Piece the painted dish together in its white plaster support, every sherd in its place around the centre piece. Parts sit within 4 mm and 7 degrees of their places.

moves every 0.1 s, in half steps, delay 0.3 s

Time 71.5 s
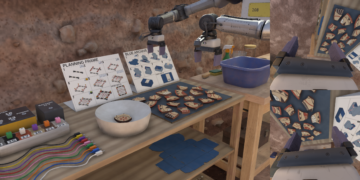C520 R531578635500600500439500579094e578523702 L581572534500600500439500579094e651532492

hold
B504500501
B513500504
B527500509
B541500514
B553499518
B561498520
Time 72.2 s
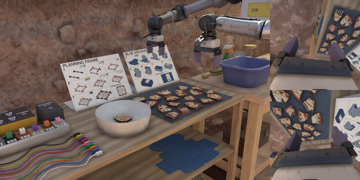C520 R527579631500600500438500578094e573523697 L579572530500600500438500578094e649532489

B565498521
B566497521
B564496521
B559495520
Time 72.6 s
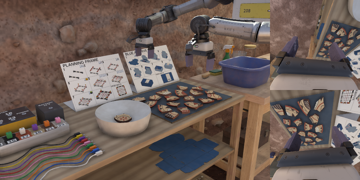C520 R509578611500600500434500575094e555523683 L566572513500600500434500575094e640532478

B550495517
B540495513
B527497509
B513499505
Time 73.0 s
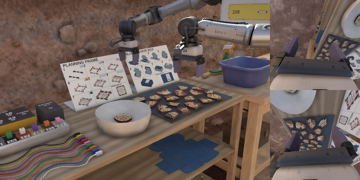C520 R488578585500600500430500571094e529523659 L550572491500600500430500571094e626532460

hold
hold
hold
hold
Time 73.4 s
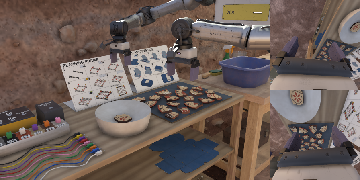C520 R479578575500600500428500570094e517523648 L544571482500600500428500570094e619532451

hold
hold
R500514488504496499500
R501530476511492496500
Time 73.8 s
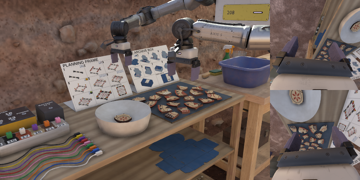C520 R480578576500600500428500570094e517523648 L544572483500600500428500570094e619532452

R504546460516486493500
R503552452518484493500
R505562444522480492500
R504570438525478488500
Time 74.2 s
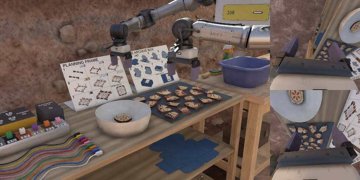C520 R480582573502600505426498567094e517528645 L544572483500600500428500570094e619532452

R504574434527476487500
R504574434525476486500
R506572436525478486500
R505568440523480486500
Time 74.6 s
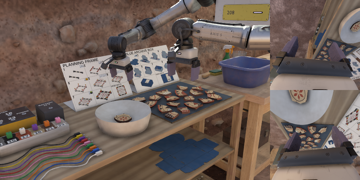C520 R481595561508597521417495555094e515540627 L544572483500600500428500570094e619532452

R503562443521482486500
R501554453517484487500
R501544462514488490500
R502536468512490492500
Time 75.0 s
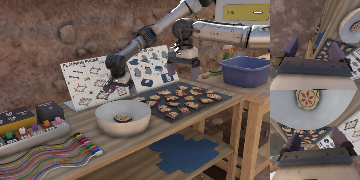C520 R482610548513591539409496541094e515549603 L544572483500600500428500570094e619532452

R502526476507492493500
R501518484505494497500
R499508494502498498500
hold
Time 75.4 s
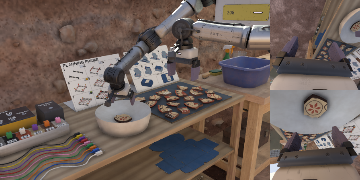C520 R482619541516586549405499532094e518551583 L544572483500600500428500570094e619532452

hold
hold
hold
hold
R509498518500504500500
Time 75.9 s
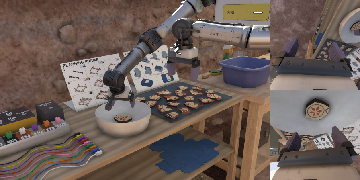C520 R482620539517585551405500531094e519550577 L544572483500600500428500570094e619532452

R520494536498510500500
R527490560498516500500
R536484570500520500500
R542482581500522500500
R546480590500526500500e495488623
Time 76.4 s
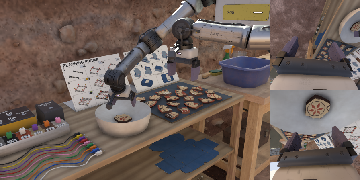C520 R485619544519585549406500535094e518552588 L544572483500600500428500570094e619532452

R549478597500528498500e493472625
R549478597501528496500e498468618
R551480595501528496500
R551480595501528496500
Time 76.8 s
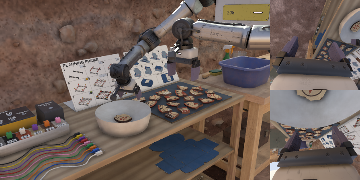C520 R492616558525585546412500548094e518553606 L544572483500600500428500570094e619532451

R549478597503528496500
R547478596503526496500
R548480592503526496500
R546480590505526495500
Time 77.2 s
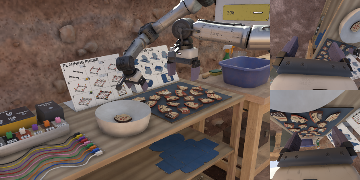C520 R503612578534585540423501564094e519546630 L544572483500600500428500570094e619532451

R540482579505522495500
R536484570505520497500
R530486557503516496500
R524488547503514496500
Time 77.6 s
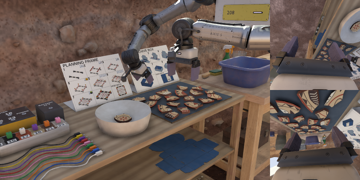C520 R512607597543583535436501577094e522534648 L544572483500600500428500570094e619532451

R516492534
R512494523502506498500
R508498512
hold
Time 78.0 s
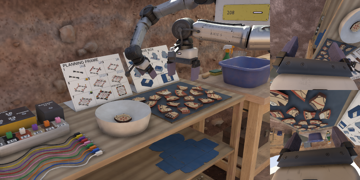C520 R519604609549581531446500584094e523521657 L544572483500600500428500570094e619532451

hold
hold
hold
R514500513500502502500
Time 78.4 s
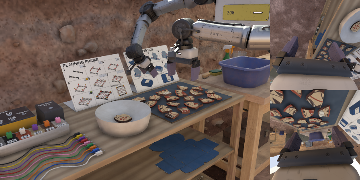C520 R521604612551581531448500585094e523518658 L544572483500600500428500570094e619532451

R532500524500504502500
R549498540500506502500
R560498546497508504500
R571498554497510504500
R578498562497510504500
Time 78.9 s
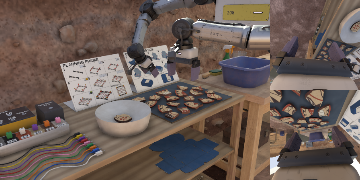C520 R525604616550581530450499586094e523511660 L544572483500600500428500570094e619532452

R584496563497510504500
R583496565499512506500
R584498563499512504500
R584498563497512504500
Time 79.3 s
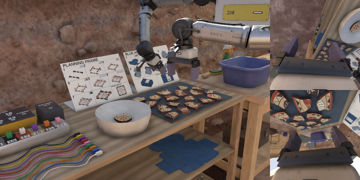C520 R538604625550583526455500589094e522499661 L544572483500600500428500570094e619532452

R582496562497510504500
R578496560497510504500
R570498552498510502500
R560498546498508502500
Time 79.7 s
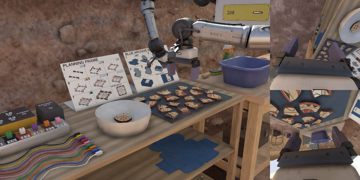C520 R555603638549585521462499592094e520489659 L544572483500600500428500570094e619532452

R550498538500506502500
R541498530500506502500
R530500522
R519500516
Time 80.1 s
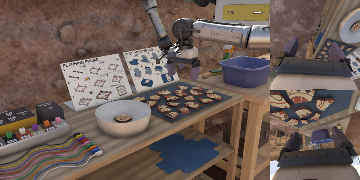C520 R569602649548586516468500595094e520487659 L544572483500600500428500570094e619532451

R511500508
hold
R500500500500502500500
hold
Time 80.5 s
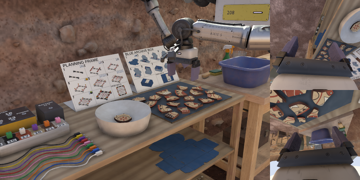C520 R576602654548587514471500596094e521488660 L544572483500600500428500570094e619532451

hold
hold
R516504491500498500500
R534508482500496502500
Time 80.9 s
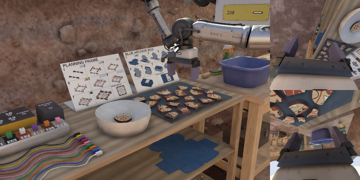C520 R577602655548587514472500596094e521488661 L544572483500600500428500570094e619532452

R555514470500494502500
R564516465500492502500
R577518458500492502500
R584520455500492502500
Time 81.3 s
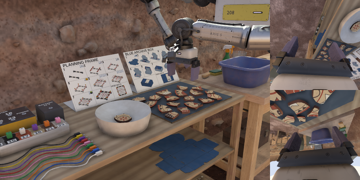C520 R580603653548587514470500596094e522491662 L544572483500600500428500570094e619532452

R588520456500492502500
R583520457498490502500
R575516459498492502500
R566516464500494502500
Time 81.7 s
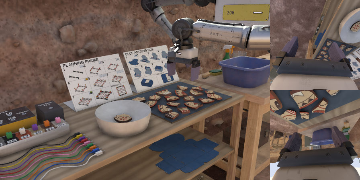C520 R597607644545588517465500594094e529510667 L544572483500600500428500570094e619532452

R554512472500494502500
R545510478
R532506484500496500500
R521506488
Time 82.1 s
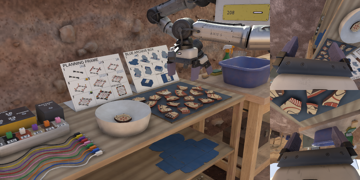C520 R612611636543588519460500591094e538527669 L544572483500600500428500570094e619532452

hold
R502502498
hold
hold
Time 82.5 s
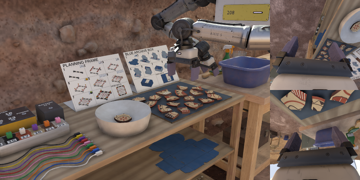C520 R617612633542588520457500590094e542532669 L544572483500600500428500570094e619532452

hold
R481502492501506504500
R462504485500512510500
R439508476499518514500
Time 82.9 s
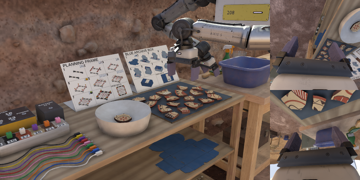C520 R618612633542588520457500590094e542533669 L544572483500600500428500570094e619532452

R428510472499522516500
R413512463498528520500
R406512460498532522500
R402512459496532522500
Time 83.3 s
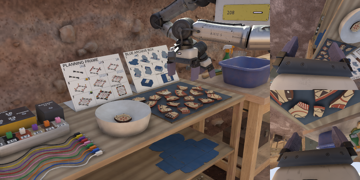C520 R609613629537591516466497594094e540530669 L544572483500600500428500570094e619532452

R403512461496532520500
R413510465495530517500
R422510469495526515500
R437508476496520511500
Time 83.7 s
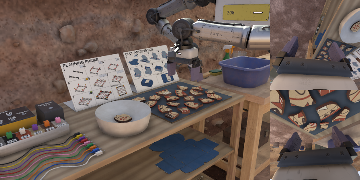C520 R590616621526596508488496599094e534524667 L544572483500600500428500570094e619532451

R449506480496518509500
R464504485497512507500
R476504489497508506500
R487502493
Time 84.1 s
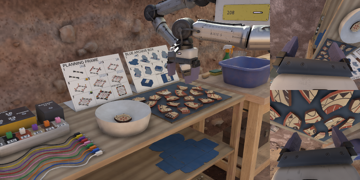C520 R575617615518598501506498600094e530519666 L544572483500600500428500570094e619532451

hold
R500500500500500500500
hold
hold
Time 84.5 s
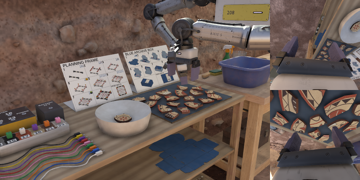C520 R570618613515599498511500599094e529518665 L544572483500600500428500570094e619532452

hold
hold
R502500502
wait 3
R487496483500504500500
R472492466500508498500
R455490449499510496500
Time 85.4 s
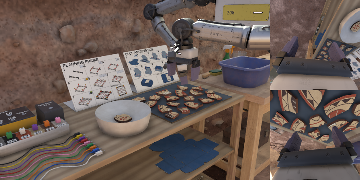C520 R571618614515599498511500599094e530518665 L544572483500600500428500570094e619532452

R442488438499512496500
R434486429499514496500
R431484422499516496500
R435484427499514496500e484518475
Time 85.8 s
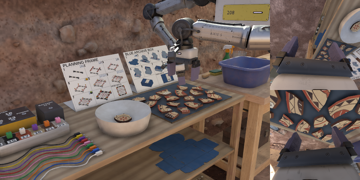C520 R566617608516599498515500599094e528518664 L544572483500600500428500570094e619532452

R441486434499512496500
R451488446498510498500
R463492456498510498500
R471494470
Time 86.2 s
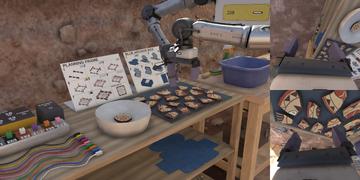C520 R551613591519598495526500596094e525522659 L544572483500600500428500570094e619532452

R479496480500504498500
R490498490
hold
R500500500
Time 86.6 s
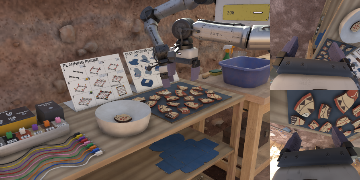C520 R544612584520598493532500595094e524525656 L544572483500600500428500570094e619532452

hold
hold
R518502503497504495500
R537504509492508488500
R558508515489512482500
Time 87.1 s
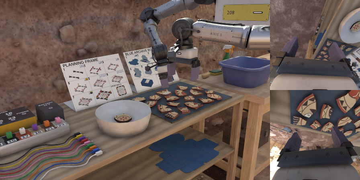C520 R542612582521598493532500595094e524526656 L544572483500600500428500570094e619532452

R570508519488514477500
R582510520487516473500
R585508522485516471500
R581508522485514473500
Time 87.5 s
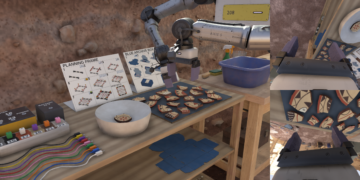C520 R551613584529595486538502592094e525524658 L544572483500600500428500570094e619532451

R572506520488512475500
R560506515492510478500
R549506511493508482500
R535504509494506487500
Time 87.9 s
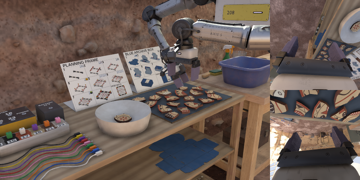C520 R569614589546585472549502587094e528523662 L544572483500600500428500570094e619532451

R523502506498504491500
R512500502499502496500
hold
R500500500
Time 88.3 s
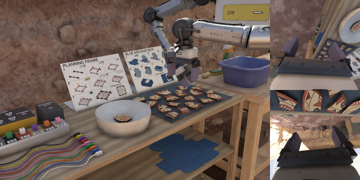C520 R577615591552579467553500585094e529524662 L544572483500600500428500570094e619532452

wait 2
R504502513497496504480
R505504525494488509500
R506510534490474521500
R503516529486460530500
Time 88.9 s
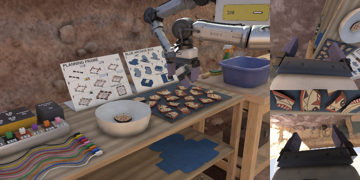C520 R577615591553578466554500584094e529524663 L544572483500600500428500570094e619532452

R503522527483448537500
R503524529482440539500
R503526529486436540500
R501528529488434541500
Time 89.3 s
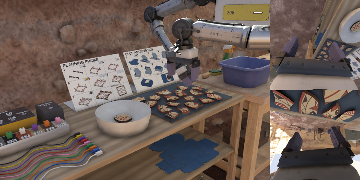C520 R578617597548583470538512592083e530523664 L544572483500600500428500570094e619532452

R501528527489434537500
R501528527491434535500
R501528527496432534500
R501530525498430532500
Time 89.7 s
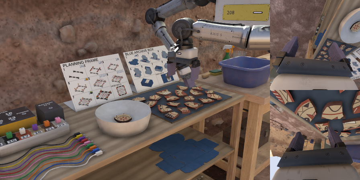C520 R579623603534591479489526596074e532526665 L544572483500600500428500570094e619532452

R501530525500430531500e508528491
R499530524503430529500
R500526522505434525500
R500526520508440520500
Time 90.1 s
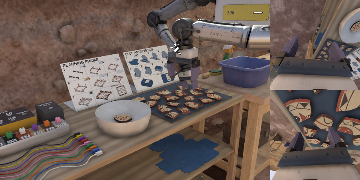C520 R579629609518598489435520573074e535532664 L544572483500600500428500570094e619532452

R501526518507454516500
R501528516504470509500
R502526513503486505500
R503522507
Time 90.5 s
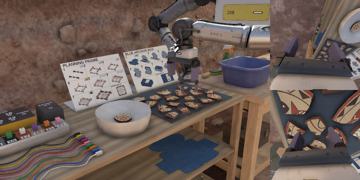C520 R579635613504600498407505537074e537537663 L544572483500600500428500570094e619532452

R502512500
R500504500500500500500
hold
hold
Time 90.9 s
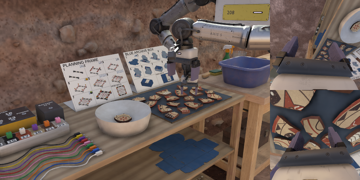C520 R580639615501600500404501528074e539540662 L544572483500600500428500570094e619532452

hold
R500510500
R498520500
R498530500
R500532500
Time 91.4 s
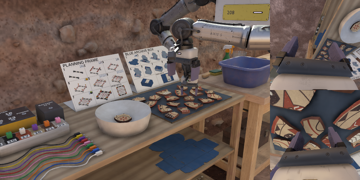C520 R579640615501600500404501528074e539540662 L544572483500600500428500570094e619532452

R500530500
R500522500
R500514500
R500510500500500500460
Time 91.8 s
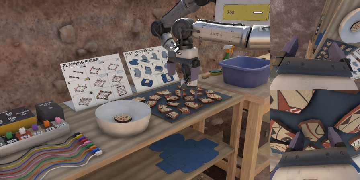C520 R579645615501600500404501528074e541543661 L544572483500600500428500570094e619532452

R500504500500500500460
R500504500500500500460
R502504498498500498460
R504504499498500498490
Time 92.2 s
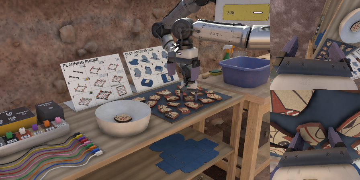C520 R579649615501600500404501528074e542545660 L544572483500600500428500570094e619532452

R504504499500500498490
R504502499500500498490
R504488499
R502472498498498498500
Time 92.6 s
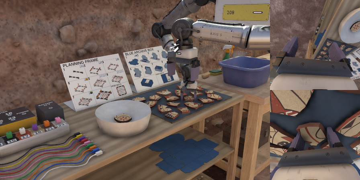C520 R579649615500600500404500528067e542545660 L544572483500600500428500570094e619532452

R489450496502492502500
R472436489503482505500
R450432474507468505500
R427436464509456506500
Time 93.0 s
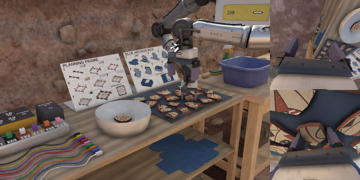C520 R580646615501600500404501528067e541544661 L544572483500600500428500570094e619532452

R411444457511448506500
R401452453513446507500
R396458450515444505500
R392464447515444505500
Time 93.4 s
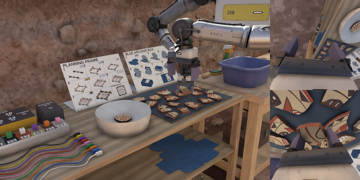C520 R570633611497600504400497507067e533536660 L544572483500600500428500570094e619532452

R392470447516446503500
R392474447518446503500
R392478447518446501500e469498460
R390480445520444500500
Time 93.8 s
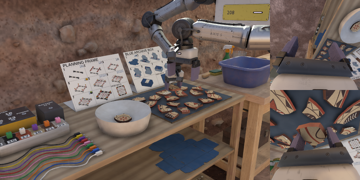C520 R549624601491599512405495469067e525530655 L544572483500600500428500570094e619532452

R388484444520446500500
R390488447521446498500
R392492447521446496500
R390494447523446496500
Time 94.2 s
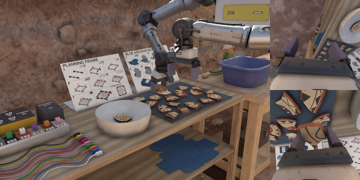C520 R527619590484597520424501435067e519530647 L544572483500600500428500570094e619532451

R390498445523448496500
R390504445523448494500
R392512447525450495500
R396520450526452493500
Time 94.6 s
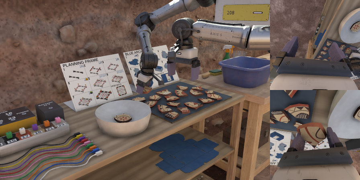C520 R501618578477593528458516411067e513533633 L544572483500600500428500570094e619532451

R411528455523456494500
R424532463520462494500
R444540473515470495500
R463542483511480496500
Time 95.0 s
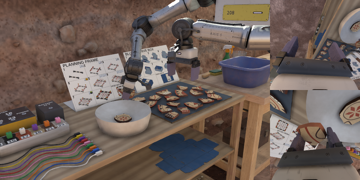C520 R482620568472589535487532406067e511537621 L544572483500600500428500570094e619532451

R481540490506488499500
R493532497
R500518500
hold
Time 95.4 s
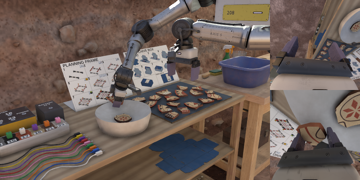C520 R470627562468587538508543410067e511542607 L544572483500600500428500570094e619532451

hold
hold
hold
R500510500497504493500
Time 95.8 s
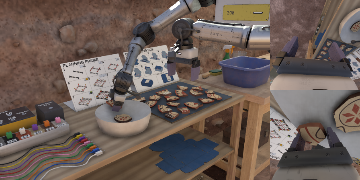C520 R469631562467586538510544411067e512544604 L544572483500600500428500570094e619532451

R502518498496506489500
R502522498496504489500
R502520498499502496500
R500514502
R500510500500500500510
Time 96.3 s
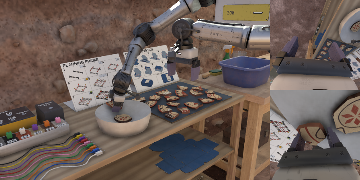C520 R469633562471588538510542410067e512545603 L544572483500600500428500570094e619532451

R500506500500500500505
hold
hold
R500500498498500500500
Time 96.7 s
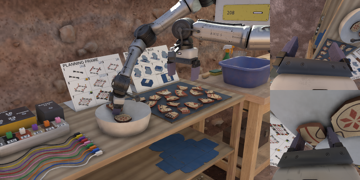C520 R469636561474589538510541409067e513547601 L544572483500600500428500570094e619532451

R503498494489498496500
R503494494479496492500e492482531
R503490493472496489500
R504490489474498489500
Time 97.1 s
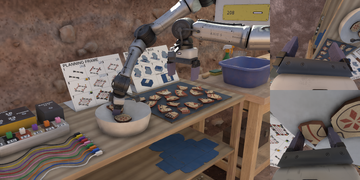C520 R469636561474589537510541409072e513547601 L544572483500600500428500570094e619532452

R506496489483500493500
R508504489
R508508489498500500500
R506508489
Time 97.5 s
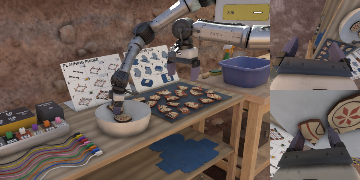C520 R470635560479595521514525404072e512543608 L544572483500600500428500570094e619532452

R506508489
R507506487
R507506487
R506506489
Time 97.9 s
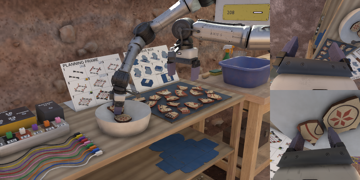C520 R471636557480596518514521403072e513544607 L544572483500600500428500570094e619532452

R506506491
hold
hold
R503502496
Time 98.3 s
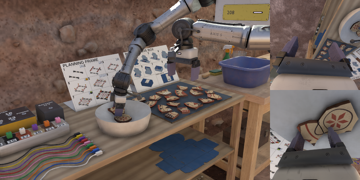C520 R473637555480596518514521403072e513546605 L544572483500600500428500570094e619532452

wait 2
R501500496
R502492498
R506472503
R512452510498504500500
R531444530496514501500
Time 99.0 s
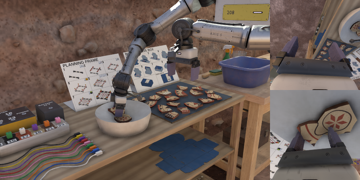C520 R473637555480596519514522403073e513545605 L544572483500600500428500570094e619532452

R554448549491526502509
R577458565489532502500
R589464576490536500500
R597472581490538500500
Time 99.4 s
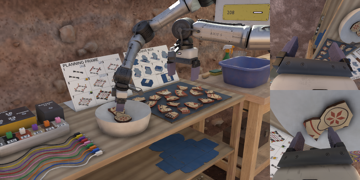C520 R476629557480596518510520403072e511541613 L544572483500600500428500570094e619532452

R598480584490540500500
R600486586490540500500
R600488586490540498500
R600492586492540499500
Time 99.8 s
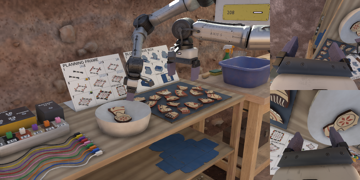C520 R493621571483597515486513402081e513533633 L544572483500600500428500570094e619532452

R600496584492540499500
R600498584492538499500
R600498584490538498500
R600500584492538499500
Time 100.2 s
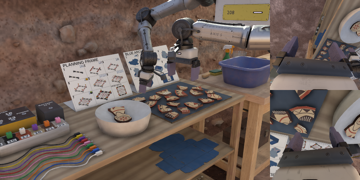C520 R513619589486598512459506409081e518525648 L544572483500600500428500570094e619532452

R600504584492540499500
R598506584492540499500
R598508584492540499500
R599510582494540497500
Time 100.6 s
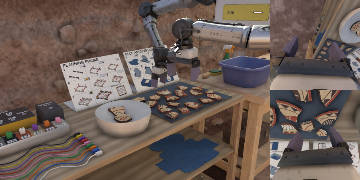C520 R536618608490599509434500425081e523514659 L544572483500600500428500570094e619532452

R599512582494540497500
R599514582494540497500
R598516584494540497500
R599520582494540497500e522530512
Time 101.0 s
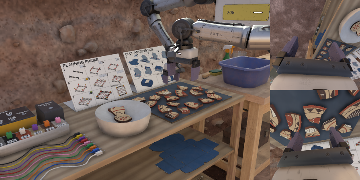C520 R554620623493600507417498444081e525512663 L544572483500600500428500570094e619532452

R597524581494538497500
R593530579494538497500
R591534576497538495500
R579538566497534495500
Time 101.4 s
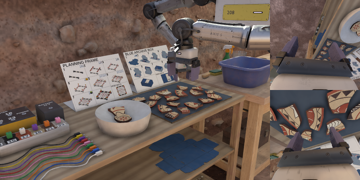C520 R577624641497600504404498472081e531518666 L544572483500600500428500570094e619532452

R567540555496530497500
R549542542498524498500
R535540529498516498500
R519534516
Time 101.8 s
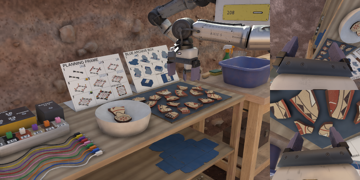C520 R593630655500600501400500494081e538525669 L544572483500600500428500570094e619532452

R509526508500502500500
R502516502
hold
hold
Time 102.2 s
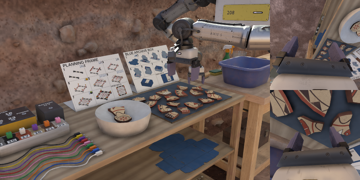C520 R601638661501600499400501506081e545532671 L544572483500600500428500570094e619532452

hold
hold
R500510500
R500520500
R502530500
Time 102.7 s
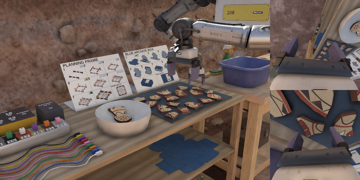C520 R601640662501600500400501507081e546534671 L544572483500600500428500570094e619532452

R502534500
R502530500
R500522500
R500514500
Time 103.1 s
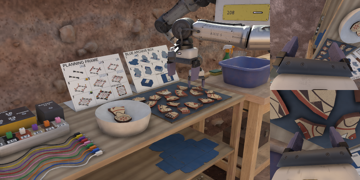C520 R601645662501600500400501506081e548537670 L544572483500600500428500570094e619532452

R500508500500500500492
R500504500
hold
hold
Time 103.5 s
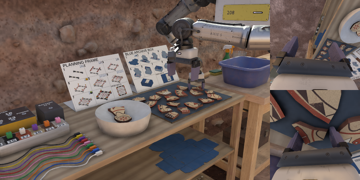C520 R601649662501600500400501507081e549539670 L544572483500600500428500570094e619532452

R502504500500500498500
R504502499500500498492
hold
R504502499500500498492
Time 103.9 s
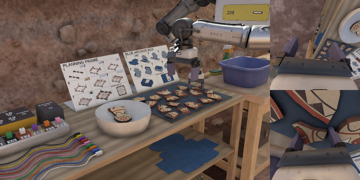C520 R601649662500600500400500506075e549539670 L544572483500600500428500570094e619532452

R502500500
R502488500e491496496
R498472498
R486454489500496498500
R470444476502490498500
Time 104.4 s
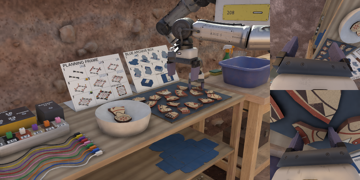C520 R601649662500600500400500506074e549539670 L544572483500600500428500570094e619532452

R445442455507480497500
R426444437509472496500
R411450422509468496500
R408454417509466494500
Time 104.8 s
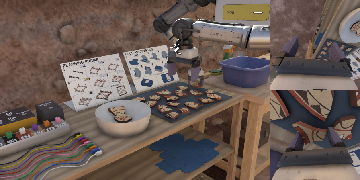C520 R599640660502600501400502503074e544534670 L544572483500600500428500570094e619532452

R406460417509464494500
R402462416510464492500
R400466414510464492500
R400470414508464489500
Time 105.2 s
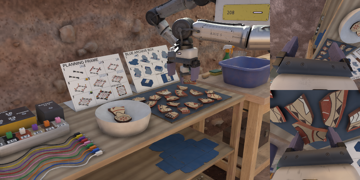C520 R579629643505599510402506479074e530520665 L544572483500600500428500570094e619532452

R402474414508466489500
R400476414508466489500
R401478412508466489500
R401482412508464487500
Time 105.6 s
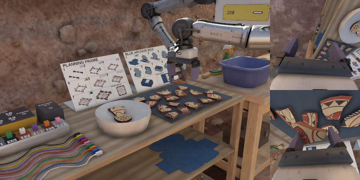C520 R562623628507598516410513459074e525515662 L544572483500600500428500570094e619532452

R401484412508464487500
R399486412508466487500e472534446
R400490414507466487500
R399494412507466485500
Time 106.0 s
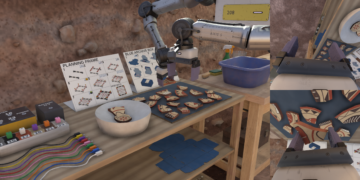C520 R541618610510597524424523440074e521517656 L544572483500600500428500570094e619532452

R399500412507466483500
R399506412507468485500
R400514414507468485500
R408522417505468485500
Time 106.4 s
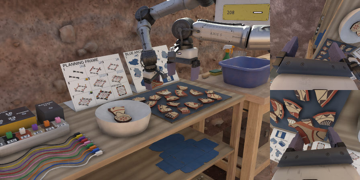C520 R520616592513594532443533425074e515525644 L544572483500600500428500570094e619532452

R420532428505472485500
R434542443504476489500
R452548462503482493500
R468550476503486496500
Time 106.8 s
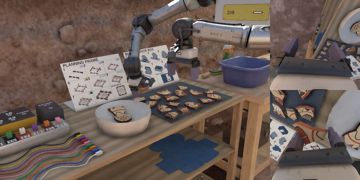C520 R500618574516590539466543416074e511535624 L544572483500600500428500570094e619532452

R484542489
R494532497500498500500
R498518502
R500508502500500500500
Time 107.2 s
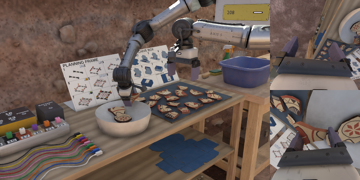C520 R489627565517588544480547414074e511542607 L544572483500600500428500570094e619532452

R500500500
hold
hold
hold
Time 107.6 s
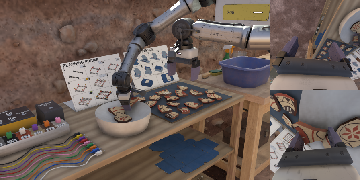C520 R488631564517588544481547414074e512545604 L544572483500600500428500570094e619532452

hold
R502508502498496500500
R504516503496494501500
R504520503496494501500
R500518500
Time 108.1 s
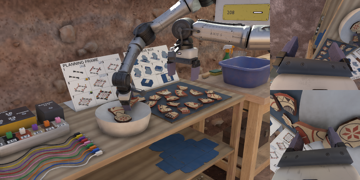C520 R488631565517588544481547414074e512545604 L544572483500600500428500570094e619532452

R498514500e500502490
R500510500500500500510
R500504500500500500505
hold
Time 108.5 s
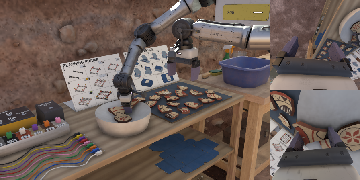C520 R489635565515589543484545412074e513546604 L544572483500600500428500570094e619532452

hold
R500500500498500500500
R499496496487502502500
R499490494475504501500
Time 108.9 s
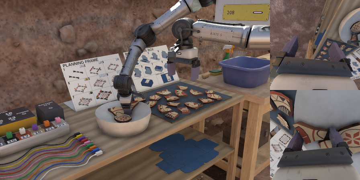C520 R489636565515589543484545412083e513546603 L544572483500600500428500570094e619532452

R498486491469506502500
R498488491469504502500
R498496487479504502500
R496504487
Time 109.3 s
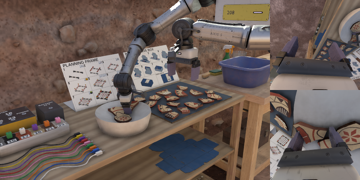C520 R489635564515594532482535408079e512544610 L544572483500600500428500570094e619532452

R495508483
R495508485
R492508486
R494508487
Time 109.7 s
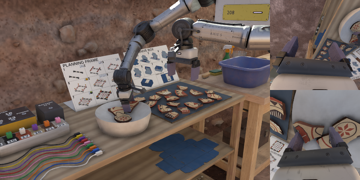C520 R488634562514597520480523405079e513543613 L544572483500600500428500570094e619532452

R495508485
R495508485
R494506489
R495504493
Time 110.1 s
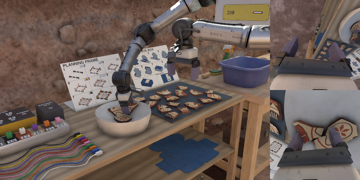C520 R487636559514597521480523405079e513545609 L544572483500600500428500570094e619532452

hold
hold
hold
R502496500
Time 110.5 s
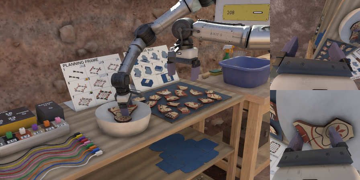C520 R486637557514597521480523405079e513546606 L544572483500600500428500570094e619532452

R504490503
R507474503
R512458502500504502500
R530448502499516506500
R551448501499528508512
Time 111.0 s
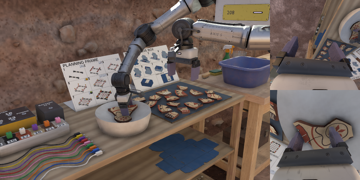C520 R486636557514597521480523405079e513546606 L544572483500600500428500570094e619532452

R573454502498538510500
R586458500498542512500
R595466502495544513500
R599472502495546513500
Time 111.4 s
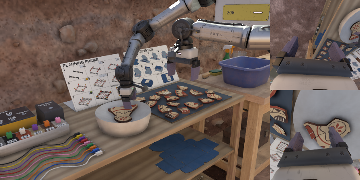C520 R492627557513597519470522407079e512541615 L544572483500600500428500570094e619532451

R603482503494546511500
R604492501494546509500e512508523
R602506501494548509500
R600520501494548509500
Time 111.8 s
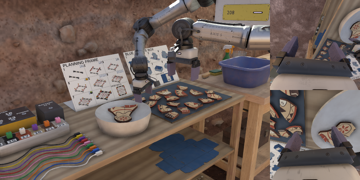C520 R511619557508599513441515420091e513538625 L544572483500600500428500570094e619532452

R591538501493546507500
R579552501493542507500
R557560501493538507500
R539560499495532505500
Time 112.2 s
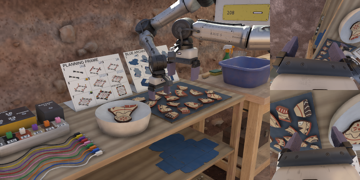C520 R531620558503600506418506444091e516542629 L544572483500600500428500570094e619532451

R520556500495524503500
R510550500498516502500
R504538501498508502500
R502528500
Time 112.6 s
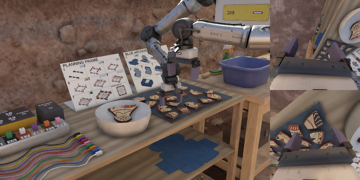C520 R544631558500600501405500468091e523552629 L544572483500600500428500570094e619532451

hold
R500504500
hold
hold
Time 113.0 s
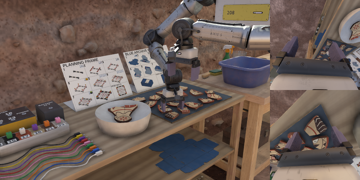C520 R546639558499600500403499475091e527556628 L544572483500600500428500570094e619532451

R500500500
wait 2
R500510500
R500520500
R500530500
R500532500
R498530500
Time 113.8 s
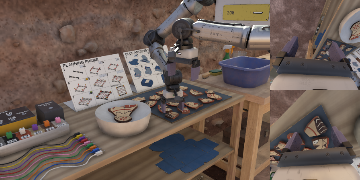C520 R545641558499600500403499475091e528557628 L544572483500600500428500570094e619532452

R500524498
R500514500
R500510500500500500492
R500504500
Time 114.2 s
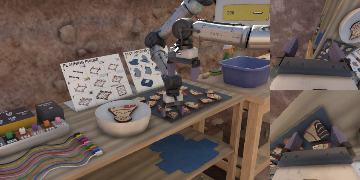C520 R545647558499600500403499475091e529559626 L544572483500600500428500570094e619532451

R500504500500500500500
hold
hold
R496502499500500502492
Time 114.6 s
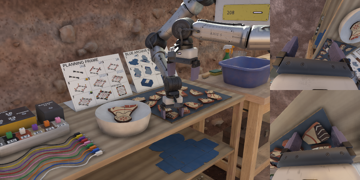C520 R545649557499600500403499475091e530560626 L544572483500600500428500570094e619532452

hold
hold
R498500500
R498488500500500502492
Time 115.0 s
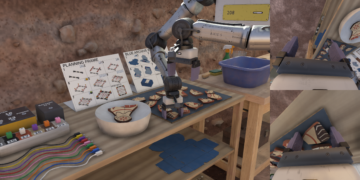C520 R546649558500600500403500475082e530560626 L544572483500600500428500570094e619532452

R498470500
R494446499500506502500
R484428499501512504500
R462414497502522509500
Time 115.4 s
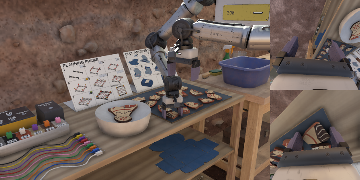C520 R545647557499600500403499475082e529560626 L544572483500600500428500570094e619532452

R438408494504528513500
R412418492503534515500
R390434487501536516500e468460498
R376452487501536516500
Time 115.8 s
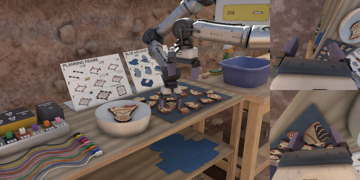C520 R540632557495600501401495485082e526555629 L544572483500600500428500570094e619532451

R370466488501536516500
R368480487499536516500
R366490485497536518500
R365498485496534520500
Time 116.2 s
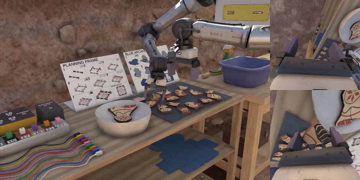C520 R518619555484599505402484510082e520547630 L544572483500600500428500570094e619532451

R366506485496534520500
R370514486494534519500
R376520489494532519500
R388524489495528517500
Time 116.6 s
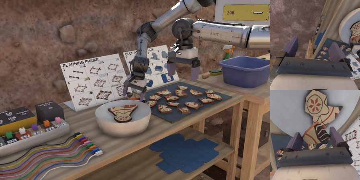C520 R490618552474596509410473534082e517545625 L544572483500600500428500570094e619532451

R404528490495524515500
R425530490495518513500
R445532492496512509500
R468530496497506506500
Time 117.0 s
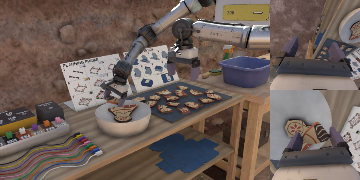C520 R464623550465593512425464556082e516549611 L544572483500600500428500570094e619532451

R486526497
R498516500
hold
hold
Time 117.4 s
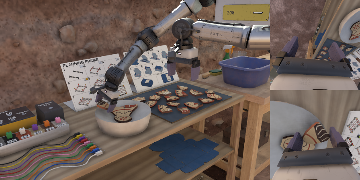C520 R456628549461591513431462561082e517551604 L544572483500600500428500570094e619532452

hold
hold
R494510501493494503500
R487518502486490508500
R489522504489492506500
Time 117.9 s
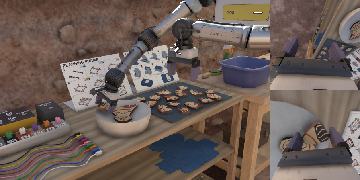C520 R456629549461591512430462561082e517552603 L544572483500600500428500570094e619532451

R496518501
R500514498
R500510498500500500510
R500506500500500500506
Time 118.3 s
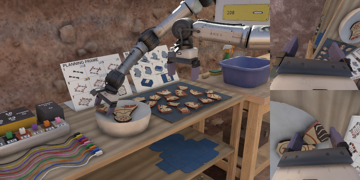C520 R454633549458591505429464560082e518553604 L544572483500600500428500570094e619532451

hold
hold
R502500498500498498500
R503496493503488493500
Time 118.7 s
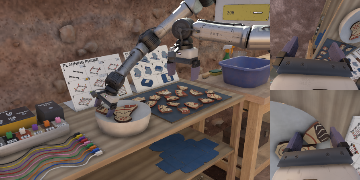C520 R454634549457590505429463560088e519554603 L544572483500600500428500570094e619532452

R507494487507478485500
R505492483508470481500e487482483
R508492481510470481500
R508490481510470481500
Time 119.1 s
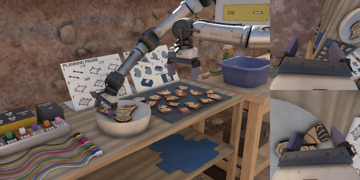C520 R454634548460592504424465555088e519554603 L544572483500600500428500570094e619532452

R510494481510472481500
R510498488507482487500
R513504494
R516508499
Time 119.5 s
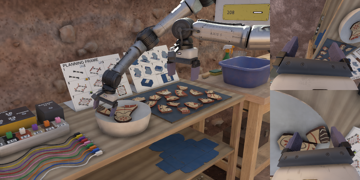C520 R456632545472596503411473536088e516551599 L544572483500600500428500570094e619532452

R514510499
R513508496
R513508494
R515508497
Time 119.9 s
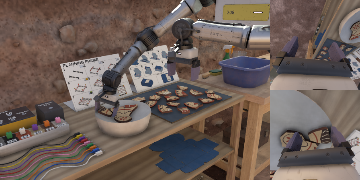C520 R459633543476597504408476530088e516551597 L544572483500600500428500570094e619532452

R515508497
R514508499
R515508497
R511506498
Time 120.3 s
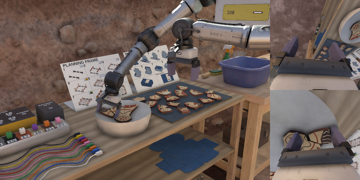C520 R461635542476597504408476530088e517552597 L544572483500600500428500570094e619532452

R507502497
hold
hold
hold
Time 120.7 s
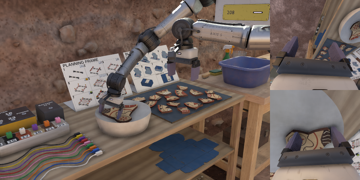C520 R464636542476597504408476530088e518553598 L544572483500600500428500570094e619532452

R500498500
R500492500
R502472502500496500500
R504450511502490498500
R511438530505474497500
R523440551509456494492
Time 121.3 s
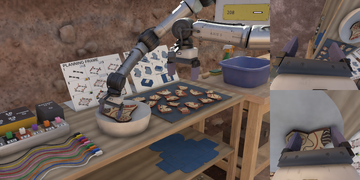C520 R464635542476597504408476530088e517552600 L544572483500600500428500570094e619532452

R536452576512440490500
R546462592512432488500
R550474603512430488500
R553484606512428490500
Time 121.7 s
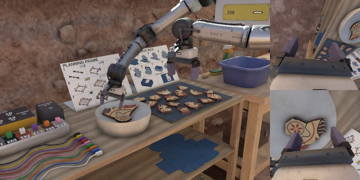C520 R466624547477597503404477513088e514546611 L544572483500600500428500570094e619532452

R553494606510428490495
R553500608510428490500
R551508607508428489500
R551514605506430489500
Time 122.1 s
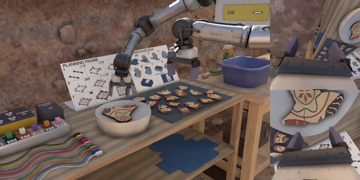C520 R478618569484599502410486458077e514532637 L544572483500600500428500570094e619532452

R552522603506430489500
R552528601506428491500
R549536597504428491500
R546542592502432490500
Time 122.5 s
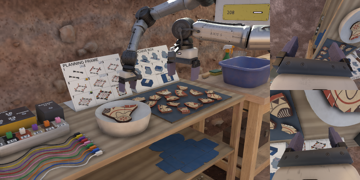C520 R488620591490600500441495420077e518520650 L544572483500600500428500570094e619532452

R538548578501440492500
R531550563501448494500
R522550543499460496500
R515548527498472498500
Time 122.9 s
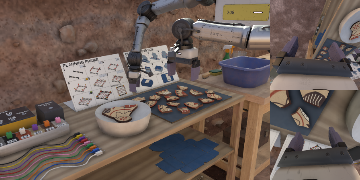C520 R498627611497600500486499401077e520516656 L544572483500600500428500570094e619532452

R508540514500484498500
R503530505
R500514502
hold
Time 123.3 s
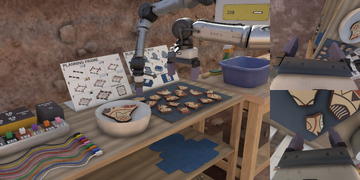C520 R502636618500600499510499401077e521519656 L544572483500600500428500570094e619532452

hold
hold
hold
R500510500e495502493
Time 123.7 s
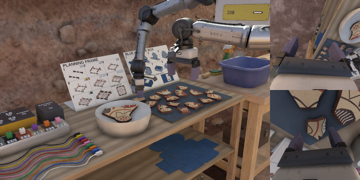C520 R502640619500600499513499401077e521522654 L544572483500600500428500570094e619532452

R500522500
R500530500
R502532500
R500530500
R500524500
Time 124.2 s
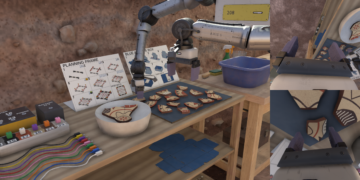C520 R502643619500600499513499401077e521525653 L544572483500600500428500570094e619532451

R500514500
R500508502500502500492
R500504500
hold
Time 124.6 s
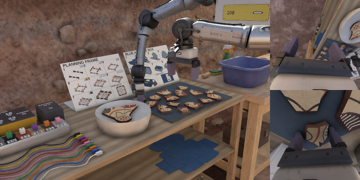C520 R503648619500600499513499401077e521529651 L544572483500600500428500570094e619532451

hold
R503504494498500500492
hold
hold
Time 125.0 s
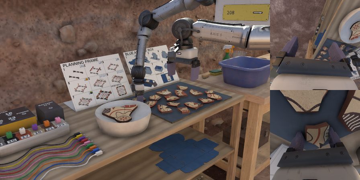C520 R502649620500600500512500401069e521529651 L544572483500600500428500570094e619532452

hold
R503502494498498500492
R503490494
R501472494498500500500
R495446493498504502500
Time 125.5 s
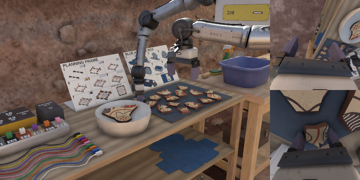C520 R502649620500600500512500401066e521529651 L544572483500600500428500570094e619532452

R489428484497508504500
R480418455497516506500
R469416429497522507500
R457426402494524509500
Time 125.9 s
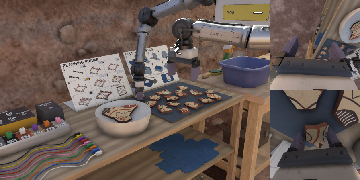C520 R502641618499600499511499401066e521525653 L544572483500600500428500570094e619532451

R450440387494526509500
R448456378494526509500
R447466374492526509500
R445476373492526511500
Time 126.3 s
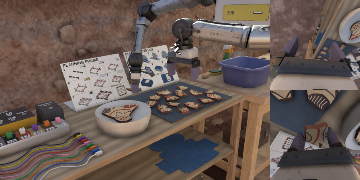C520 R495626603493600496496496400066e519517654 L544572483500600500428500570094e619532451

R443484373492526511500
R445492372492526509500
R445498372490526508500
R445506373490526508500
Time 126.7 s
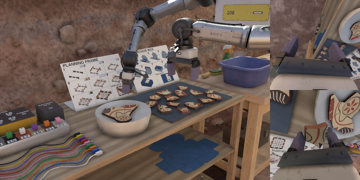C520 R484619578486599493478490403066e516525645 L544572483500600500428500570094e619532451

R447516380490524508500e492548391
R453524391490522508500
R460530409490518508500
R472538434495514505500
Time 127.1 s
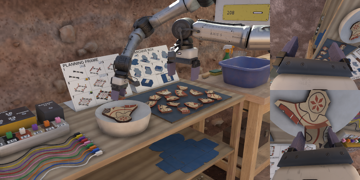C520 R472619552479597491461483409066e512537626 L544572483500600500428500570094e619532451

R480540454497510504500
R488536475497506504500
R496528491
R498516502
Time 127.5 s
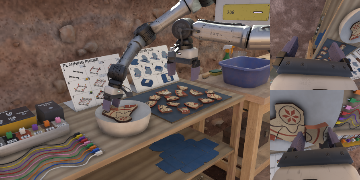C520 R465627533474596489451477416066e514547602 L544572483500600500428500570094e619532452

R500506500
hold
R500500502
hold
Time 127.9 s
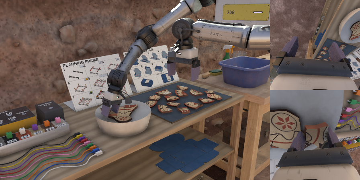C520 R464631532473595488450475417066e515549599 L544572483500600500428500570094e619532452

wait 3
R500508500
R498516500500500498500
R500520500
R500516500
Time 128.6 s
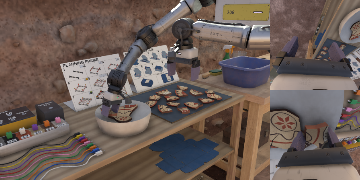C520 R464631532473595488450475417066e515549600 L544572483500600500428500570094e619532452

R500514500
R500510500498500500510
R500506500498500500506
hold
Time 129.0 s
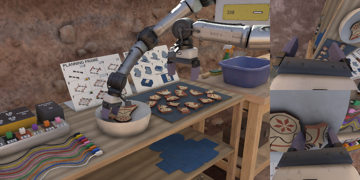C520 R464635532473596488450476417066e516550597 L544572483500600500428500570094e619532452

R500500500
R502500500502500500500
R505500505508502501500
R508498510514504503500
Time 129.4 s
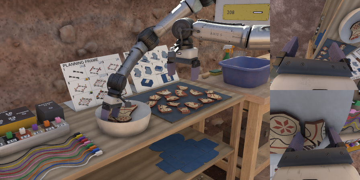C520 R464636532474596487450475417072e517551597 L544572483500600500428500570094e619532452

R512502510510504502500
R512506510
R512510510
R513508508
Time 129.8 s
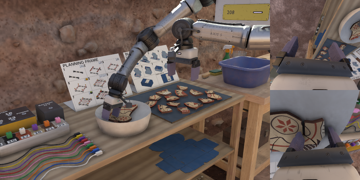C520 R465635534472596494448480417072e516551597 L544572483500600500428500570094e619532452

R509506506
R505502505
hold
hold
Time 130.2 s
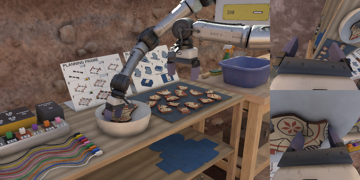C520 R468637535472596494448480417072e517551598 L544572483500600500428500570094e619532452

hold
R500498500
R500492500
R502472502500502500500
R504452509500506498500
R516442525497514495500
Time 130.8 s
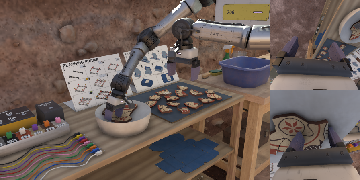C520 R468637536472596494448480417073e517551599 L544572483500600500428500570094e619532452

R528444544495524493517
R543452565494532491500
R553460577492536490500
R559472585492538490500
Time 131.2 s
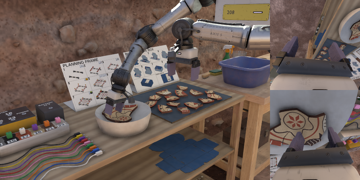C520 R469629538473596495444480419072e515548606 L544572483500600500428500570094e619532452

R563480589494538489500e507460593
R560488591494538489500
R560492591494538489500
R562498593494538489500
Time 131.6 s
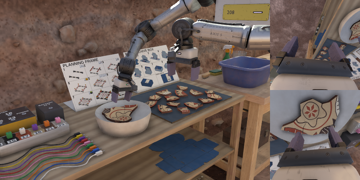C520 R479620552478597496426480436080e515542625 L544572483500600500428500570094e619532452

R562502591496538489500
R560506591496538489500
R561508589496538489500
R563512589498538489500
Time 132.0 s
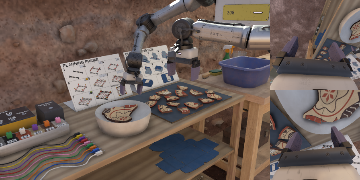C520 R492618571484599496410484459089e517533642 L544572483500600500428500570094e619532451

R561516589498538489500
R561524589498538489500
R559528588500538492500
R555534584501538492500
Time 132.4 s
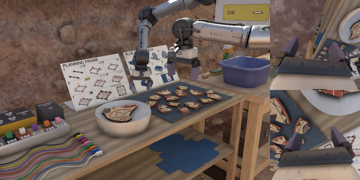C520 R504619589490599497402490485089e521523653 L544572483500600500428500570094e619532452

R553538577500536492500
R546542568500534492500
R538544556501528492500
R525546537501522494500
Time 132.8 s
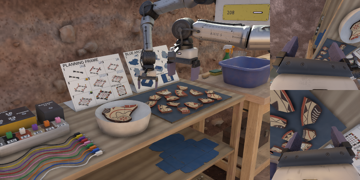C520 R516625607495600499401496513089e523516659 L544572483500600500428500570094e619532452

R518546524501514496500
R510538512500508498500
R505526505
R502514502
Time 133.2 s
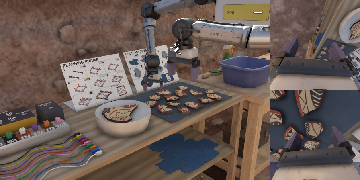C520 R525635619501600499406501534089e526519661 L544572483500600500428500570094e619532452

hold
hold
hold
hold
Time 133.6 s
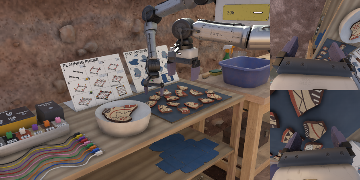C520 R526640620501600499407501536089e527522661 L544572483500600500428500570094e619532452

hold
R498510498
R498520498
R501530496
R500532498
R500528498
R500522500
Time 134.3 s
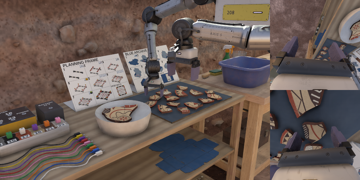C520 R526642620501600499407501536089e527524660 L544572483500600500428500570094e619532452

R500516500
R500510500500500500492
hold
hold
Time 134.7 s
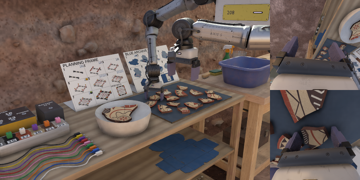C520 R526648620501600499407501536089e529530659 L544572483500600500428500570094e619532452

hold
R506504499500500500492
hold
hold
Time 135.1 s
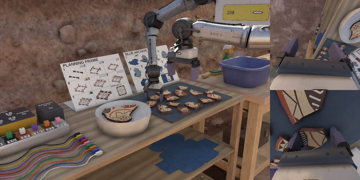C520 R525649620501600500407501536082e529531659 L544572483500600500428500570094e619532452

hold
R504502499498500498492
R504490499
R505472497
R499448494500496498500
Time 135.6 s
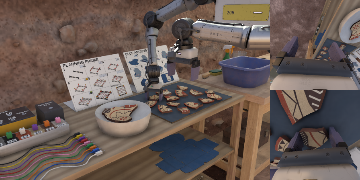C520 R525649620500600500407500536078e529531659 L544572483500600500428500570094e619532452

R493430484503492494500
R485420461504488489500
R480418435503484484500
R472424409503480482500
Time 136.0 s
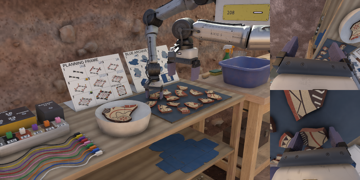C520 R526642619502600500406502534078e526523660 L544572483500600500428500570094e619532452

R469434394504478480500
R465448382504478478500
R462462379502478478500e477558439
R460474376502480480500
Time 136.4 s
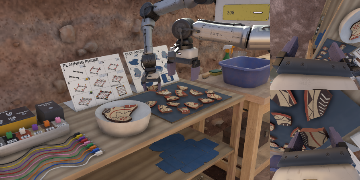C520 R522627608511599503404510525078e523518658 L544572483500600500428500570094e619532451

R460484376502480480500
R462498377500480480500
R463510381500480480500
R468524398499482484500
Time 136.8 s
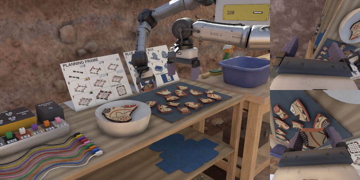C520 R514619584525597507404524511078e519529647 L544572483500600500428500570094e619532452

R475534416499486486500
R482544444498490489500
R489546463499494494500
R493540484500496498500
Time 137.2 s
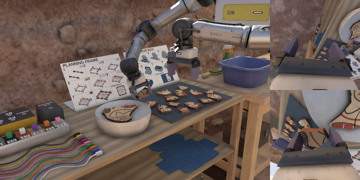C520 R507620559537592512408538497078e516544624 L544572483500600500428500570094e619532452

R497528493
R498514500
hold
hold
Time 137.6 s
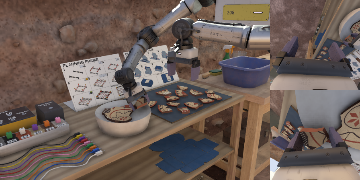C520 R504628551542590513410543492078e517551610 L544572483500600500428500570094e619532452

R500500502
hold
hold
hold
R498508498498504500500
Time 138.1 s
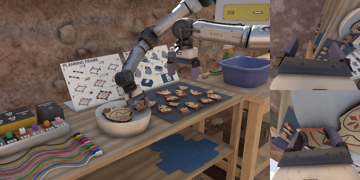C520 R504630551542590513410543492078e518552609 L544572483500600500428500570094e619532452

R499518496498508500500
R499522496
R501518496
R500514498
R500510500500502500510
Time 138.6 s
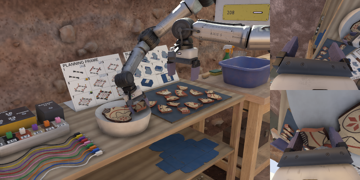C520 R504633550543590511410543494078e519553608 L544572483500600500428500570094e619532452

R500506502500502500505
hold
hold
hold
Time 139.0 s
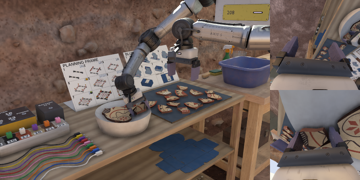C520 R504635550543590511410543495078e519554607 L544572483500600500428500570094e619532452

hold
R498498500500498502500
R498494500498490510500
R498490502497482518500
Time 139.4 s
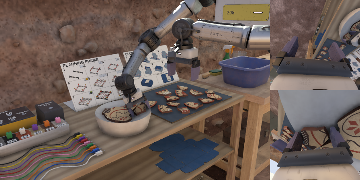C520 R504636550543590511410543495083e519554607 L544572483500600500428500570094e619532452

R497488504498476520500
R498488502498476520500
R493494497
R489502496499494504500
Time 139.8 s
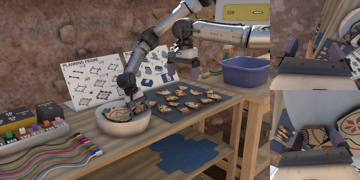C520 R503634550532594513407534485083e518552610 L544572483500600500428500570094e619532452

R487508495
R487508493500500500500
R487508495
R487506495
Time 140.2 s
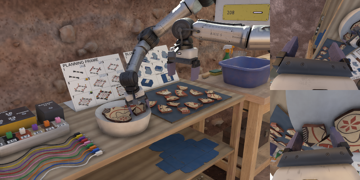C520 R502633550526595515407529478083e518552610 L544572483500600500428500570094e619532452

R487506495
R487508493
R487508493
R487508495
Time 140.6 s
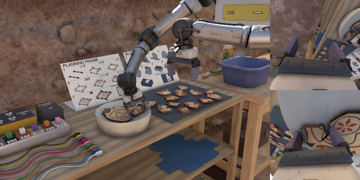C520 R499635549526595515407529478083e518552607 L544572483500600500428500570094e619532452

R491506496
R494504497
hold
hold
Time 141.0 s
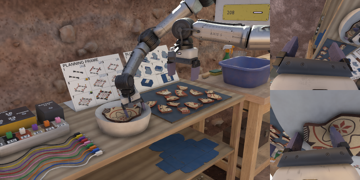C520 R496637548526595515407529478083e518553604 L544572483500600500428500570094e619532452

hold
hold
R498500500
R496498499
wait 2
R498496500
R500490500
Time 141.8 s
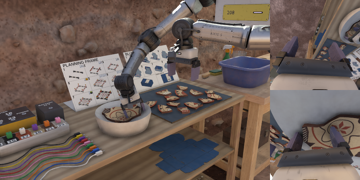C520 R496637547526595515407529478084e518553603 L544572483500600500428500570094e619532452

R504470503498496500500
R511452506496490499500
R527442517492472499500e482466554
R546444527486452497495
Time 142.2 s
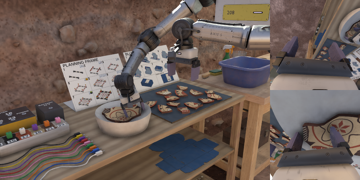C520 R496635547526595515407529478083e518553604 L544572483500600500428500570094e619532452

R568452539483436495500
R584464549481428494500
R595476555479426494500
R595484555481424494500
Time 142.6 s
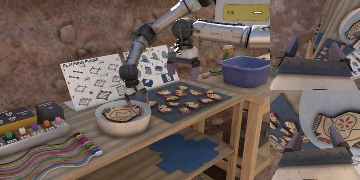C520 R503624551523596514415527454083e515547614 L544572483500600500428500570094e619532451

R595490555480424496500
R597496555480422496500
R599500557482424497500
R597504555484424497500
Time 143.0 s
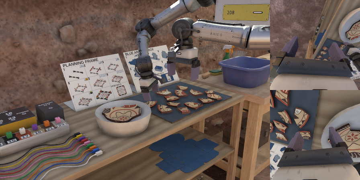C520 R524619563519598511458518411078e516539632 L544572483500600500428500570094e619532452

R597506555486424497500
R595508555486424497500
R595508555486424499500
R595510555486424499500
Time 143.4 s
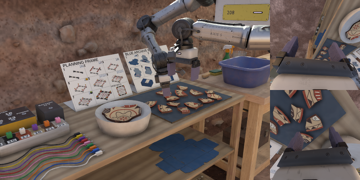C520 R542619573515598509504508400078e518536639 L544572483500600500428500570094e619532452

R597512555488422500500
R595516555488422500500
R595516555490422500500
R595518555489424502500
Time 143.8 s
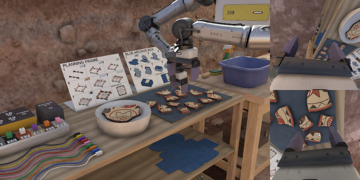C520 R561621585511599507555499417078e521536645 L544572483500600500428500570094e619532452

R595520555491424502500
R595522555491422502500
R594522554493422503500e532546490
R594524554493422505500e535552486
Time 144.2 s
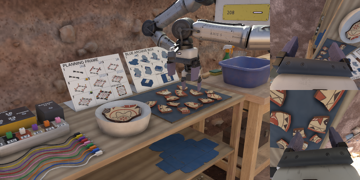C520 R581624596507600504591495459078e526542647 L544572483500600500428500570094e619532452

R592526552493424505500
R588528549495428503500
R577526543497436504500
R566526537497444504500
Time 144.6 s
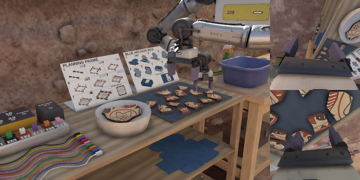C520 R600629607503600502599497514078e533551646 L544572483500600500428500570094e619532452

R555526533497456504500
R542526526500470502500
R526524515
R513522507500496500500
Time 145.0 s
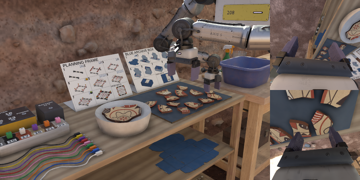C520 R616635616500600500584500555078e542562642 L544572483500600500428500570094e619532452

hold
hold
R500500500
hold
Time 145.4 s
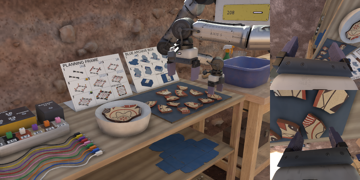C520 R621640618499600499578502563078e547566640 L544572483500600500428500570094e619532452

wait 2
R500510500
R500520500
R500530500
R500534502
R500530502
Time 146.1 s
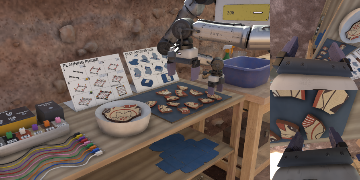C520 R621641618499600499578501563078e547567640 L544572483500600500428500570094e619532452

R500522500
R500514498
R498510500
hold
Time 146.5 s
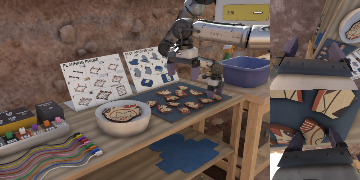C520 R621647619499600499578501563078e549568638 L544572483500600500428500570094e619532452

hold
hold
R498502500500500500492
hold
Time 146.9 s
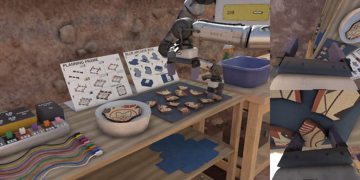C520 R621649619500600500578501563078e549569638 L544572483500600500428500570094e619532452

hold
R498502500500500502492
hold
hold
R498502500500500502492
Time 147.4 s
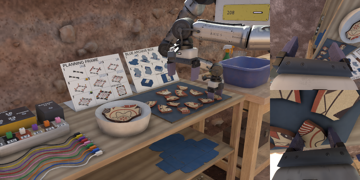C520 R621649619500600500578500563072e549569638 L544572483500600500428500570094e619532452

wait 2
R498488500
R496472497500502502500
R487456492498512500500
R473448481498524498500
R452450464497544495500
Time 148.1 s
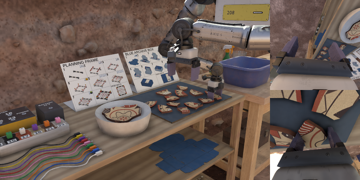C520 R620647618499600500578501563071e549569638 L544572483500600500428500570094e619532452

R436454453497560493500
R425460445495572493500
R419464442498576491500
R416468439498578491500
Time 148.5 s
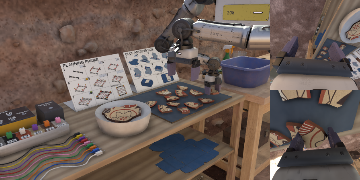C520 R614637613501600498590500543071e543563642 L544572483500600500428500570094e619532451

R416472437498578491500
R416474437500578490500
R416476437500578488500
R414478437500578488500
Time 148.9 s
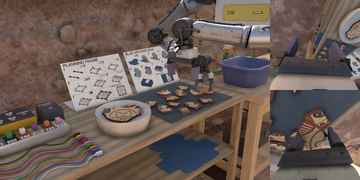C520 R597630602505600495599494491071e534552646 L544572483500600500428500570094e619532451

R414480437502578488500
R414482437502576488500
R414482437504576489500
R414484439505576487500
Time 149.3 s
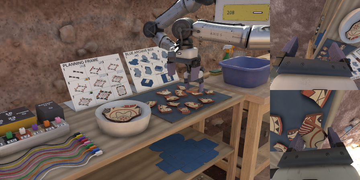C520 R580625589510599491579487440071e528543648 L544572483500600500428500570094e619532451

R412486437505576485500
R412488437505576485500
R412488437507576485500
R414490437507576483500
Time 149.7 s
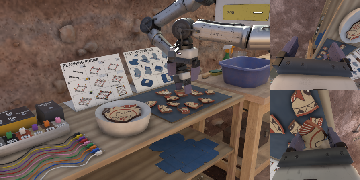C520 R562622576514598488534484407071e523538646 L544572483500600500428500570094e619532452

R414490437507576483500
R413492435510576481500
R414496437510574481500
R413498435510574481500
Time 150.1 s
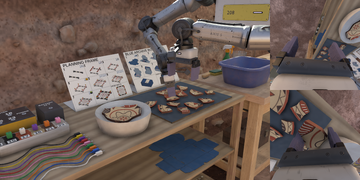C520 R542619561518597483472489405071e520538641 L544572483500600500428500570094e619532452

R412500437512574480500
R412502437514574478500
R414506437514574480500
R416512439514572480500
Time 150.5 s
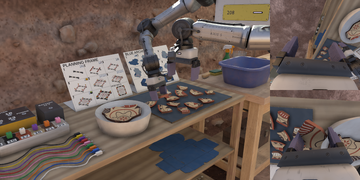C520 R526619550521596481432500427071e518541635 L544572483500600500428500570094e619532452

R419516442512568480500
R428522448512562480500e497522428
R441528456511554484500
R455532467510540488500
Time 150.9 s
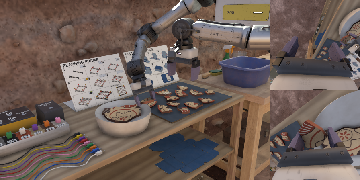C520 R509621537526594478406519471071e517547623 L544572483500600500428500570094e619532452

R468534478508528491500
R482532486
R491526494
R498516500500500502500
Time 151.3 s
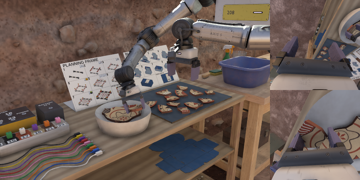C520 R497627529529593476405531507071e518551609 L544572483500600500428500570094e619532452

hold
hold
hold
hold
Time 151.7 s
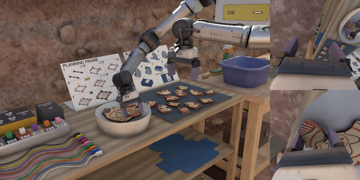C520 R496631528528593475406531511071e519554604 L544572483500600500428500570094e619532452

R503504494498500498500
R508510489
R508516491498502498500
R505516497
R500514500
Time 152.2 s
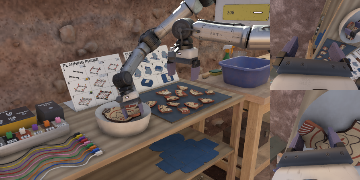C520 R496632527529592475406532511071e520555603 L544572483500600500428500570094e619532452

R500510500500500500510
R500506500500500500505
hold
hold
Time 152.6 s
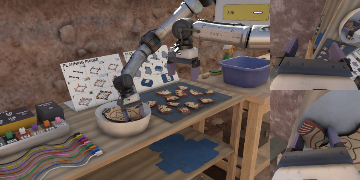C520 R497635526529592474406533511071e521556601 L544572483500600500428500570094e619532452

hold
hold
R500498500500500502500
R496496499498502510500
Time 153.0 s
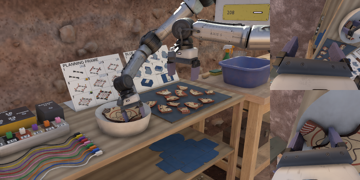C520 R497635526529592474406533511076e521556601 L544572483500600500428500570094e619532452

R494492501499506518500
R491490502498508524500
R491490502498508524500
R491498504
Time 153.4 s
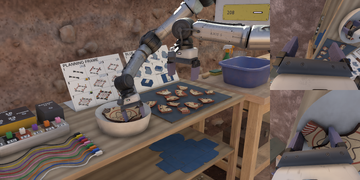C520 R496634526523594473404527513076e520556604 L544572483500600500428500570094e619532452

R488504508499502506500
R488508510
R488508512
R490508512
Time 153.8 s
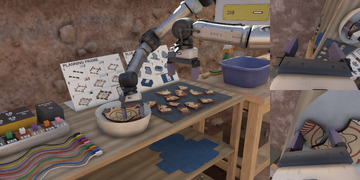C520 R495634527512595471403517516076e520555607 L544572483500600500428500570094e619532452

R488508510
R488510510
R488508510
R492506509
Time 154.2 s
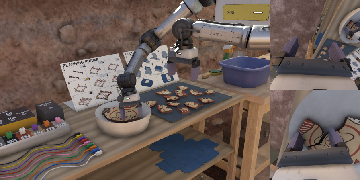C520 R492635529511595471403516516076e520555608 L544572483500600500428500570094e619532452

R495504505
hold
hold
hold
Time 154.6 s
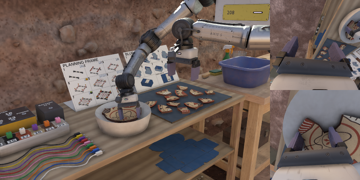C520 R490637531511595471403516516077e520555608 L544572483500600500428500570094e619532452

R500496500
R500492498
R502480498500504498500
R502474498503512494500
R502478500509530485500
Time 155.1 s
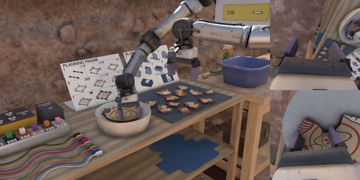C520 R490636531511595471403516516076e520555608 L544572483500600500428500570094e619532452

R504488499513548476500
R511494494516560470500e497500483
R513494494520566469500
R516490493524568470500
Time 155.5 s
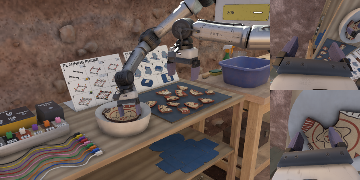C520 R491632531515595473410524536076e519554609 L544572483500600500428500570094e619532452

R518490493524568470500
R518492491526570470500
R516492493528568473500
R514492492529564475500
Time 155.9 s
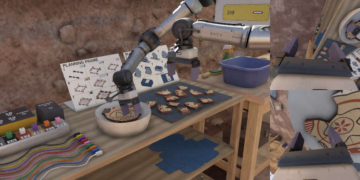C520 R493630530523595478437531572076e519554606 L544572483500600500428500570094e619532452

R511496494529560477500
R507502497524550480500
R504508499519538487500
R502516500509520494500
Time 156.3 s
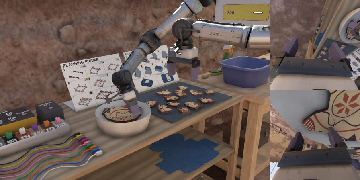C520 R497629528532593484483522596076e520555602 L544572483500600500428500570094e619532452

R502522502
R501518504500502500500
R501510504500500500500
R499502504
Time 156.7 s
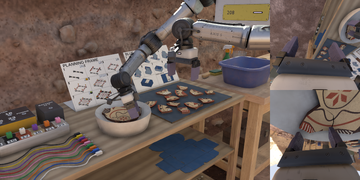C520 R497631528536592486507512599076e521556598 L544572483500600500428500570094e619532452

R499502506
R501502506
R500502508
hold
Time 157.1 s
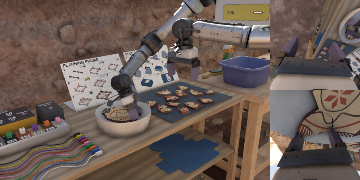C520 R497633529536592486507512599076e522557598 L544572483500600500428500570094e619532452

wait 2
R497500504
R498494502
R501476506502498500500
R505454515500494502500e482478539
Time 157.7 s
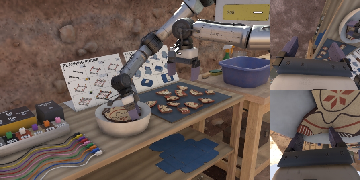C520 R498633529536592486507513599077e522557599 L544572483500600500428500570094e619532452

R518446534493480507500
R534448557488464510507
R550460581486452512500
R557466594485446513500
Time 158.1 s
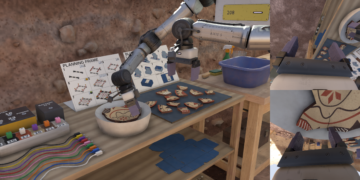C520 R498627531536593487504513599076e520555602 L544572483500600500428500570094e619532452

R562474603483442513500
R563482606485440513500
R564488604485440513500
R566492604485438513500
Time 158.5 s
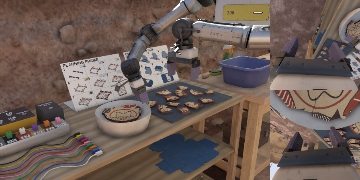C520 R508619548531594489469521593083e518548623 L544572483500600500428500570094e619532451

R563494606488440512500
R563498606490440512500
R564500604490440512500
R566502604490440512500
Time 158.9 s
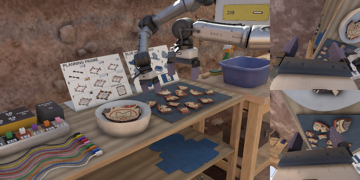C520 R522616569525596491431525568083e520536643 L544572483500600500428500570094e619532451

R564504604490440510500
R563506606492440511500
R562510605494440511500
R564510604494440511500
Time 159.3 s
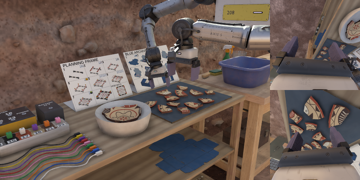C520 R535616590520598493407521531083e522522656 L544572483500600500428500570094e619532452

R562512603494440511500
R562516603494438509500
R564518604496438509500
R562520601498440510500
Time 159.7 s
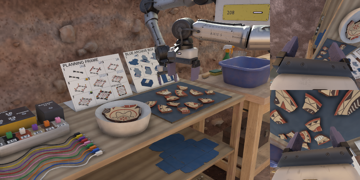C520 R548618612514599495402514489083e524510662 L544572483500600500428500570094e619532451

R562524601498440510500
R560528601498438510500
R559532597498438510500
R556538592500442508500
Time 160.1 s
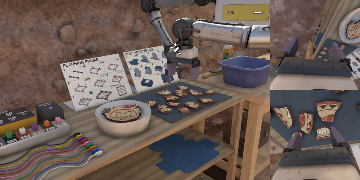C520 R561622633509600498415507448083e526506664 L544572483500600500428500570094e619532451

R546540580501448506500
R538542566501456506500
R530542548501466506500
R522542535501478504500
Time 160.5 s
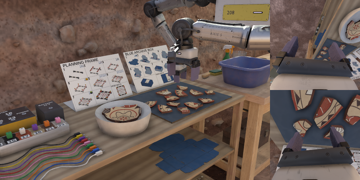C520 R573629653504600500444502417083e530512667 L544572483500600500428500570094e619532452

R511534518502488502500e513532498
R504526509
R500514500
R500506500
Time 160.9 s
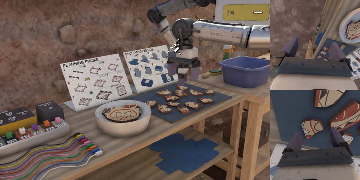C520 R578637662500600501463501407083e536521670 L544572483500600500428500570094e619532452

hold
hold
hold
R500510500
R502520502
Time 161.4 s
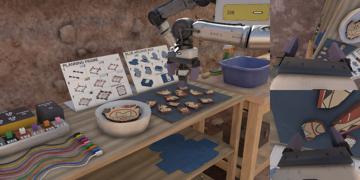C520 R579640662500600501464501407083e537524669 L544572483500600500428500570094e619532452

R502530500
R500532502500502498500
R500528500
R500522500500500500500
R500514500
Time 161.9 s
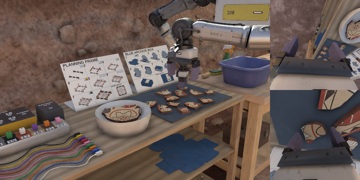C520 R579643663500600501464501407083e538527669 L544572483500600500428500570094e619532452

R500510500500500500492
hold
R500504500
hold
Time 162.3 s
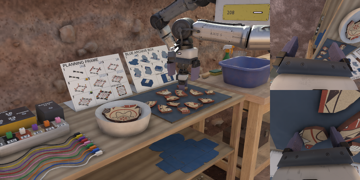C520 R579648663501600501463501407083e540530669 L544572483500600500428500570094e619532452

R501502504502500500492
hold
R501500504
R502488502
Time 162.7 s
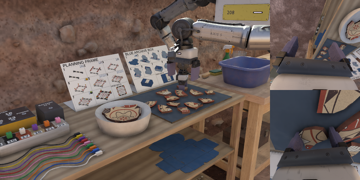C520 R579649662500600500464500407078e540531669 L544572483500600500428500570094e619532452

R500470500502502498500
R490450488500510500500
R479440472498520500500
R462440444494536499500
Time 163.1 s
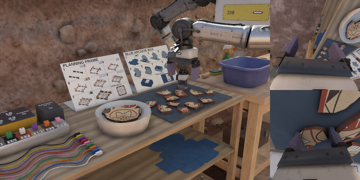C520 R579647663500600501463501407077e539529669 L544572483500600500428500570094e619532452

R448446421494550501500
R434452406492558500500
R431460400492562499500
R428466397493562497500
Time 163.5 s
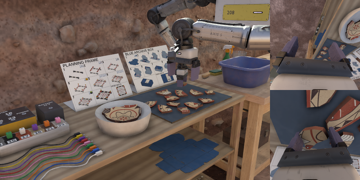C520 R575637657501600500451500413077e534520669 L544572483500600500428500570094e619532452

R428472395493562497500
R428476395493560497500
R428478395493562497500
R429480393491562494500
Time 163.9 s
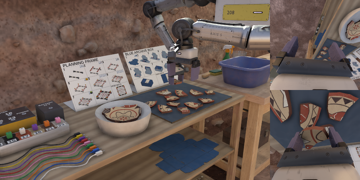C520 R561628637500600495419497442077e528512666 L544572483500600500428500570094e619532452

R428482395491562494500
R426484394493560493500
R426486394493560493500
R427488393491562492500
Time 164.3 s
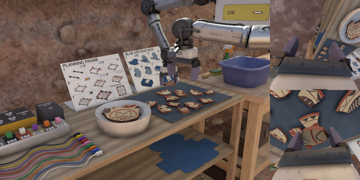C520 R544623613500599489401498487077e525512663 L544572483500600500428500570094e619532452

R429490393492562490500
R427490393492560490500
R427492393492560490500e488558455
R427494393492560488500
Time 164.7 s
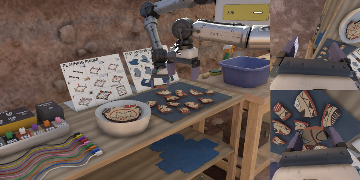C520 R531621594499599484403503525077e524518659 L544572483500600500428500570094e619532452

R427496393492560488500
R426498394492560488500
R426500394492560486500
R427502393492560486500
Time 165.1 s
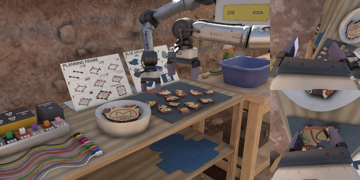C520 R516619572499598479423513563077e522531650 L544572483500600500428500570094e619532452

R427504393492560486500
R428508397490558486500
R430512399491558484500
R436516408493552484500
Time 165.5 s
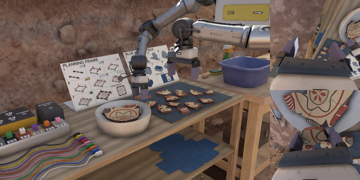C520 R501619550499597475458523588077e521545635 L544572483500600500428500570094e619532451

R446520421494544487500e500524402
R457526439496534491500
R466530455497524495500
R481530472498514498500
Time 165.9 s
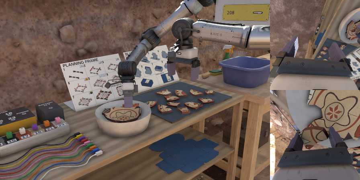C520 R487621529499595469499531595077e521555614 L544572483500600500428500570094e619532452

R490526488
R496516499
hold
hold
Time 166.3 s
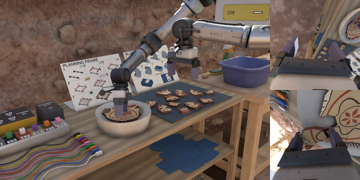C520 R480627519499595467519532593077e522558599 L544572483500600500428500570094e619532452

hold
hold
R499506506501502504500
R498512510502504509500
R500516512502506509500
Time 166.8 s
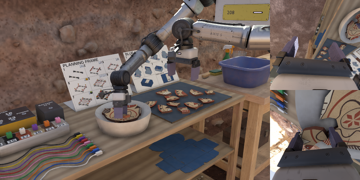C520 R479629519498595467518532593077e523558598 L544572483500600500428500570094e619532452

R500514510500506508500
R499516508
R499516504
R498514500
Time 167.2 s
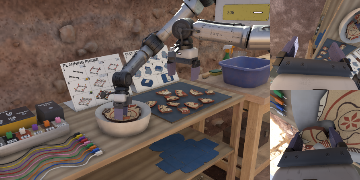C520 R479631520493595469520532593077e523559600 L544572483500600500428500570094e619532452

R500510500502500500510
R500504500502500500506
hold
hold
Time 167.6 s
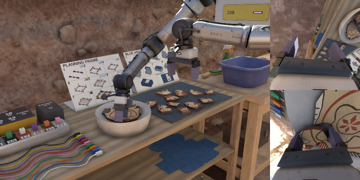C520 R479634521491595469520532592077e524560600 L544572483500600500428500570094e619532452

hold
hold
hold
R501500504503498493500
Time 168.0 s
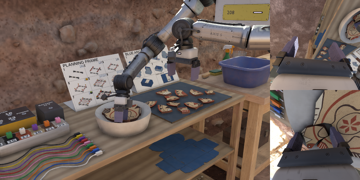C520 R479635521491595470520532593083e524560599 L544572483500600500428500570094e619532452

R503498507507496485500
R503496507508494481500
R502498509509494483500
R502502511506496489500
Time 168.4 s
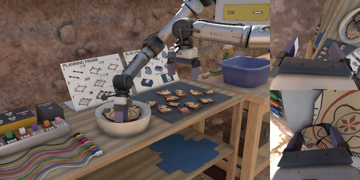C520 R479635522494595471520530593083e524560599 L544572483500600500428500570094e619532452

R500504512
R501508514
R501508514
R501508514
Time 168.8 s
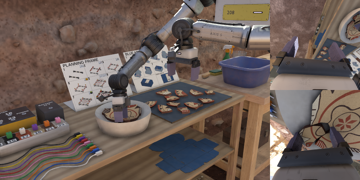C520 R480634523504597475519523595083e523559595 L544572483500600500428500570094e619532452

R499506514
R499506514
R500506512
R500506510
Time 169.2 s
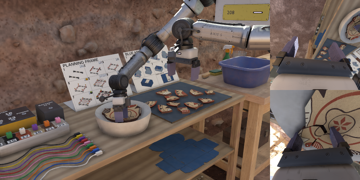C520 R480636526504597476520523595083e523559597 L544572483500600500428500570094e619532452

hold
hold
R499502504
hold
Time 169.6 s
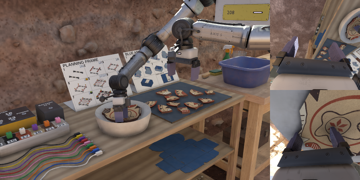C520 R480637528504597475520524595084e524559599 L544572483500600500428500570094e619532452

hold
R500500502
R502494502
R506474503502498502500
R511454508502490502500
R525448517501470506500
R542452526500450512507e483474568
R562462538501436516500
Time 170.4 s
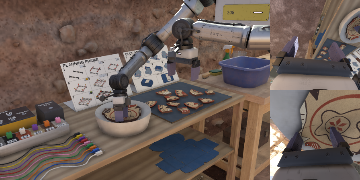C520 R480635529504597476519523595083e523559601 L544572483500600500428500570094e619532452

R572468548501428516500
R580476552501424516500
R580482552501422516500
R584488552503422515500
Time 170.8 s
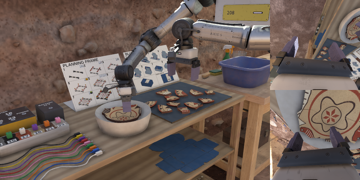C520 R488625534503597477488523597083e520554614 L544572483500600500428500570094e619532451

R582492552503422515500
R584496552501422514500
R582498552502422513500
R582498552504422513500
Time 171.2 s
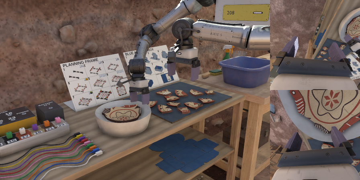C520 R504621544503598481437517576090e520548628 L544572483500600500428500570094e619532451

R582500552504424513500
R582502552502424511500
R582504552502422511500
R581506554502422511500
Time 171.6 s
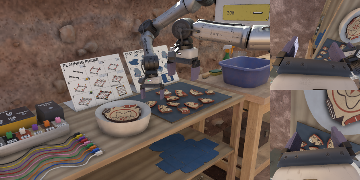C520 R524620556502599485403506524090e521541639 L544572483500600500428500570094e619532451

R582508552504422511500
R583510554504422509500e504492511
R584510552504422509500
R580510552503422507500
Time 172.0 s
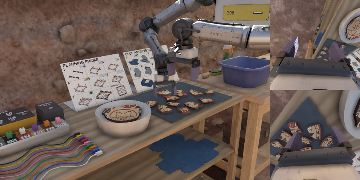C520 R538621566502599487403499476090e521539643 L544572483500600500428500570094e619532451

R582514552503422507500
R582516552503422507500
R582516552505422507500
R580518552505424505500
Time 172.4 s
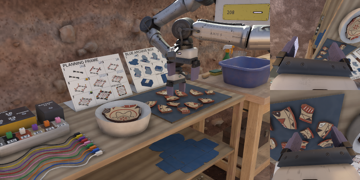C520 R557623578502600491436495424090e524539646 L544572483500600500428500570094e619532452

R580520552503422505500
R578524549503424505500
R575528547504426503500
R566530541506434503500
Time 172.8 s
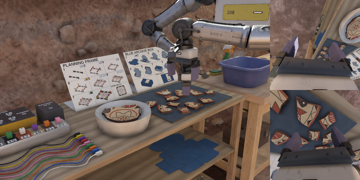C520 R572626587501600494479495402090e526542647 L544572483500600500428500570094e619532452

R554530537504442503500
R543530529502456500500
R534532523502470500500
R520530514502484500500
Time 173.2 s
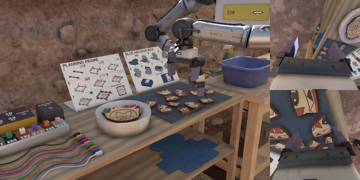C520 R587632597501600498531497405090e531549645 L544572483500600500428500570094e619532452

R511524506
R502514502
hold
hold
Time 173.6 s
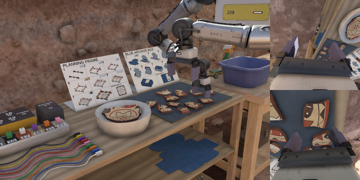C520 R595638602501600499553499415090e534554643 L544572483500600500428500570094e619532452

R498500498
hold
hold
hold
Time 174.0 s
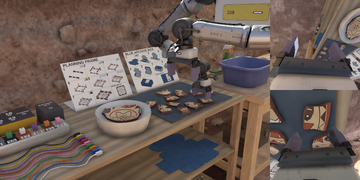C520 R595640602501600499553499415090e535555643 L544572483500600500428500570094e619532452

R500510500
R500520498e500510488
R502530498
R500532498
R500530502
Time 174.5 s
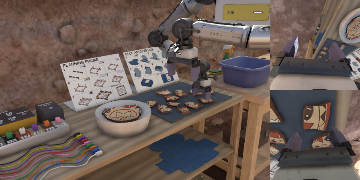C520 R595640602501600499553499415090e535555642 L544572483500600500428500570094e619532452

R500522500
R502514500
R500510500500502500492
hold
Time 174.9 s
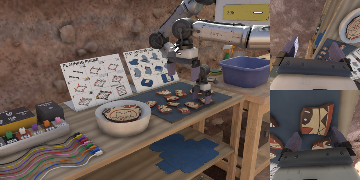C520 R595647602501600499553499415090e536559640 L544572483500600500428500570094e619532452

hold
hold
R503502496498500498492
hold
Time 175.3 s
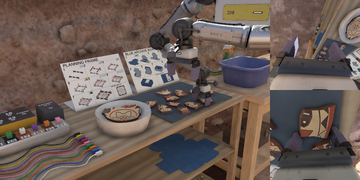C520 R595649602500600500552500415084e537559639 L544572483500600500428500570094e619532452

R502500498
R500488498
R498472498498500500492
R483454495500508500500
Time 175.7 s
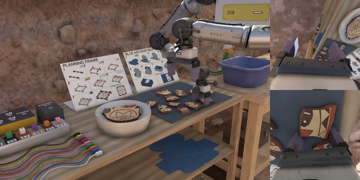C520 R595649602500600500552500415081e536559639 L544572483500600500428500570094e619532452

R465446491502520502500
R437446486502538502500
R416450482502552502500
R399454477503562505500
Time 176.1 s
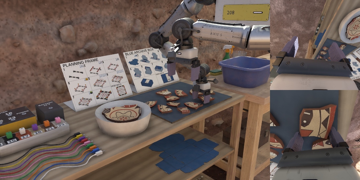C520 R594644601501600499551499414081e535556641 L544572483500600500428500570094e619532452

R391458473503564505500
R389464473501566506500
R385468474501566506500
R385470474501566506500
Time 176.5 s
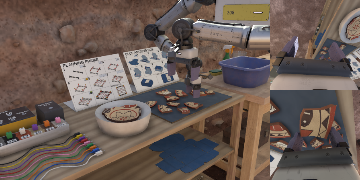C520 R578633598498600501519501402081e528545646 L544572483500600500428500570094e619532452

R383474474501566506500
R383476474499566508500
R385478474499566508500
R385480472499564508500
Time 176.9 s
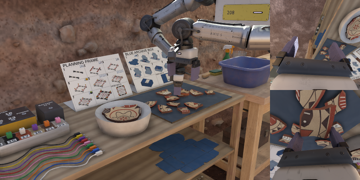C520 R555626593496600504473502404081e522534649 L544572483500600500428500570094e619532452

R383482472499564508500
R383484474498564510500
R383484474498566510500e485494481
R383488472496566511500e484500475
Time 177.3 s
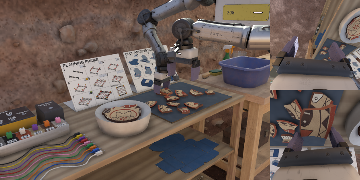C520 R528621586492600506428499431081e519527648 L544572483500600500428500570094e619532452

R383490472496564511500
R383492474496564511500
R383494474494564511500
R385500474494564511500
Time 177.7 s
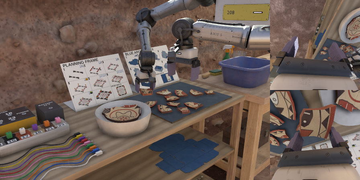C520 R507619582489599509406493466081e516526645 L544572483500600500428500570094e619532452

R391504473494560511500
R403510476496554511500
R414516480496546511500
R432524485496536509500
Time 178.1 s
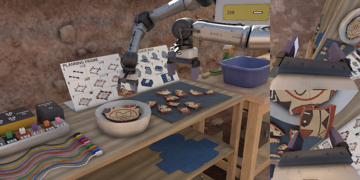C520 R483618576487599511402485511081e514531637 L544572483500600500428500570094e619532452

R449528488497524506500
R471528492499512504500
R488524498
R498516500
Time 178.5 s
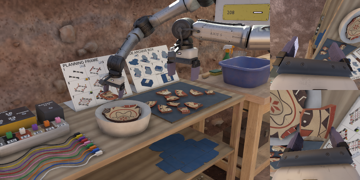C520 R465621572484598512412480544081e513537626 L544572483500600500428500570094e619532452

hold
R500500500
hold
hold
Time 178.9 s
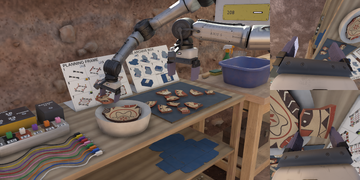C520 R461626571483598513415479549081e513541621 L544572483500600500428500570094e619532452

R502508502500498498500
R502516502502496498500
R502522502
R502520500
R500514500
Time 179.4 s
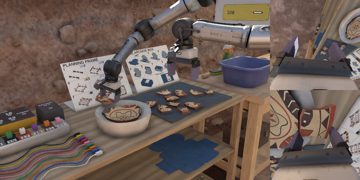C520 R461626572484598513415479548081e513541621 L544572483500600500428500570094e619532452

R500510500500500500510
R500504500500500500505
R500502500
hold
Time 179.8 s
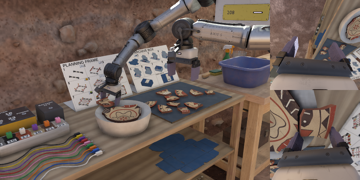C520 R461630572484598514414479547081e514543619 L544572483500600500428500570094e619532452

hold
R501494496506500501500
R502490490509502504500
R501488486513502505500
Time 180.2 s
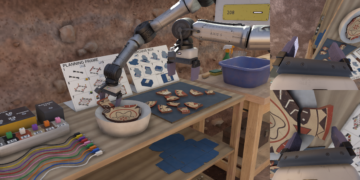C520 R461631572484598514414479547090e514543619 L544572483500600500428500570094e619532452

R501488486513500505500
R504494489507500503500
R508502491
R510508492
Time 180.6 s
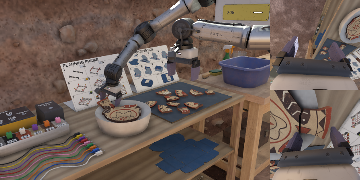C520 R462629570482596520415475546086e514544617 L544572483500600500428500570094e619532452

R510506492
R507504493
hold
R502504498
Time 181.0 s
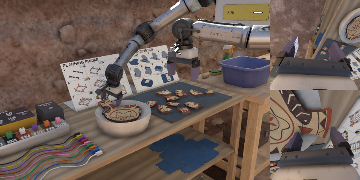C520 R463629568481595523415472546086e513544615 L544572483500600500428500570094e619532452

hold
R502502498
hold
hold
hold
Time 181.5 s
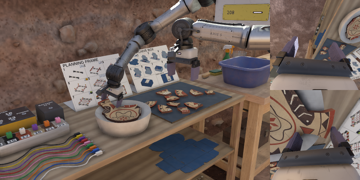C520 R463630568480595523416472546086e514545614 L544572483500600500428500570094e619532452

R502498498
R502492500
R507474503
R517456507500496498500e489468535
R546450517499488494500
R576458527498482491507
R607474539496478489500
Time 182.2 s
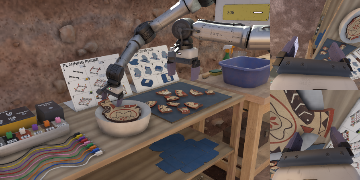C520 R464628568481595523416472546086e513543616 L544572483500600500428500570094e619532452

R624488544496474487500
R630498545495472485500
R632506543494472487500
R632512543494472487500
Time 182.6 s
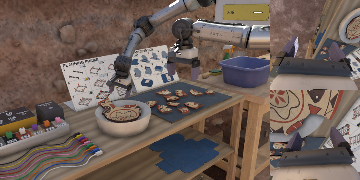C520 R478619572483597519410477536087e513535630 L544572483500600500428500570094e619532452

R632518543494470487500
R632524545492470488500
R628528545492472488500
R624534542492472488500
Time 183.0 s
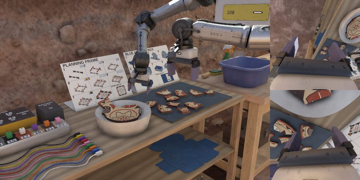C520 R505619581488598513403486518093e517530644 L544572483500600500428500570094e619532452

R617538538492474490500e517514516
R604542534493476493500e517522509
R586544529495480493500e518528503
R565546521495484495500
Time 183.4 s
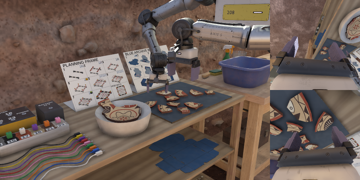C520 R531625590494600506400494498093e521529651 L544572483500600500428500570094e619532452

R546544515496488497500
R523538508498494498500
R509528504
R500514502
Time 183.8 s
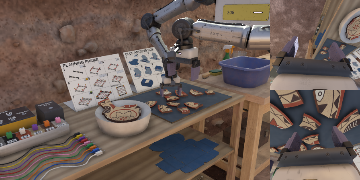C520 R549634596498600501401498484093e525534652 L544571483500600500428500570094e619532452

R500504500
hold
hold
hold
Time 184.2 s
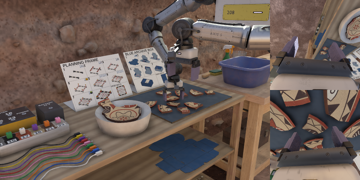C520 R553640597499600500402499481093e527538651 L544572483500600500428500570094e619532452

R500510500
R500520498
R500530498
R500534498
R500530500
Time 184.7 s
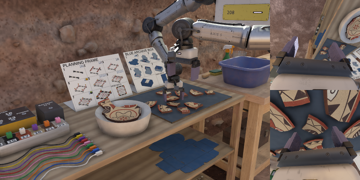C520 R552642597499600500402499481093e527539650 L544572483500600500428500570094e619532452

R500522500
R498514502
R500508500500500500492
R500504498
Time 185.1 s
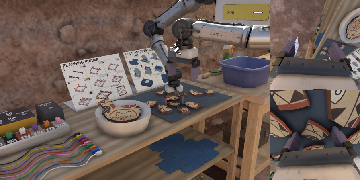C520 R553647597499600500402499481093e528543649 L544572483500600500428500570094e619532452

hold
hold
R500502500500500502500
R500502500500500502492
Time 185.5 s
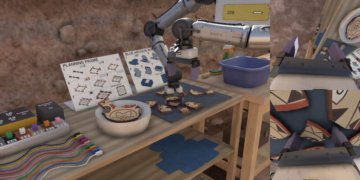C520 R552649597500600500402500481093e529544648 L544572483500600500428500570094e619532452

hold
R498502500500500502492
R498500500
R498488500
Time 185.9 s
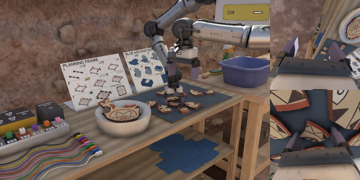C520 R553649597500600500402500481085e529544648 L544572483500600500428500570094e619532452

R496470499
R487448495500506502500
R472434489500514502500
R444428475499524504500
R418428462497532506500
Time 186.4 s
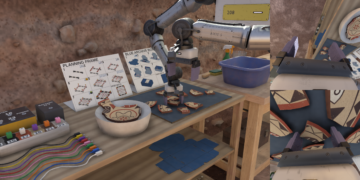C520 R552645597499600500402499481085e528542649 L544572483500600500428500570094e619532452

R395436452497536506500
R383446449497538506500
R380456447495538507500
R376462446495540507500
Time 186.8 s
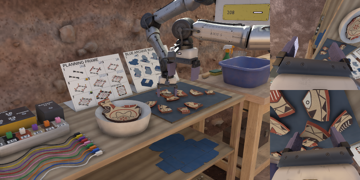C520 R536629590495600499400495503085e523531651 L544572483500600500428500570094e619532452

R376468444495540507500
R374472444495538507500e478506463
R374476444492538509500
R372480443493538507500
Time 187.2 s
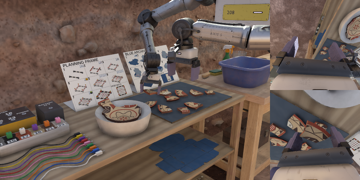C520 R514622580491600498404492527085e520528649 L544572483500600500428500570094e619532452

R372486443493540507500
R373492441493540507500
R374498444493538507500
R380504447493536507500
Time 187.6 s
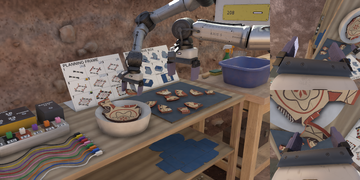C520 R489617569486599496415490552085e516531640 L544572483500600500428500570094e619532451

R391512453493532507500
R406520458493528507500
R429530468495522505500
R450534476497516506500
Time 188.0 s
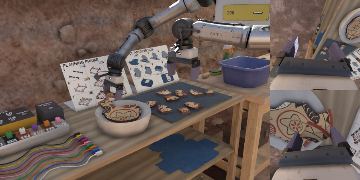C520 R463617558481598496433490574085e513538625 L544572483500600500428500570094e619532451

R472534489
R489528496
R498518502
R500508500500500500500
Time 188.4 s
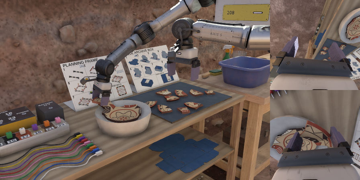C520 R450623551478597495445492583085e512544608 L544572483500600500428500570094e619532451

hold
hold
hold
R500508502502500500500
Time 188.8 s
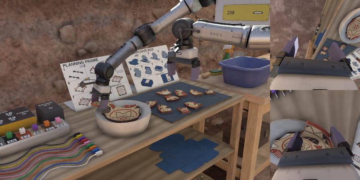C520 R449626551477597495445491583085e513546604 L544572483500600500428500570094e619532452

R498518502504500501500
R498522500
R500518498
R500512500
R500510500500500500510
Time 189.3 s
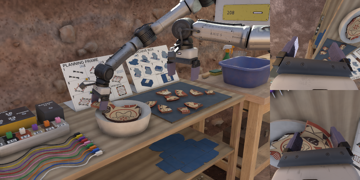C520 R449628551477597497445490583085e513547603 L544572483500600500428500570094e619532451

R500506498500500500506
hold
hold
hold
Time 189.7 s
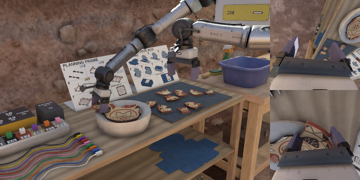C520 R449631551477597497445490583085e514548600 L544572483500600500428500570094e619532451

R494496499
R489492496502496502500
R490492488503488505500
R497494481507482505500
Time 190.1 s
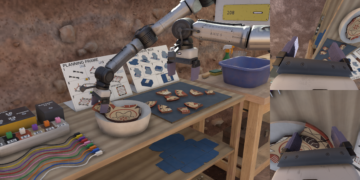C520 R449631551477597497445490583091e514548600 L544572483500600500428500570094e619532452

R502496478507480505500e495492485
R502496478507478505500
R500496480507478507500
R502498478509480508500
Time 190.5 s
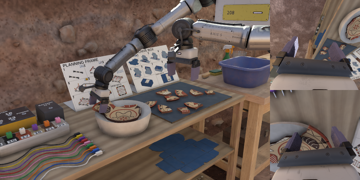C520 R447629548474597498437485576091e514547597 L544572483500600500428500570094e619532452

R502498476509480506500
R502498478507480505500
R504500489
R511504496502494502500
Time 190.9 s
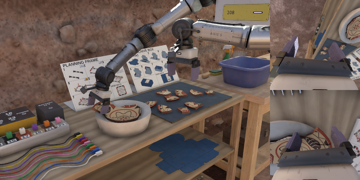C520 R448629543470595499427477565091e513546594 L544572483500600500428500570094e619532452

R512506500
R508504501500500500500
hold
hold
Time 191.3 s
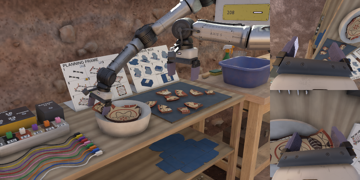C520 R449629542468595499424475560091e514547594 L544572483500600500428500570094e619532452

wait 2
R500498500
R498494500
R498482500500504500500
R498472502500512502500
R499476506497530504500
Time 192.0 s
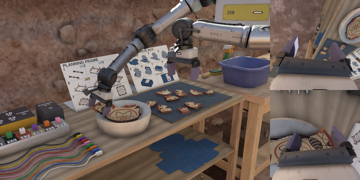C520 R449629542468595499424475560091e514547595 L544572483500600500428500570094e619532452

R500488510497548506500
R503496519496562509500
R503496525495570515500
R504498531493572517500
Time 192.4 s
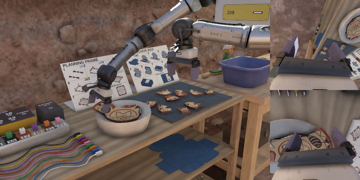C520 R449625542467594502430474567091e513545597 L544572483500600500428500570094e619532452

R502498531492572519500e503504505
R503498527492568521500
R502498521492562521500
R501504514492548519500
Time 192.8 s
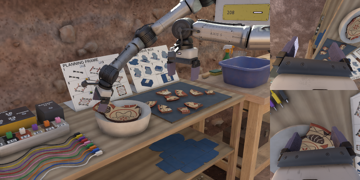C520 R450624547462591515471473592091e514547598 L544572483500600500428500570094e619532452

R500510508495534515500
R500518502497518507500
R500522500
R502516502
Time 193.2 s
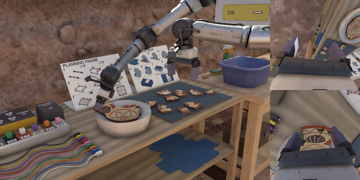C520 R450624552459587527515478596091e515549597 L544572483500600500428500570094e619532452

R503506507
R502502511
R502502511
hold
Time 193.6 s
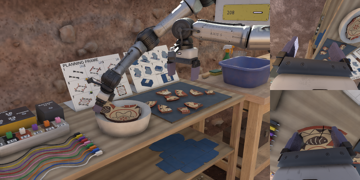C520 R450628552458586529524480595091e516551595 L544572483500600500428500570094e619532452

R502500502
hold
hold
R500498498
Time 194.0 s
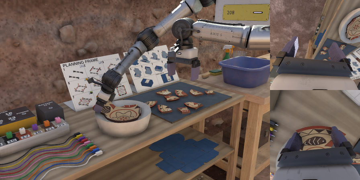C520 R451628554458586529524480595091e516551596 L544572483500600500428500570094e619532451

R501492496
R507476497502498498500
R514460501505492497500
R529456506510474490500
R545466511516456481500
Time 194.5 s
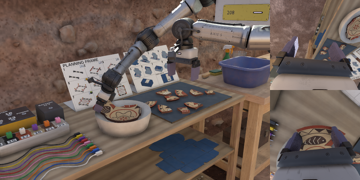C520 R451627553458586529523479595091e516551597 L544572483500600500428500570094e619532452

R561476513523440474500
R571482513526432472500e488472555
R577486515524430470500
R577490515524428470500
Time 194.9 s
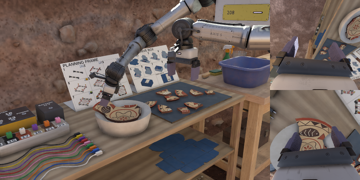C520 R458619555460588527500470595091e514547606 L544572483500600500428500570094e619532452

R579494515524426470500
R579496515522426472500
R578498517519426473500
R576500516519426475500
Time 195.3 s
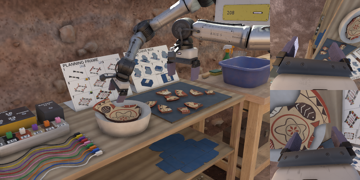C520 R473616557465591524449460576091e512542617 L544572483500600500428500570094e619532451

R579502515519426475500
R577502513517426475500e497480518
R579504513517426477500
R577504515514426478500
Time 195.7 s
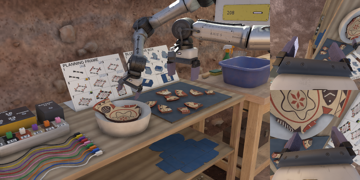C520 R491615561471594520410466527091e512537625 L544572483500600500428500570094e619532451

R579508515514424478500
R576508516512422478500
R575510514512424480500
R577510515512424482500
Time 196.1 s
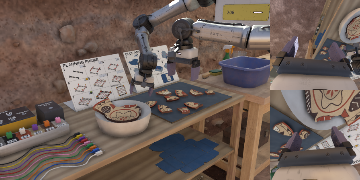C520 R505616563476596516404480479091e512535628 L544572483500600500428500570094e619532452

R577512515510424481500
R577512515508422481500
R577514515507422483500e498502498
R577516515505422483500
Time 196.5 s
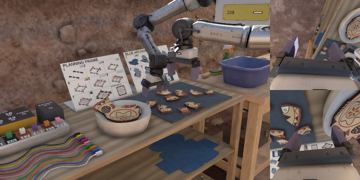C520 R523618567482598512433497426091e513534630 L544572483500600500428500570094e619532452

R575520514505422485500
R575522514505422487500
R575524512503420486500
R573526514501422486500
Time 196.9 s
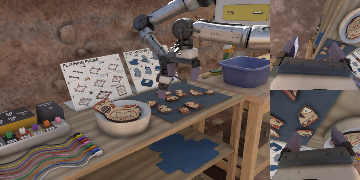C520 R536621569488599509475505403091e513535630 L544572483500600500428500570094e619532452

R568530515500422488500
R567534513500424490500
R557536509498432489500
R545536509498442491500e503518472
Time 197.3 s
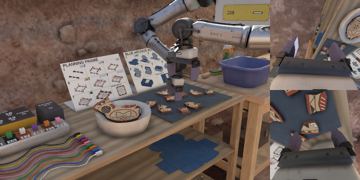C520 R552626572493600505531506405091e514538628 L544572483500600500428500570094e619532451

R533536506497454493500
R524534504499468496500
R514532503500484498500
R506526503
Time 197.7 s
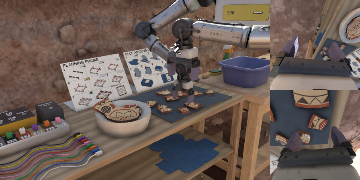C520 R563634574498600501571502429091e515543623 L544572483500600500428500570094e619532451

R502516500
hold
hold
hold
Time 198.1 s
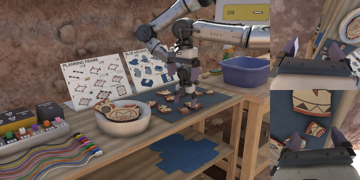C520 R565640575499600501578501437091e516546619 L544572483500600500428500570094e619532452

hold
R500508500
R500520502
R500530502498502500500
R500534502
R500528502
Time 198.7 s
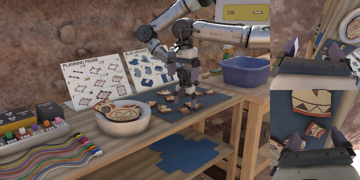C520 R565640575499600501578501437091e516547619 L544572483500600500428500570094e619532452

R500522500
R500514500
R500510500502500500492
hold
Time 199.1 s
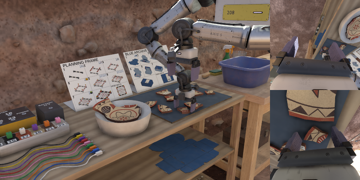C520 R565647575499600500577501436091e518550618 L544572483500600500428500570094e619532452

R500502500500500500500
hold
R500502502500500502492
hold
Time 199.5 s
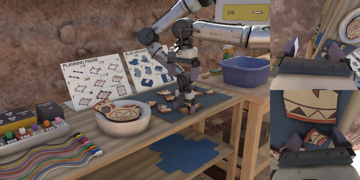C520 R565649575500600501577501436091e519551618 L544572483500600500428500570094e619532452

R498502502502500500492
R498502502502500500500
R498500502502500502492
R500486502
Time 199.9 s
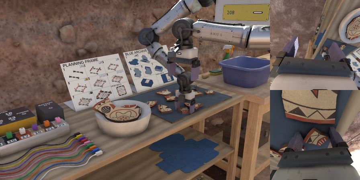C520 R565649575499600500577500436080e519551618 L544572483500600500428500570094e619532452

R500470500500502500500
R491452492498512500500
R479444480498528500500
R464442465496550499500
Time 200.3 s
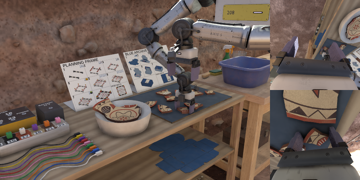C520 R565648575499600501577501436079e519551618 L544572483500600500428500570094e619532452

R452446452494566497500
R441450444493576497500
R437454437493580497500
R433458434493582495500
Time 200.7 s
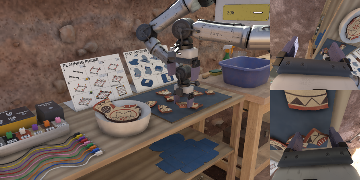C520 R561637571499600499563500423079e516545622 L544572483500600500428500570094e619532451

R431462434493582493500
R431468434493580493500
R431470432495580493500
R431474432496580491500
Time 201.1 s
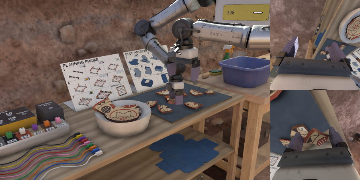C520 R549628559501600494513494401079e514541624 L544572483500600500428500570094e619532452

R429476432494580491500e493500472
R428478431494580491500
R428480429494582489500
R430484430494582487500
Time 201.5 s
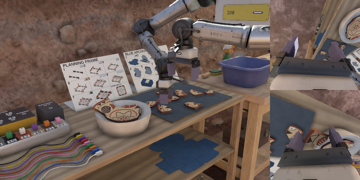C520 R535621545502599490456492410079e513540621 L544572483500600500428500570094e619532452

R429488432496580487500
R428492431497578485500
R429498432495576485500
R438506439496570487500
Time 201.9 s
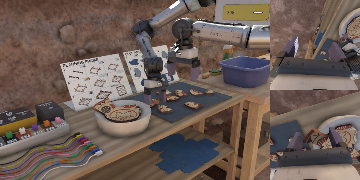C520 R520618531503599485414495449079e512542614 L544572483500600500428500570094e619532452

R447514447496560487500
R459522460498546491500
R469528472497532493500
R483530484498518498500
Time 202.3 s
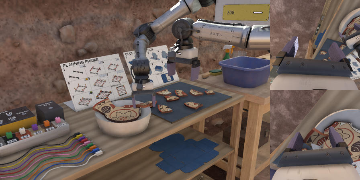C520 R506617518504598480400504501079e513546604 L544572483500600500428500570094e619532452

R491526492
R498516498
R500506500
hold
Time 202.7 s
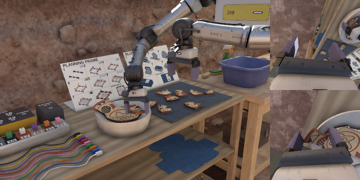C520 R499622511504597478404510526079e516550596 L544572483500600500428500570094e619532452

hold
hold
R500508500
R500518500498500502500e501502496
R500522500
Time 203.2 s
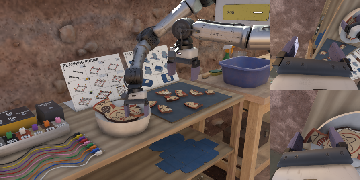C520 R499624511504597478404510526079e516551595 L544572483500600500428500570094e619532452

R498518500
R498514500
R500510500500502500510
R500506502500502500506
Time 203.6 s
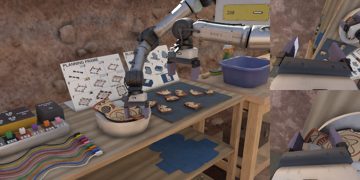C520 R499628511503597477404509526079e517551595 L544572483500600500428500570094e619532452

R500502500500500500500
R500500500
hold
hold
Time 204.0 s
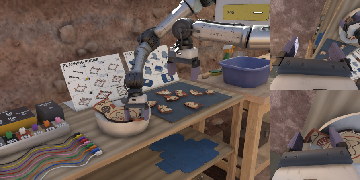C520 R498630511503597476404509527080e517552594 L544572483500600500428500570094e619532452

R498500500500502500500
R492498500499512494500
R484494499496522489500
R478494498495528485500
R478494498495528485500
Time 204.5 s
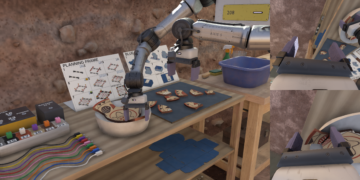C520 R498630511503597476404510528085e518552594 L544572483500600500428500570094e619532452

R478494498497528485500
R480494498496528487500
R486498501498518491500
R493504507
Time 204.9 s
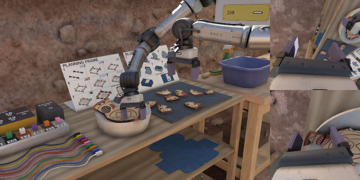C520 R494628511508596473412519543085e518552594 L544572483500600500428500570094e619532452

R494506509
R494504509
R495504507
hold
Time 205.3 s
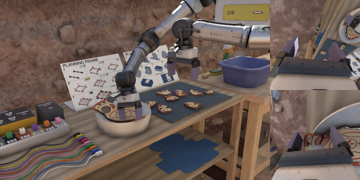C520 R491628511510595470419525553085e518553594 L544572483500600500428500570094e619532452

R500502502
hold
hold
R500498500
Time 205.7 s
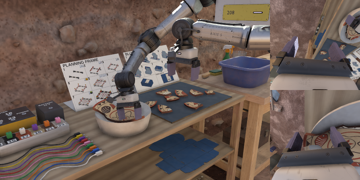C520 R491629512510595470419525553085e518553594 L544572483500600500428500570094e619532451

R502492500
R509474506
R517458516500498502500
R538456538501490504500
R562466561503482507503
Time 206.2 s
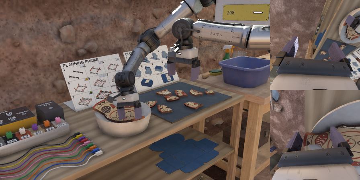C520 R491628513510595470419525553085e518553595 L544572483500600500428500570094e619532452

R585478579505478507500e492474594
R593484589504476509500
R596490594504474509500
R600496596505472507500
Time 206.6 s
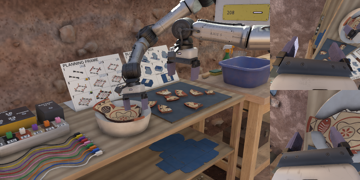C520 R500620521509596472414521547086e516549607 L544572483500600500428500570094e619532452

R602498597505472507500
R600500596505472507500
R598504594505474507500
R600506594505474507500
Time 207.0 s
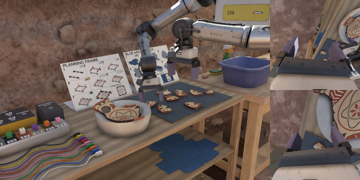C520 R523618543507597477405513528088e517543629 L544572483500600500428500570094e619532451

R598506594505474507500
R600506596505472507500
R598508594507472505500e519486540
R600510594507472505500e520490536
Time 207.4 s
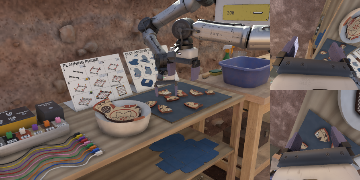C520 R543618562505598481401507510088e521538642 L544572483500600500428500570094e619532451

R596512594505474505500
R598514596505474505500
R598514596507472505500
R599516592507472505500
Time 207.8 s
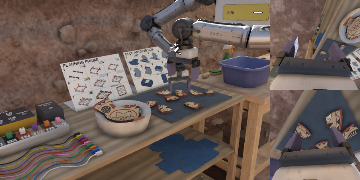C520 R561620579504599486400503493088e524536648 L544572483500600500428500570094e619532452

R597518592505474505500
R598520594505474505500
R598522596507472505500
R599524592507472503500e546530517
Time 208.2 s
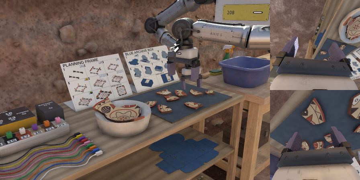C520 R581623598503599490403500475088e531538656 L544572483500600500428500570094e619532452

R593526591507474503500e546532513
R588528586506474503500
R579532576506476503500
R569532566506480501500
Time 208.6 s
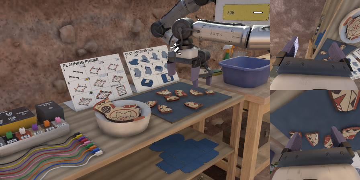C520 R601627617501600495410498456088e540543661 L544572483500600500428500570094e619532452

R553534551504486501500
R538534538504490501500
R523530521
R511524508
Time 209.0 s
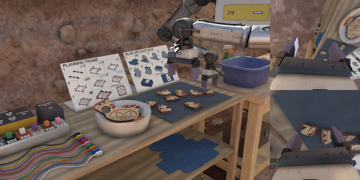C520 R616634632499600499418499443088e550549663 L544572483500600500428500570094e619532452

R502514502
hold
hold
hold
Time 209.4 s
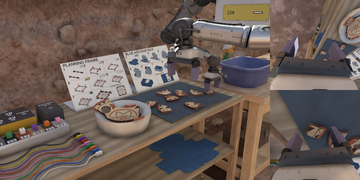C520 R621640636499600500420499440088e555553663 L544572483500600500428500570094e619532452

hold
R500510500
R500520498
R502530498
R502532498
R500528500e505516487
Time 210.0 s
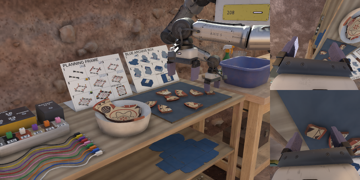C520 R621642636499600500420499440088e556554663 L544572483500600500428500570094e619532452

R500522498
R498516500
R500510500500500500492
R500504500
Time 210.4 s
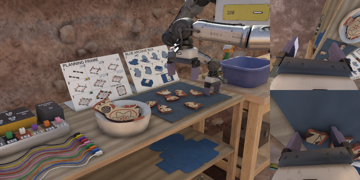C520 R621648636499600500420499440088e557557660 L544572483500600500428500570094e619532452

hold
hold
hold
R498502498500500502492
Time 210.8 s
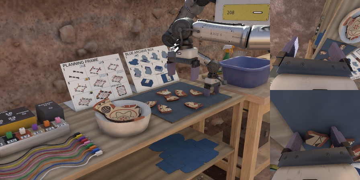C520 R621649636499600500420500440088e557557660 L544572483500600500428500570094e619532452

hold
R498502498498500502492
R498500498
R498488498
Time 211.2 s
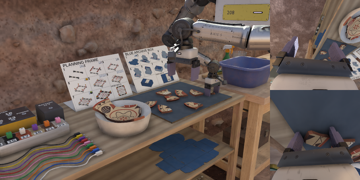C520 R621649636500600500420500440080e558557660 L544572483500600500428500570094e619532452

R494474497500502500500
R481460490500510498500
R461454478500520498500
R440456462500534498500
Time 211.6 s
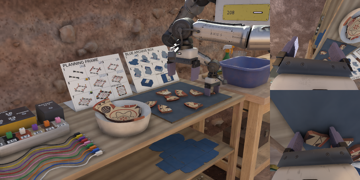C520 R621647636499600499420499440080e557557660 L544572483500600500428500570094e619532452

R421460453503548496500
R411462444503556494500
R405464441503560494500e440452493
R404468439503562494500
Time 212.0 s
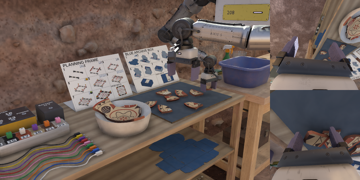C520 R610637629501600500408501460080e548548663 L544572483500600500428500570094e619532452

R404470439503560494500
R401472441503560494500
R401474441505560495500
R400476438507562495500
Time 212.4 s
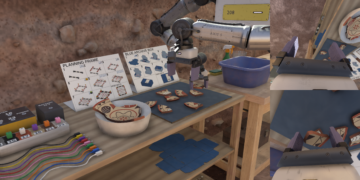C520 R593631619505600501400505497080e540541662 L544572483500600500428500570094e619532452

R402476437507560495500
R400478438507560497500
R401480441509560498500
R401482441509562496500
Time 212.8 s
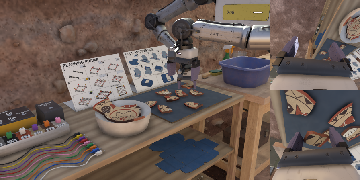C520 R570625605510599502411508544080e529531659 L544572483500600500428500570094e619532452

R400482438509560496500
R400484438509560496500
R402486439511560496500e480510468
R400490438511560496500e480516464
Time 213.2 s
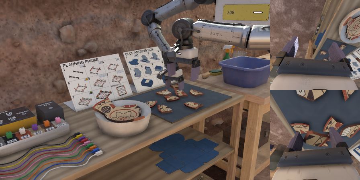C520 R552622594514599503434507575080e526529656 L544572483500600500428500570094e619532452

R400492436511560498500e483524458
R404496439513558498500
R405500441513556498500
R414506447511550498500
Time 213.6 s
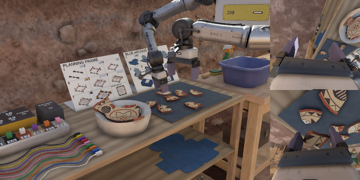C520 R531619581518598504471502596080e521530650 L544572483500600500428500570094e619532452

R427512456511544498500
R444520465508534500500
R456526473506522499500
R474528485502510500500
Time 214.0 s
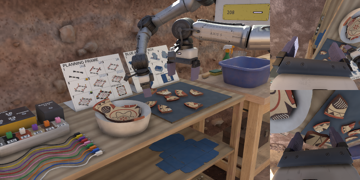C520 R511620569522597505512493599080e519539638 L544572483500600500428500570094e619532452

R489524492
R498514500
R500506500500500500500
hold
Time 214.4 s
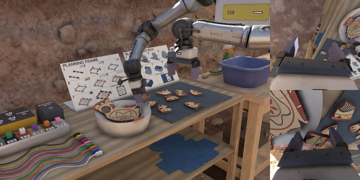C520 R505625565523597505523490597080e519543632 L544572483500600500428500570094e619532452

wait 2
R498508500502500498500
R496518499505500497500
R498522498
R500520500
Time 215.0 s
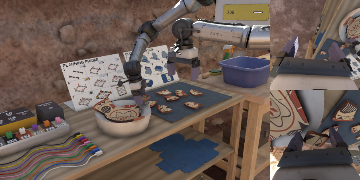C520 R505626565523597505523490597080e519544632 L544572483500600500428500570094e619532452

R500516502
R500510502500500500510
R500504498500500500505
hold
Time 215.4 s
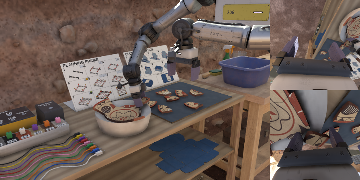C520 R504630565524597507523488597080e520547629 L544572483500600500428500570094e619532452

R500502498
hold
hold
hold
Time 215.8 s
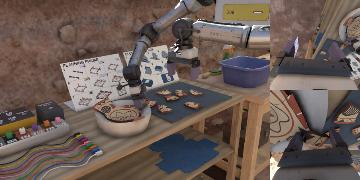C520 R505631565524597507523488597083e520547628 L544572483500600500428500570094e619532452

R504496499502504500500
R511492496504508501500
R513490494506510501500
R513492494506512499500
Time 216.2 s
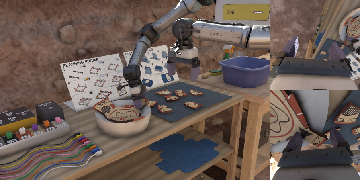C520 R504631565524597507523488597085e520547628 L544572483500600500428500570094e619532452

R512494488506516499500
R512494482508520500500
R512496478511520498500
R510496478513522498500
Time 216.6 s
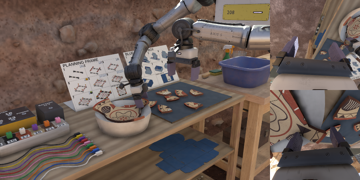C520 R507629564525597509530484594085e520548628 L544572483500600500428500570094e619532452

R510496479513522498500
R510496479510520500500
R505500487506512499500
R498502491
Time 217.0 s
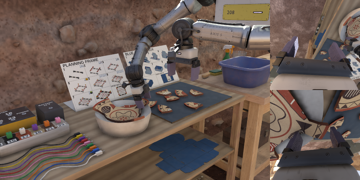C520 R509629560527596512542478588085e520550625 L544572483500600500428500570094e619532452

R493504497500502500500
R493504497
R494504497
R497504495
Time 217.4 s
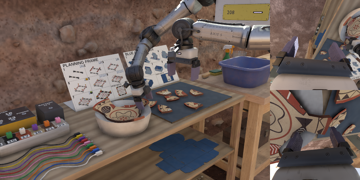C520 R510628557528595514550473582085e520551621 L544572483500600500428500570094e619532452

hold
hold
hold
R500498500
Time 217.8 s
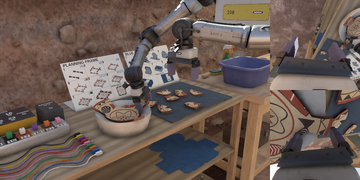C520 R509629556529595514551473582085e520552620 L544572483500600500428500570094e619532452

R502490500
R505474505498496500500
R510458512498492500500
R525456531492478500500e489462549
R541462551487464502503
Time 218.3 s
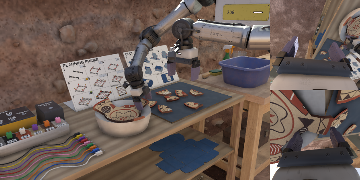C520 R509628556528595513550473582085e520552621 L544572483500600500428500570094e619532452

R558474572484450501500
R564482579482444501500
R570492582482440501500
R571498585483438503500
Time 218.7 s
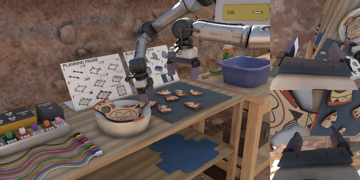C520 R517619565524596512530481594085e519542634 L544572483500600500428500570094e619532452

R571504585485438503500
R571508585485438503500
R570510582485440503500
R570514584487440504500
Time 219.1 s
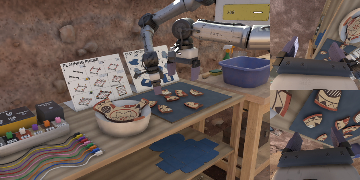C520 R530618581518598509492492599088e521534646 L544572483500600500428500570094e619532452

R571518585489438504500
R570520582489438506500
R570524582491438506500
R570528582491438506500
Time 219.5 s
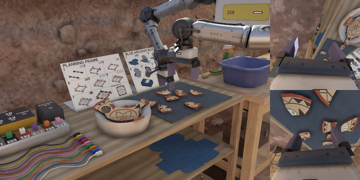C520 R544621598512599506451500587088e523524656 L544572483500600500428500570094e619532452

R567532578493440507500
R560534572495442507500
R551538563495448507500
R543538553497456507500
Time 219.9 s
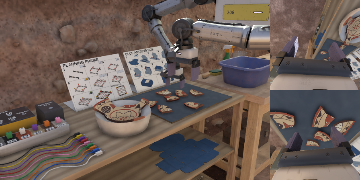C520 R560627617505600503415502553088e528521662 L544572483500600500428500570094e619532452

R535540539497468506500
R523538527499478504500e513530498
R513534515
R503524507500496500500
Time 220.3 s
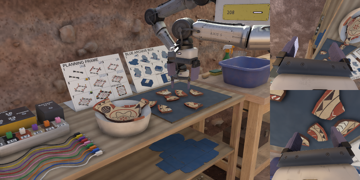C520 R569633627500600501403500526088e531524664 L544572483500600500428500570094e619532452

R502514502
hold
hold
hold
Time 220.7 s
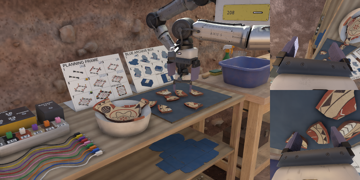C520 R571640630499600500402499518088e534530664 L544572483500600500428500570094e619532452

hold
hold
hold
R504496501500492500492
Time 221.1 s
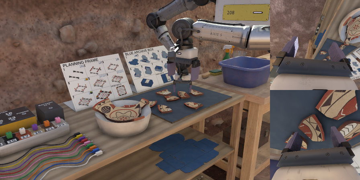C520 R571640630499600500402499519088e534530664 L544572483500600500428500570094e619532452

R510492500500482500500
R516492501500474500500
R516494501500474500494
R510502502500482500500
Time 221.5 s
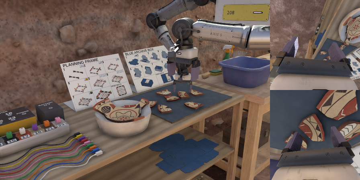C520 R572639630499600500401499513083e534530664 L544572483500600500428500570094e619532452

R502510500500490500500
R500510500
hold
hold
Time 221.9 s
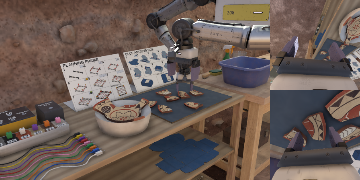C520 R574639630499600500400499500077e534530664 L544572483500600500428500570094e619532452

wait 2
R500510500
R500520500
R500530498
R500532500
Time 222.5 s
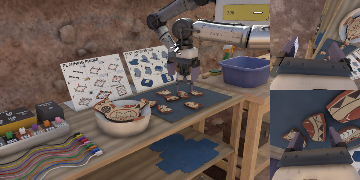C520 R574640630499600500400499499077e534531663 L544572483500600500428500570094e619532452

R500530500
R500522500
R500516500
R500510500500500500492
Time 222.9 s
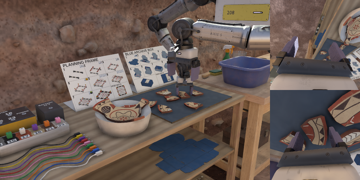C520 R575645630499600500400499499077e536535663 L544572483500600500428500570094e619532452

hold
hold
R498502500500500502492
hold
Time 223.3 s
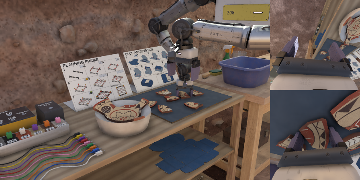C520 R575649630499600500400499499077e537538662 L544572483500600500428500570094e619532452

R498502500500500502492
R498500500
R498488500
R496472497500502500500
R482456488502510498500
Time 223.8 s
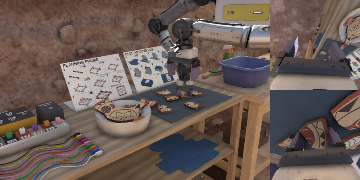C520 R575649630499600500400499499073e537538662 L544572483500600500428500570094e619532452

R464448477502522498500
R440446460504538501500
R424450449504552499500
R413456441506560499500
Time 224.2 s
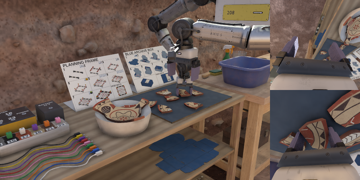C520 R573644629499600500400499502073e535534663 L544572483500600500428500570094e619532451

R408458440506564499500
R406460437508564501500
R404464437507564503500
R404468435507564503500
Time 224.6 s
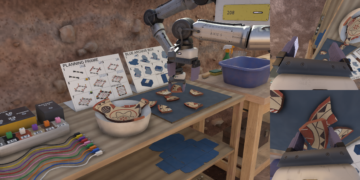C520 R559634620500600504406499534073e529525662 L544572483500600500428500570094e619532451

R404470435507564503500
R402472435507564503500e481510472
R403474433509564504500e480518466
R403476433509564506500
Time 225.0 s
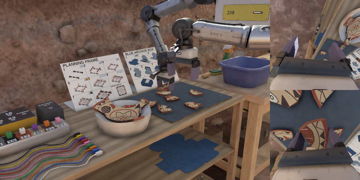C520 R540626607502600509431495572073e524522658 L544572483500600500428500570094e619532452

R402482435509564508492
R426490451507550505500
R464496475504524503500
hold
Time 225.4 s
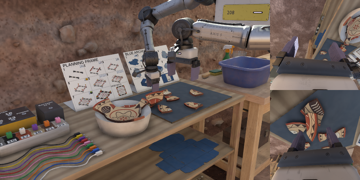C520 R520620593504599513470488595065e521525652 L544571483500600500428500570094e619532452

R500502502500500502492
hold
R500500500500500500492
hold
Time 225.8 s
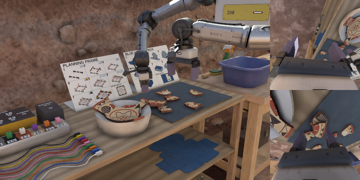C520 R510619587505599516493485599053e519529648 L544572483500600500428500570094e619532452

R500500500500500500492
R500500500
R500500500500500500492
hold
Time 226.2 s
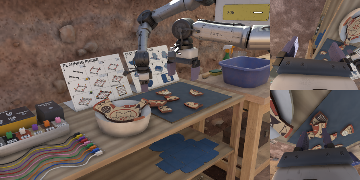C520 R510619587505599516493485599041e519529648 L544572483500600500428500570094e619532452

R500500500500500500492
hold
R500500500500500500493
hold
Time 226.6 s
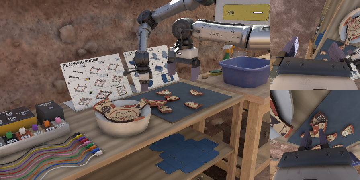C520 R510619587505599516493485599025e519529648 L544572483500600500428500570094e619532452

R500500500500500500496
hold
R500500500500500500497
R502496500
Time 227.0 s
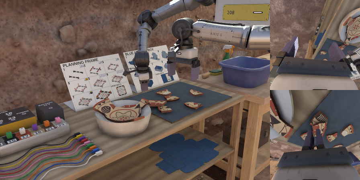C520 R510619587505599516493485599010e519529648 L544572483500600500428500570094e619532452

R506484503
R513476508498500498500
R525484519496500491500
R540498528493502482540
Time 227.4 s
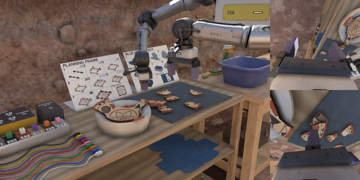C520 R510619587505599515493485599000e519529648 L544572483500600500428500570094e619532452

R551506532490502476540
R551506532489502471540
R547504529489502473540
R542506526490504478540
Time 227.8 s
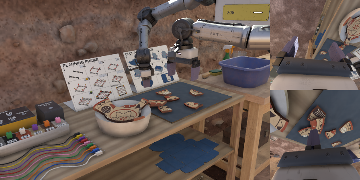C520 R516616591513598512493489599000e520523652 L544572483500600500428500570094e619532452

R535506521491502482540
R529506518494500487540
R522506514497500493540
R516506511498500498540
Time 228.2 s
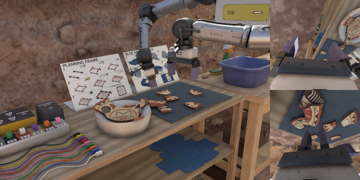C520 R525617596528596505493497600029e521520655 L544572483500600500428500570094e619532452

R507504505500500500538
hold
hold
hold
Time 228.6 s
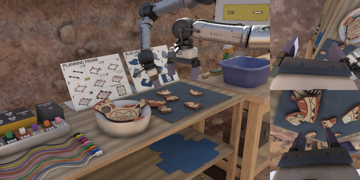C520 R530619599534594502493500600065e522518657 L544572483500600500428500570094e619532452

hold
R499514496500502502500
R497528495500502508500
R495538495500504520500
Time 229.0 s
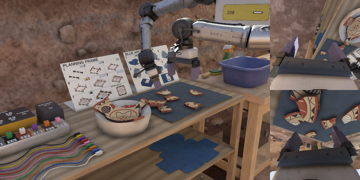C520 R530619600534594502493500600094e522518657 L544572483500600500428500570094e619532452

R493538497500508531500
R493536495499510536500
R493534495499510536500
R495534495499506528500
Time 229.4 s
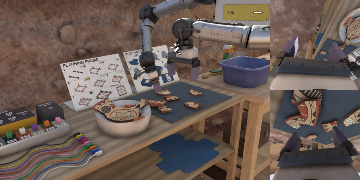C520 R529624599525597502495499600094e523523656 L544572483500600500428500570094e619532452

R494532497498504520500
R496528499
R498522500499502504500
R498512500
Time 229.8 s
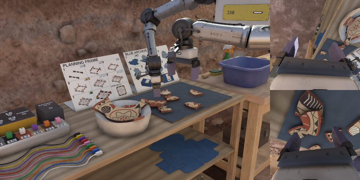C520 R528632598503600501501499600094e525529656 L544572483500600500428500570094e619532452

hold
R500500500
hold
hold
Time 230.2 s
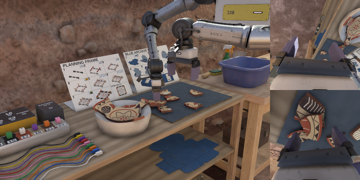C520 R527635598500600500503500600094e526531655 L544572483500600500428500570094e619532452

R500516500
R498532500
R500540500
R500534500
R499524504
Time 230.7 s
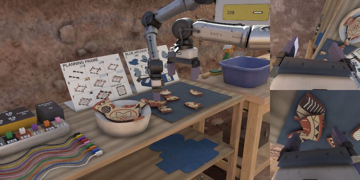C520 R527637598500600500503500600094e526533654 L544572483500600500428500570094e619532452

R499514506
R500506512
R499502516
R498500524
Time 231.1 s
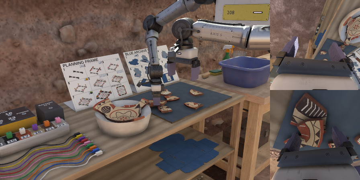C520 R527644598500600500503500600094e528537653 L544572483500600500428500570094e619532452

R496500532
R497500538
R499500538
R499500536
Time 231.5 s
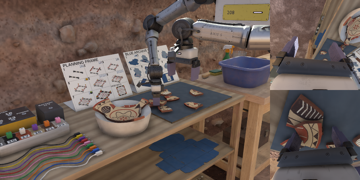C520 R527644601500600500503500600094e528536654 L544572483500600500428500570094e619532452

R498502534
R497502536
R497500536
R497500536
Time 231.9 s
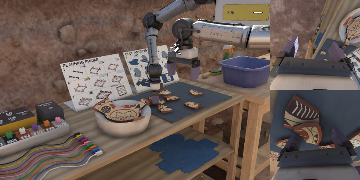C520 R526644608500600500502500600094e528532657 L544572483500600500428500570094e619532452

R497500536
R498500534
R498500532
R500502522
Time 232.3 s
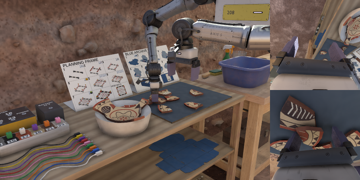C520 R526644616500600500503500600094e528528659 L544572483500600500428500570094e619532452

hold
hold
hold
R500502502
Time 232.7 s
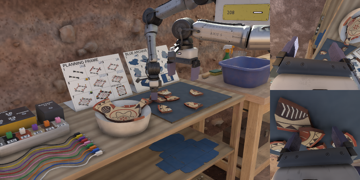C520 R525644621500600499502501600094e528526660 L544572483500600500428500570094e619532452

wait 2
R500492500
R500480498
R499474496504510503500
R499476496505520507500
R500482498508538512500
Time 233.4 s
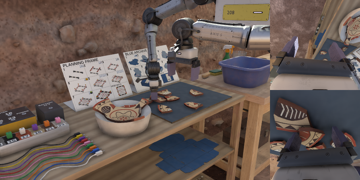C520 R526643621500600500502500600094e528525660 L544572483500600500428500570094e619532452

R501486496511552516493
R501486492510562520500e502510498
R502486488508566522500
R500486492508562522500
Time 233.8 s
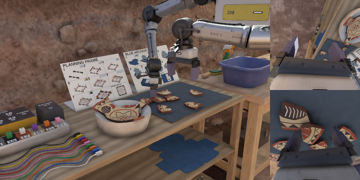C520 R525638621496600503517497599094e527522661 L544572483500600500428500570094e619532452

R499490494506556522500
R499494496503546519500
R500498498501536516500
R500504500502520511500
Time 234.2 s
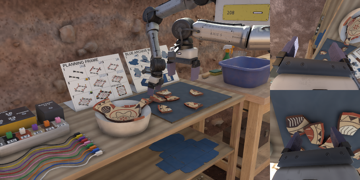C520 R526636619486598514558497582087e528525661 L544572483500600500428500570094e619532451

R500510500501510504500
R500510500
hold
hold
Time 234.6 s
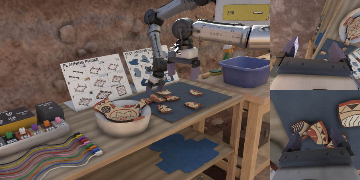C520 R526635619479595521577503564087e530529661 L544572483500600500428500570094e619532451

hold
hold
R498508502498500498500
R495520505496502497500
R495528507496502497500
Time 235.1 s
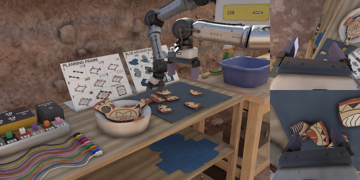C520 R525636619479595521578503563087e531529661 L544572483500600500428500570094e619532452

R495532507498502498500
R495528505
R495522505
R497514504
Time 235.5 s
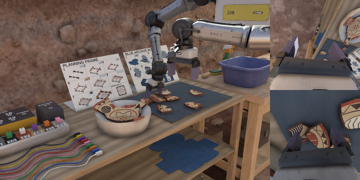C520 R524641620481596520579503562087e532532661 L544572483500600500428500570094e619532452

R500510502500500500492
hold
hold
R500500500500500500492
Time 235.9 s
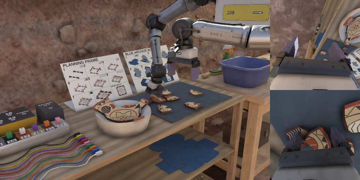C520 R524645621481596520579503562087e533534660 L544572483500600500428500570094e619532452

R500500500500500500492
hold
R500498500500500500492
R500488500
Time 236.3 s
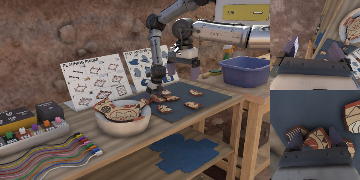C520 R524645621481596520579503562078e533535660 L544572483500600500428500570094e619532452

R500472500
R494452497500500498500
R490436490501498496500
R473428470505492493500
R454428451510488492500
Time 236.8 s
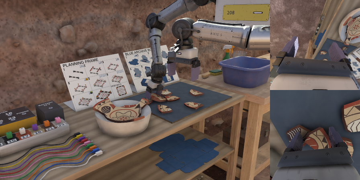C520 R524642621481596520579503562078e532533661 L544572483500600500428500570094e619532452

R436436429510484488500
R426446417511484486500
R421458412511482486500
R419468409511482486500e479550441
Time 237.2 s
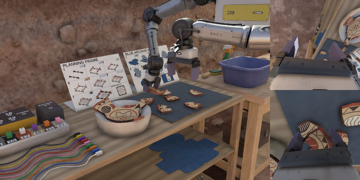C520 R519629615484596522576498565078e527524660 L544572483500600500428500570094e619532451

R421478410511484486500e477556428
R421486412511486486500
R431498422508486487500
R443508436506488491500
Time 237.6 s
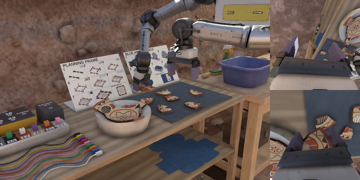C520 R503620598491596528566485573078e523531652 L544572483500600500428500570094e619532451

R456520451505490493500
R468528465
R483528481502496498500
R493522495
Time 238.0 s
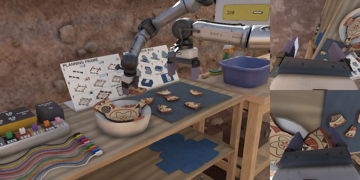C520 R489618582497594533557474578078e519542635 L544572483500600500428500570094e619532452

R498512500
hold
hold
R500500500
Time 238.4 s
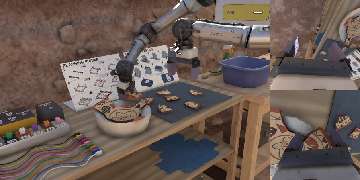C520 R484624577498594535554471579078e519547627 L544572483500600500428500570094e619532452

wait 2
R500506500498500502500
R500514500
R500520502
R502518500
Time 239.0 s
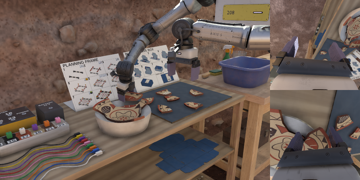C520 R484625577497594535554472579078e519547627 L544572483500600500428500570094e619532452

R500514500
R500510500500500500510
R500506500500500500505
hold
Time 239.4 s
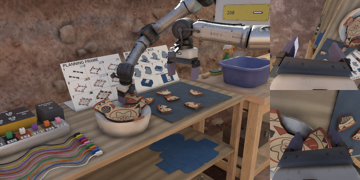C520 R484628577497594534554473580078e520548626 L544572483500600500428500570094e619532452

hold
R500498500
hold
R500500500498498498500
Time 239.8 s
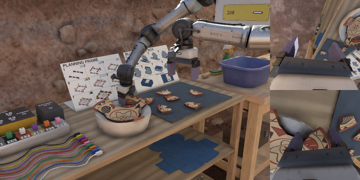C520 R484629577497594534554473580081e520549626 L544572483500600500428500570094e619532452

R503500493496492491500
R507500487494484480500
R510498481490478476500
R510498481490478476500
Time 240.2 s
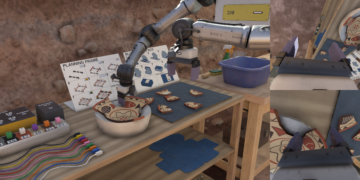C520 R484629577497594534554473580083e520549626 L544572483500600500428500570094e619532452

R505500485493486484500
R500504488497496493500
R498506491
R498506491
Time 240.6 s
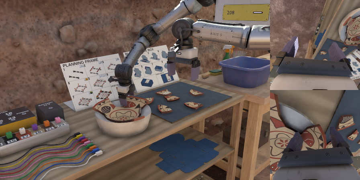C520 R486629574507596529538471588083e519549625 L544572483500600500428500570094e619532452

R497504493
R499502496
R498500498
hold
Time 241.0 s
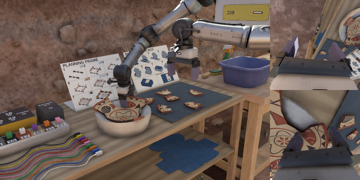C520 R486630572509596528536471589083e519550622 L544572483500600500428500570094e619532452

hold
R500498500
R500490502
R505472505500496500500
R513454508498490498500
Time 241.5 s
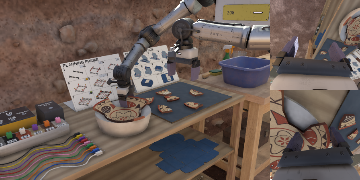C520 R486630571509596528536471589083e519550621 L544572483500600500428500570094e619532452

R535450519495474493500e490460551
R557454533492456488503
R581468546488440486500
R596480553487432483500
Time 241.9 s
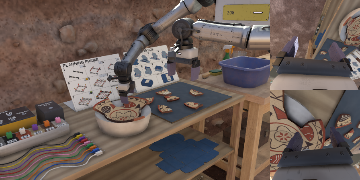C520 R487624572509596527531472591083e519548625 L544572483500600500428500570094e619532451

R606490555489430484500
R605496557489428484500
R605504557488426486500
R605508557488426486500
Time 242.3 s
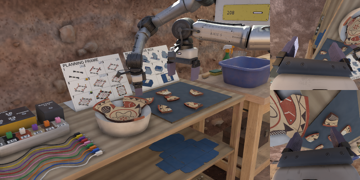C520 R504617582507597523488478597086e519538640 L544572483500600500428500570094e619532452

R606510555488428488500
R603512556488428488500
R603514556490426490500
R603516556490426490500
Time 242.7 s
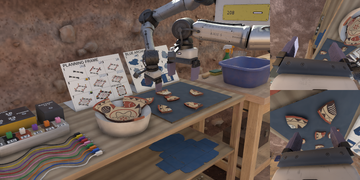C520 R526618593506598519440489579086e521528651 L544572483500600500428500570094e619532451

R604518554489428492500
R603520556489428492500
R604522554491426492500
R602524554491426494500
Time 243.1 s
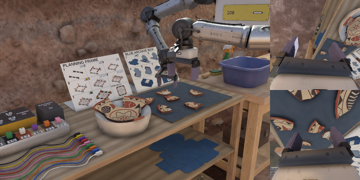C520 R547621604504599513408499538086e524524658 L544572483500600500428500570094e619532452

R602526554491426496500
R602528554491428496500
R598530553492430499500
R592532550492432499500e534542504
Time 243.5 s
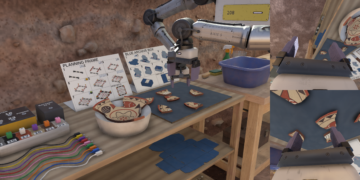C520 R571626617503600508402504480086e530528662 L544572483500600500428500570094e619532451

R583530544494438499500
R571530536494446499500
R555528531496460501500
R544528525498474502500
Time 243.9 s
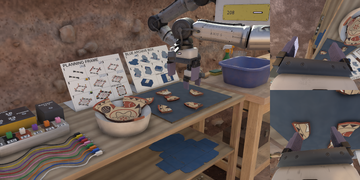C520 R588632626501600504420503441086e536534664 L544572483500600500428500570094e619532452

R526526515498486500500
R513522507
R502512502
hold
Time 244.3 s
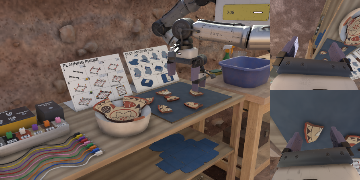C520 R599638632500600501437501422086e542541664 L544572483500600500428500570094e619532452

hold
hold
hold
R500510500
R500522498
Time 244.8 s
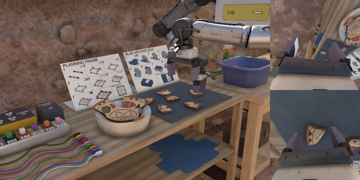C520 R600640632501600501438501421086e544543664 L544572483500600500428500570094e619532452

R500530498500502500500
R500532500
R500530500
R502524498
R500516500
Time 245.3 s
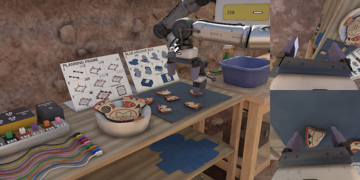C520 R600644632501600500438501422086e545545663 L544572483500600500428500570094e619532452

R500508502
hold
R498504502502500500500
hold
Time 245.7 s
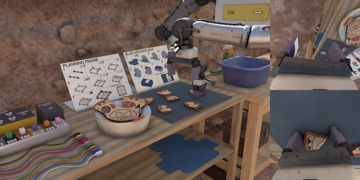C520 R600649632501600500438501422086e546548662 L544572483500600500428500570094e619532452

R500504500502500500492
hold
hold
hold
R500504502502500498492
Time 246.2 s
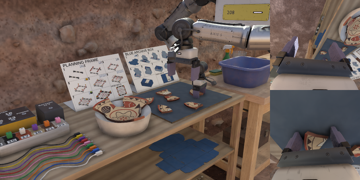C520 R600649632500600500438500422086e547548662 L544572483500600500428500570094e619532452

hold
hold
hold
R501488504502500498492
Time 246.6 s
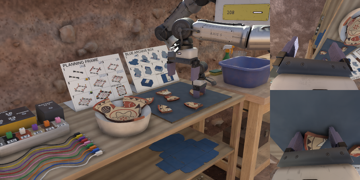C520 R600649631500600500438500422076e547548662 L544572483500600500428500570094e619532452

R498472502
R486456489500506500500
R471450472498514502500
R454452453498524502500
R440456440496532501500
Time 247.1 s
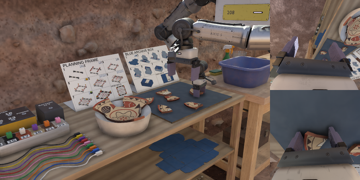C520 R600646632501600501438501422076e546546662 L544572483500600500428500570094e619532452

R428462429496536501500e460472486
R424466427496538501500
R423470424496540501500
R423472424494540499500
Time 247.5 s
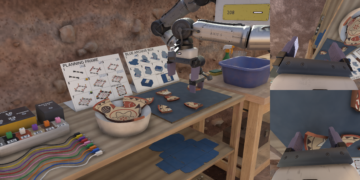C520 R591637623500600499426500432076e540540663 L544572483500600500428500570094e619532452

R421474424494540499500
R421476422494540499500
R421478422494540499500
R421480422494538499500
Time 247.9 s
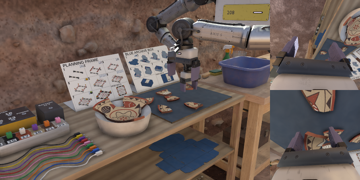C520 R575630608499600496411498455076e533535660 L544572483500600500428500570094e619532452

R419482424494538499500
R421482422494540499500
R421482422494540499500
R421484422494538499500
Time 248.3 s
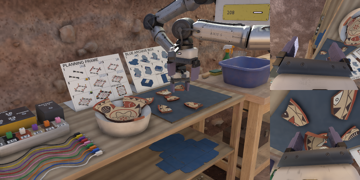C520 R559625592499600492402497482076e528534656 L544572483500600500428500570094e619532452

R419486422494538497500
R419486422494540497500e482518458
R419486422494540497500
R419488422494538497500
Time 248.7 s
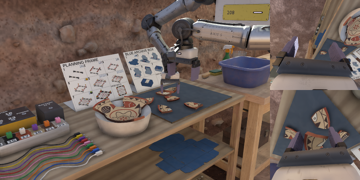C520 R543622577497599489401498510076e525536650 L544572483500600500428500570094e619532452

R422490420494538497500
R422490420493540497500
R419490422493540495500
R419492424493538495500
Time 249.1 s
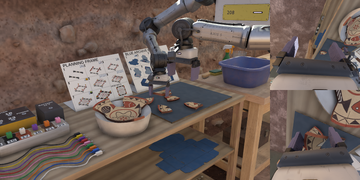C520 R524619558496599485409503540076e521542639 L544572483500600500428500570094e619532452

R419494422493538495500
R421496422493538495500
R419498422493538495500
R419500422495538495500
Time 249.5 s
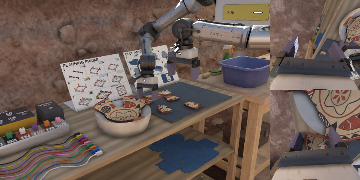C520 R510618544496598482421507561076e520547630 L544572483500600500428500570094e619532452

R423502422493538495500
R425506425493538495500e495508407
R431510434493534495500
R440514442495528495500
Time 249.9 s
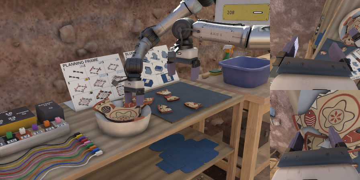C520 R491618526495598479444515582076e519553609 L544572483500600500428500570094e619532452

R452520454497522495500
R462524464498516498500
R475526479
R490524490
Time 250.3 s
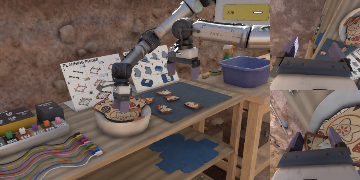C520 R478620513494597476465521591076e519554591 L544572483500600500428500570094e619532452

R498516500500500502500
hold
hold
R500500500
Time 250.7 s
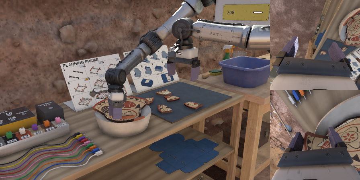C520 R474624509494597476470521593076e520554584 L544572483500600500428500570094e619532452

R500500500500500498500
hold
hold
hold
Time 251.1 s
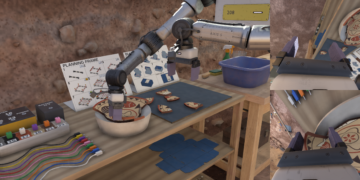C520 R473625509493597475470521593076e521554584 L544572483500600500428500570094e619532452

R498510500505500497500
R496520499507498493500
R496522497507498495500
R498518498
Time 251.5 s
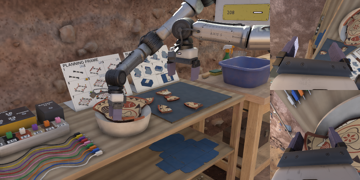C520 R473625509494597476470521593076e521554584 L544572483500600500428500570094e619532452

R500514500
R500510500500500500510
R500504500500500500505
hold
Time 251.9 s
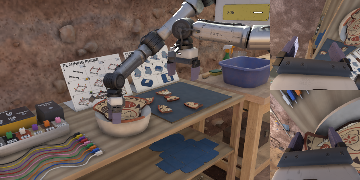C520 R473629509497598480470518593076e522554578 L544572483500600500428500570094e619532452

hold
hold
hold
R500500500498500500500
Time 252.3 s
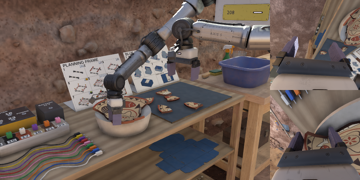C520 R473630509496598480470518593076e522554577 L544572483500600500428500570094e619532452

R504496503494500501500
R505492507490500500500
R506490509487500502500
R506490509487500502500
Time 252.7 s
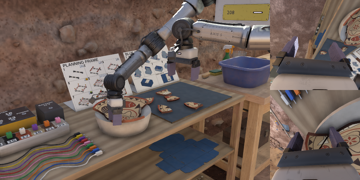C520 R473630509496598479470519593081e522554577 L544572483500600500428500570094e619532452

R506496509492498500500
R502500509
R500504508
R499504508
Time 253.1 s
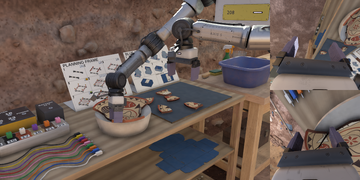C520 R474629510495596472469526592081e522556585 L544572483500600500428500570094e619532452

R499504508
R499502506
hold
hold
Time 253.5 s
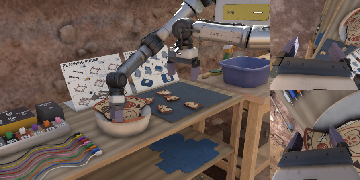C520 R474629512496595470469527591081e522557587 L544572483500600500428500570094e619532452

hold
R500498500
R502492500
R505474507
R512458521
R527456550504496501500
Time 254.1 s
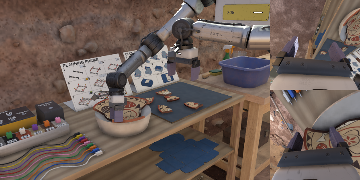C520 R474629513496595470469527591081e522557588 L544572483500600500428500570094e619532452

R544466580506492501510e487486610
R556476604508488501500
R563484618508486501500
R568492623508486501500
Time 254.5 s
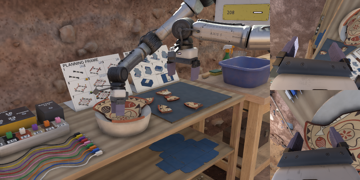C520 R477622517496596471468526591081e520556598 L544572483500600500428500570094e619532452

R570496623508486501500
R568500625508486501500
R568502627510486502500
R568506625510486502500
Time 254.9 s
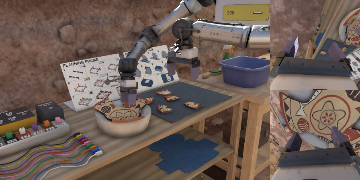C520 R489618540496597476460521589091e520551624 L544572483500600500428500570094e619532451

R570508625508486500500
R570510623508486500500
R568512625508486500500
R568514623508488500500
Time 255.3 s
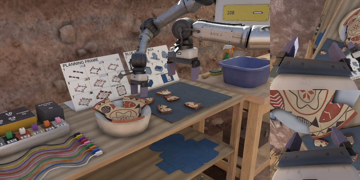C520 R503618565496598482451514586091e523539645 L544572483500600500428500570094e619532451

R568516625508486500500
R566518622508486500500
R567520621510486500500
R567522621510486500500
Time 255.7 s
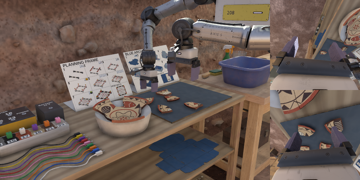C520 R518621590498599487443509582091e525523659 L544572483500600500428500570094e619532451

R569524621508486500500
R565528618508488500500
R564532614508488500500
R556534602508488500500
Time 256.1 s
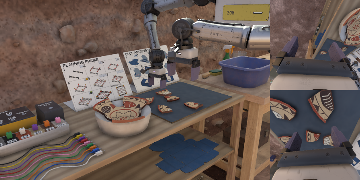C520 R531625615498600493435504576091e525511663 L544572483500600500428500570094e619532451

R549536587506490499500
R536536568504492501500
R528536548504494501500
R515532527
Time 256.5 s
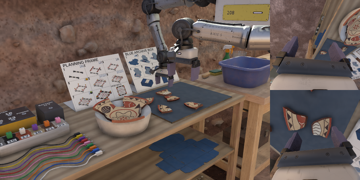C520 R544631638499600498428501570091e527509666 L544572483500600500428500570094e619532451

R506526511
R502514502
R500506500
hold
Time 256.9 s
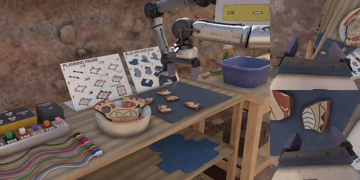C520 R551638649499600501426499567091e532515668 L544572483500600500428500570094e619532451

hold
hold
R500508500
R498520500
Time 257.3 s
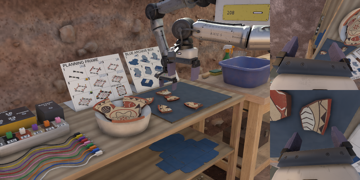C520 R551640649499600501426499567091e533517668 L544572483500600500428500570094e619532451

R500530500
R500532500
R500528500
R500522500
R500516500e499512494
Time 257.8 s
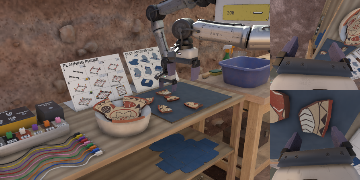C520 R551645649499600501426499567091e535521669 L544572483500600500428500570094e619532451

R498510500e497508493
R498504500500500500500
R498504500
R498504500502500500492
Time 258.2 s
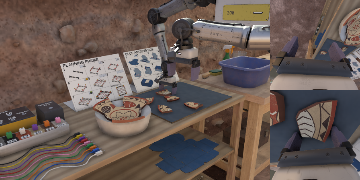C520 R551648649499600501425499567091e535524668 L544572483500600500428500570094e619532452

hold
hold
R498504500502502502492
R498504500502502502492
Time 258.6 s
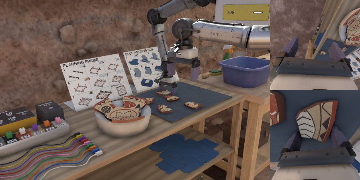C520 R551649649500600500425500566091e535524668 L544572483500600500428500570094e619532452

hold
hold
R498504502502500502492
R498496502
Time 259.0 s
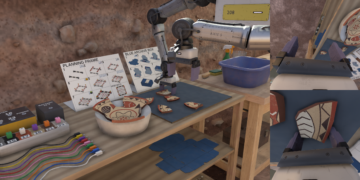C520 R551649649500600500426500567081e535524668 L544572483500600500428500570094e619532452

R498480502
R494462491500496500500
R482450476498490500500
R466446455498482502500
R453450436498472502500
R442456420497464504492
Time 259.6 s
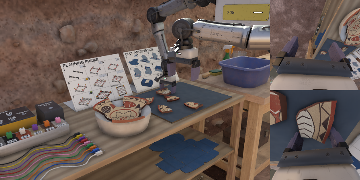C520 R550645649499600501425499566080e534521668 L544572483500600500428500570094e619532452

R435462412497460504500
R434466408497460504492
R447476427498468502500
R473490462500484502500
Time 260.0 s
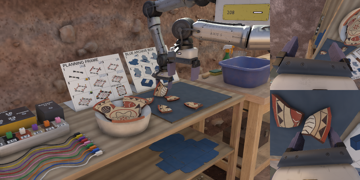C520 R540634635498600499413498548073e527512664 L544572483500600500428500570094e619532452

R495498493500496500492
R502502502500500500500
R500500502500500500492
hold
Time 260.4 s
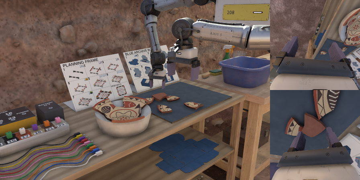C520 R531630623497600497405498532065e525512663 L544572483500600500428500570094e619532452

R500500500500500500492
hold
R500500500500500500492
hold
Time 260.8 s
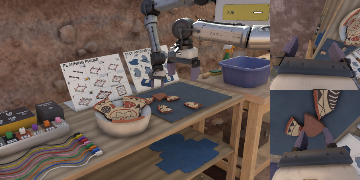C520 R531630623497600497405498532049e525512663 L544572483500600500428500570094e619532452

R500500500500500500492
hold
R500500500500500500492
hold
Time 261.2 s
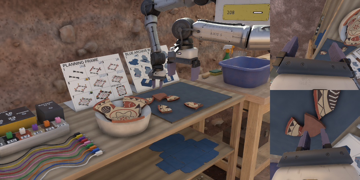C520 R531630623497600498405498532033e525512663 L544572483500600500428500570094e619532452

R500500500500500500493
hold
R500500500500500500496
hold
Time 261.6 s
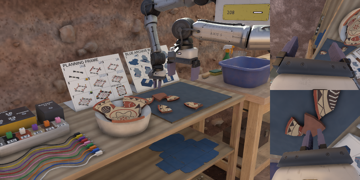C520 R531630623497600498405498532017e525512663 L544572483500600500428500570094e619532452

R500500500500500500497
R502488502
R503472507
R508464522507500497500
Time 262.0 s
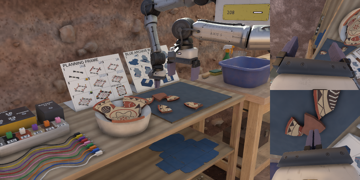C520 R531630623497600498405498532002e525512663 L544572483500600500428500570094e619532452

R515468541516500493540
R522472555525500488540
R523474563531500488540
R523478563533500488540
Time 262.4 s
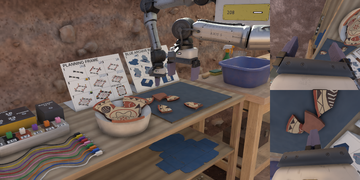C520 R532625625497600499405498532000e524507663 L544572483500600500428500570094e619532452

R522484557531500488540
R521488551524500490540
R517492542520500492540
R512496533511500494540
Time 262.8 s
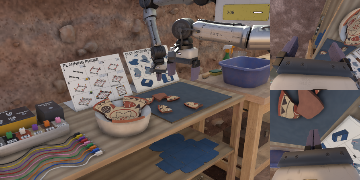C520 R537620638506598521405499532009e523501663 L544572483500600500428500570094e619532452

R508502524504500499540
R505504515502500500540
R503504507500500500540
R500502500500500500535
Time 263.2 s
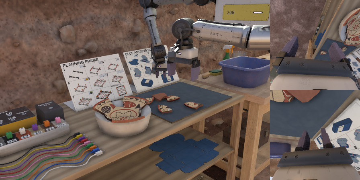C520 R540618646511594532405500532041e523500663 L544572483500600500428500570094e619532452

hold
hold
R500500498
hold
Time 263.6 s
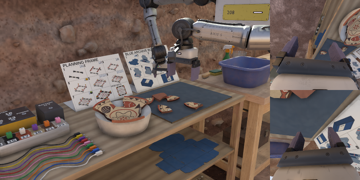C520 R540619648511594532405500532077e523500663 L544572483500600500428500570094e619532452

hold
R492506488496496499493
R484514475493490497500
R480524466485474491500
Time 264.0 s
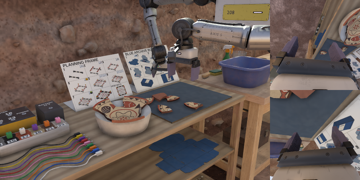C520 R540619648511594533405500532094e523500663 L544572483500600500428500570094e619532452

R482532466478456488500
R480540466472444489500
R478546463469438490500
R480544464471440492500
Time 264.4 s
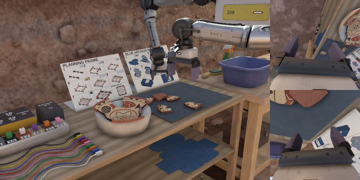C520 R537622643511596527402506520087e524503663 L544572483500600500428500570094e619532452

R484540468473446493500
R484536475480458496500
R486534479486472499500
R491528484
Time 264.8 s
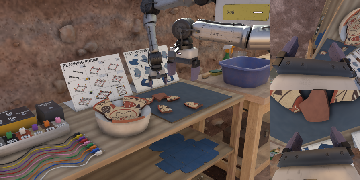C520 R533631635510599511404512476087e525510663 L544572483500600500428500570094e619532452

R495522493498496500500
R498512498
hold
hold
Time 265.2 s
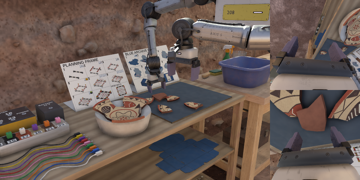C520 R531638631510599504409511459087e526516662 L544572483500600500428500570094e619532452

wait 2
R502510500
R504520501
R506530501502500502500
R504534501
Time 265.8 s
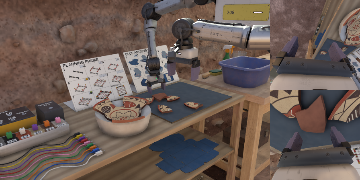C520 R531639631510599505409511459087e527518662 L544572483500600500428500570094e619532452

R504530501
R502522500
R500514502
R500510502
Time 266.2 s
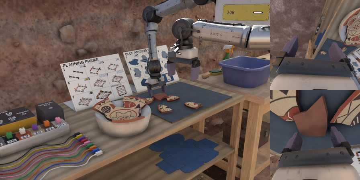C520 R532645632509599505409510459087e528524661 L544572483500600500428500570094e619532452

hold
hold
hold
R502502500500500498492
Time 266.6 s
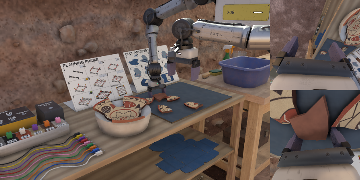C520 R532647632509599505409510459087e529526661 L544572483500600500428500570094e619532452

hold
hold
hold
R502502500502500500492
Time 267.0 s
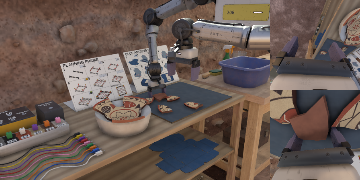C520 R532647632509600505409510459087e529526661 L544572483500600500428500570094e619532452

hold
L502500502500500500492
R504498501500500498500 L506506513502500502500
R506492503 L509512526505498507500
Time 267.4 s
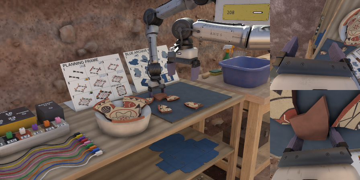C520 R532647632508600505409510459080e529526661 L544572483500600500428500570094e619532452

R505480505 L513518539512494512492
R504468503 L512518545517492519500
R502454490497494495500 L514524556522492524492
R504444476492488488500 L516528566525490527500
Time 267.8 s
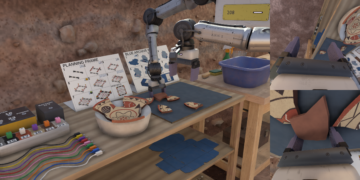C520 R533646632509599505409510459080e529526661 L546573487497600502428496569082e620534452

R505436450489482484500 L520534577527490528492
R510436427486478479500 L520536585527490528500
R512444403484476479500 L523538592527490528492
R514452393482476478500 L523538596527490528500e550568536
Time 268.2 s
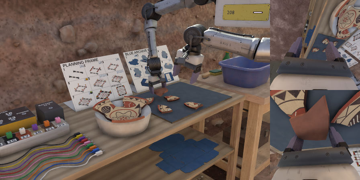C520 R533637629514599503412513454080e526518662 L549578499479596517426473562068e628544452

R515462387480476478500 L524542598528492526492
R515468387480476478500 L522542598530492526500
R515474397481478480500 L520542599530492526492
R513480411483482484500 L518540599530492526500
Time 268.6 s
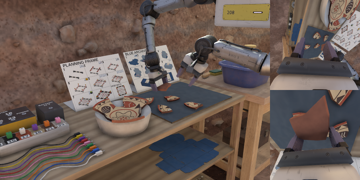C520 R536626610528596495424519438080e524515660 L553586518460586533430448549052e639558458

R507486428484486487500 L514540598530492526494
R505490442488488490500 L511540594530494524500
R504492458491492494500 L506536589530494524500e542542569
R503496472494494497500 L501532580530494524500
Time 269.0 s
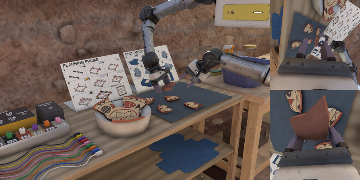C520 R539620588543590488437519424080e523525655 L557595540442566548440426530034e653575475

R502498488496498497500 L498528567528496522500
R501498496 L494524556523496519500
L487522548514498511500
L483522546
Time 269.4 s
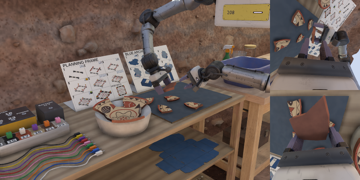C520 R540619581546588486442518421080e522528652 L558602555432547556451414513034e659582485

L482516533
L486512520
L492508509
hold
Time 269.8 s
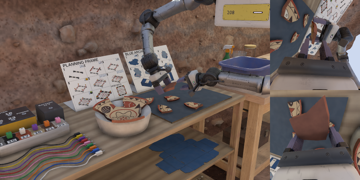C520 R540619581547587485442518421080e522529652 L555606565428537559457410504034e659584494

hold
hold
hold
L493504505
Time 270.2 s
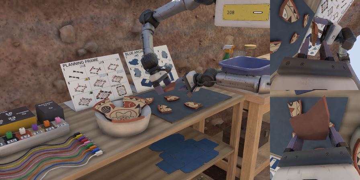C520 R540619581547587485442518421080e522529652 L554607567428537559457410505034e656585497

L485508513
R498500500 L476512520
L473514523
L474514521
L478510520
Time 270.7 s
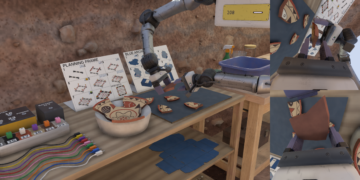C520 R540619581547587485442518421080e522529652 L552609569428537559457410505034e655584498

L483508513
L490506508
hold
hold
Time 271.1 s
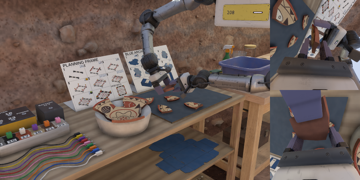C520 R539619581547587485442518421080e522529652 L547611573428537559457410505034e649584502

L498498500500500500493
hold
hold
hold
hold
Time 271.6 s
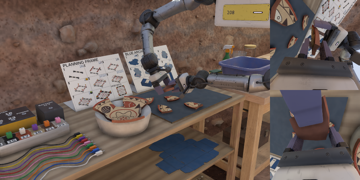C520 R539619581547587485442518421080e522529652 L546612574428537559457410505034e648584503

L500500500500500500493
hold
L500500500500500500493
hold
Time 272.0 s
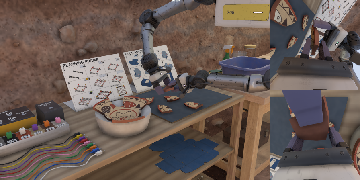C520 R539619581547587485442518421080e522529652 L546612574428537559457410505023e648583503

L500500500500500500495
hold
hold
hold
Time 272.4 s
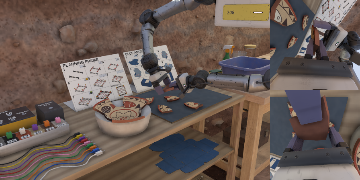C520 R539619581547587485442518421080e522529652 L546612574428538559457410505012e648583503

L500500500500500502496
hold
hold
R502500500500500498514
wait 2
R500500500502498500500
hold
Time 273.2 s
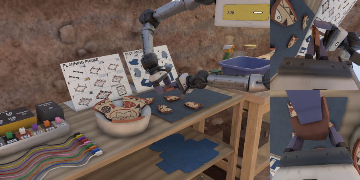C520 R539619581546587485441517421080e522528652 L546612574428537559456410504011e648584504

hold
R500498502
R493488503
R485474503
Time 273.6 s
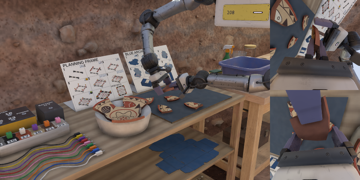C520 R540619581546587486442518421094e522529652 L546612574428537559457410505011e648584503

R477458506
R474448507
R480442496507496503500 L500498500493504507500
R492442480515492509500 L500498500481510515500
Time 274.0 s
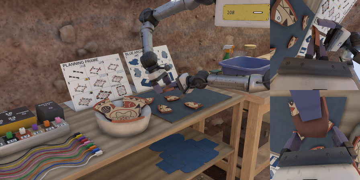C520 R538616582546587486442518420094e522527653 L546612574428537559457410505011e648584503

R502452470518490512500 L500500498469516525500
R507464473519490510500 L500500500459522533500
R508478479517490507500 L500500500447528545500e472482464
R510488481515492507500 L500500500435534553500
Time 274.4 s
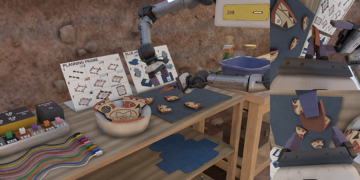C520 R535604580543590493444521420094e520521654 L546612574428538559464408514011e647583502

R508496487511494506500 L500500498426538559500
R505498493 L500500500421542564500
R500498498502498502500 L500498502420542566500
L500498500420542566500
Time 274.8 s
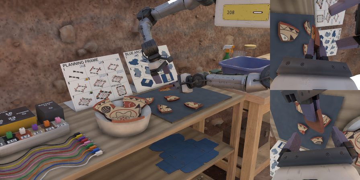C520 R536600576538592506448527419094e518525649 L546612574428538559501416555011e642580496

R502500500 L500500500420542566500
L500500500421542564500
L500498500418542566500e458466474
L500498500420542566500
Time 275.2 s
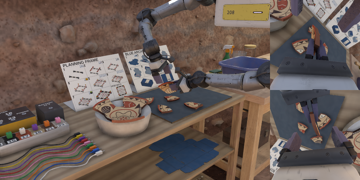C520 R537600575536593508448527419094e518527647 L546612574428537559551470581011e636576491

L498500500423542565500
R500502500 L500500500426538559500
R502508500 L500500500435534553500
R506514501 L500500500444530546500
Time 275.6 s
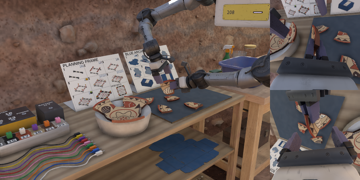C520 R537600575536593508448527419094e518527647 L546612574428537559570542558011e628570486

R510522502 L500500500456522537500e467470494
R510526502 L500498502464518528500
R508526501 L498498500476512520500
R508520501 L500500498483508513500
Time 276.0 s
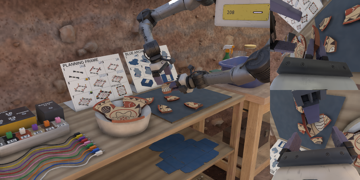C520 R538602575537593508448527419094e518528647 L546612574429537559555582514011e621563483

R507512503 L502500500493504507500
R502504502 L500498502497502504500
hold
hold
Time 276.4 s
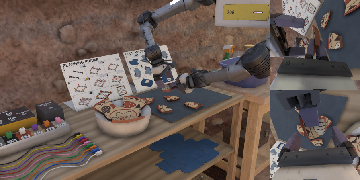C520 R539607576537593508448527419094e519530647 L546612574428538559544590496011e616559483

hold
R504510501500500498500
R510518502
R514526503498500498500
R514528503498502498500
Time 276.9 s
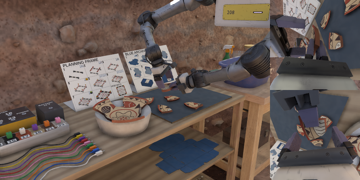C520 R539607576537593508448527419094e519531647 L546612574428537559543590495011e616559483

R511528504
R508522501
R506514501
R504508501
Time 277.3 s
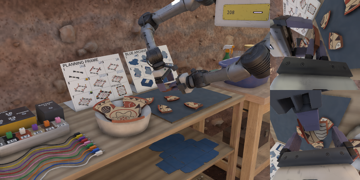C520 R542612576538592507449528419094e520533646 L546612574428537559543590495011e616559483

R502504500
R500502500
R500500500500500500492
hold
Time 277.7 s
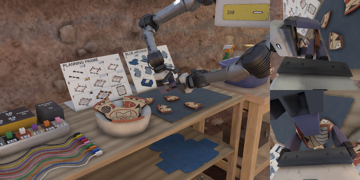C520 R543615577538592507448528419094e521535646 L546612574428537559543590495011e616559483

R500500500
R500500500500500500492
hold
R500500500500500500492
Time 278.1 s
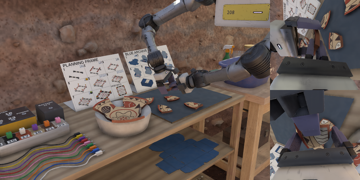C520 R543615577538592507448528419086e521535646 L546612574428537559543590495011e616559483

hold
hold
hold
hold
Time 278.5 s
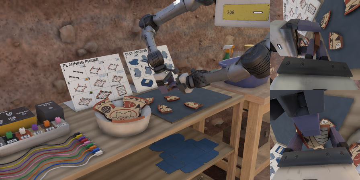C520 R543615577538592507448528419082e521535646 L546612574428537559543590495011e616559483

L500500500500500500515
hold
hold
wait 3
L503498496
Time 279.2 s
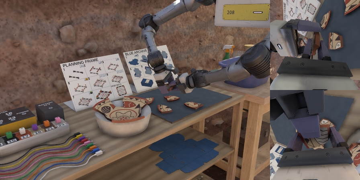C520 R543615577538592507448528419081e521535646 L546612574428537559543590495026e616559483

L510494492
L519490483
L529486477
L539480467
L551474457
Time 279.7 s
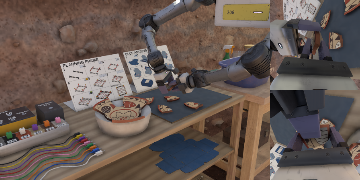C520 R543615577538592507448528419081e521535646 L547611573428537559543590495026e616558482

R493496495502502500500 L562472442
R481490484504508503500 L572468432e546474419
R466486473507520505500 L577466425e555468415
R456484465510536510500 L578466421
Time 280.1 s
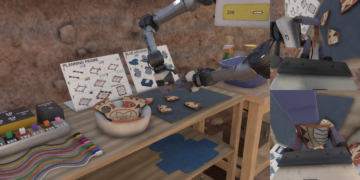C520 R543615577538592507448528419081e521535646 L555607567428538559543590495026e620556472

R448484462514554513500 L578470419
R439488456517566516500 L578472419
R432490449517574517500 L574472420e588466431
R431494446515576517500 L565476427e585464441
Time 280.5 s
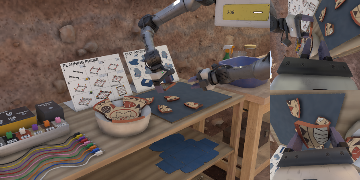C520 R536613571535593506433529432081e520536643 L572600550428538559543590495026e635548451

R429496446513578517500 L557480437
R430500448512580514500 L546484450
R431500446510580514500e493520460 L536488462
R430502448508580514500 L524492472
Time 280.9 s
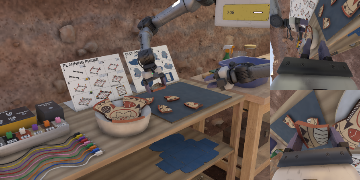C520 R524611562527596501408526472081e519539638 L585595536428538559543590495026e649543441

R426502447506580511500 L514496482
R430506448504580511500 L507498493
R429506446502580511500
R430508448500580510500
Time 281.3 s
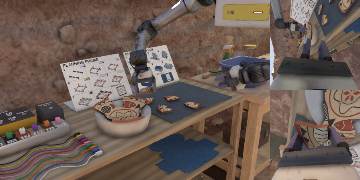C520 R510611551517599496405517528081e518543630 L593592527428538559543590495026e662539435

R430508448497582507500
R430512448495582507500
R430514448493580507500
R431514446491580504500
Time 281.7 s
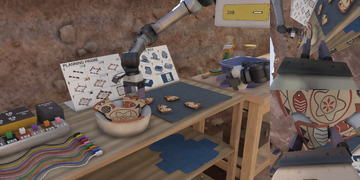C520 R495613541506599491435511575081e518549620 L594592526428537559543590495026e663539435

R432516449489580504500
R432518449487578504500
R438520454487574504500e507508432
R445520459486566501500
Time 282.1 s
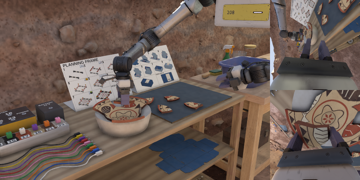C520 R481615530496599486486513598081e520554608 L594592526428537559543590495026e663539435

R453522467487554502500
R462526473489540502500
R473526479494524501500
R484524489
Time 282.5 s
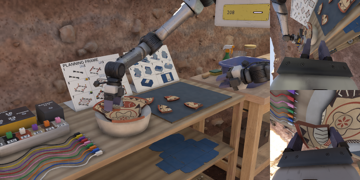C520 R468619521487597482536522591081e521556593 L594592526428537559543590495026e663539435

R493518495
hold
hold
hold
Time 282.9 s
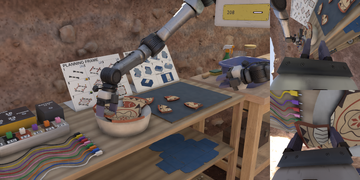C520 R462625516483597480553526581081e523556583 L594592526428537559543590495026e663539435

hold
hold
R496508499498500498500
R494514499
R496518497498500498500
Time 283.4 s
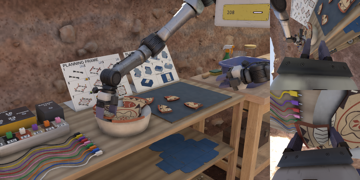C520 R462626516483597480553526581081e523556582 L594592526428537559543590495026e663539435

R500516498
R500514500
R500510500500500500510
R498504500500502500505
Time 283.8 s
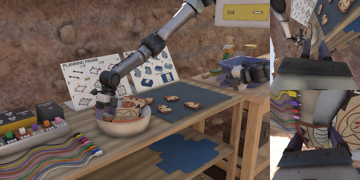C520 R461628516484597479553526581081e523556579 L594592526428537559543590495026e663539435

hold
hold
hold
hold
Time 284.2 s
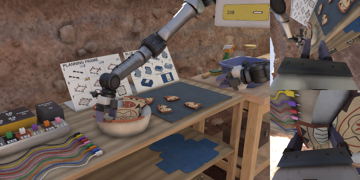C520 R461631516484597479554526580081e524556577 L594592526428537559543590495026e663539435

R502500502498500502500
R505496507491498504500
R508490512486498508500 L500500500
R508494514489500506500
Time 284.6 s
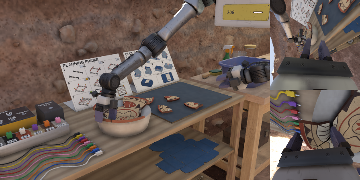C520 R461630516484597479554526580086e524556577 L594592526428537559543590495026e663539435

R508500512
R508506510
R508508512
R506506509
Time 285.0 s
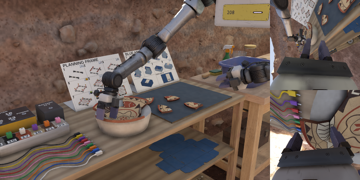C520 R463629518481594473552533578086e525559586 L594592526428537559543590495026e663539435

R503504505
R502502502
hold
hold
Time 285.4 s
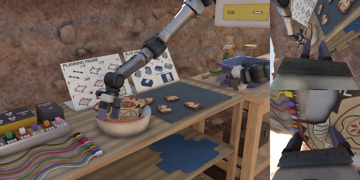C520 R464630520480594472552534578086e526561590 L594592526428537559543590495026e663539435

R500498500
R500492498
R506474501
R519456510
R543452529502502498500e498502575
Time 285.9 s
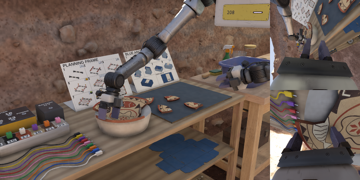C520 R464630520481594472552534578086e525561590 L594592526428537559543590495026e663539435

R571458544505506495508e505504593
R597470557505508493500e515508603
R612478564506508491500e525508604
R619486569506508491500e530504599
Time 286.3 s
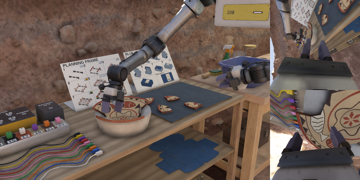C520 R470622523481594473553533578086e525561598 L594592526428537559543590495026e663539435

R621490570508508491500e532500591
R623496570508508491500e535498586
R621500570507508493500e536496580
R621502570507508493500e537494574
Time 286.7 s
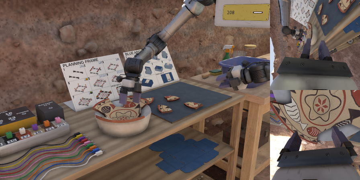C520 R493617536484596478559527576094e529562619 L594592526428537559543590495026e663539435

R621506570508508491500
R621510570508508491500
R621512572508510491500
R621516572507510493500e548492560
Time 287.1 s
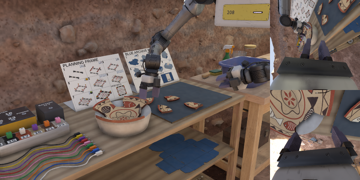C520 R517617550488598484565520574094e537561636 L594592526428537559543590495026e663539435

R619518569507508493500e549492554
R620524567507508493500e553496551
R618528567507508493500e559498546
R616534567507508493500e563498542
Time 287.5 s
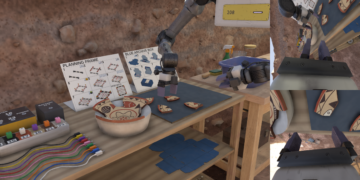C520 R542620565492599490570513570094e546560648 L594592526428537559543590495026e663539435

R608538563507508493500e564498537
R594542554507508495500e560502528
R579546545507506495500e553504520
R557546533505504497500e541506510
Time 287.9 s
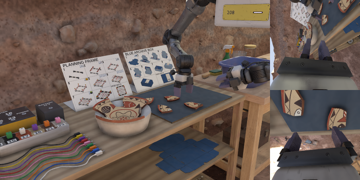C520 R566626578496600495575507566094e558559658 L594592526428537559543590495026e663539435

R539546522
R520538512502502498500
R507528503
R500514500
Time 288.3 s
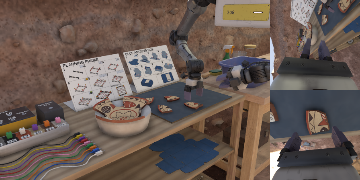C520 R581635587498600499577502564094e569560663 L594592526428537559543590495026e663539435

hold
R500500500
hold
hold
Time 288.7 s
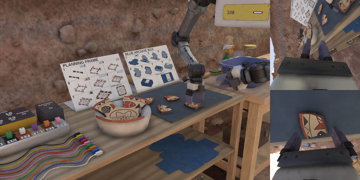C520 R582640588499600500578501563094e572561662 L594592526428537559543590495026e663539435

R498510500
R498520500
R498530500
R498532500
R498528500
R500522500
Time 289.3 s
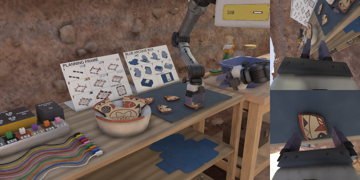C520 R582643588499600500578501563094e572562661 L594592526428537559543590495026e663539435

R500516500498500500500
R500510500498500500492
R500504502
hold
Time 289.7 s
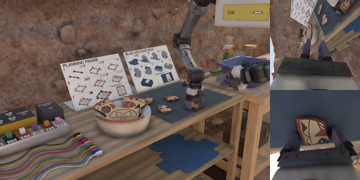C520 R582648587499600499578501563094e574564660 L594592526428537559543590495026e663539435

hold
R496502499500498502492
hold
R498500498
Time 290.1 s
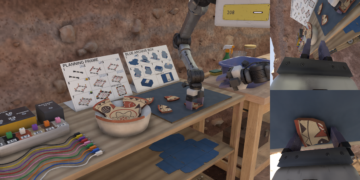C520 R582649588500600500578500563086e574564660 L594592526428537559543590495026e663539435

R498488498498500502492e493494505
R496472497e486490508
R490456490498490502500e474486507
R479446480498478500492
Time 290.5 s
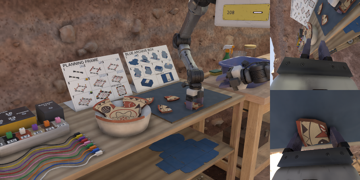C520 R582649588500600500577500564083e574564659 L594592526428537559543590495026e663539435

R461442468498464498500
R468464476498472498492
R486486487498486500500
R502500500500498500492
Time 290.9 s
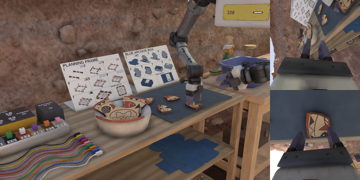C520 R579639585500600499570501571069e569562660 L594592526428537559543590495026e663539435

hold
R498500500500500500492
hold
R502500500500500500492
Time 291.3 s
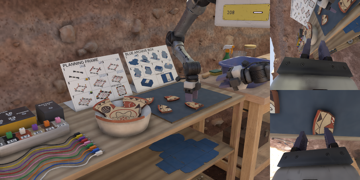C520 R576636583501600498563501578053e563561659 L594592526428537559543590495026e663539435

hold
R500500500500500500492
hold
R500500500500500500492
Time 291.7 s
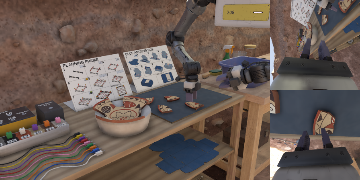C520 R576636583501600498563501578037e563561659 L594592526428537559543590495026e663539435

R500500500
R500500500500500500492
hold
R500500500500500500495
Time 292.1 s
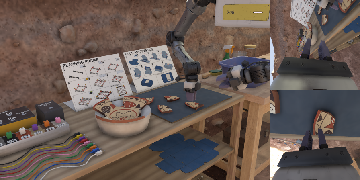C520 R576636583501600498563501578021e563561659 L594592526428537559543590495026e663539435

hold
R500500500500500500497
R499500504500500500540
R501500518500502500540
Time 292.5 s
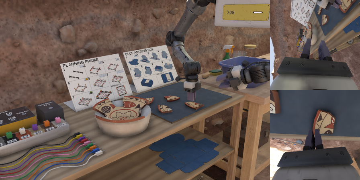C520 R576636583501600498563501578006e563561659 L594592526428537559543590495026e663539435

R500502531500506500540
R501506539502514502540
R501508539502520502540
R503512537502518502540
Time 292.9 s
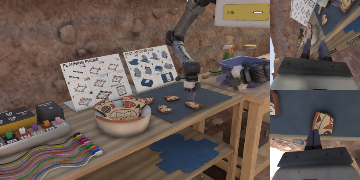C520 R576636585501600498564501577005e563560660 L594592526428537559543590495026e663539435

R500512533502510500540
R500514520502504500540
R499514508500502500536
R500510502
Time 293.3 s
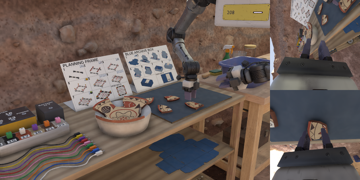C520 R576638593499600499572501569041e565556665 L594592526428537559543590495026e663539435

hold
hold
hold
hold
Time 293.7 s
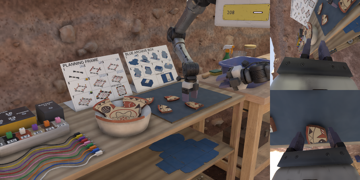C520 R576640595499600499573501568081e566555666 L594592526428537559543590495026e663539435

R500510500
R500520500
R500530498
R500532498e502514488
R500530500
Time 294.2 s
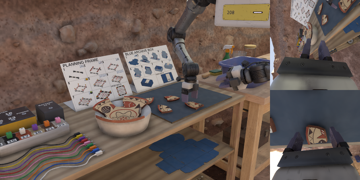C520 R576642595499600499573501568082e566556666 L594592526428537559543590495026e663539435

R498522502
R500514500
R500510498500498500492
hold
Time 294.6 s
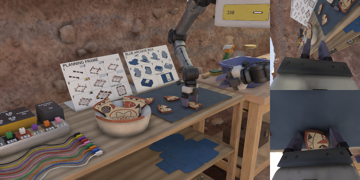C520 R576647594499600499573501568082e567558664 L594592526428537559543590495026e663539435

hold
hold
hold
R496502499498500502492
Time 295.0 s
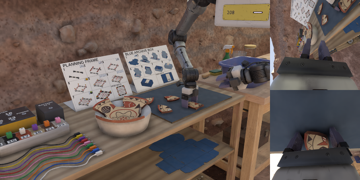C520 R576649594500600500572500569082e567559663 L594592526428537559543590495026e663539435

hold
R498502500500500502492
hold
hold
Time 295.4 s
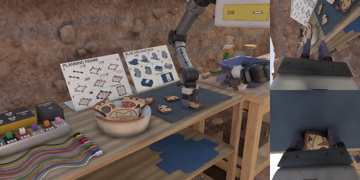C520 R576649594500600500572500569072e567559663 L594592526428537559543590495026e663539435

R498500498
R498488498
R496470497
R490452490498490500500
R476440475498476498500
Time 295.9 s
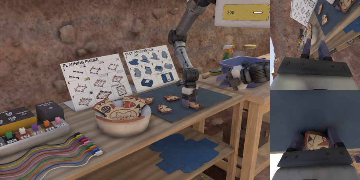C520 R576649594500600500572500569071e567559663 L594592526428537559543590495026e663539435

R458440453496456497500
R441444434494442497500e415490464
R429450423493434497500e410492450
R426456419493432497500e417496444
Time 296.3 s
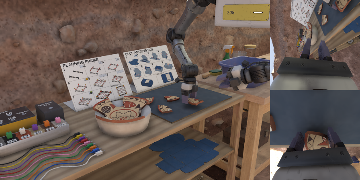C520 R574640592500600499567501574071e563556664 L594592526428537559543590495026e663539435

R425462414492430499500e426498439
R423466412492428500500
R421468412490428500500
R421472412490430500500
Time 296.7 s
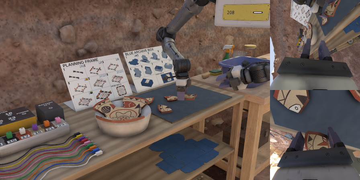C520 R561630578503600495529504596071e546555655 L594592526428537559543590495026e663539435

R421476412490430500500
R421478412487430502500
R419480411487430504500
R421484414487430504500
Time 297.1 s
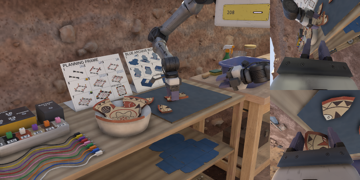C520 R545623560506599491479510597071e533554642 L594592526428537559543590495026e663539435

R421488412487430504500
R423490414487432506500
R429496421487438506500
R440502432489446506500
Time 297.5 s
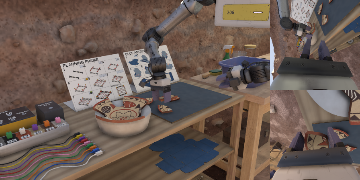C520 R528620542510599487435517574071e525554627 L594592526428537559543590495026e663539435

R451510446491460504500
R461514458493472505500
R476520475
R490520490500494502500
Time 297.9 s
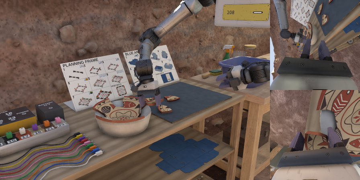C520 R513619524514598483408519535071e519554609 L594592526428537559543590495026e663539435

R498514498
R498506500500500500500
hold
hold
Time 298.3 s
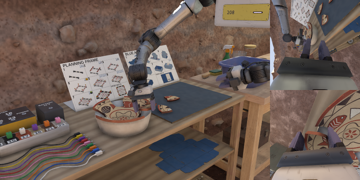C520 R508622520514597482405519526071e520555604 L594592526428537559543590495026e663539435

hold
R500508498500498500500
R498516498498496502500
R500520498
R500518500
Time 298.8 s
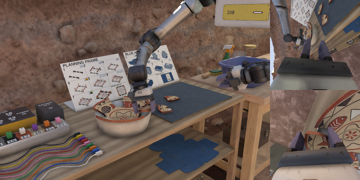C520 R508623519514597482405519526071e520555604 L594592526428537559543590495026e663539435

R500514500
R498510500500500500510
R500504500500500500505
hold
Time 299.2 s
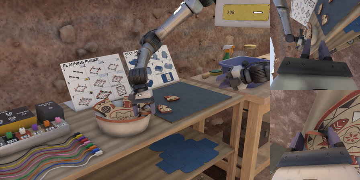C520 R508627519514597481405518524071e521556603 L594592526428537559543590495026e663539435

hold
hold
R498500500
R498500502
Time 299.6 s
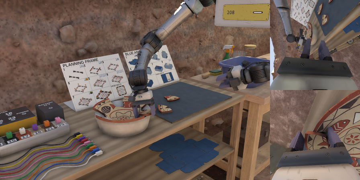C520 R508628519514597481405518524071e521557603 L594592526428537559543590495026e663539435

R497496507501500494500
R493492515504498491500
R487496514503498493500
R486504510
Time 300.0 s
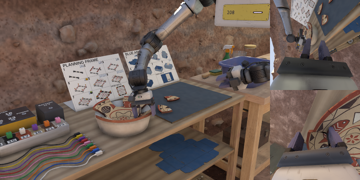C520 R508628519514597481405518524076e521557602 L594592526428537559543590495026e663539435

R488508508
R488508508
R491506506
R494504501
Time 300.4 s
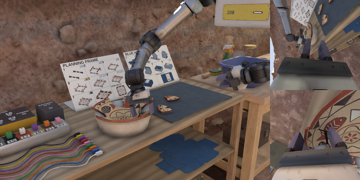C520 R506628521519597483405522523076e521556603 L594592526428537559543590495026e663539435

R496502501500500500500
hold
hold
R500498502
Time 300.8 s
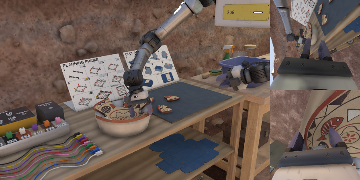C520 R504629522519597483405523523077e521556603 L594592526428537559543590495026e663539435

R500492502
R503474507e487484516
R507456516502502500500
R520452545504510501500
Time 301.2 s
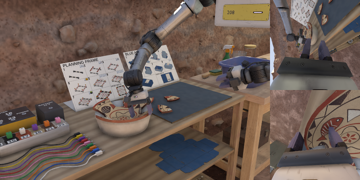C520 R504629522519597483405523523077e521556603 L594592526428537559543590495026e663539435

R533460573506518501516
R546476602510526500500
R551486616510528500500
R555496620510530502500
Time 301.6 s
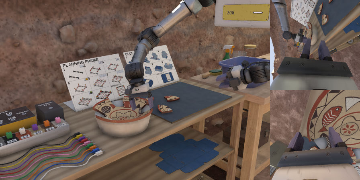C520 R508620531517597484407521530076e518551614 L594592526428537559543590495026e663539435

R554502622510530502500
R554508622510530502500
R554512622510530502500
R554516622509530504500
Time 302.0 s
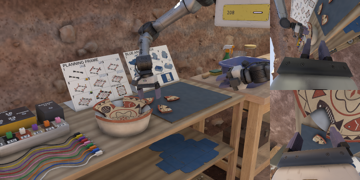C520 R517618552513598487414517548088e520545631 L594592526428537559543590495026e663539435

R554520622509530504500
R555524620509530504500
R553528618509530504500
R552534614507528503500
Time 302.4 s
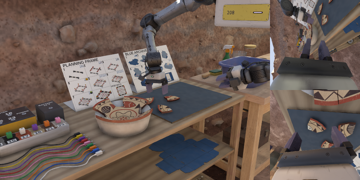C520 R529621577508599491426512566092e523535649 L594592526428537559543590495026e663539435

R549538609507528503500
R541540595505524505500
R536542580505522505500
R525542560504516503500
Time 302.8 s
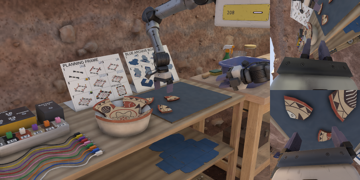C520 R541628603504600496443505582092e528524661 L594592526428537559543590495026e663539435

R519542540504512503500
R510534522
R506526509500502500500
R500514502
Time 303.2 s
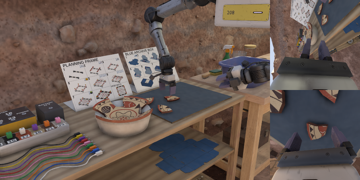C520 R546635616501600499452502588092e531524664 L594592526428537559543590495026e663539435

hold
hold
hold
hold
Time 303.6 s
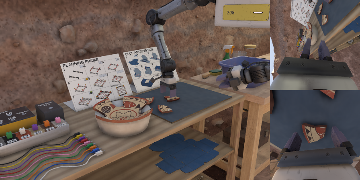C520 R547640618501600499454501589092e533527664 L594592526428537559543590495026e663539435

R500510498500498500500
R499522496
R501530496500498500500
R500532498e506526489
R500530500
R498522498
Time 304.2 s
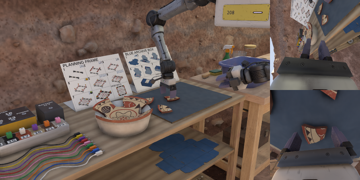C520 R547642617501600499453501588092e534530664 L594592526428537559543590495026e663539435

R500514500
R500508500500500500492
R500504500
hold
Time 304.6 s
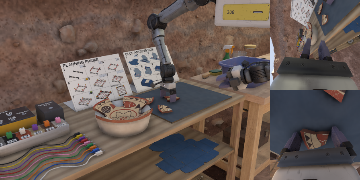C520 R547648617501600499453501588092e535534662 L594592526428537559543590495026e663539435

hold
hold
R503504496498498500492
hold
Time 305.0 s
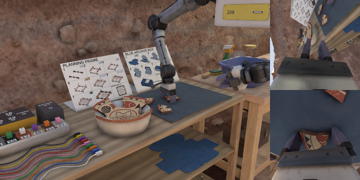C520 R547649617500600499453501588092e535535662 L594592526428537559543590495026e663539435

hold
hold
R502504498498500500492
R502500498
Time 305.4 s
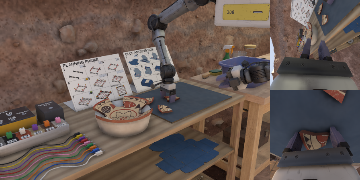C520 R547649617500600500452500588083e535535662 L594592526428537559543590495026e663539435

R502488498
R500472498500498498500
R489454494502488498500
R478446490502474500500
R465446481502452500500
R456450475504434499500
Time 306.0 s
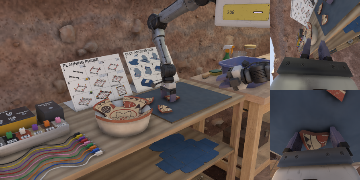C520 R547645617501600500451501587083e533531663 L594592526428537559543590495026e663539435

R445454467506424499500
R442460465507420497500
R438464464507418497500
R436466463507418497500
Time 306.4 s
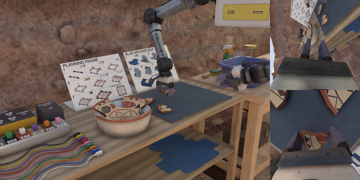C520 R541635613501600501427500569083e528525661 L594592526428537559543590495026e663539435

R434468463505418495500
R432472461505418493500
R430474460505418493500
R432476461505418493500
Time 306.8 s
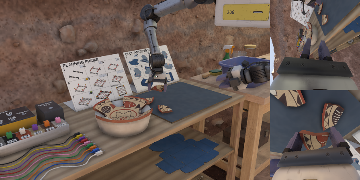C520 R528628606500600506402499519083e524521658 L594592526428537559543590495026e663539435

R432478461505420493500
R432480461505420493500
R430484460506418491500
R430486460506418489500
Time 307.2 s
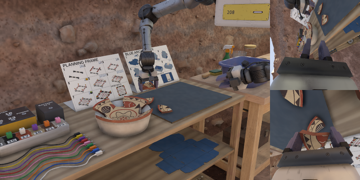C520 R514622598501599510408505462083e521521654 L594592526428537559543590495026e663539435

R428488460506418489500
R429490458506418489500
R432496459507420487500
R434502461507422487500
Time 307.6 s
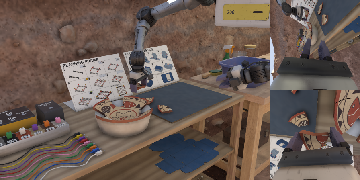C520 R498618589501599515449513415083e517526645 L594592526428537559543590495026e663539435

R439508466507430487500
R448514472504440489500
R460520476503454493500
R469526482503466494500
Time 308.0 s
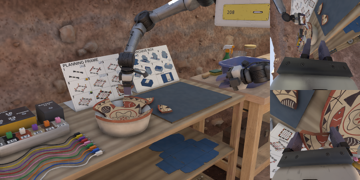C520 R486618582500598519497519402083e514530637 L594592526428537559543590495026e663539435

R482528488501482496500
R493524497
R498514500
R500506502
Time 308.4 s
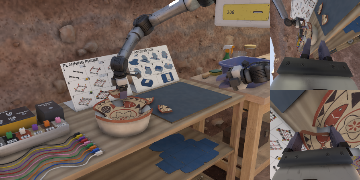C520 R477622577500598522532521407083e512535628 L594592526428537559543590495026e663539435

hold
hold
hold
R500508498502500502500
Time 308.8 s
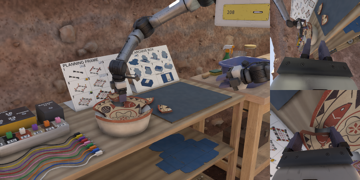C520 R476625576500598522534520408083e512537625 L594592526428537559543590495026e663539435

R502516498503500505500
R502520498
R500518500
R498514502
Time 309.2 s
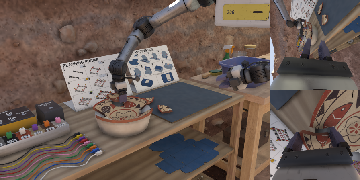C520 R476626576499597522534521408083e513537625 L594592526428537559543590495026e663539435

R500510500500500500510
R500506498500498500506
hold
hold
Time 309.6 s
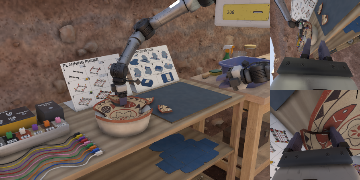C520 R476630577498597523534523409083e513540623 L594592526428537559543590495026e663539435

hold
hold
R500498500500502500500
R498496498505504505500
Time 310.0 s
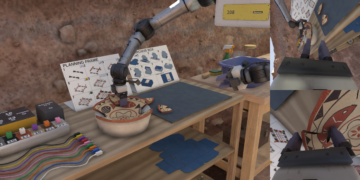C520 R476630576498597523534522409089e513540623 L594592526428537559543590495026e663539435

R495496493510506512500
R494494489513506515500
R496494489513506515500
R498498489
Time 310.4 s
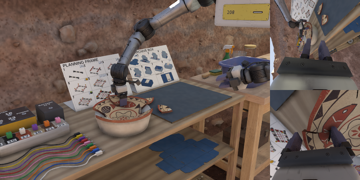C520 R476630576496597525532525409089e513540623 L594592526428537559543590495026e663539435

R502504488504502503500
R504508491
R506508491
R506508489
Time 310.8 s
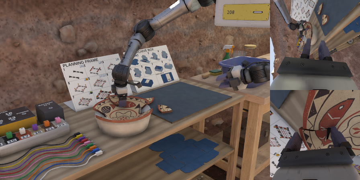C520 R475629573490594533527534410089e513542619 L594592526428537559543590495026e663539435

R507508485
R505506487
hold
hold
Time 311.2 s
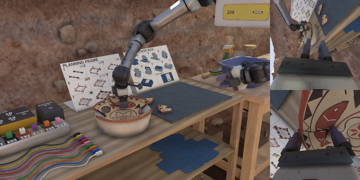C520 R476631572490594533526535410090e513543617 L594592526428537559543590495026e663539435

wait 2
R504500489
R502494490
R502480490
R500468490496500499500e490478512
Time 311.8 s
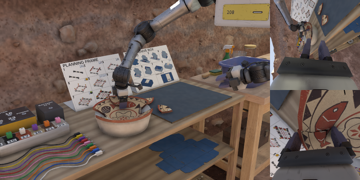C520 R476631572490593534526536410090e513543616 L594592526428537559543590495026e663539435

R501474484493510503500
R504490476491522504460
R511508461487530506460
R511516451487530506460
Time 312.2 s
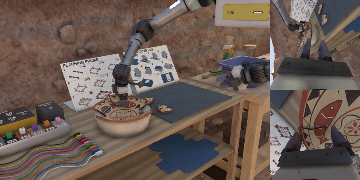C520 R477626570490594532525534409089e512541618 L594592526428537559543590495026e663539435

R508516457489528506460
R506512469491524504460
R505510485493516503460
R501510494496508501460
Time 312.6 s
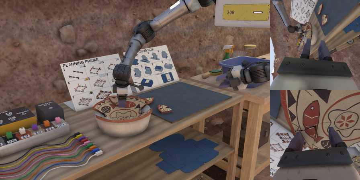C520 R478628562492596526505527404072e513543615 L594592526428537559543590495026e663539435

R500508500498504500460
R500504498500502500460
hold
hold
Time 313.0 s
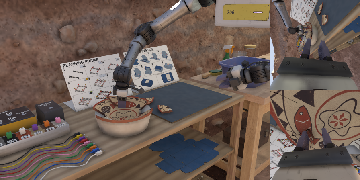C520 R479630559493597523495523403036e514545613 L594592526428537559543590495026e663539435

hold
R500500502
R499510504
R499522506
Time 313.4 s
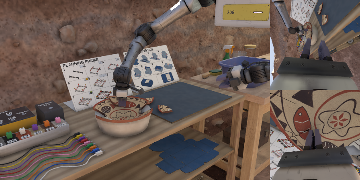C520 R479630559493597523494523403000e514545612 L594592526428537559543590495026e663539435

R499526506
R499520506
R497510506
R497502504
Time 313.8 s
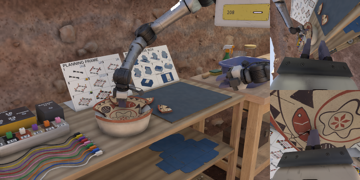C520 R479633560493597523494523403000e514546612 L594592526428537559543590495026e663539435

R499498504
R499496506
R499496506
R497498506
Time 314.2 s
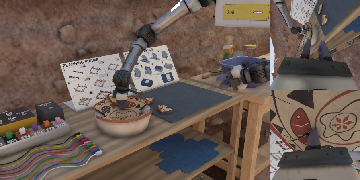C520 R478635561493597523494523403000e515547611 L594592526428537559543590495026e663539435

R497498506
R497498506
R499498508
R499498506
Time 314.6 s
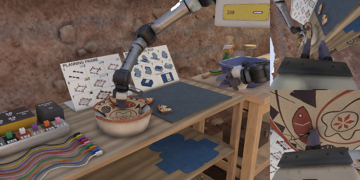C520 R478634562493597523494523403000e515547612 L594592526428537559543590495026e663539435

hold
hold
hold
R500498498
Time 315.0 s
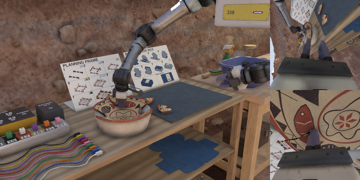C520 R478634563493597523494523403000e515546613 L594592526428537559543590495026e663539435

R501496494
R501480494
R501466496500498500500
R496468499500488498500
R493484497501480496500
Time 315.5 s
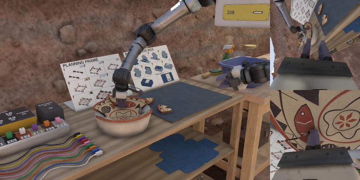C520 R478633563493597524494523403000e515546613 L594592526428537559543590495026e663539435

R493496495501478494500
R493500495501480494500
R494504497501484496500
R498510498500490498500
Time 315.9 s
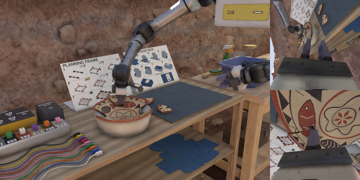C520 R477628562492597523502523403000e513543615 L594592526428537559543590495026e663539435

R500518502
R499524506
R499524508
R499520504
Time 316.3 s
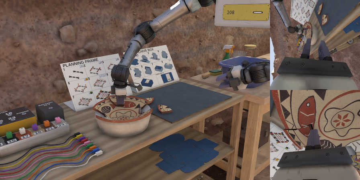C520 R476629561492597523513524404000e513544613 L594592526428537559543590495026e663539435

R499512504
R499502504
R499496508
hold
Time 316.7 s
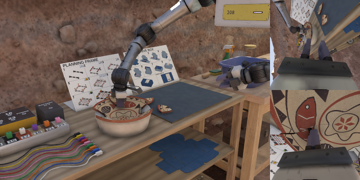C520 R476633562493597523514524404000e514546612 L594592526428537559543590495026e663539435

R499498504
hold
hold
hold
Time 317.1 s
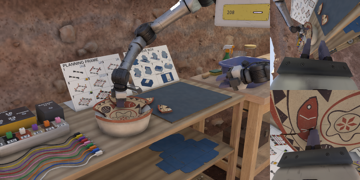C520 R476634563492597523514524404000e514545613 L594592526428537559543590495026e663539435

R501500496
R501496494
R501482494
R500468498498502500500
R502470498486510497500
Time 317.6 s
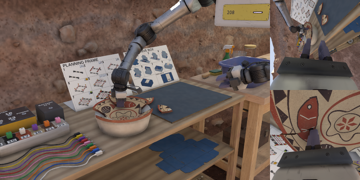C520 R476633563492597523514524404000e514545613 L594592526428537559543590495026e663539435

R506482499474520495500
R508492500471524494500
R509498498472522495500
R505502497481514494500
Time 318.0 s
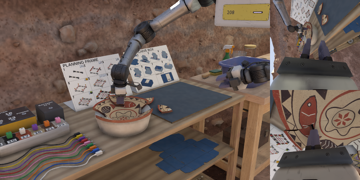C520 R476628562494598517510518402000e513543616 L594592526428537559543590495026e663539435

R504510499489508496500
R500518498
R502526500
R502526500
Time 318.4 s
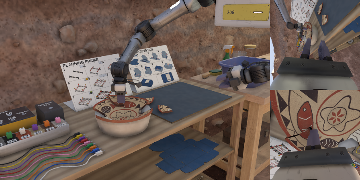C520 R478628562499600501497501400000e514542623 L594592526428537559543590495026e663539435

R500520500
R498510502
R497502504
R499498506
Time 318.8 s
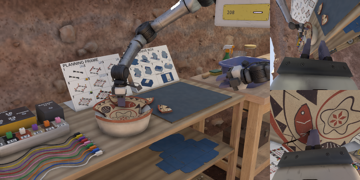C520 R478633562500600500496500400000e515544622 L594592526428537559543590495026e663539435

R499498506
R499498504
hold
hold
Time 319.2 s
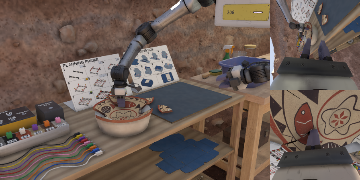C520 R478633563500600500496500400000e516545621 L594592526428537559543590495026e663539435

hold
R500498498
R501496496
R501482496
R500470498
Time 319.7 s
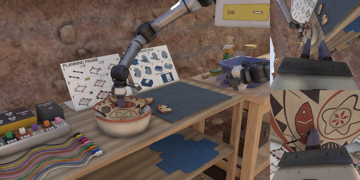C520 R478633563500600500496500400000e516544622 L594592526428537559543590495026e663539435

R498474498
R500492498
R502512498
R502524500
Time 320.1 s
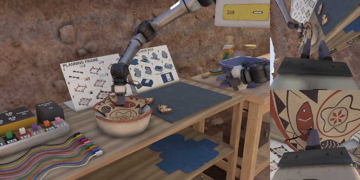C520 R478629562499600500496500400000e515542623 L594592526428537559543590495026e663539435

R500526500
R500520498
R500510502
R499502504
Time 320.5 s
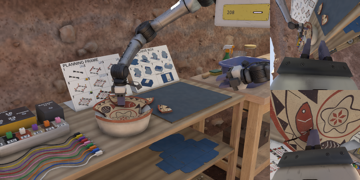C520 R478632562500600500496500400000e515544622 L594592526428537559543590495026e663539435

R497498506
R497496504
R499496506
R499498506
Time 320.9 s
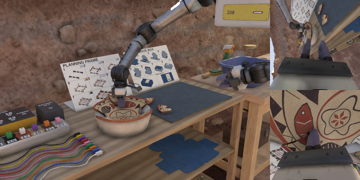C520 R478633563500600500496500400000e516545621 L594592526428537559543590495026e663539435

R499498506
R499498506
hold
hold
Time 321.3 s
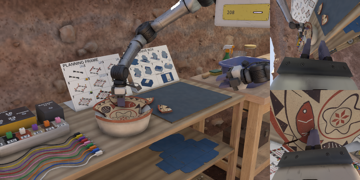C520 R477633563500600500496500400000e516544622 L594592526428537559543590495026e663539435

R500500498
hold
hold
hold
R500498498
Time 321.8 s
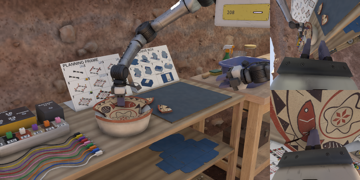C520 R477633564500600500496500400000e516544623 L594592526428537559543590495026e663539435

R501496496
R501478496
R498462502
R484458519509496504500e484470511
R473466536521488506500
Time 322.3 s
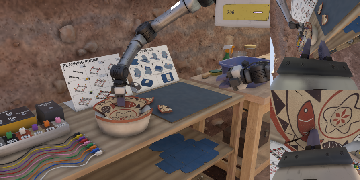C520 R477632564500600500496500400000e515544623 L594592526428537559543590495026e663539435

R465474544533482508500
R465478546541478508500
R467480545543478508500
R470480541541480508500
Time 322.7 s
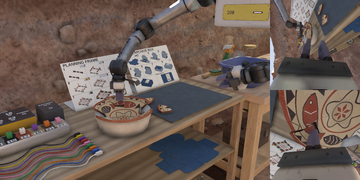C520 R475625567497600507500507400000e513539625 L594592526428537559543590495026e663539435

R473484538536484505500
R476488532528488503500
R481496523516494501500
R486506520
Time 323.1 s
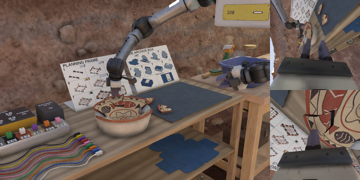C520 R468621576489593534513535407000e511537621 L594592526428537559543590495026e663539435

R491516515
R493522513
R496522509
R499518508
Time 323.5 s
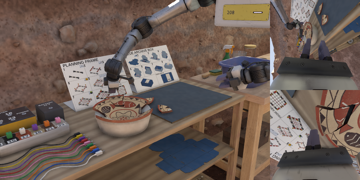C520 R464620581486588545517547413000e510537618 L594592526428537559543590495026e663539435

R500512502
R500508498
R501504494
R503502494
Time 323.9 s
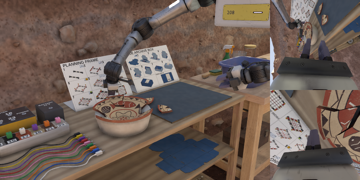C520 R463624584486588545517547413000e511539618 L594592526428537559543590495026e663539435

R503502494
R503504494
R503504494
R503504494
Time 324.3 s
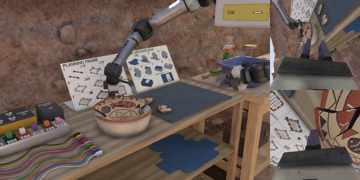C520 R463625583486588545517547413000e511539617 L594592526428537559543590495026e663539435

R501502494
R501504492
R503504493
R503504493
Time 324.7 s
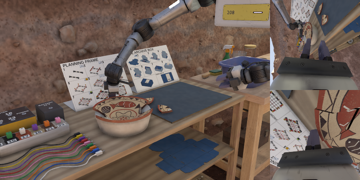C520 R464626582486588545517547413000e511540616 L594592526428537559543590495026e663539435

hold
hold
hold
R500498498
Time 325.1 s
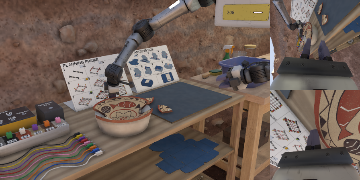C520 R464626581486588545517547413000e511541615 L594592526428537559543590495026e663539435

R502492500
R510476500498502502500
R524460501495508503500
R547458501490524508500
R571466499483540513540
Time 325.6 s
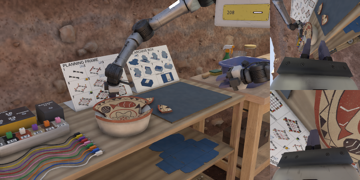C520 R465624581486588545517547413000e511539617 L594592526428537559543590495026e663539435

R596476498476552518540
R608480498474560518540
R615488497473564515540
R617496496473566513540
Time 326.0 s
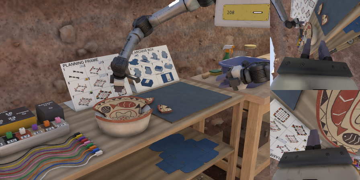C520 R475617580487591539497539408000e511536625 L594592526428537559543590495026e663539435

R617504496475566512540
R617510496476566510540
R615520497476566508540
R613530497477568506540
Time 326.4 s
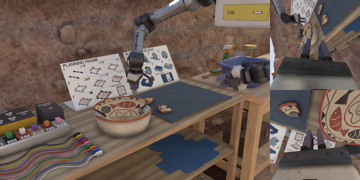C520 R499615579491596526453519414019e515533637 L594592526428537559543590495026e663539435

R605544495479568504540e525526517
R594554495480564500534
R576560496482558499500
R555564498484552499500
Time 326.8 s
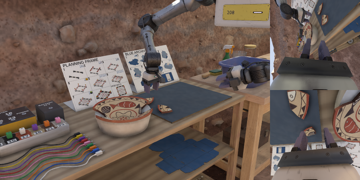C520 R524621579495599512415502448060e521536645 L594592526428537559543590495026e663539435

R535560498488540498500
R521554498492526499500
R508542500496514499500
R504530499
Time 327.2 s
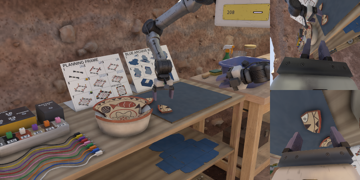C520 R536632578498600503402499479085e526543646 L594592526428538559543590495026e663539435

R500516500
hold
hold
hold
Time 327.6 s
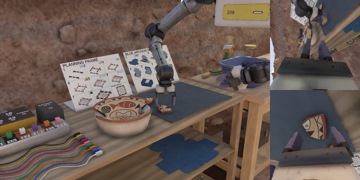C520 R538640578499600500401499488085e530548645 L594592526428537559543590495026e663539435

hold
R500508500
R500520500
R502530500
R500532500
R500528500
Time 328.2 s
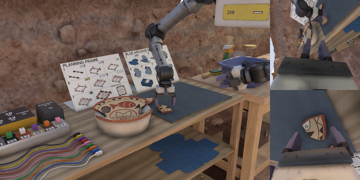C520 R538641578499600500401499488085e531549644 L594592526428537559543590495026e663539435

R500522500
R500516500
R500510500498500500492
hold
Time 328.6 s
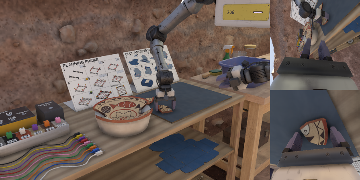C520 R538647578499600500401499488085e532552643 L594592526428537559543590495026e663539435

R500504500
hold
R498504500500500502492
hold
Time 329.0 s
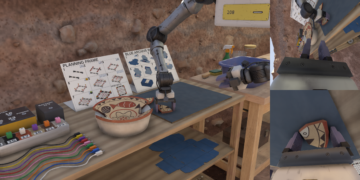C520 R538649578500600500401500488085e533553643 L594592526428537559543590495026e663539435

R498504500500500502492
hold
R498500500
R498490500
R498472500
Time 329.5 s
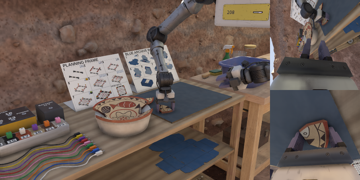C520 R538649578500600500401500488075e533553643 L594592526428537559543590495026e663539435

R494448499500498502500
R487430493
R468416484499496504500
R448406474499494506500
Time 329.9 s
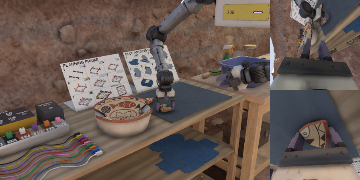C520 R538645578499600500401499488075e532552643 L594592526428537559543590495026e663539435

R424412461501494506500
R407424452501494506500
R395440443501492506500
R387450442499492508500
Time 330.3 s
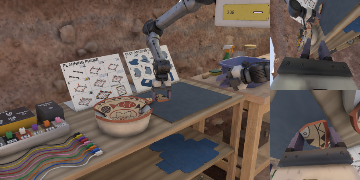C520 R530628574496600499401496485075e527543646 L594592526428537559543590495026e663539435

R383464439499492508500
R383474439499494508500
R381482439500494508500
R379488438500494508500
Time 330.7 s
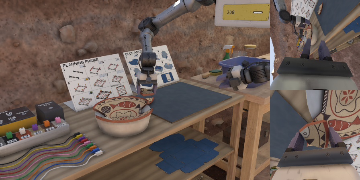C520 R508616563491600499402491480075e520539640 L594592526428537559543590495026e663539435

R380496437500492508500
R380504437500492508500
R383514439500494508500
R389522442499494508500
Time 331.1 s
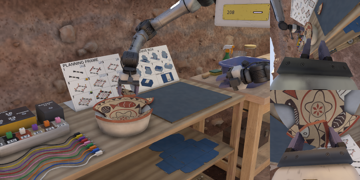C520 R484613550487599499404487475075e516542627 L594592526428537559543590495026e663539435

R404528449499494508500
R418534458500494508500
R438538470
R457540478501498504500
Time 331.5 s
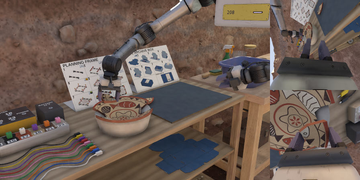C520 R461616538483598497406483470075e513545606 L594592526428537559543590495026e663539435

R478536490
R491528496
R498516502
R500506500
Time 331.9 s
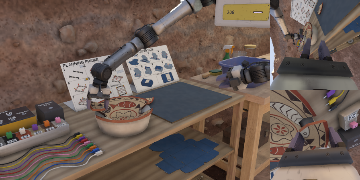C520 R449623532480598497407480468075e514546586 L594592526428537559543590495026e663539435

hold
hold
hold
R500508500496498499500
R502516498494498499500
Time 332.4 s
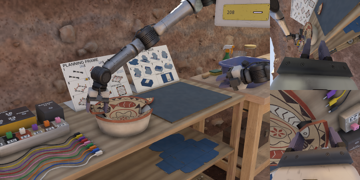C520 R449626532479598498408480468075e516546580 L594592526428537559543590495026e663539435

R502520498494500499500
R502518498
R500514500
R500510500500498500510
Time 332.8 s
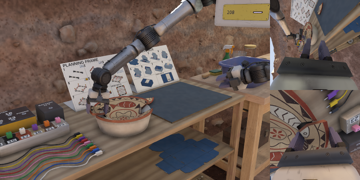C520 R449628532480598495408479468075e516547579 L594592526428537559543590495026e663539435

R498506500500500500506
hold
hold
hold
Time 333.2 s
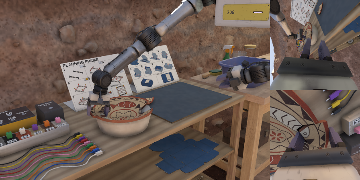C520 R449631532480598494408479468075e518547576 L594592526428537559543590495026e663539435

hold
hold
hold
R500498500500500502500
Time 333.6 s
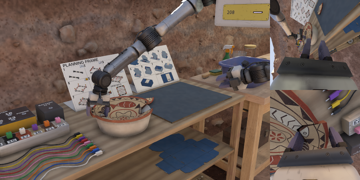C520 R449631532480598494407479468081e518547575 L594592526428537559543590495026e663539435

R500496502499500508500
R504494503495498515500
R507492503493498517500
R512492502493500517500e491506568
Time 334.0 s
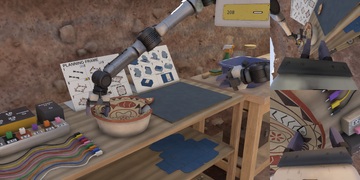C520 R449631532479598494408478468081e518547575 L594592526428537559543590495026e663539435

R512498502494500511500
R516506503
R516508503
R516508503
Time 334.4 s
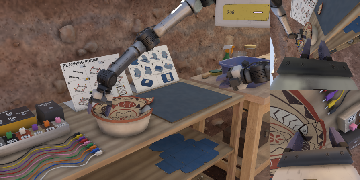C520 R451629532467594489411466469081e516550591 L594592526428537559543590495026e663539435

R512506502
R506504501
R506504501
hold
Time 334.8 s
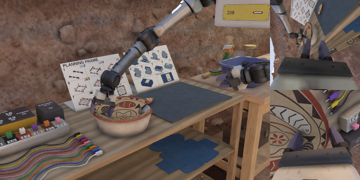C520 R453630533467594489412465469081e517551593 L594592526428537559543590495026e663539435

hold
R504500501
R502494502
R505474507500500498500
R513454517500504498500
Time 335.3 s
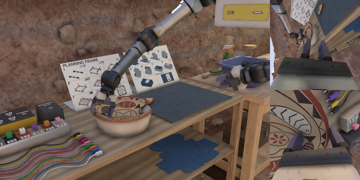C520 R453631533467594488412465469082e517551594 L594592526428537559543590495026e663539435

R531446542499510494500
R550454569498516489508
R570468593497522485500
R580478607497524483500
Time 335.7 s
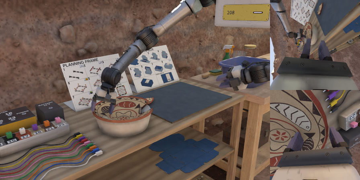C520 R455626534468594489411466470081e515549599 L594592526428537559543590495026e663539435

R586488614497526481500
R586496614499526482500
R588506614499526482500
R588514614499526484500
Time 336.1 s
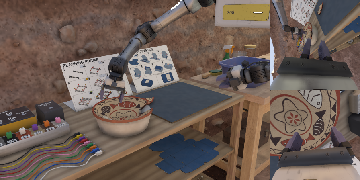C520 R468618551474596491405473483089e515544622 L594592526428537559543590495026e663539435

R586520614501528484500e516438578
R587526612501528484500
R582534607503526484500
R580544605503526484500
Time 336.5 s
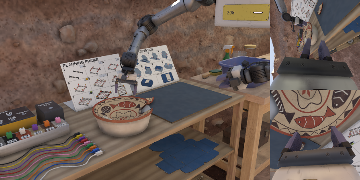C520 R485618574484599494401484501089e519534644 L594592526428537559543590495026e663539435

R568552590503524486500
R555554574502520488500
R539556550502514490500
R527552531503510494500
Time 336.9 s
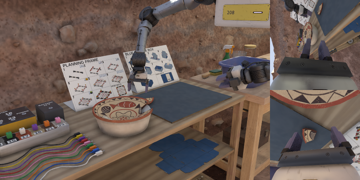C520 R504626598495600498403496522089e523523656 L594592526428537559543590495026e663539435

R513542517
R505530507500502498500
R500516502
R500506500500500500500
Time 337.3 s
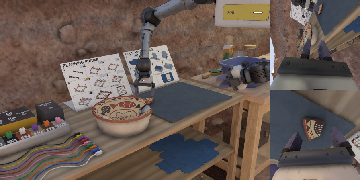C520 R512637608501600500405501532089e526528657 L594592526428537559543590495026e663539435

hold
hold
hold
R500510498
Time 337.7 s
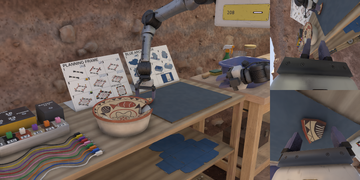C520 R512640608501600500405501532089e526529657 L594592526428537559543590495026e663539435

R500520498
R500530498
R500532498
R500528498
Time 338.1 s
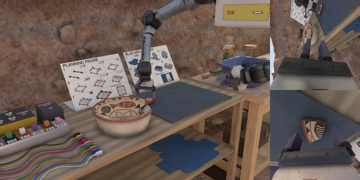C520 R512642608501600500405501532089e527531656 L594592526428537559543590495026e663539435

R500522498
R498516500
R500510500500500500492
hold
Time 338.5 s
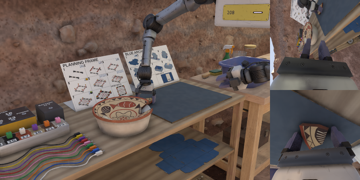C520 R512647608501600500405501532089e528535655 L594592526428537559543590495026e663539435

hold
hold
R502504500500500498492
R504504499
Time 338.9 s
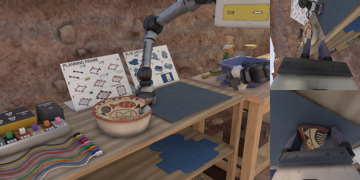C520 R512649608500600500405500532087e528537654 L594592526428537559543590495026e663539435

R504504499498500498492
hold
R504500499
R504490499500500498500
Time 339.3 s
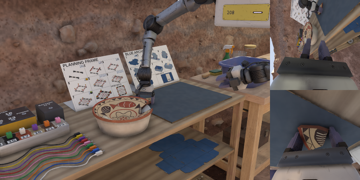C520 R512649608500600500405500532078e528537654 L594592526428537559543590495026e663539435

R502472498
R499446496500496498500
R499428486501490496500
R499414461501484494500
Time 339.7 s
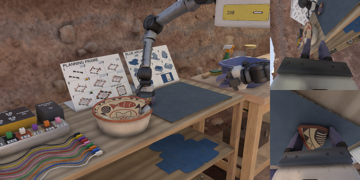C520 R512648608501600500405501532078e528536654 L594592526428537559543590495026e663539435

R502408435500480492500
R501416409500476490500
R502432391500472490500
R504450372498472487500
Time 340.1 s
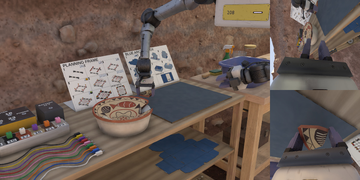C520 R512632603504600500403504524078e525527656 L594592526428537559543590495026e663539435

R503464366498472487500
R501480368498474489500
R502492372498474491500
R503508387498478491500
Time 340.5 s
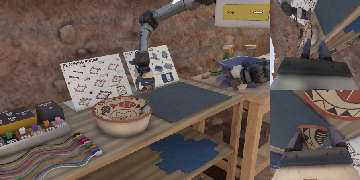C520 R513619580512599501401512505078e521530650 L594592526428537559543590495026e663539435

R502518403498480491500
R502528427497486493500
R500532447499490496500
R501532472
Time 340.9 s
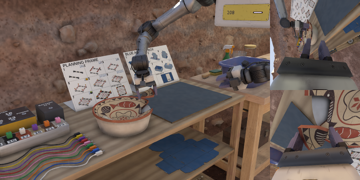C520 R513619555518598502402518488078e519544632 L594592526428537559543590495026e663539435

R500524488
R498514500498500502500
R498506502
hold
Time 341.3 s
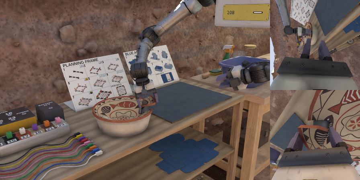C520 R513625545521598503404521482078e520551619 L594592526428538559543590495026e663539435

hold
hold
R502506500500504500500
R504516499500506498500
R504520499
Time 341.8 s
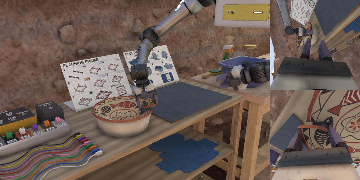C520 R513626545520598502404520481078e520552619 L594592526428537559543590495026e663539435

R500518500
R500512502
R500510500500500500510
R500506500500500500506
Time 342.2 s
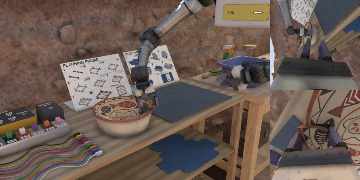C520 R514629545521598501404521484078e521554618 L594592526428538559543590495026e663539435

R500502500
hold
hold
hold
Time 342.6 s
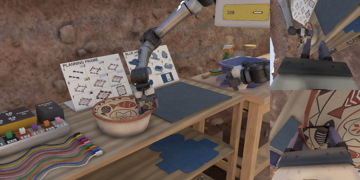C520 R513631545521598502404521484080e522554618 L594592526428537559543590495026e663539435

hold
hold
hold
hold
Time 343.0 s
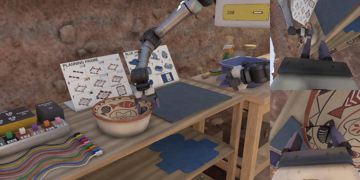C520 R514631545521598502404521484085e522554618 L594592526428537559543590495026e663539435

hold
R498498500501500494500
R496494499503500486500
R492492499503500482500
R492492499503500482500
R490496498502500488500
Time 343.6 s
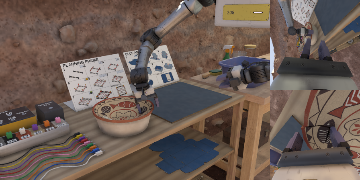C520 R513631545524597502404524484084e522554618 L594592526428537559543590495026e663539435

R488502498
R488508500
R488508500
R490506498
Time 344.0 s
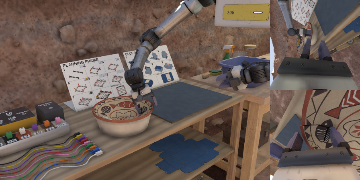C520 R511629545534594504407534485084e521554615 L594592526428537559543590495026e663539435

R492502499
hold
hold
hold
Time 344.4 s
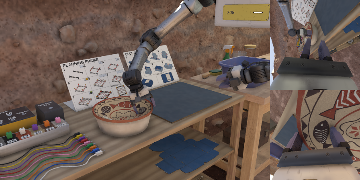C520 R510631545534594504407534484084e521555613 L594592526428537559543590495026e663539435

R498496500
R500490500
R498472502
R495452503502500502510
R487430506507498507500e475462516
R478416510513496515500
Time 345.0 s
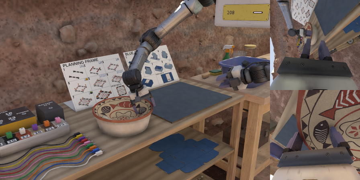C520 R509630545534594504407534484084e520554614 L594592526428537559543590495026e663539435

R469404514517496519500
R464400516518496522500
R462398517520496522500
R462400517520496522500
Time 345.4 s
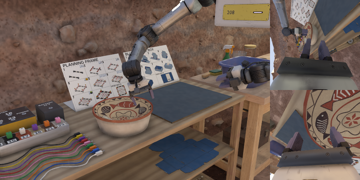C520 R507617546528596509406529485084e516548616 L594592526428537559543590495026e663539435

R462400517520496522500
R460404519520498522500
R460408517519498520500e474446495
R463418515517498517500e472436495
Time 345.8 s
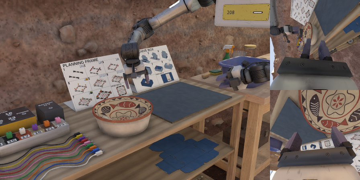C520 R499594550511597524402514485094e510536618 L594592526428537559543590495026e663539435

R467432514514496513500e474436495
R475450512510498510500e482452497
R482472509e490468500
R487488506e494480499
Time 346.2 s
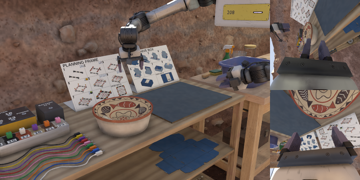C520 R491578553498594534401504485094e506527617 L594592526428537559543590495026e663539435

R491498502
hold
hold
hold
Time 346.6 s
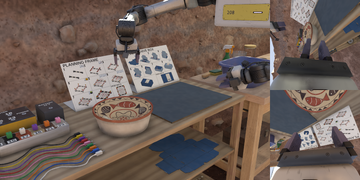C520 R487570555494592539401500484094e503520617 L594592526428537559543590495026e663539435

hold
hold
hold
hold
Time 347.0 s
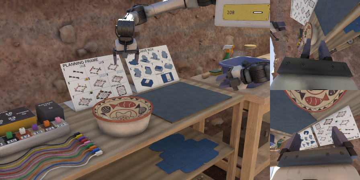C520 R487570555494592539401500484094e503520617 L594592526428537559543590495026e663539435

hold
hold
hold
hold
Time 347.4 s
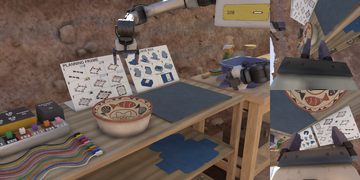C520 R487571555494592539401500484094e503520617 L594592526428537559543590495026e663539435

done
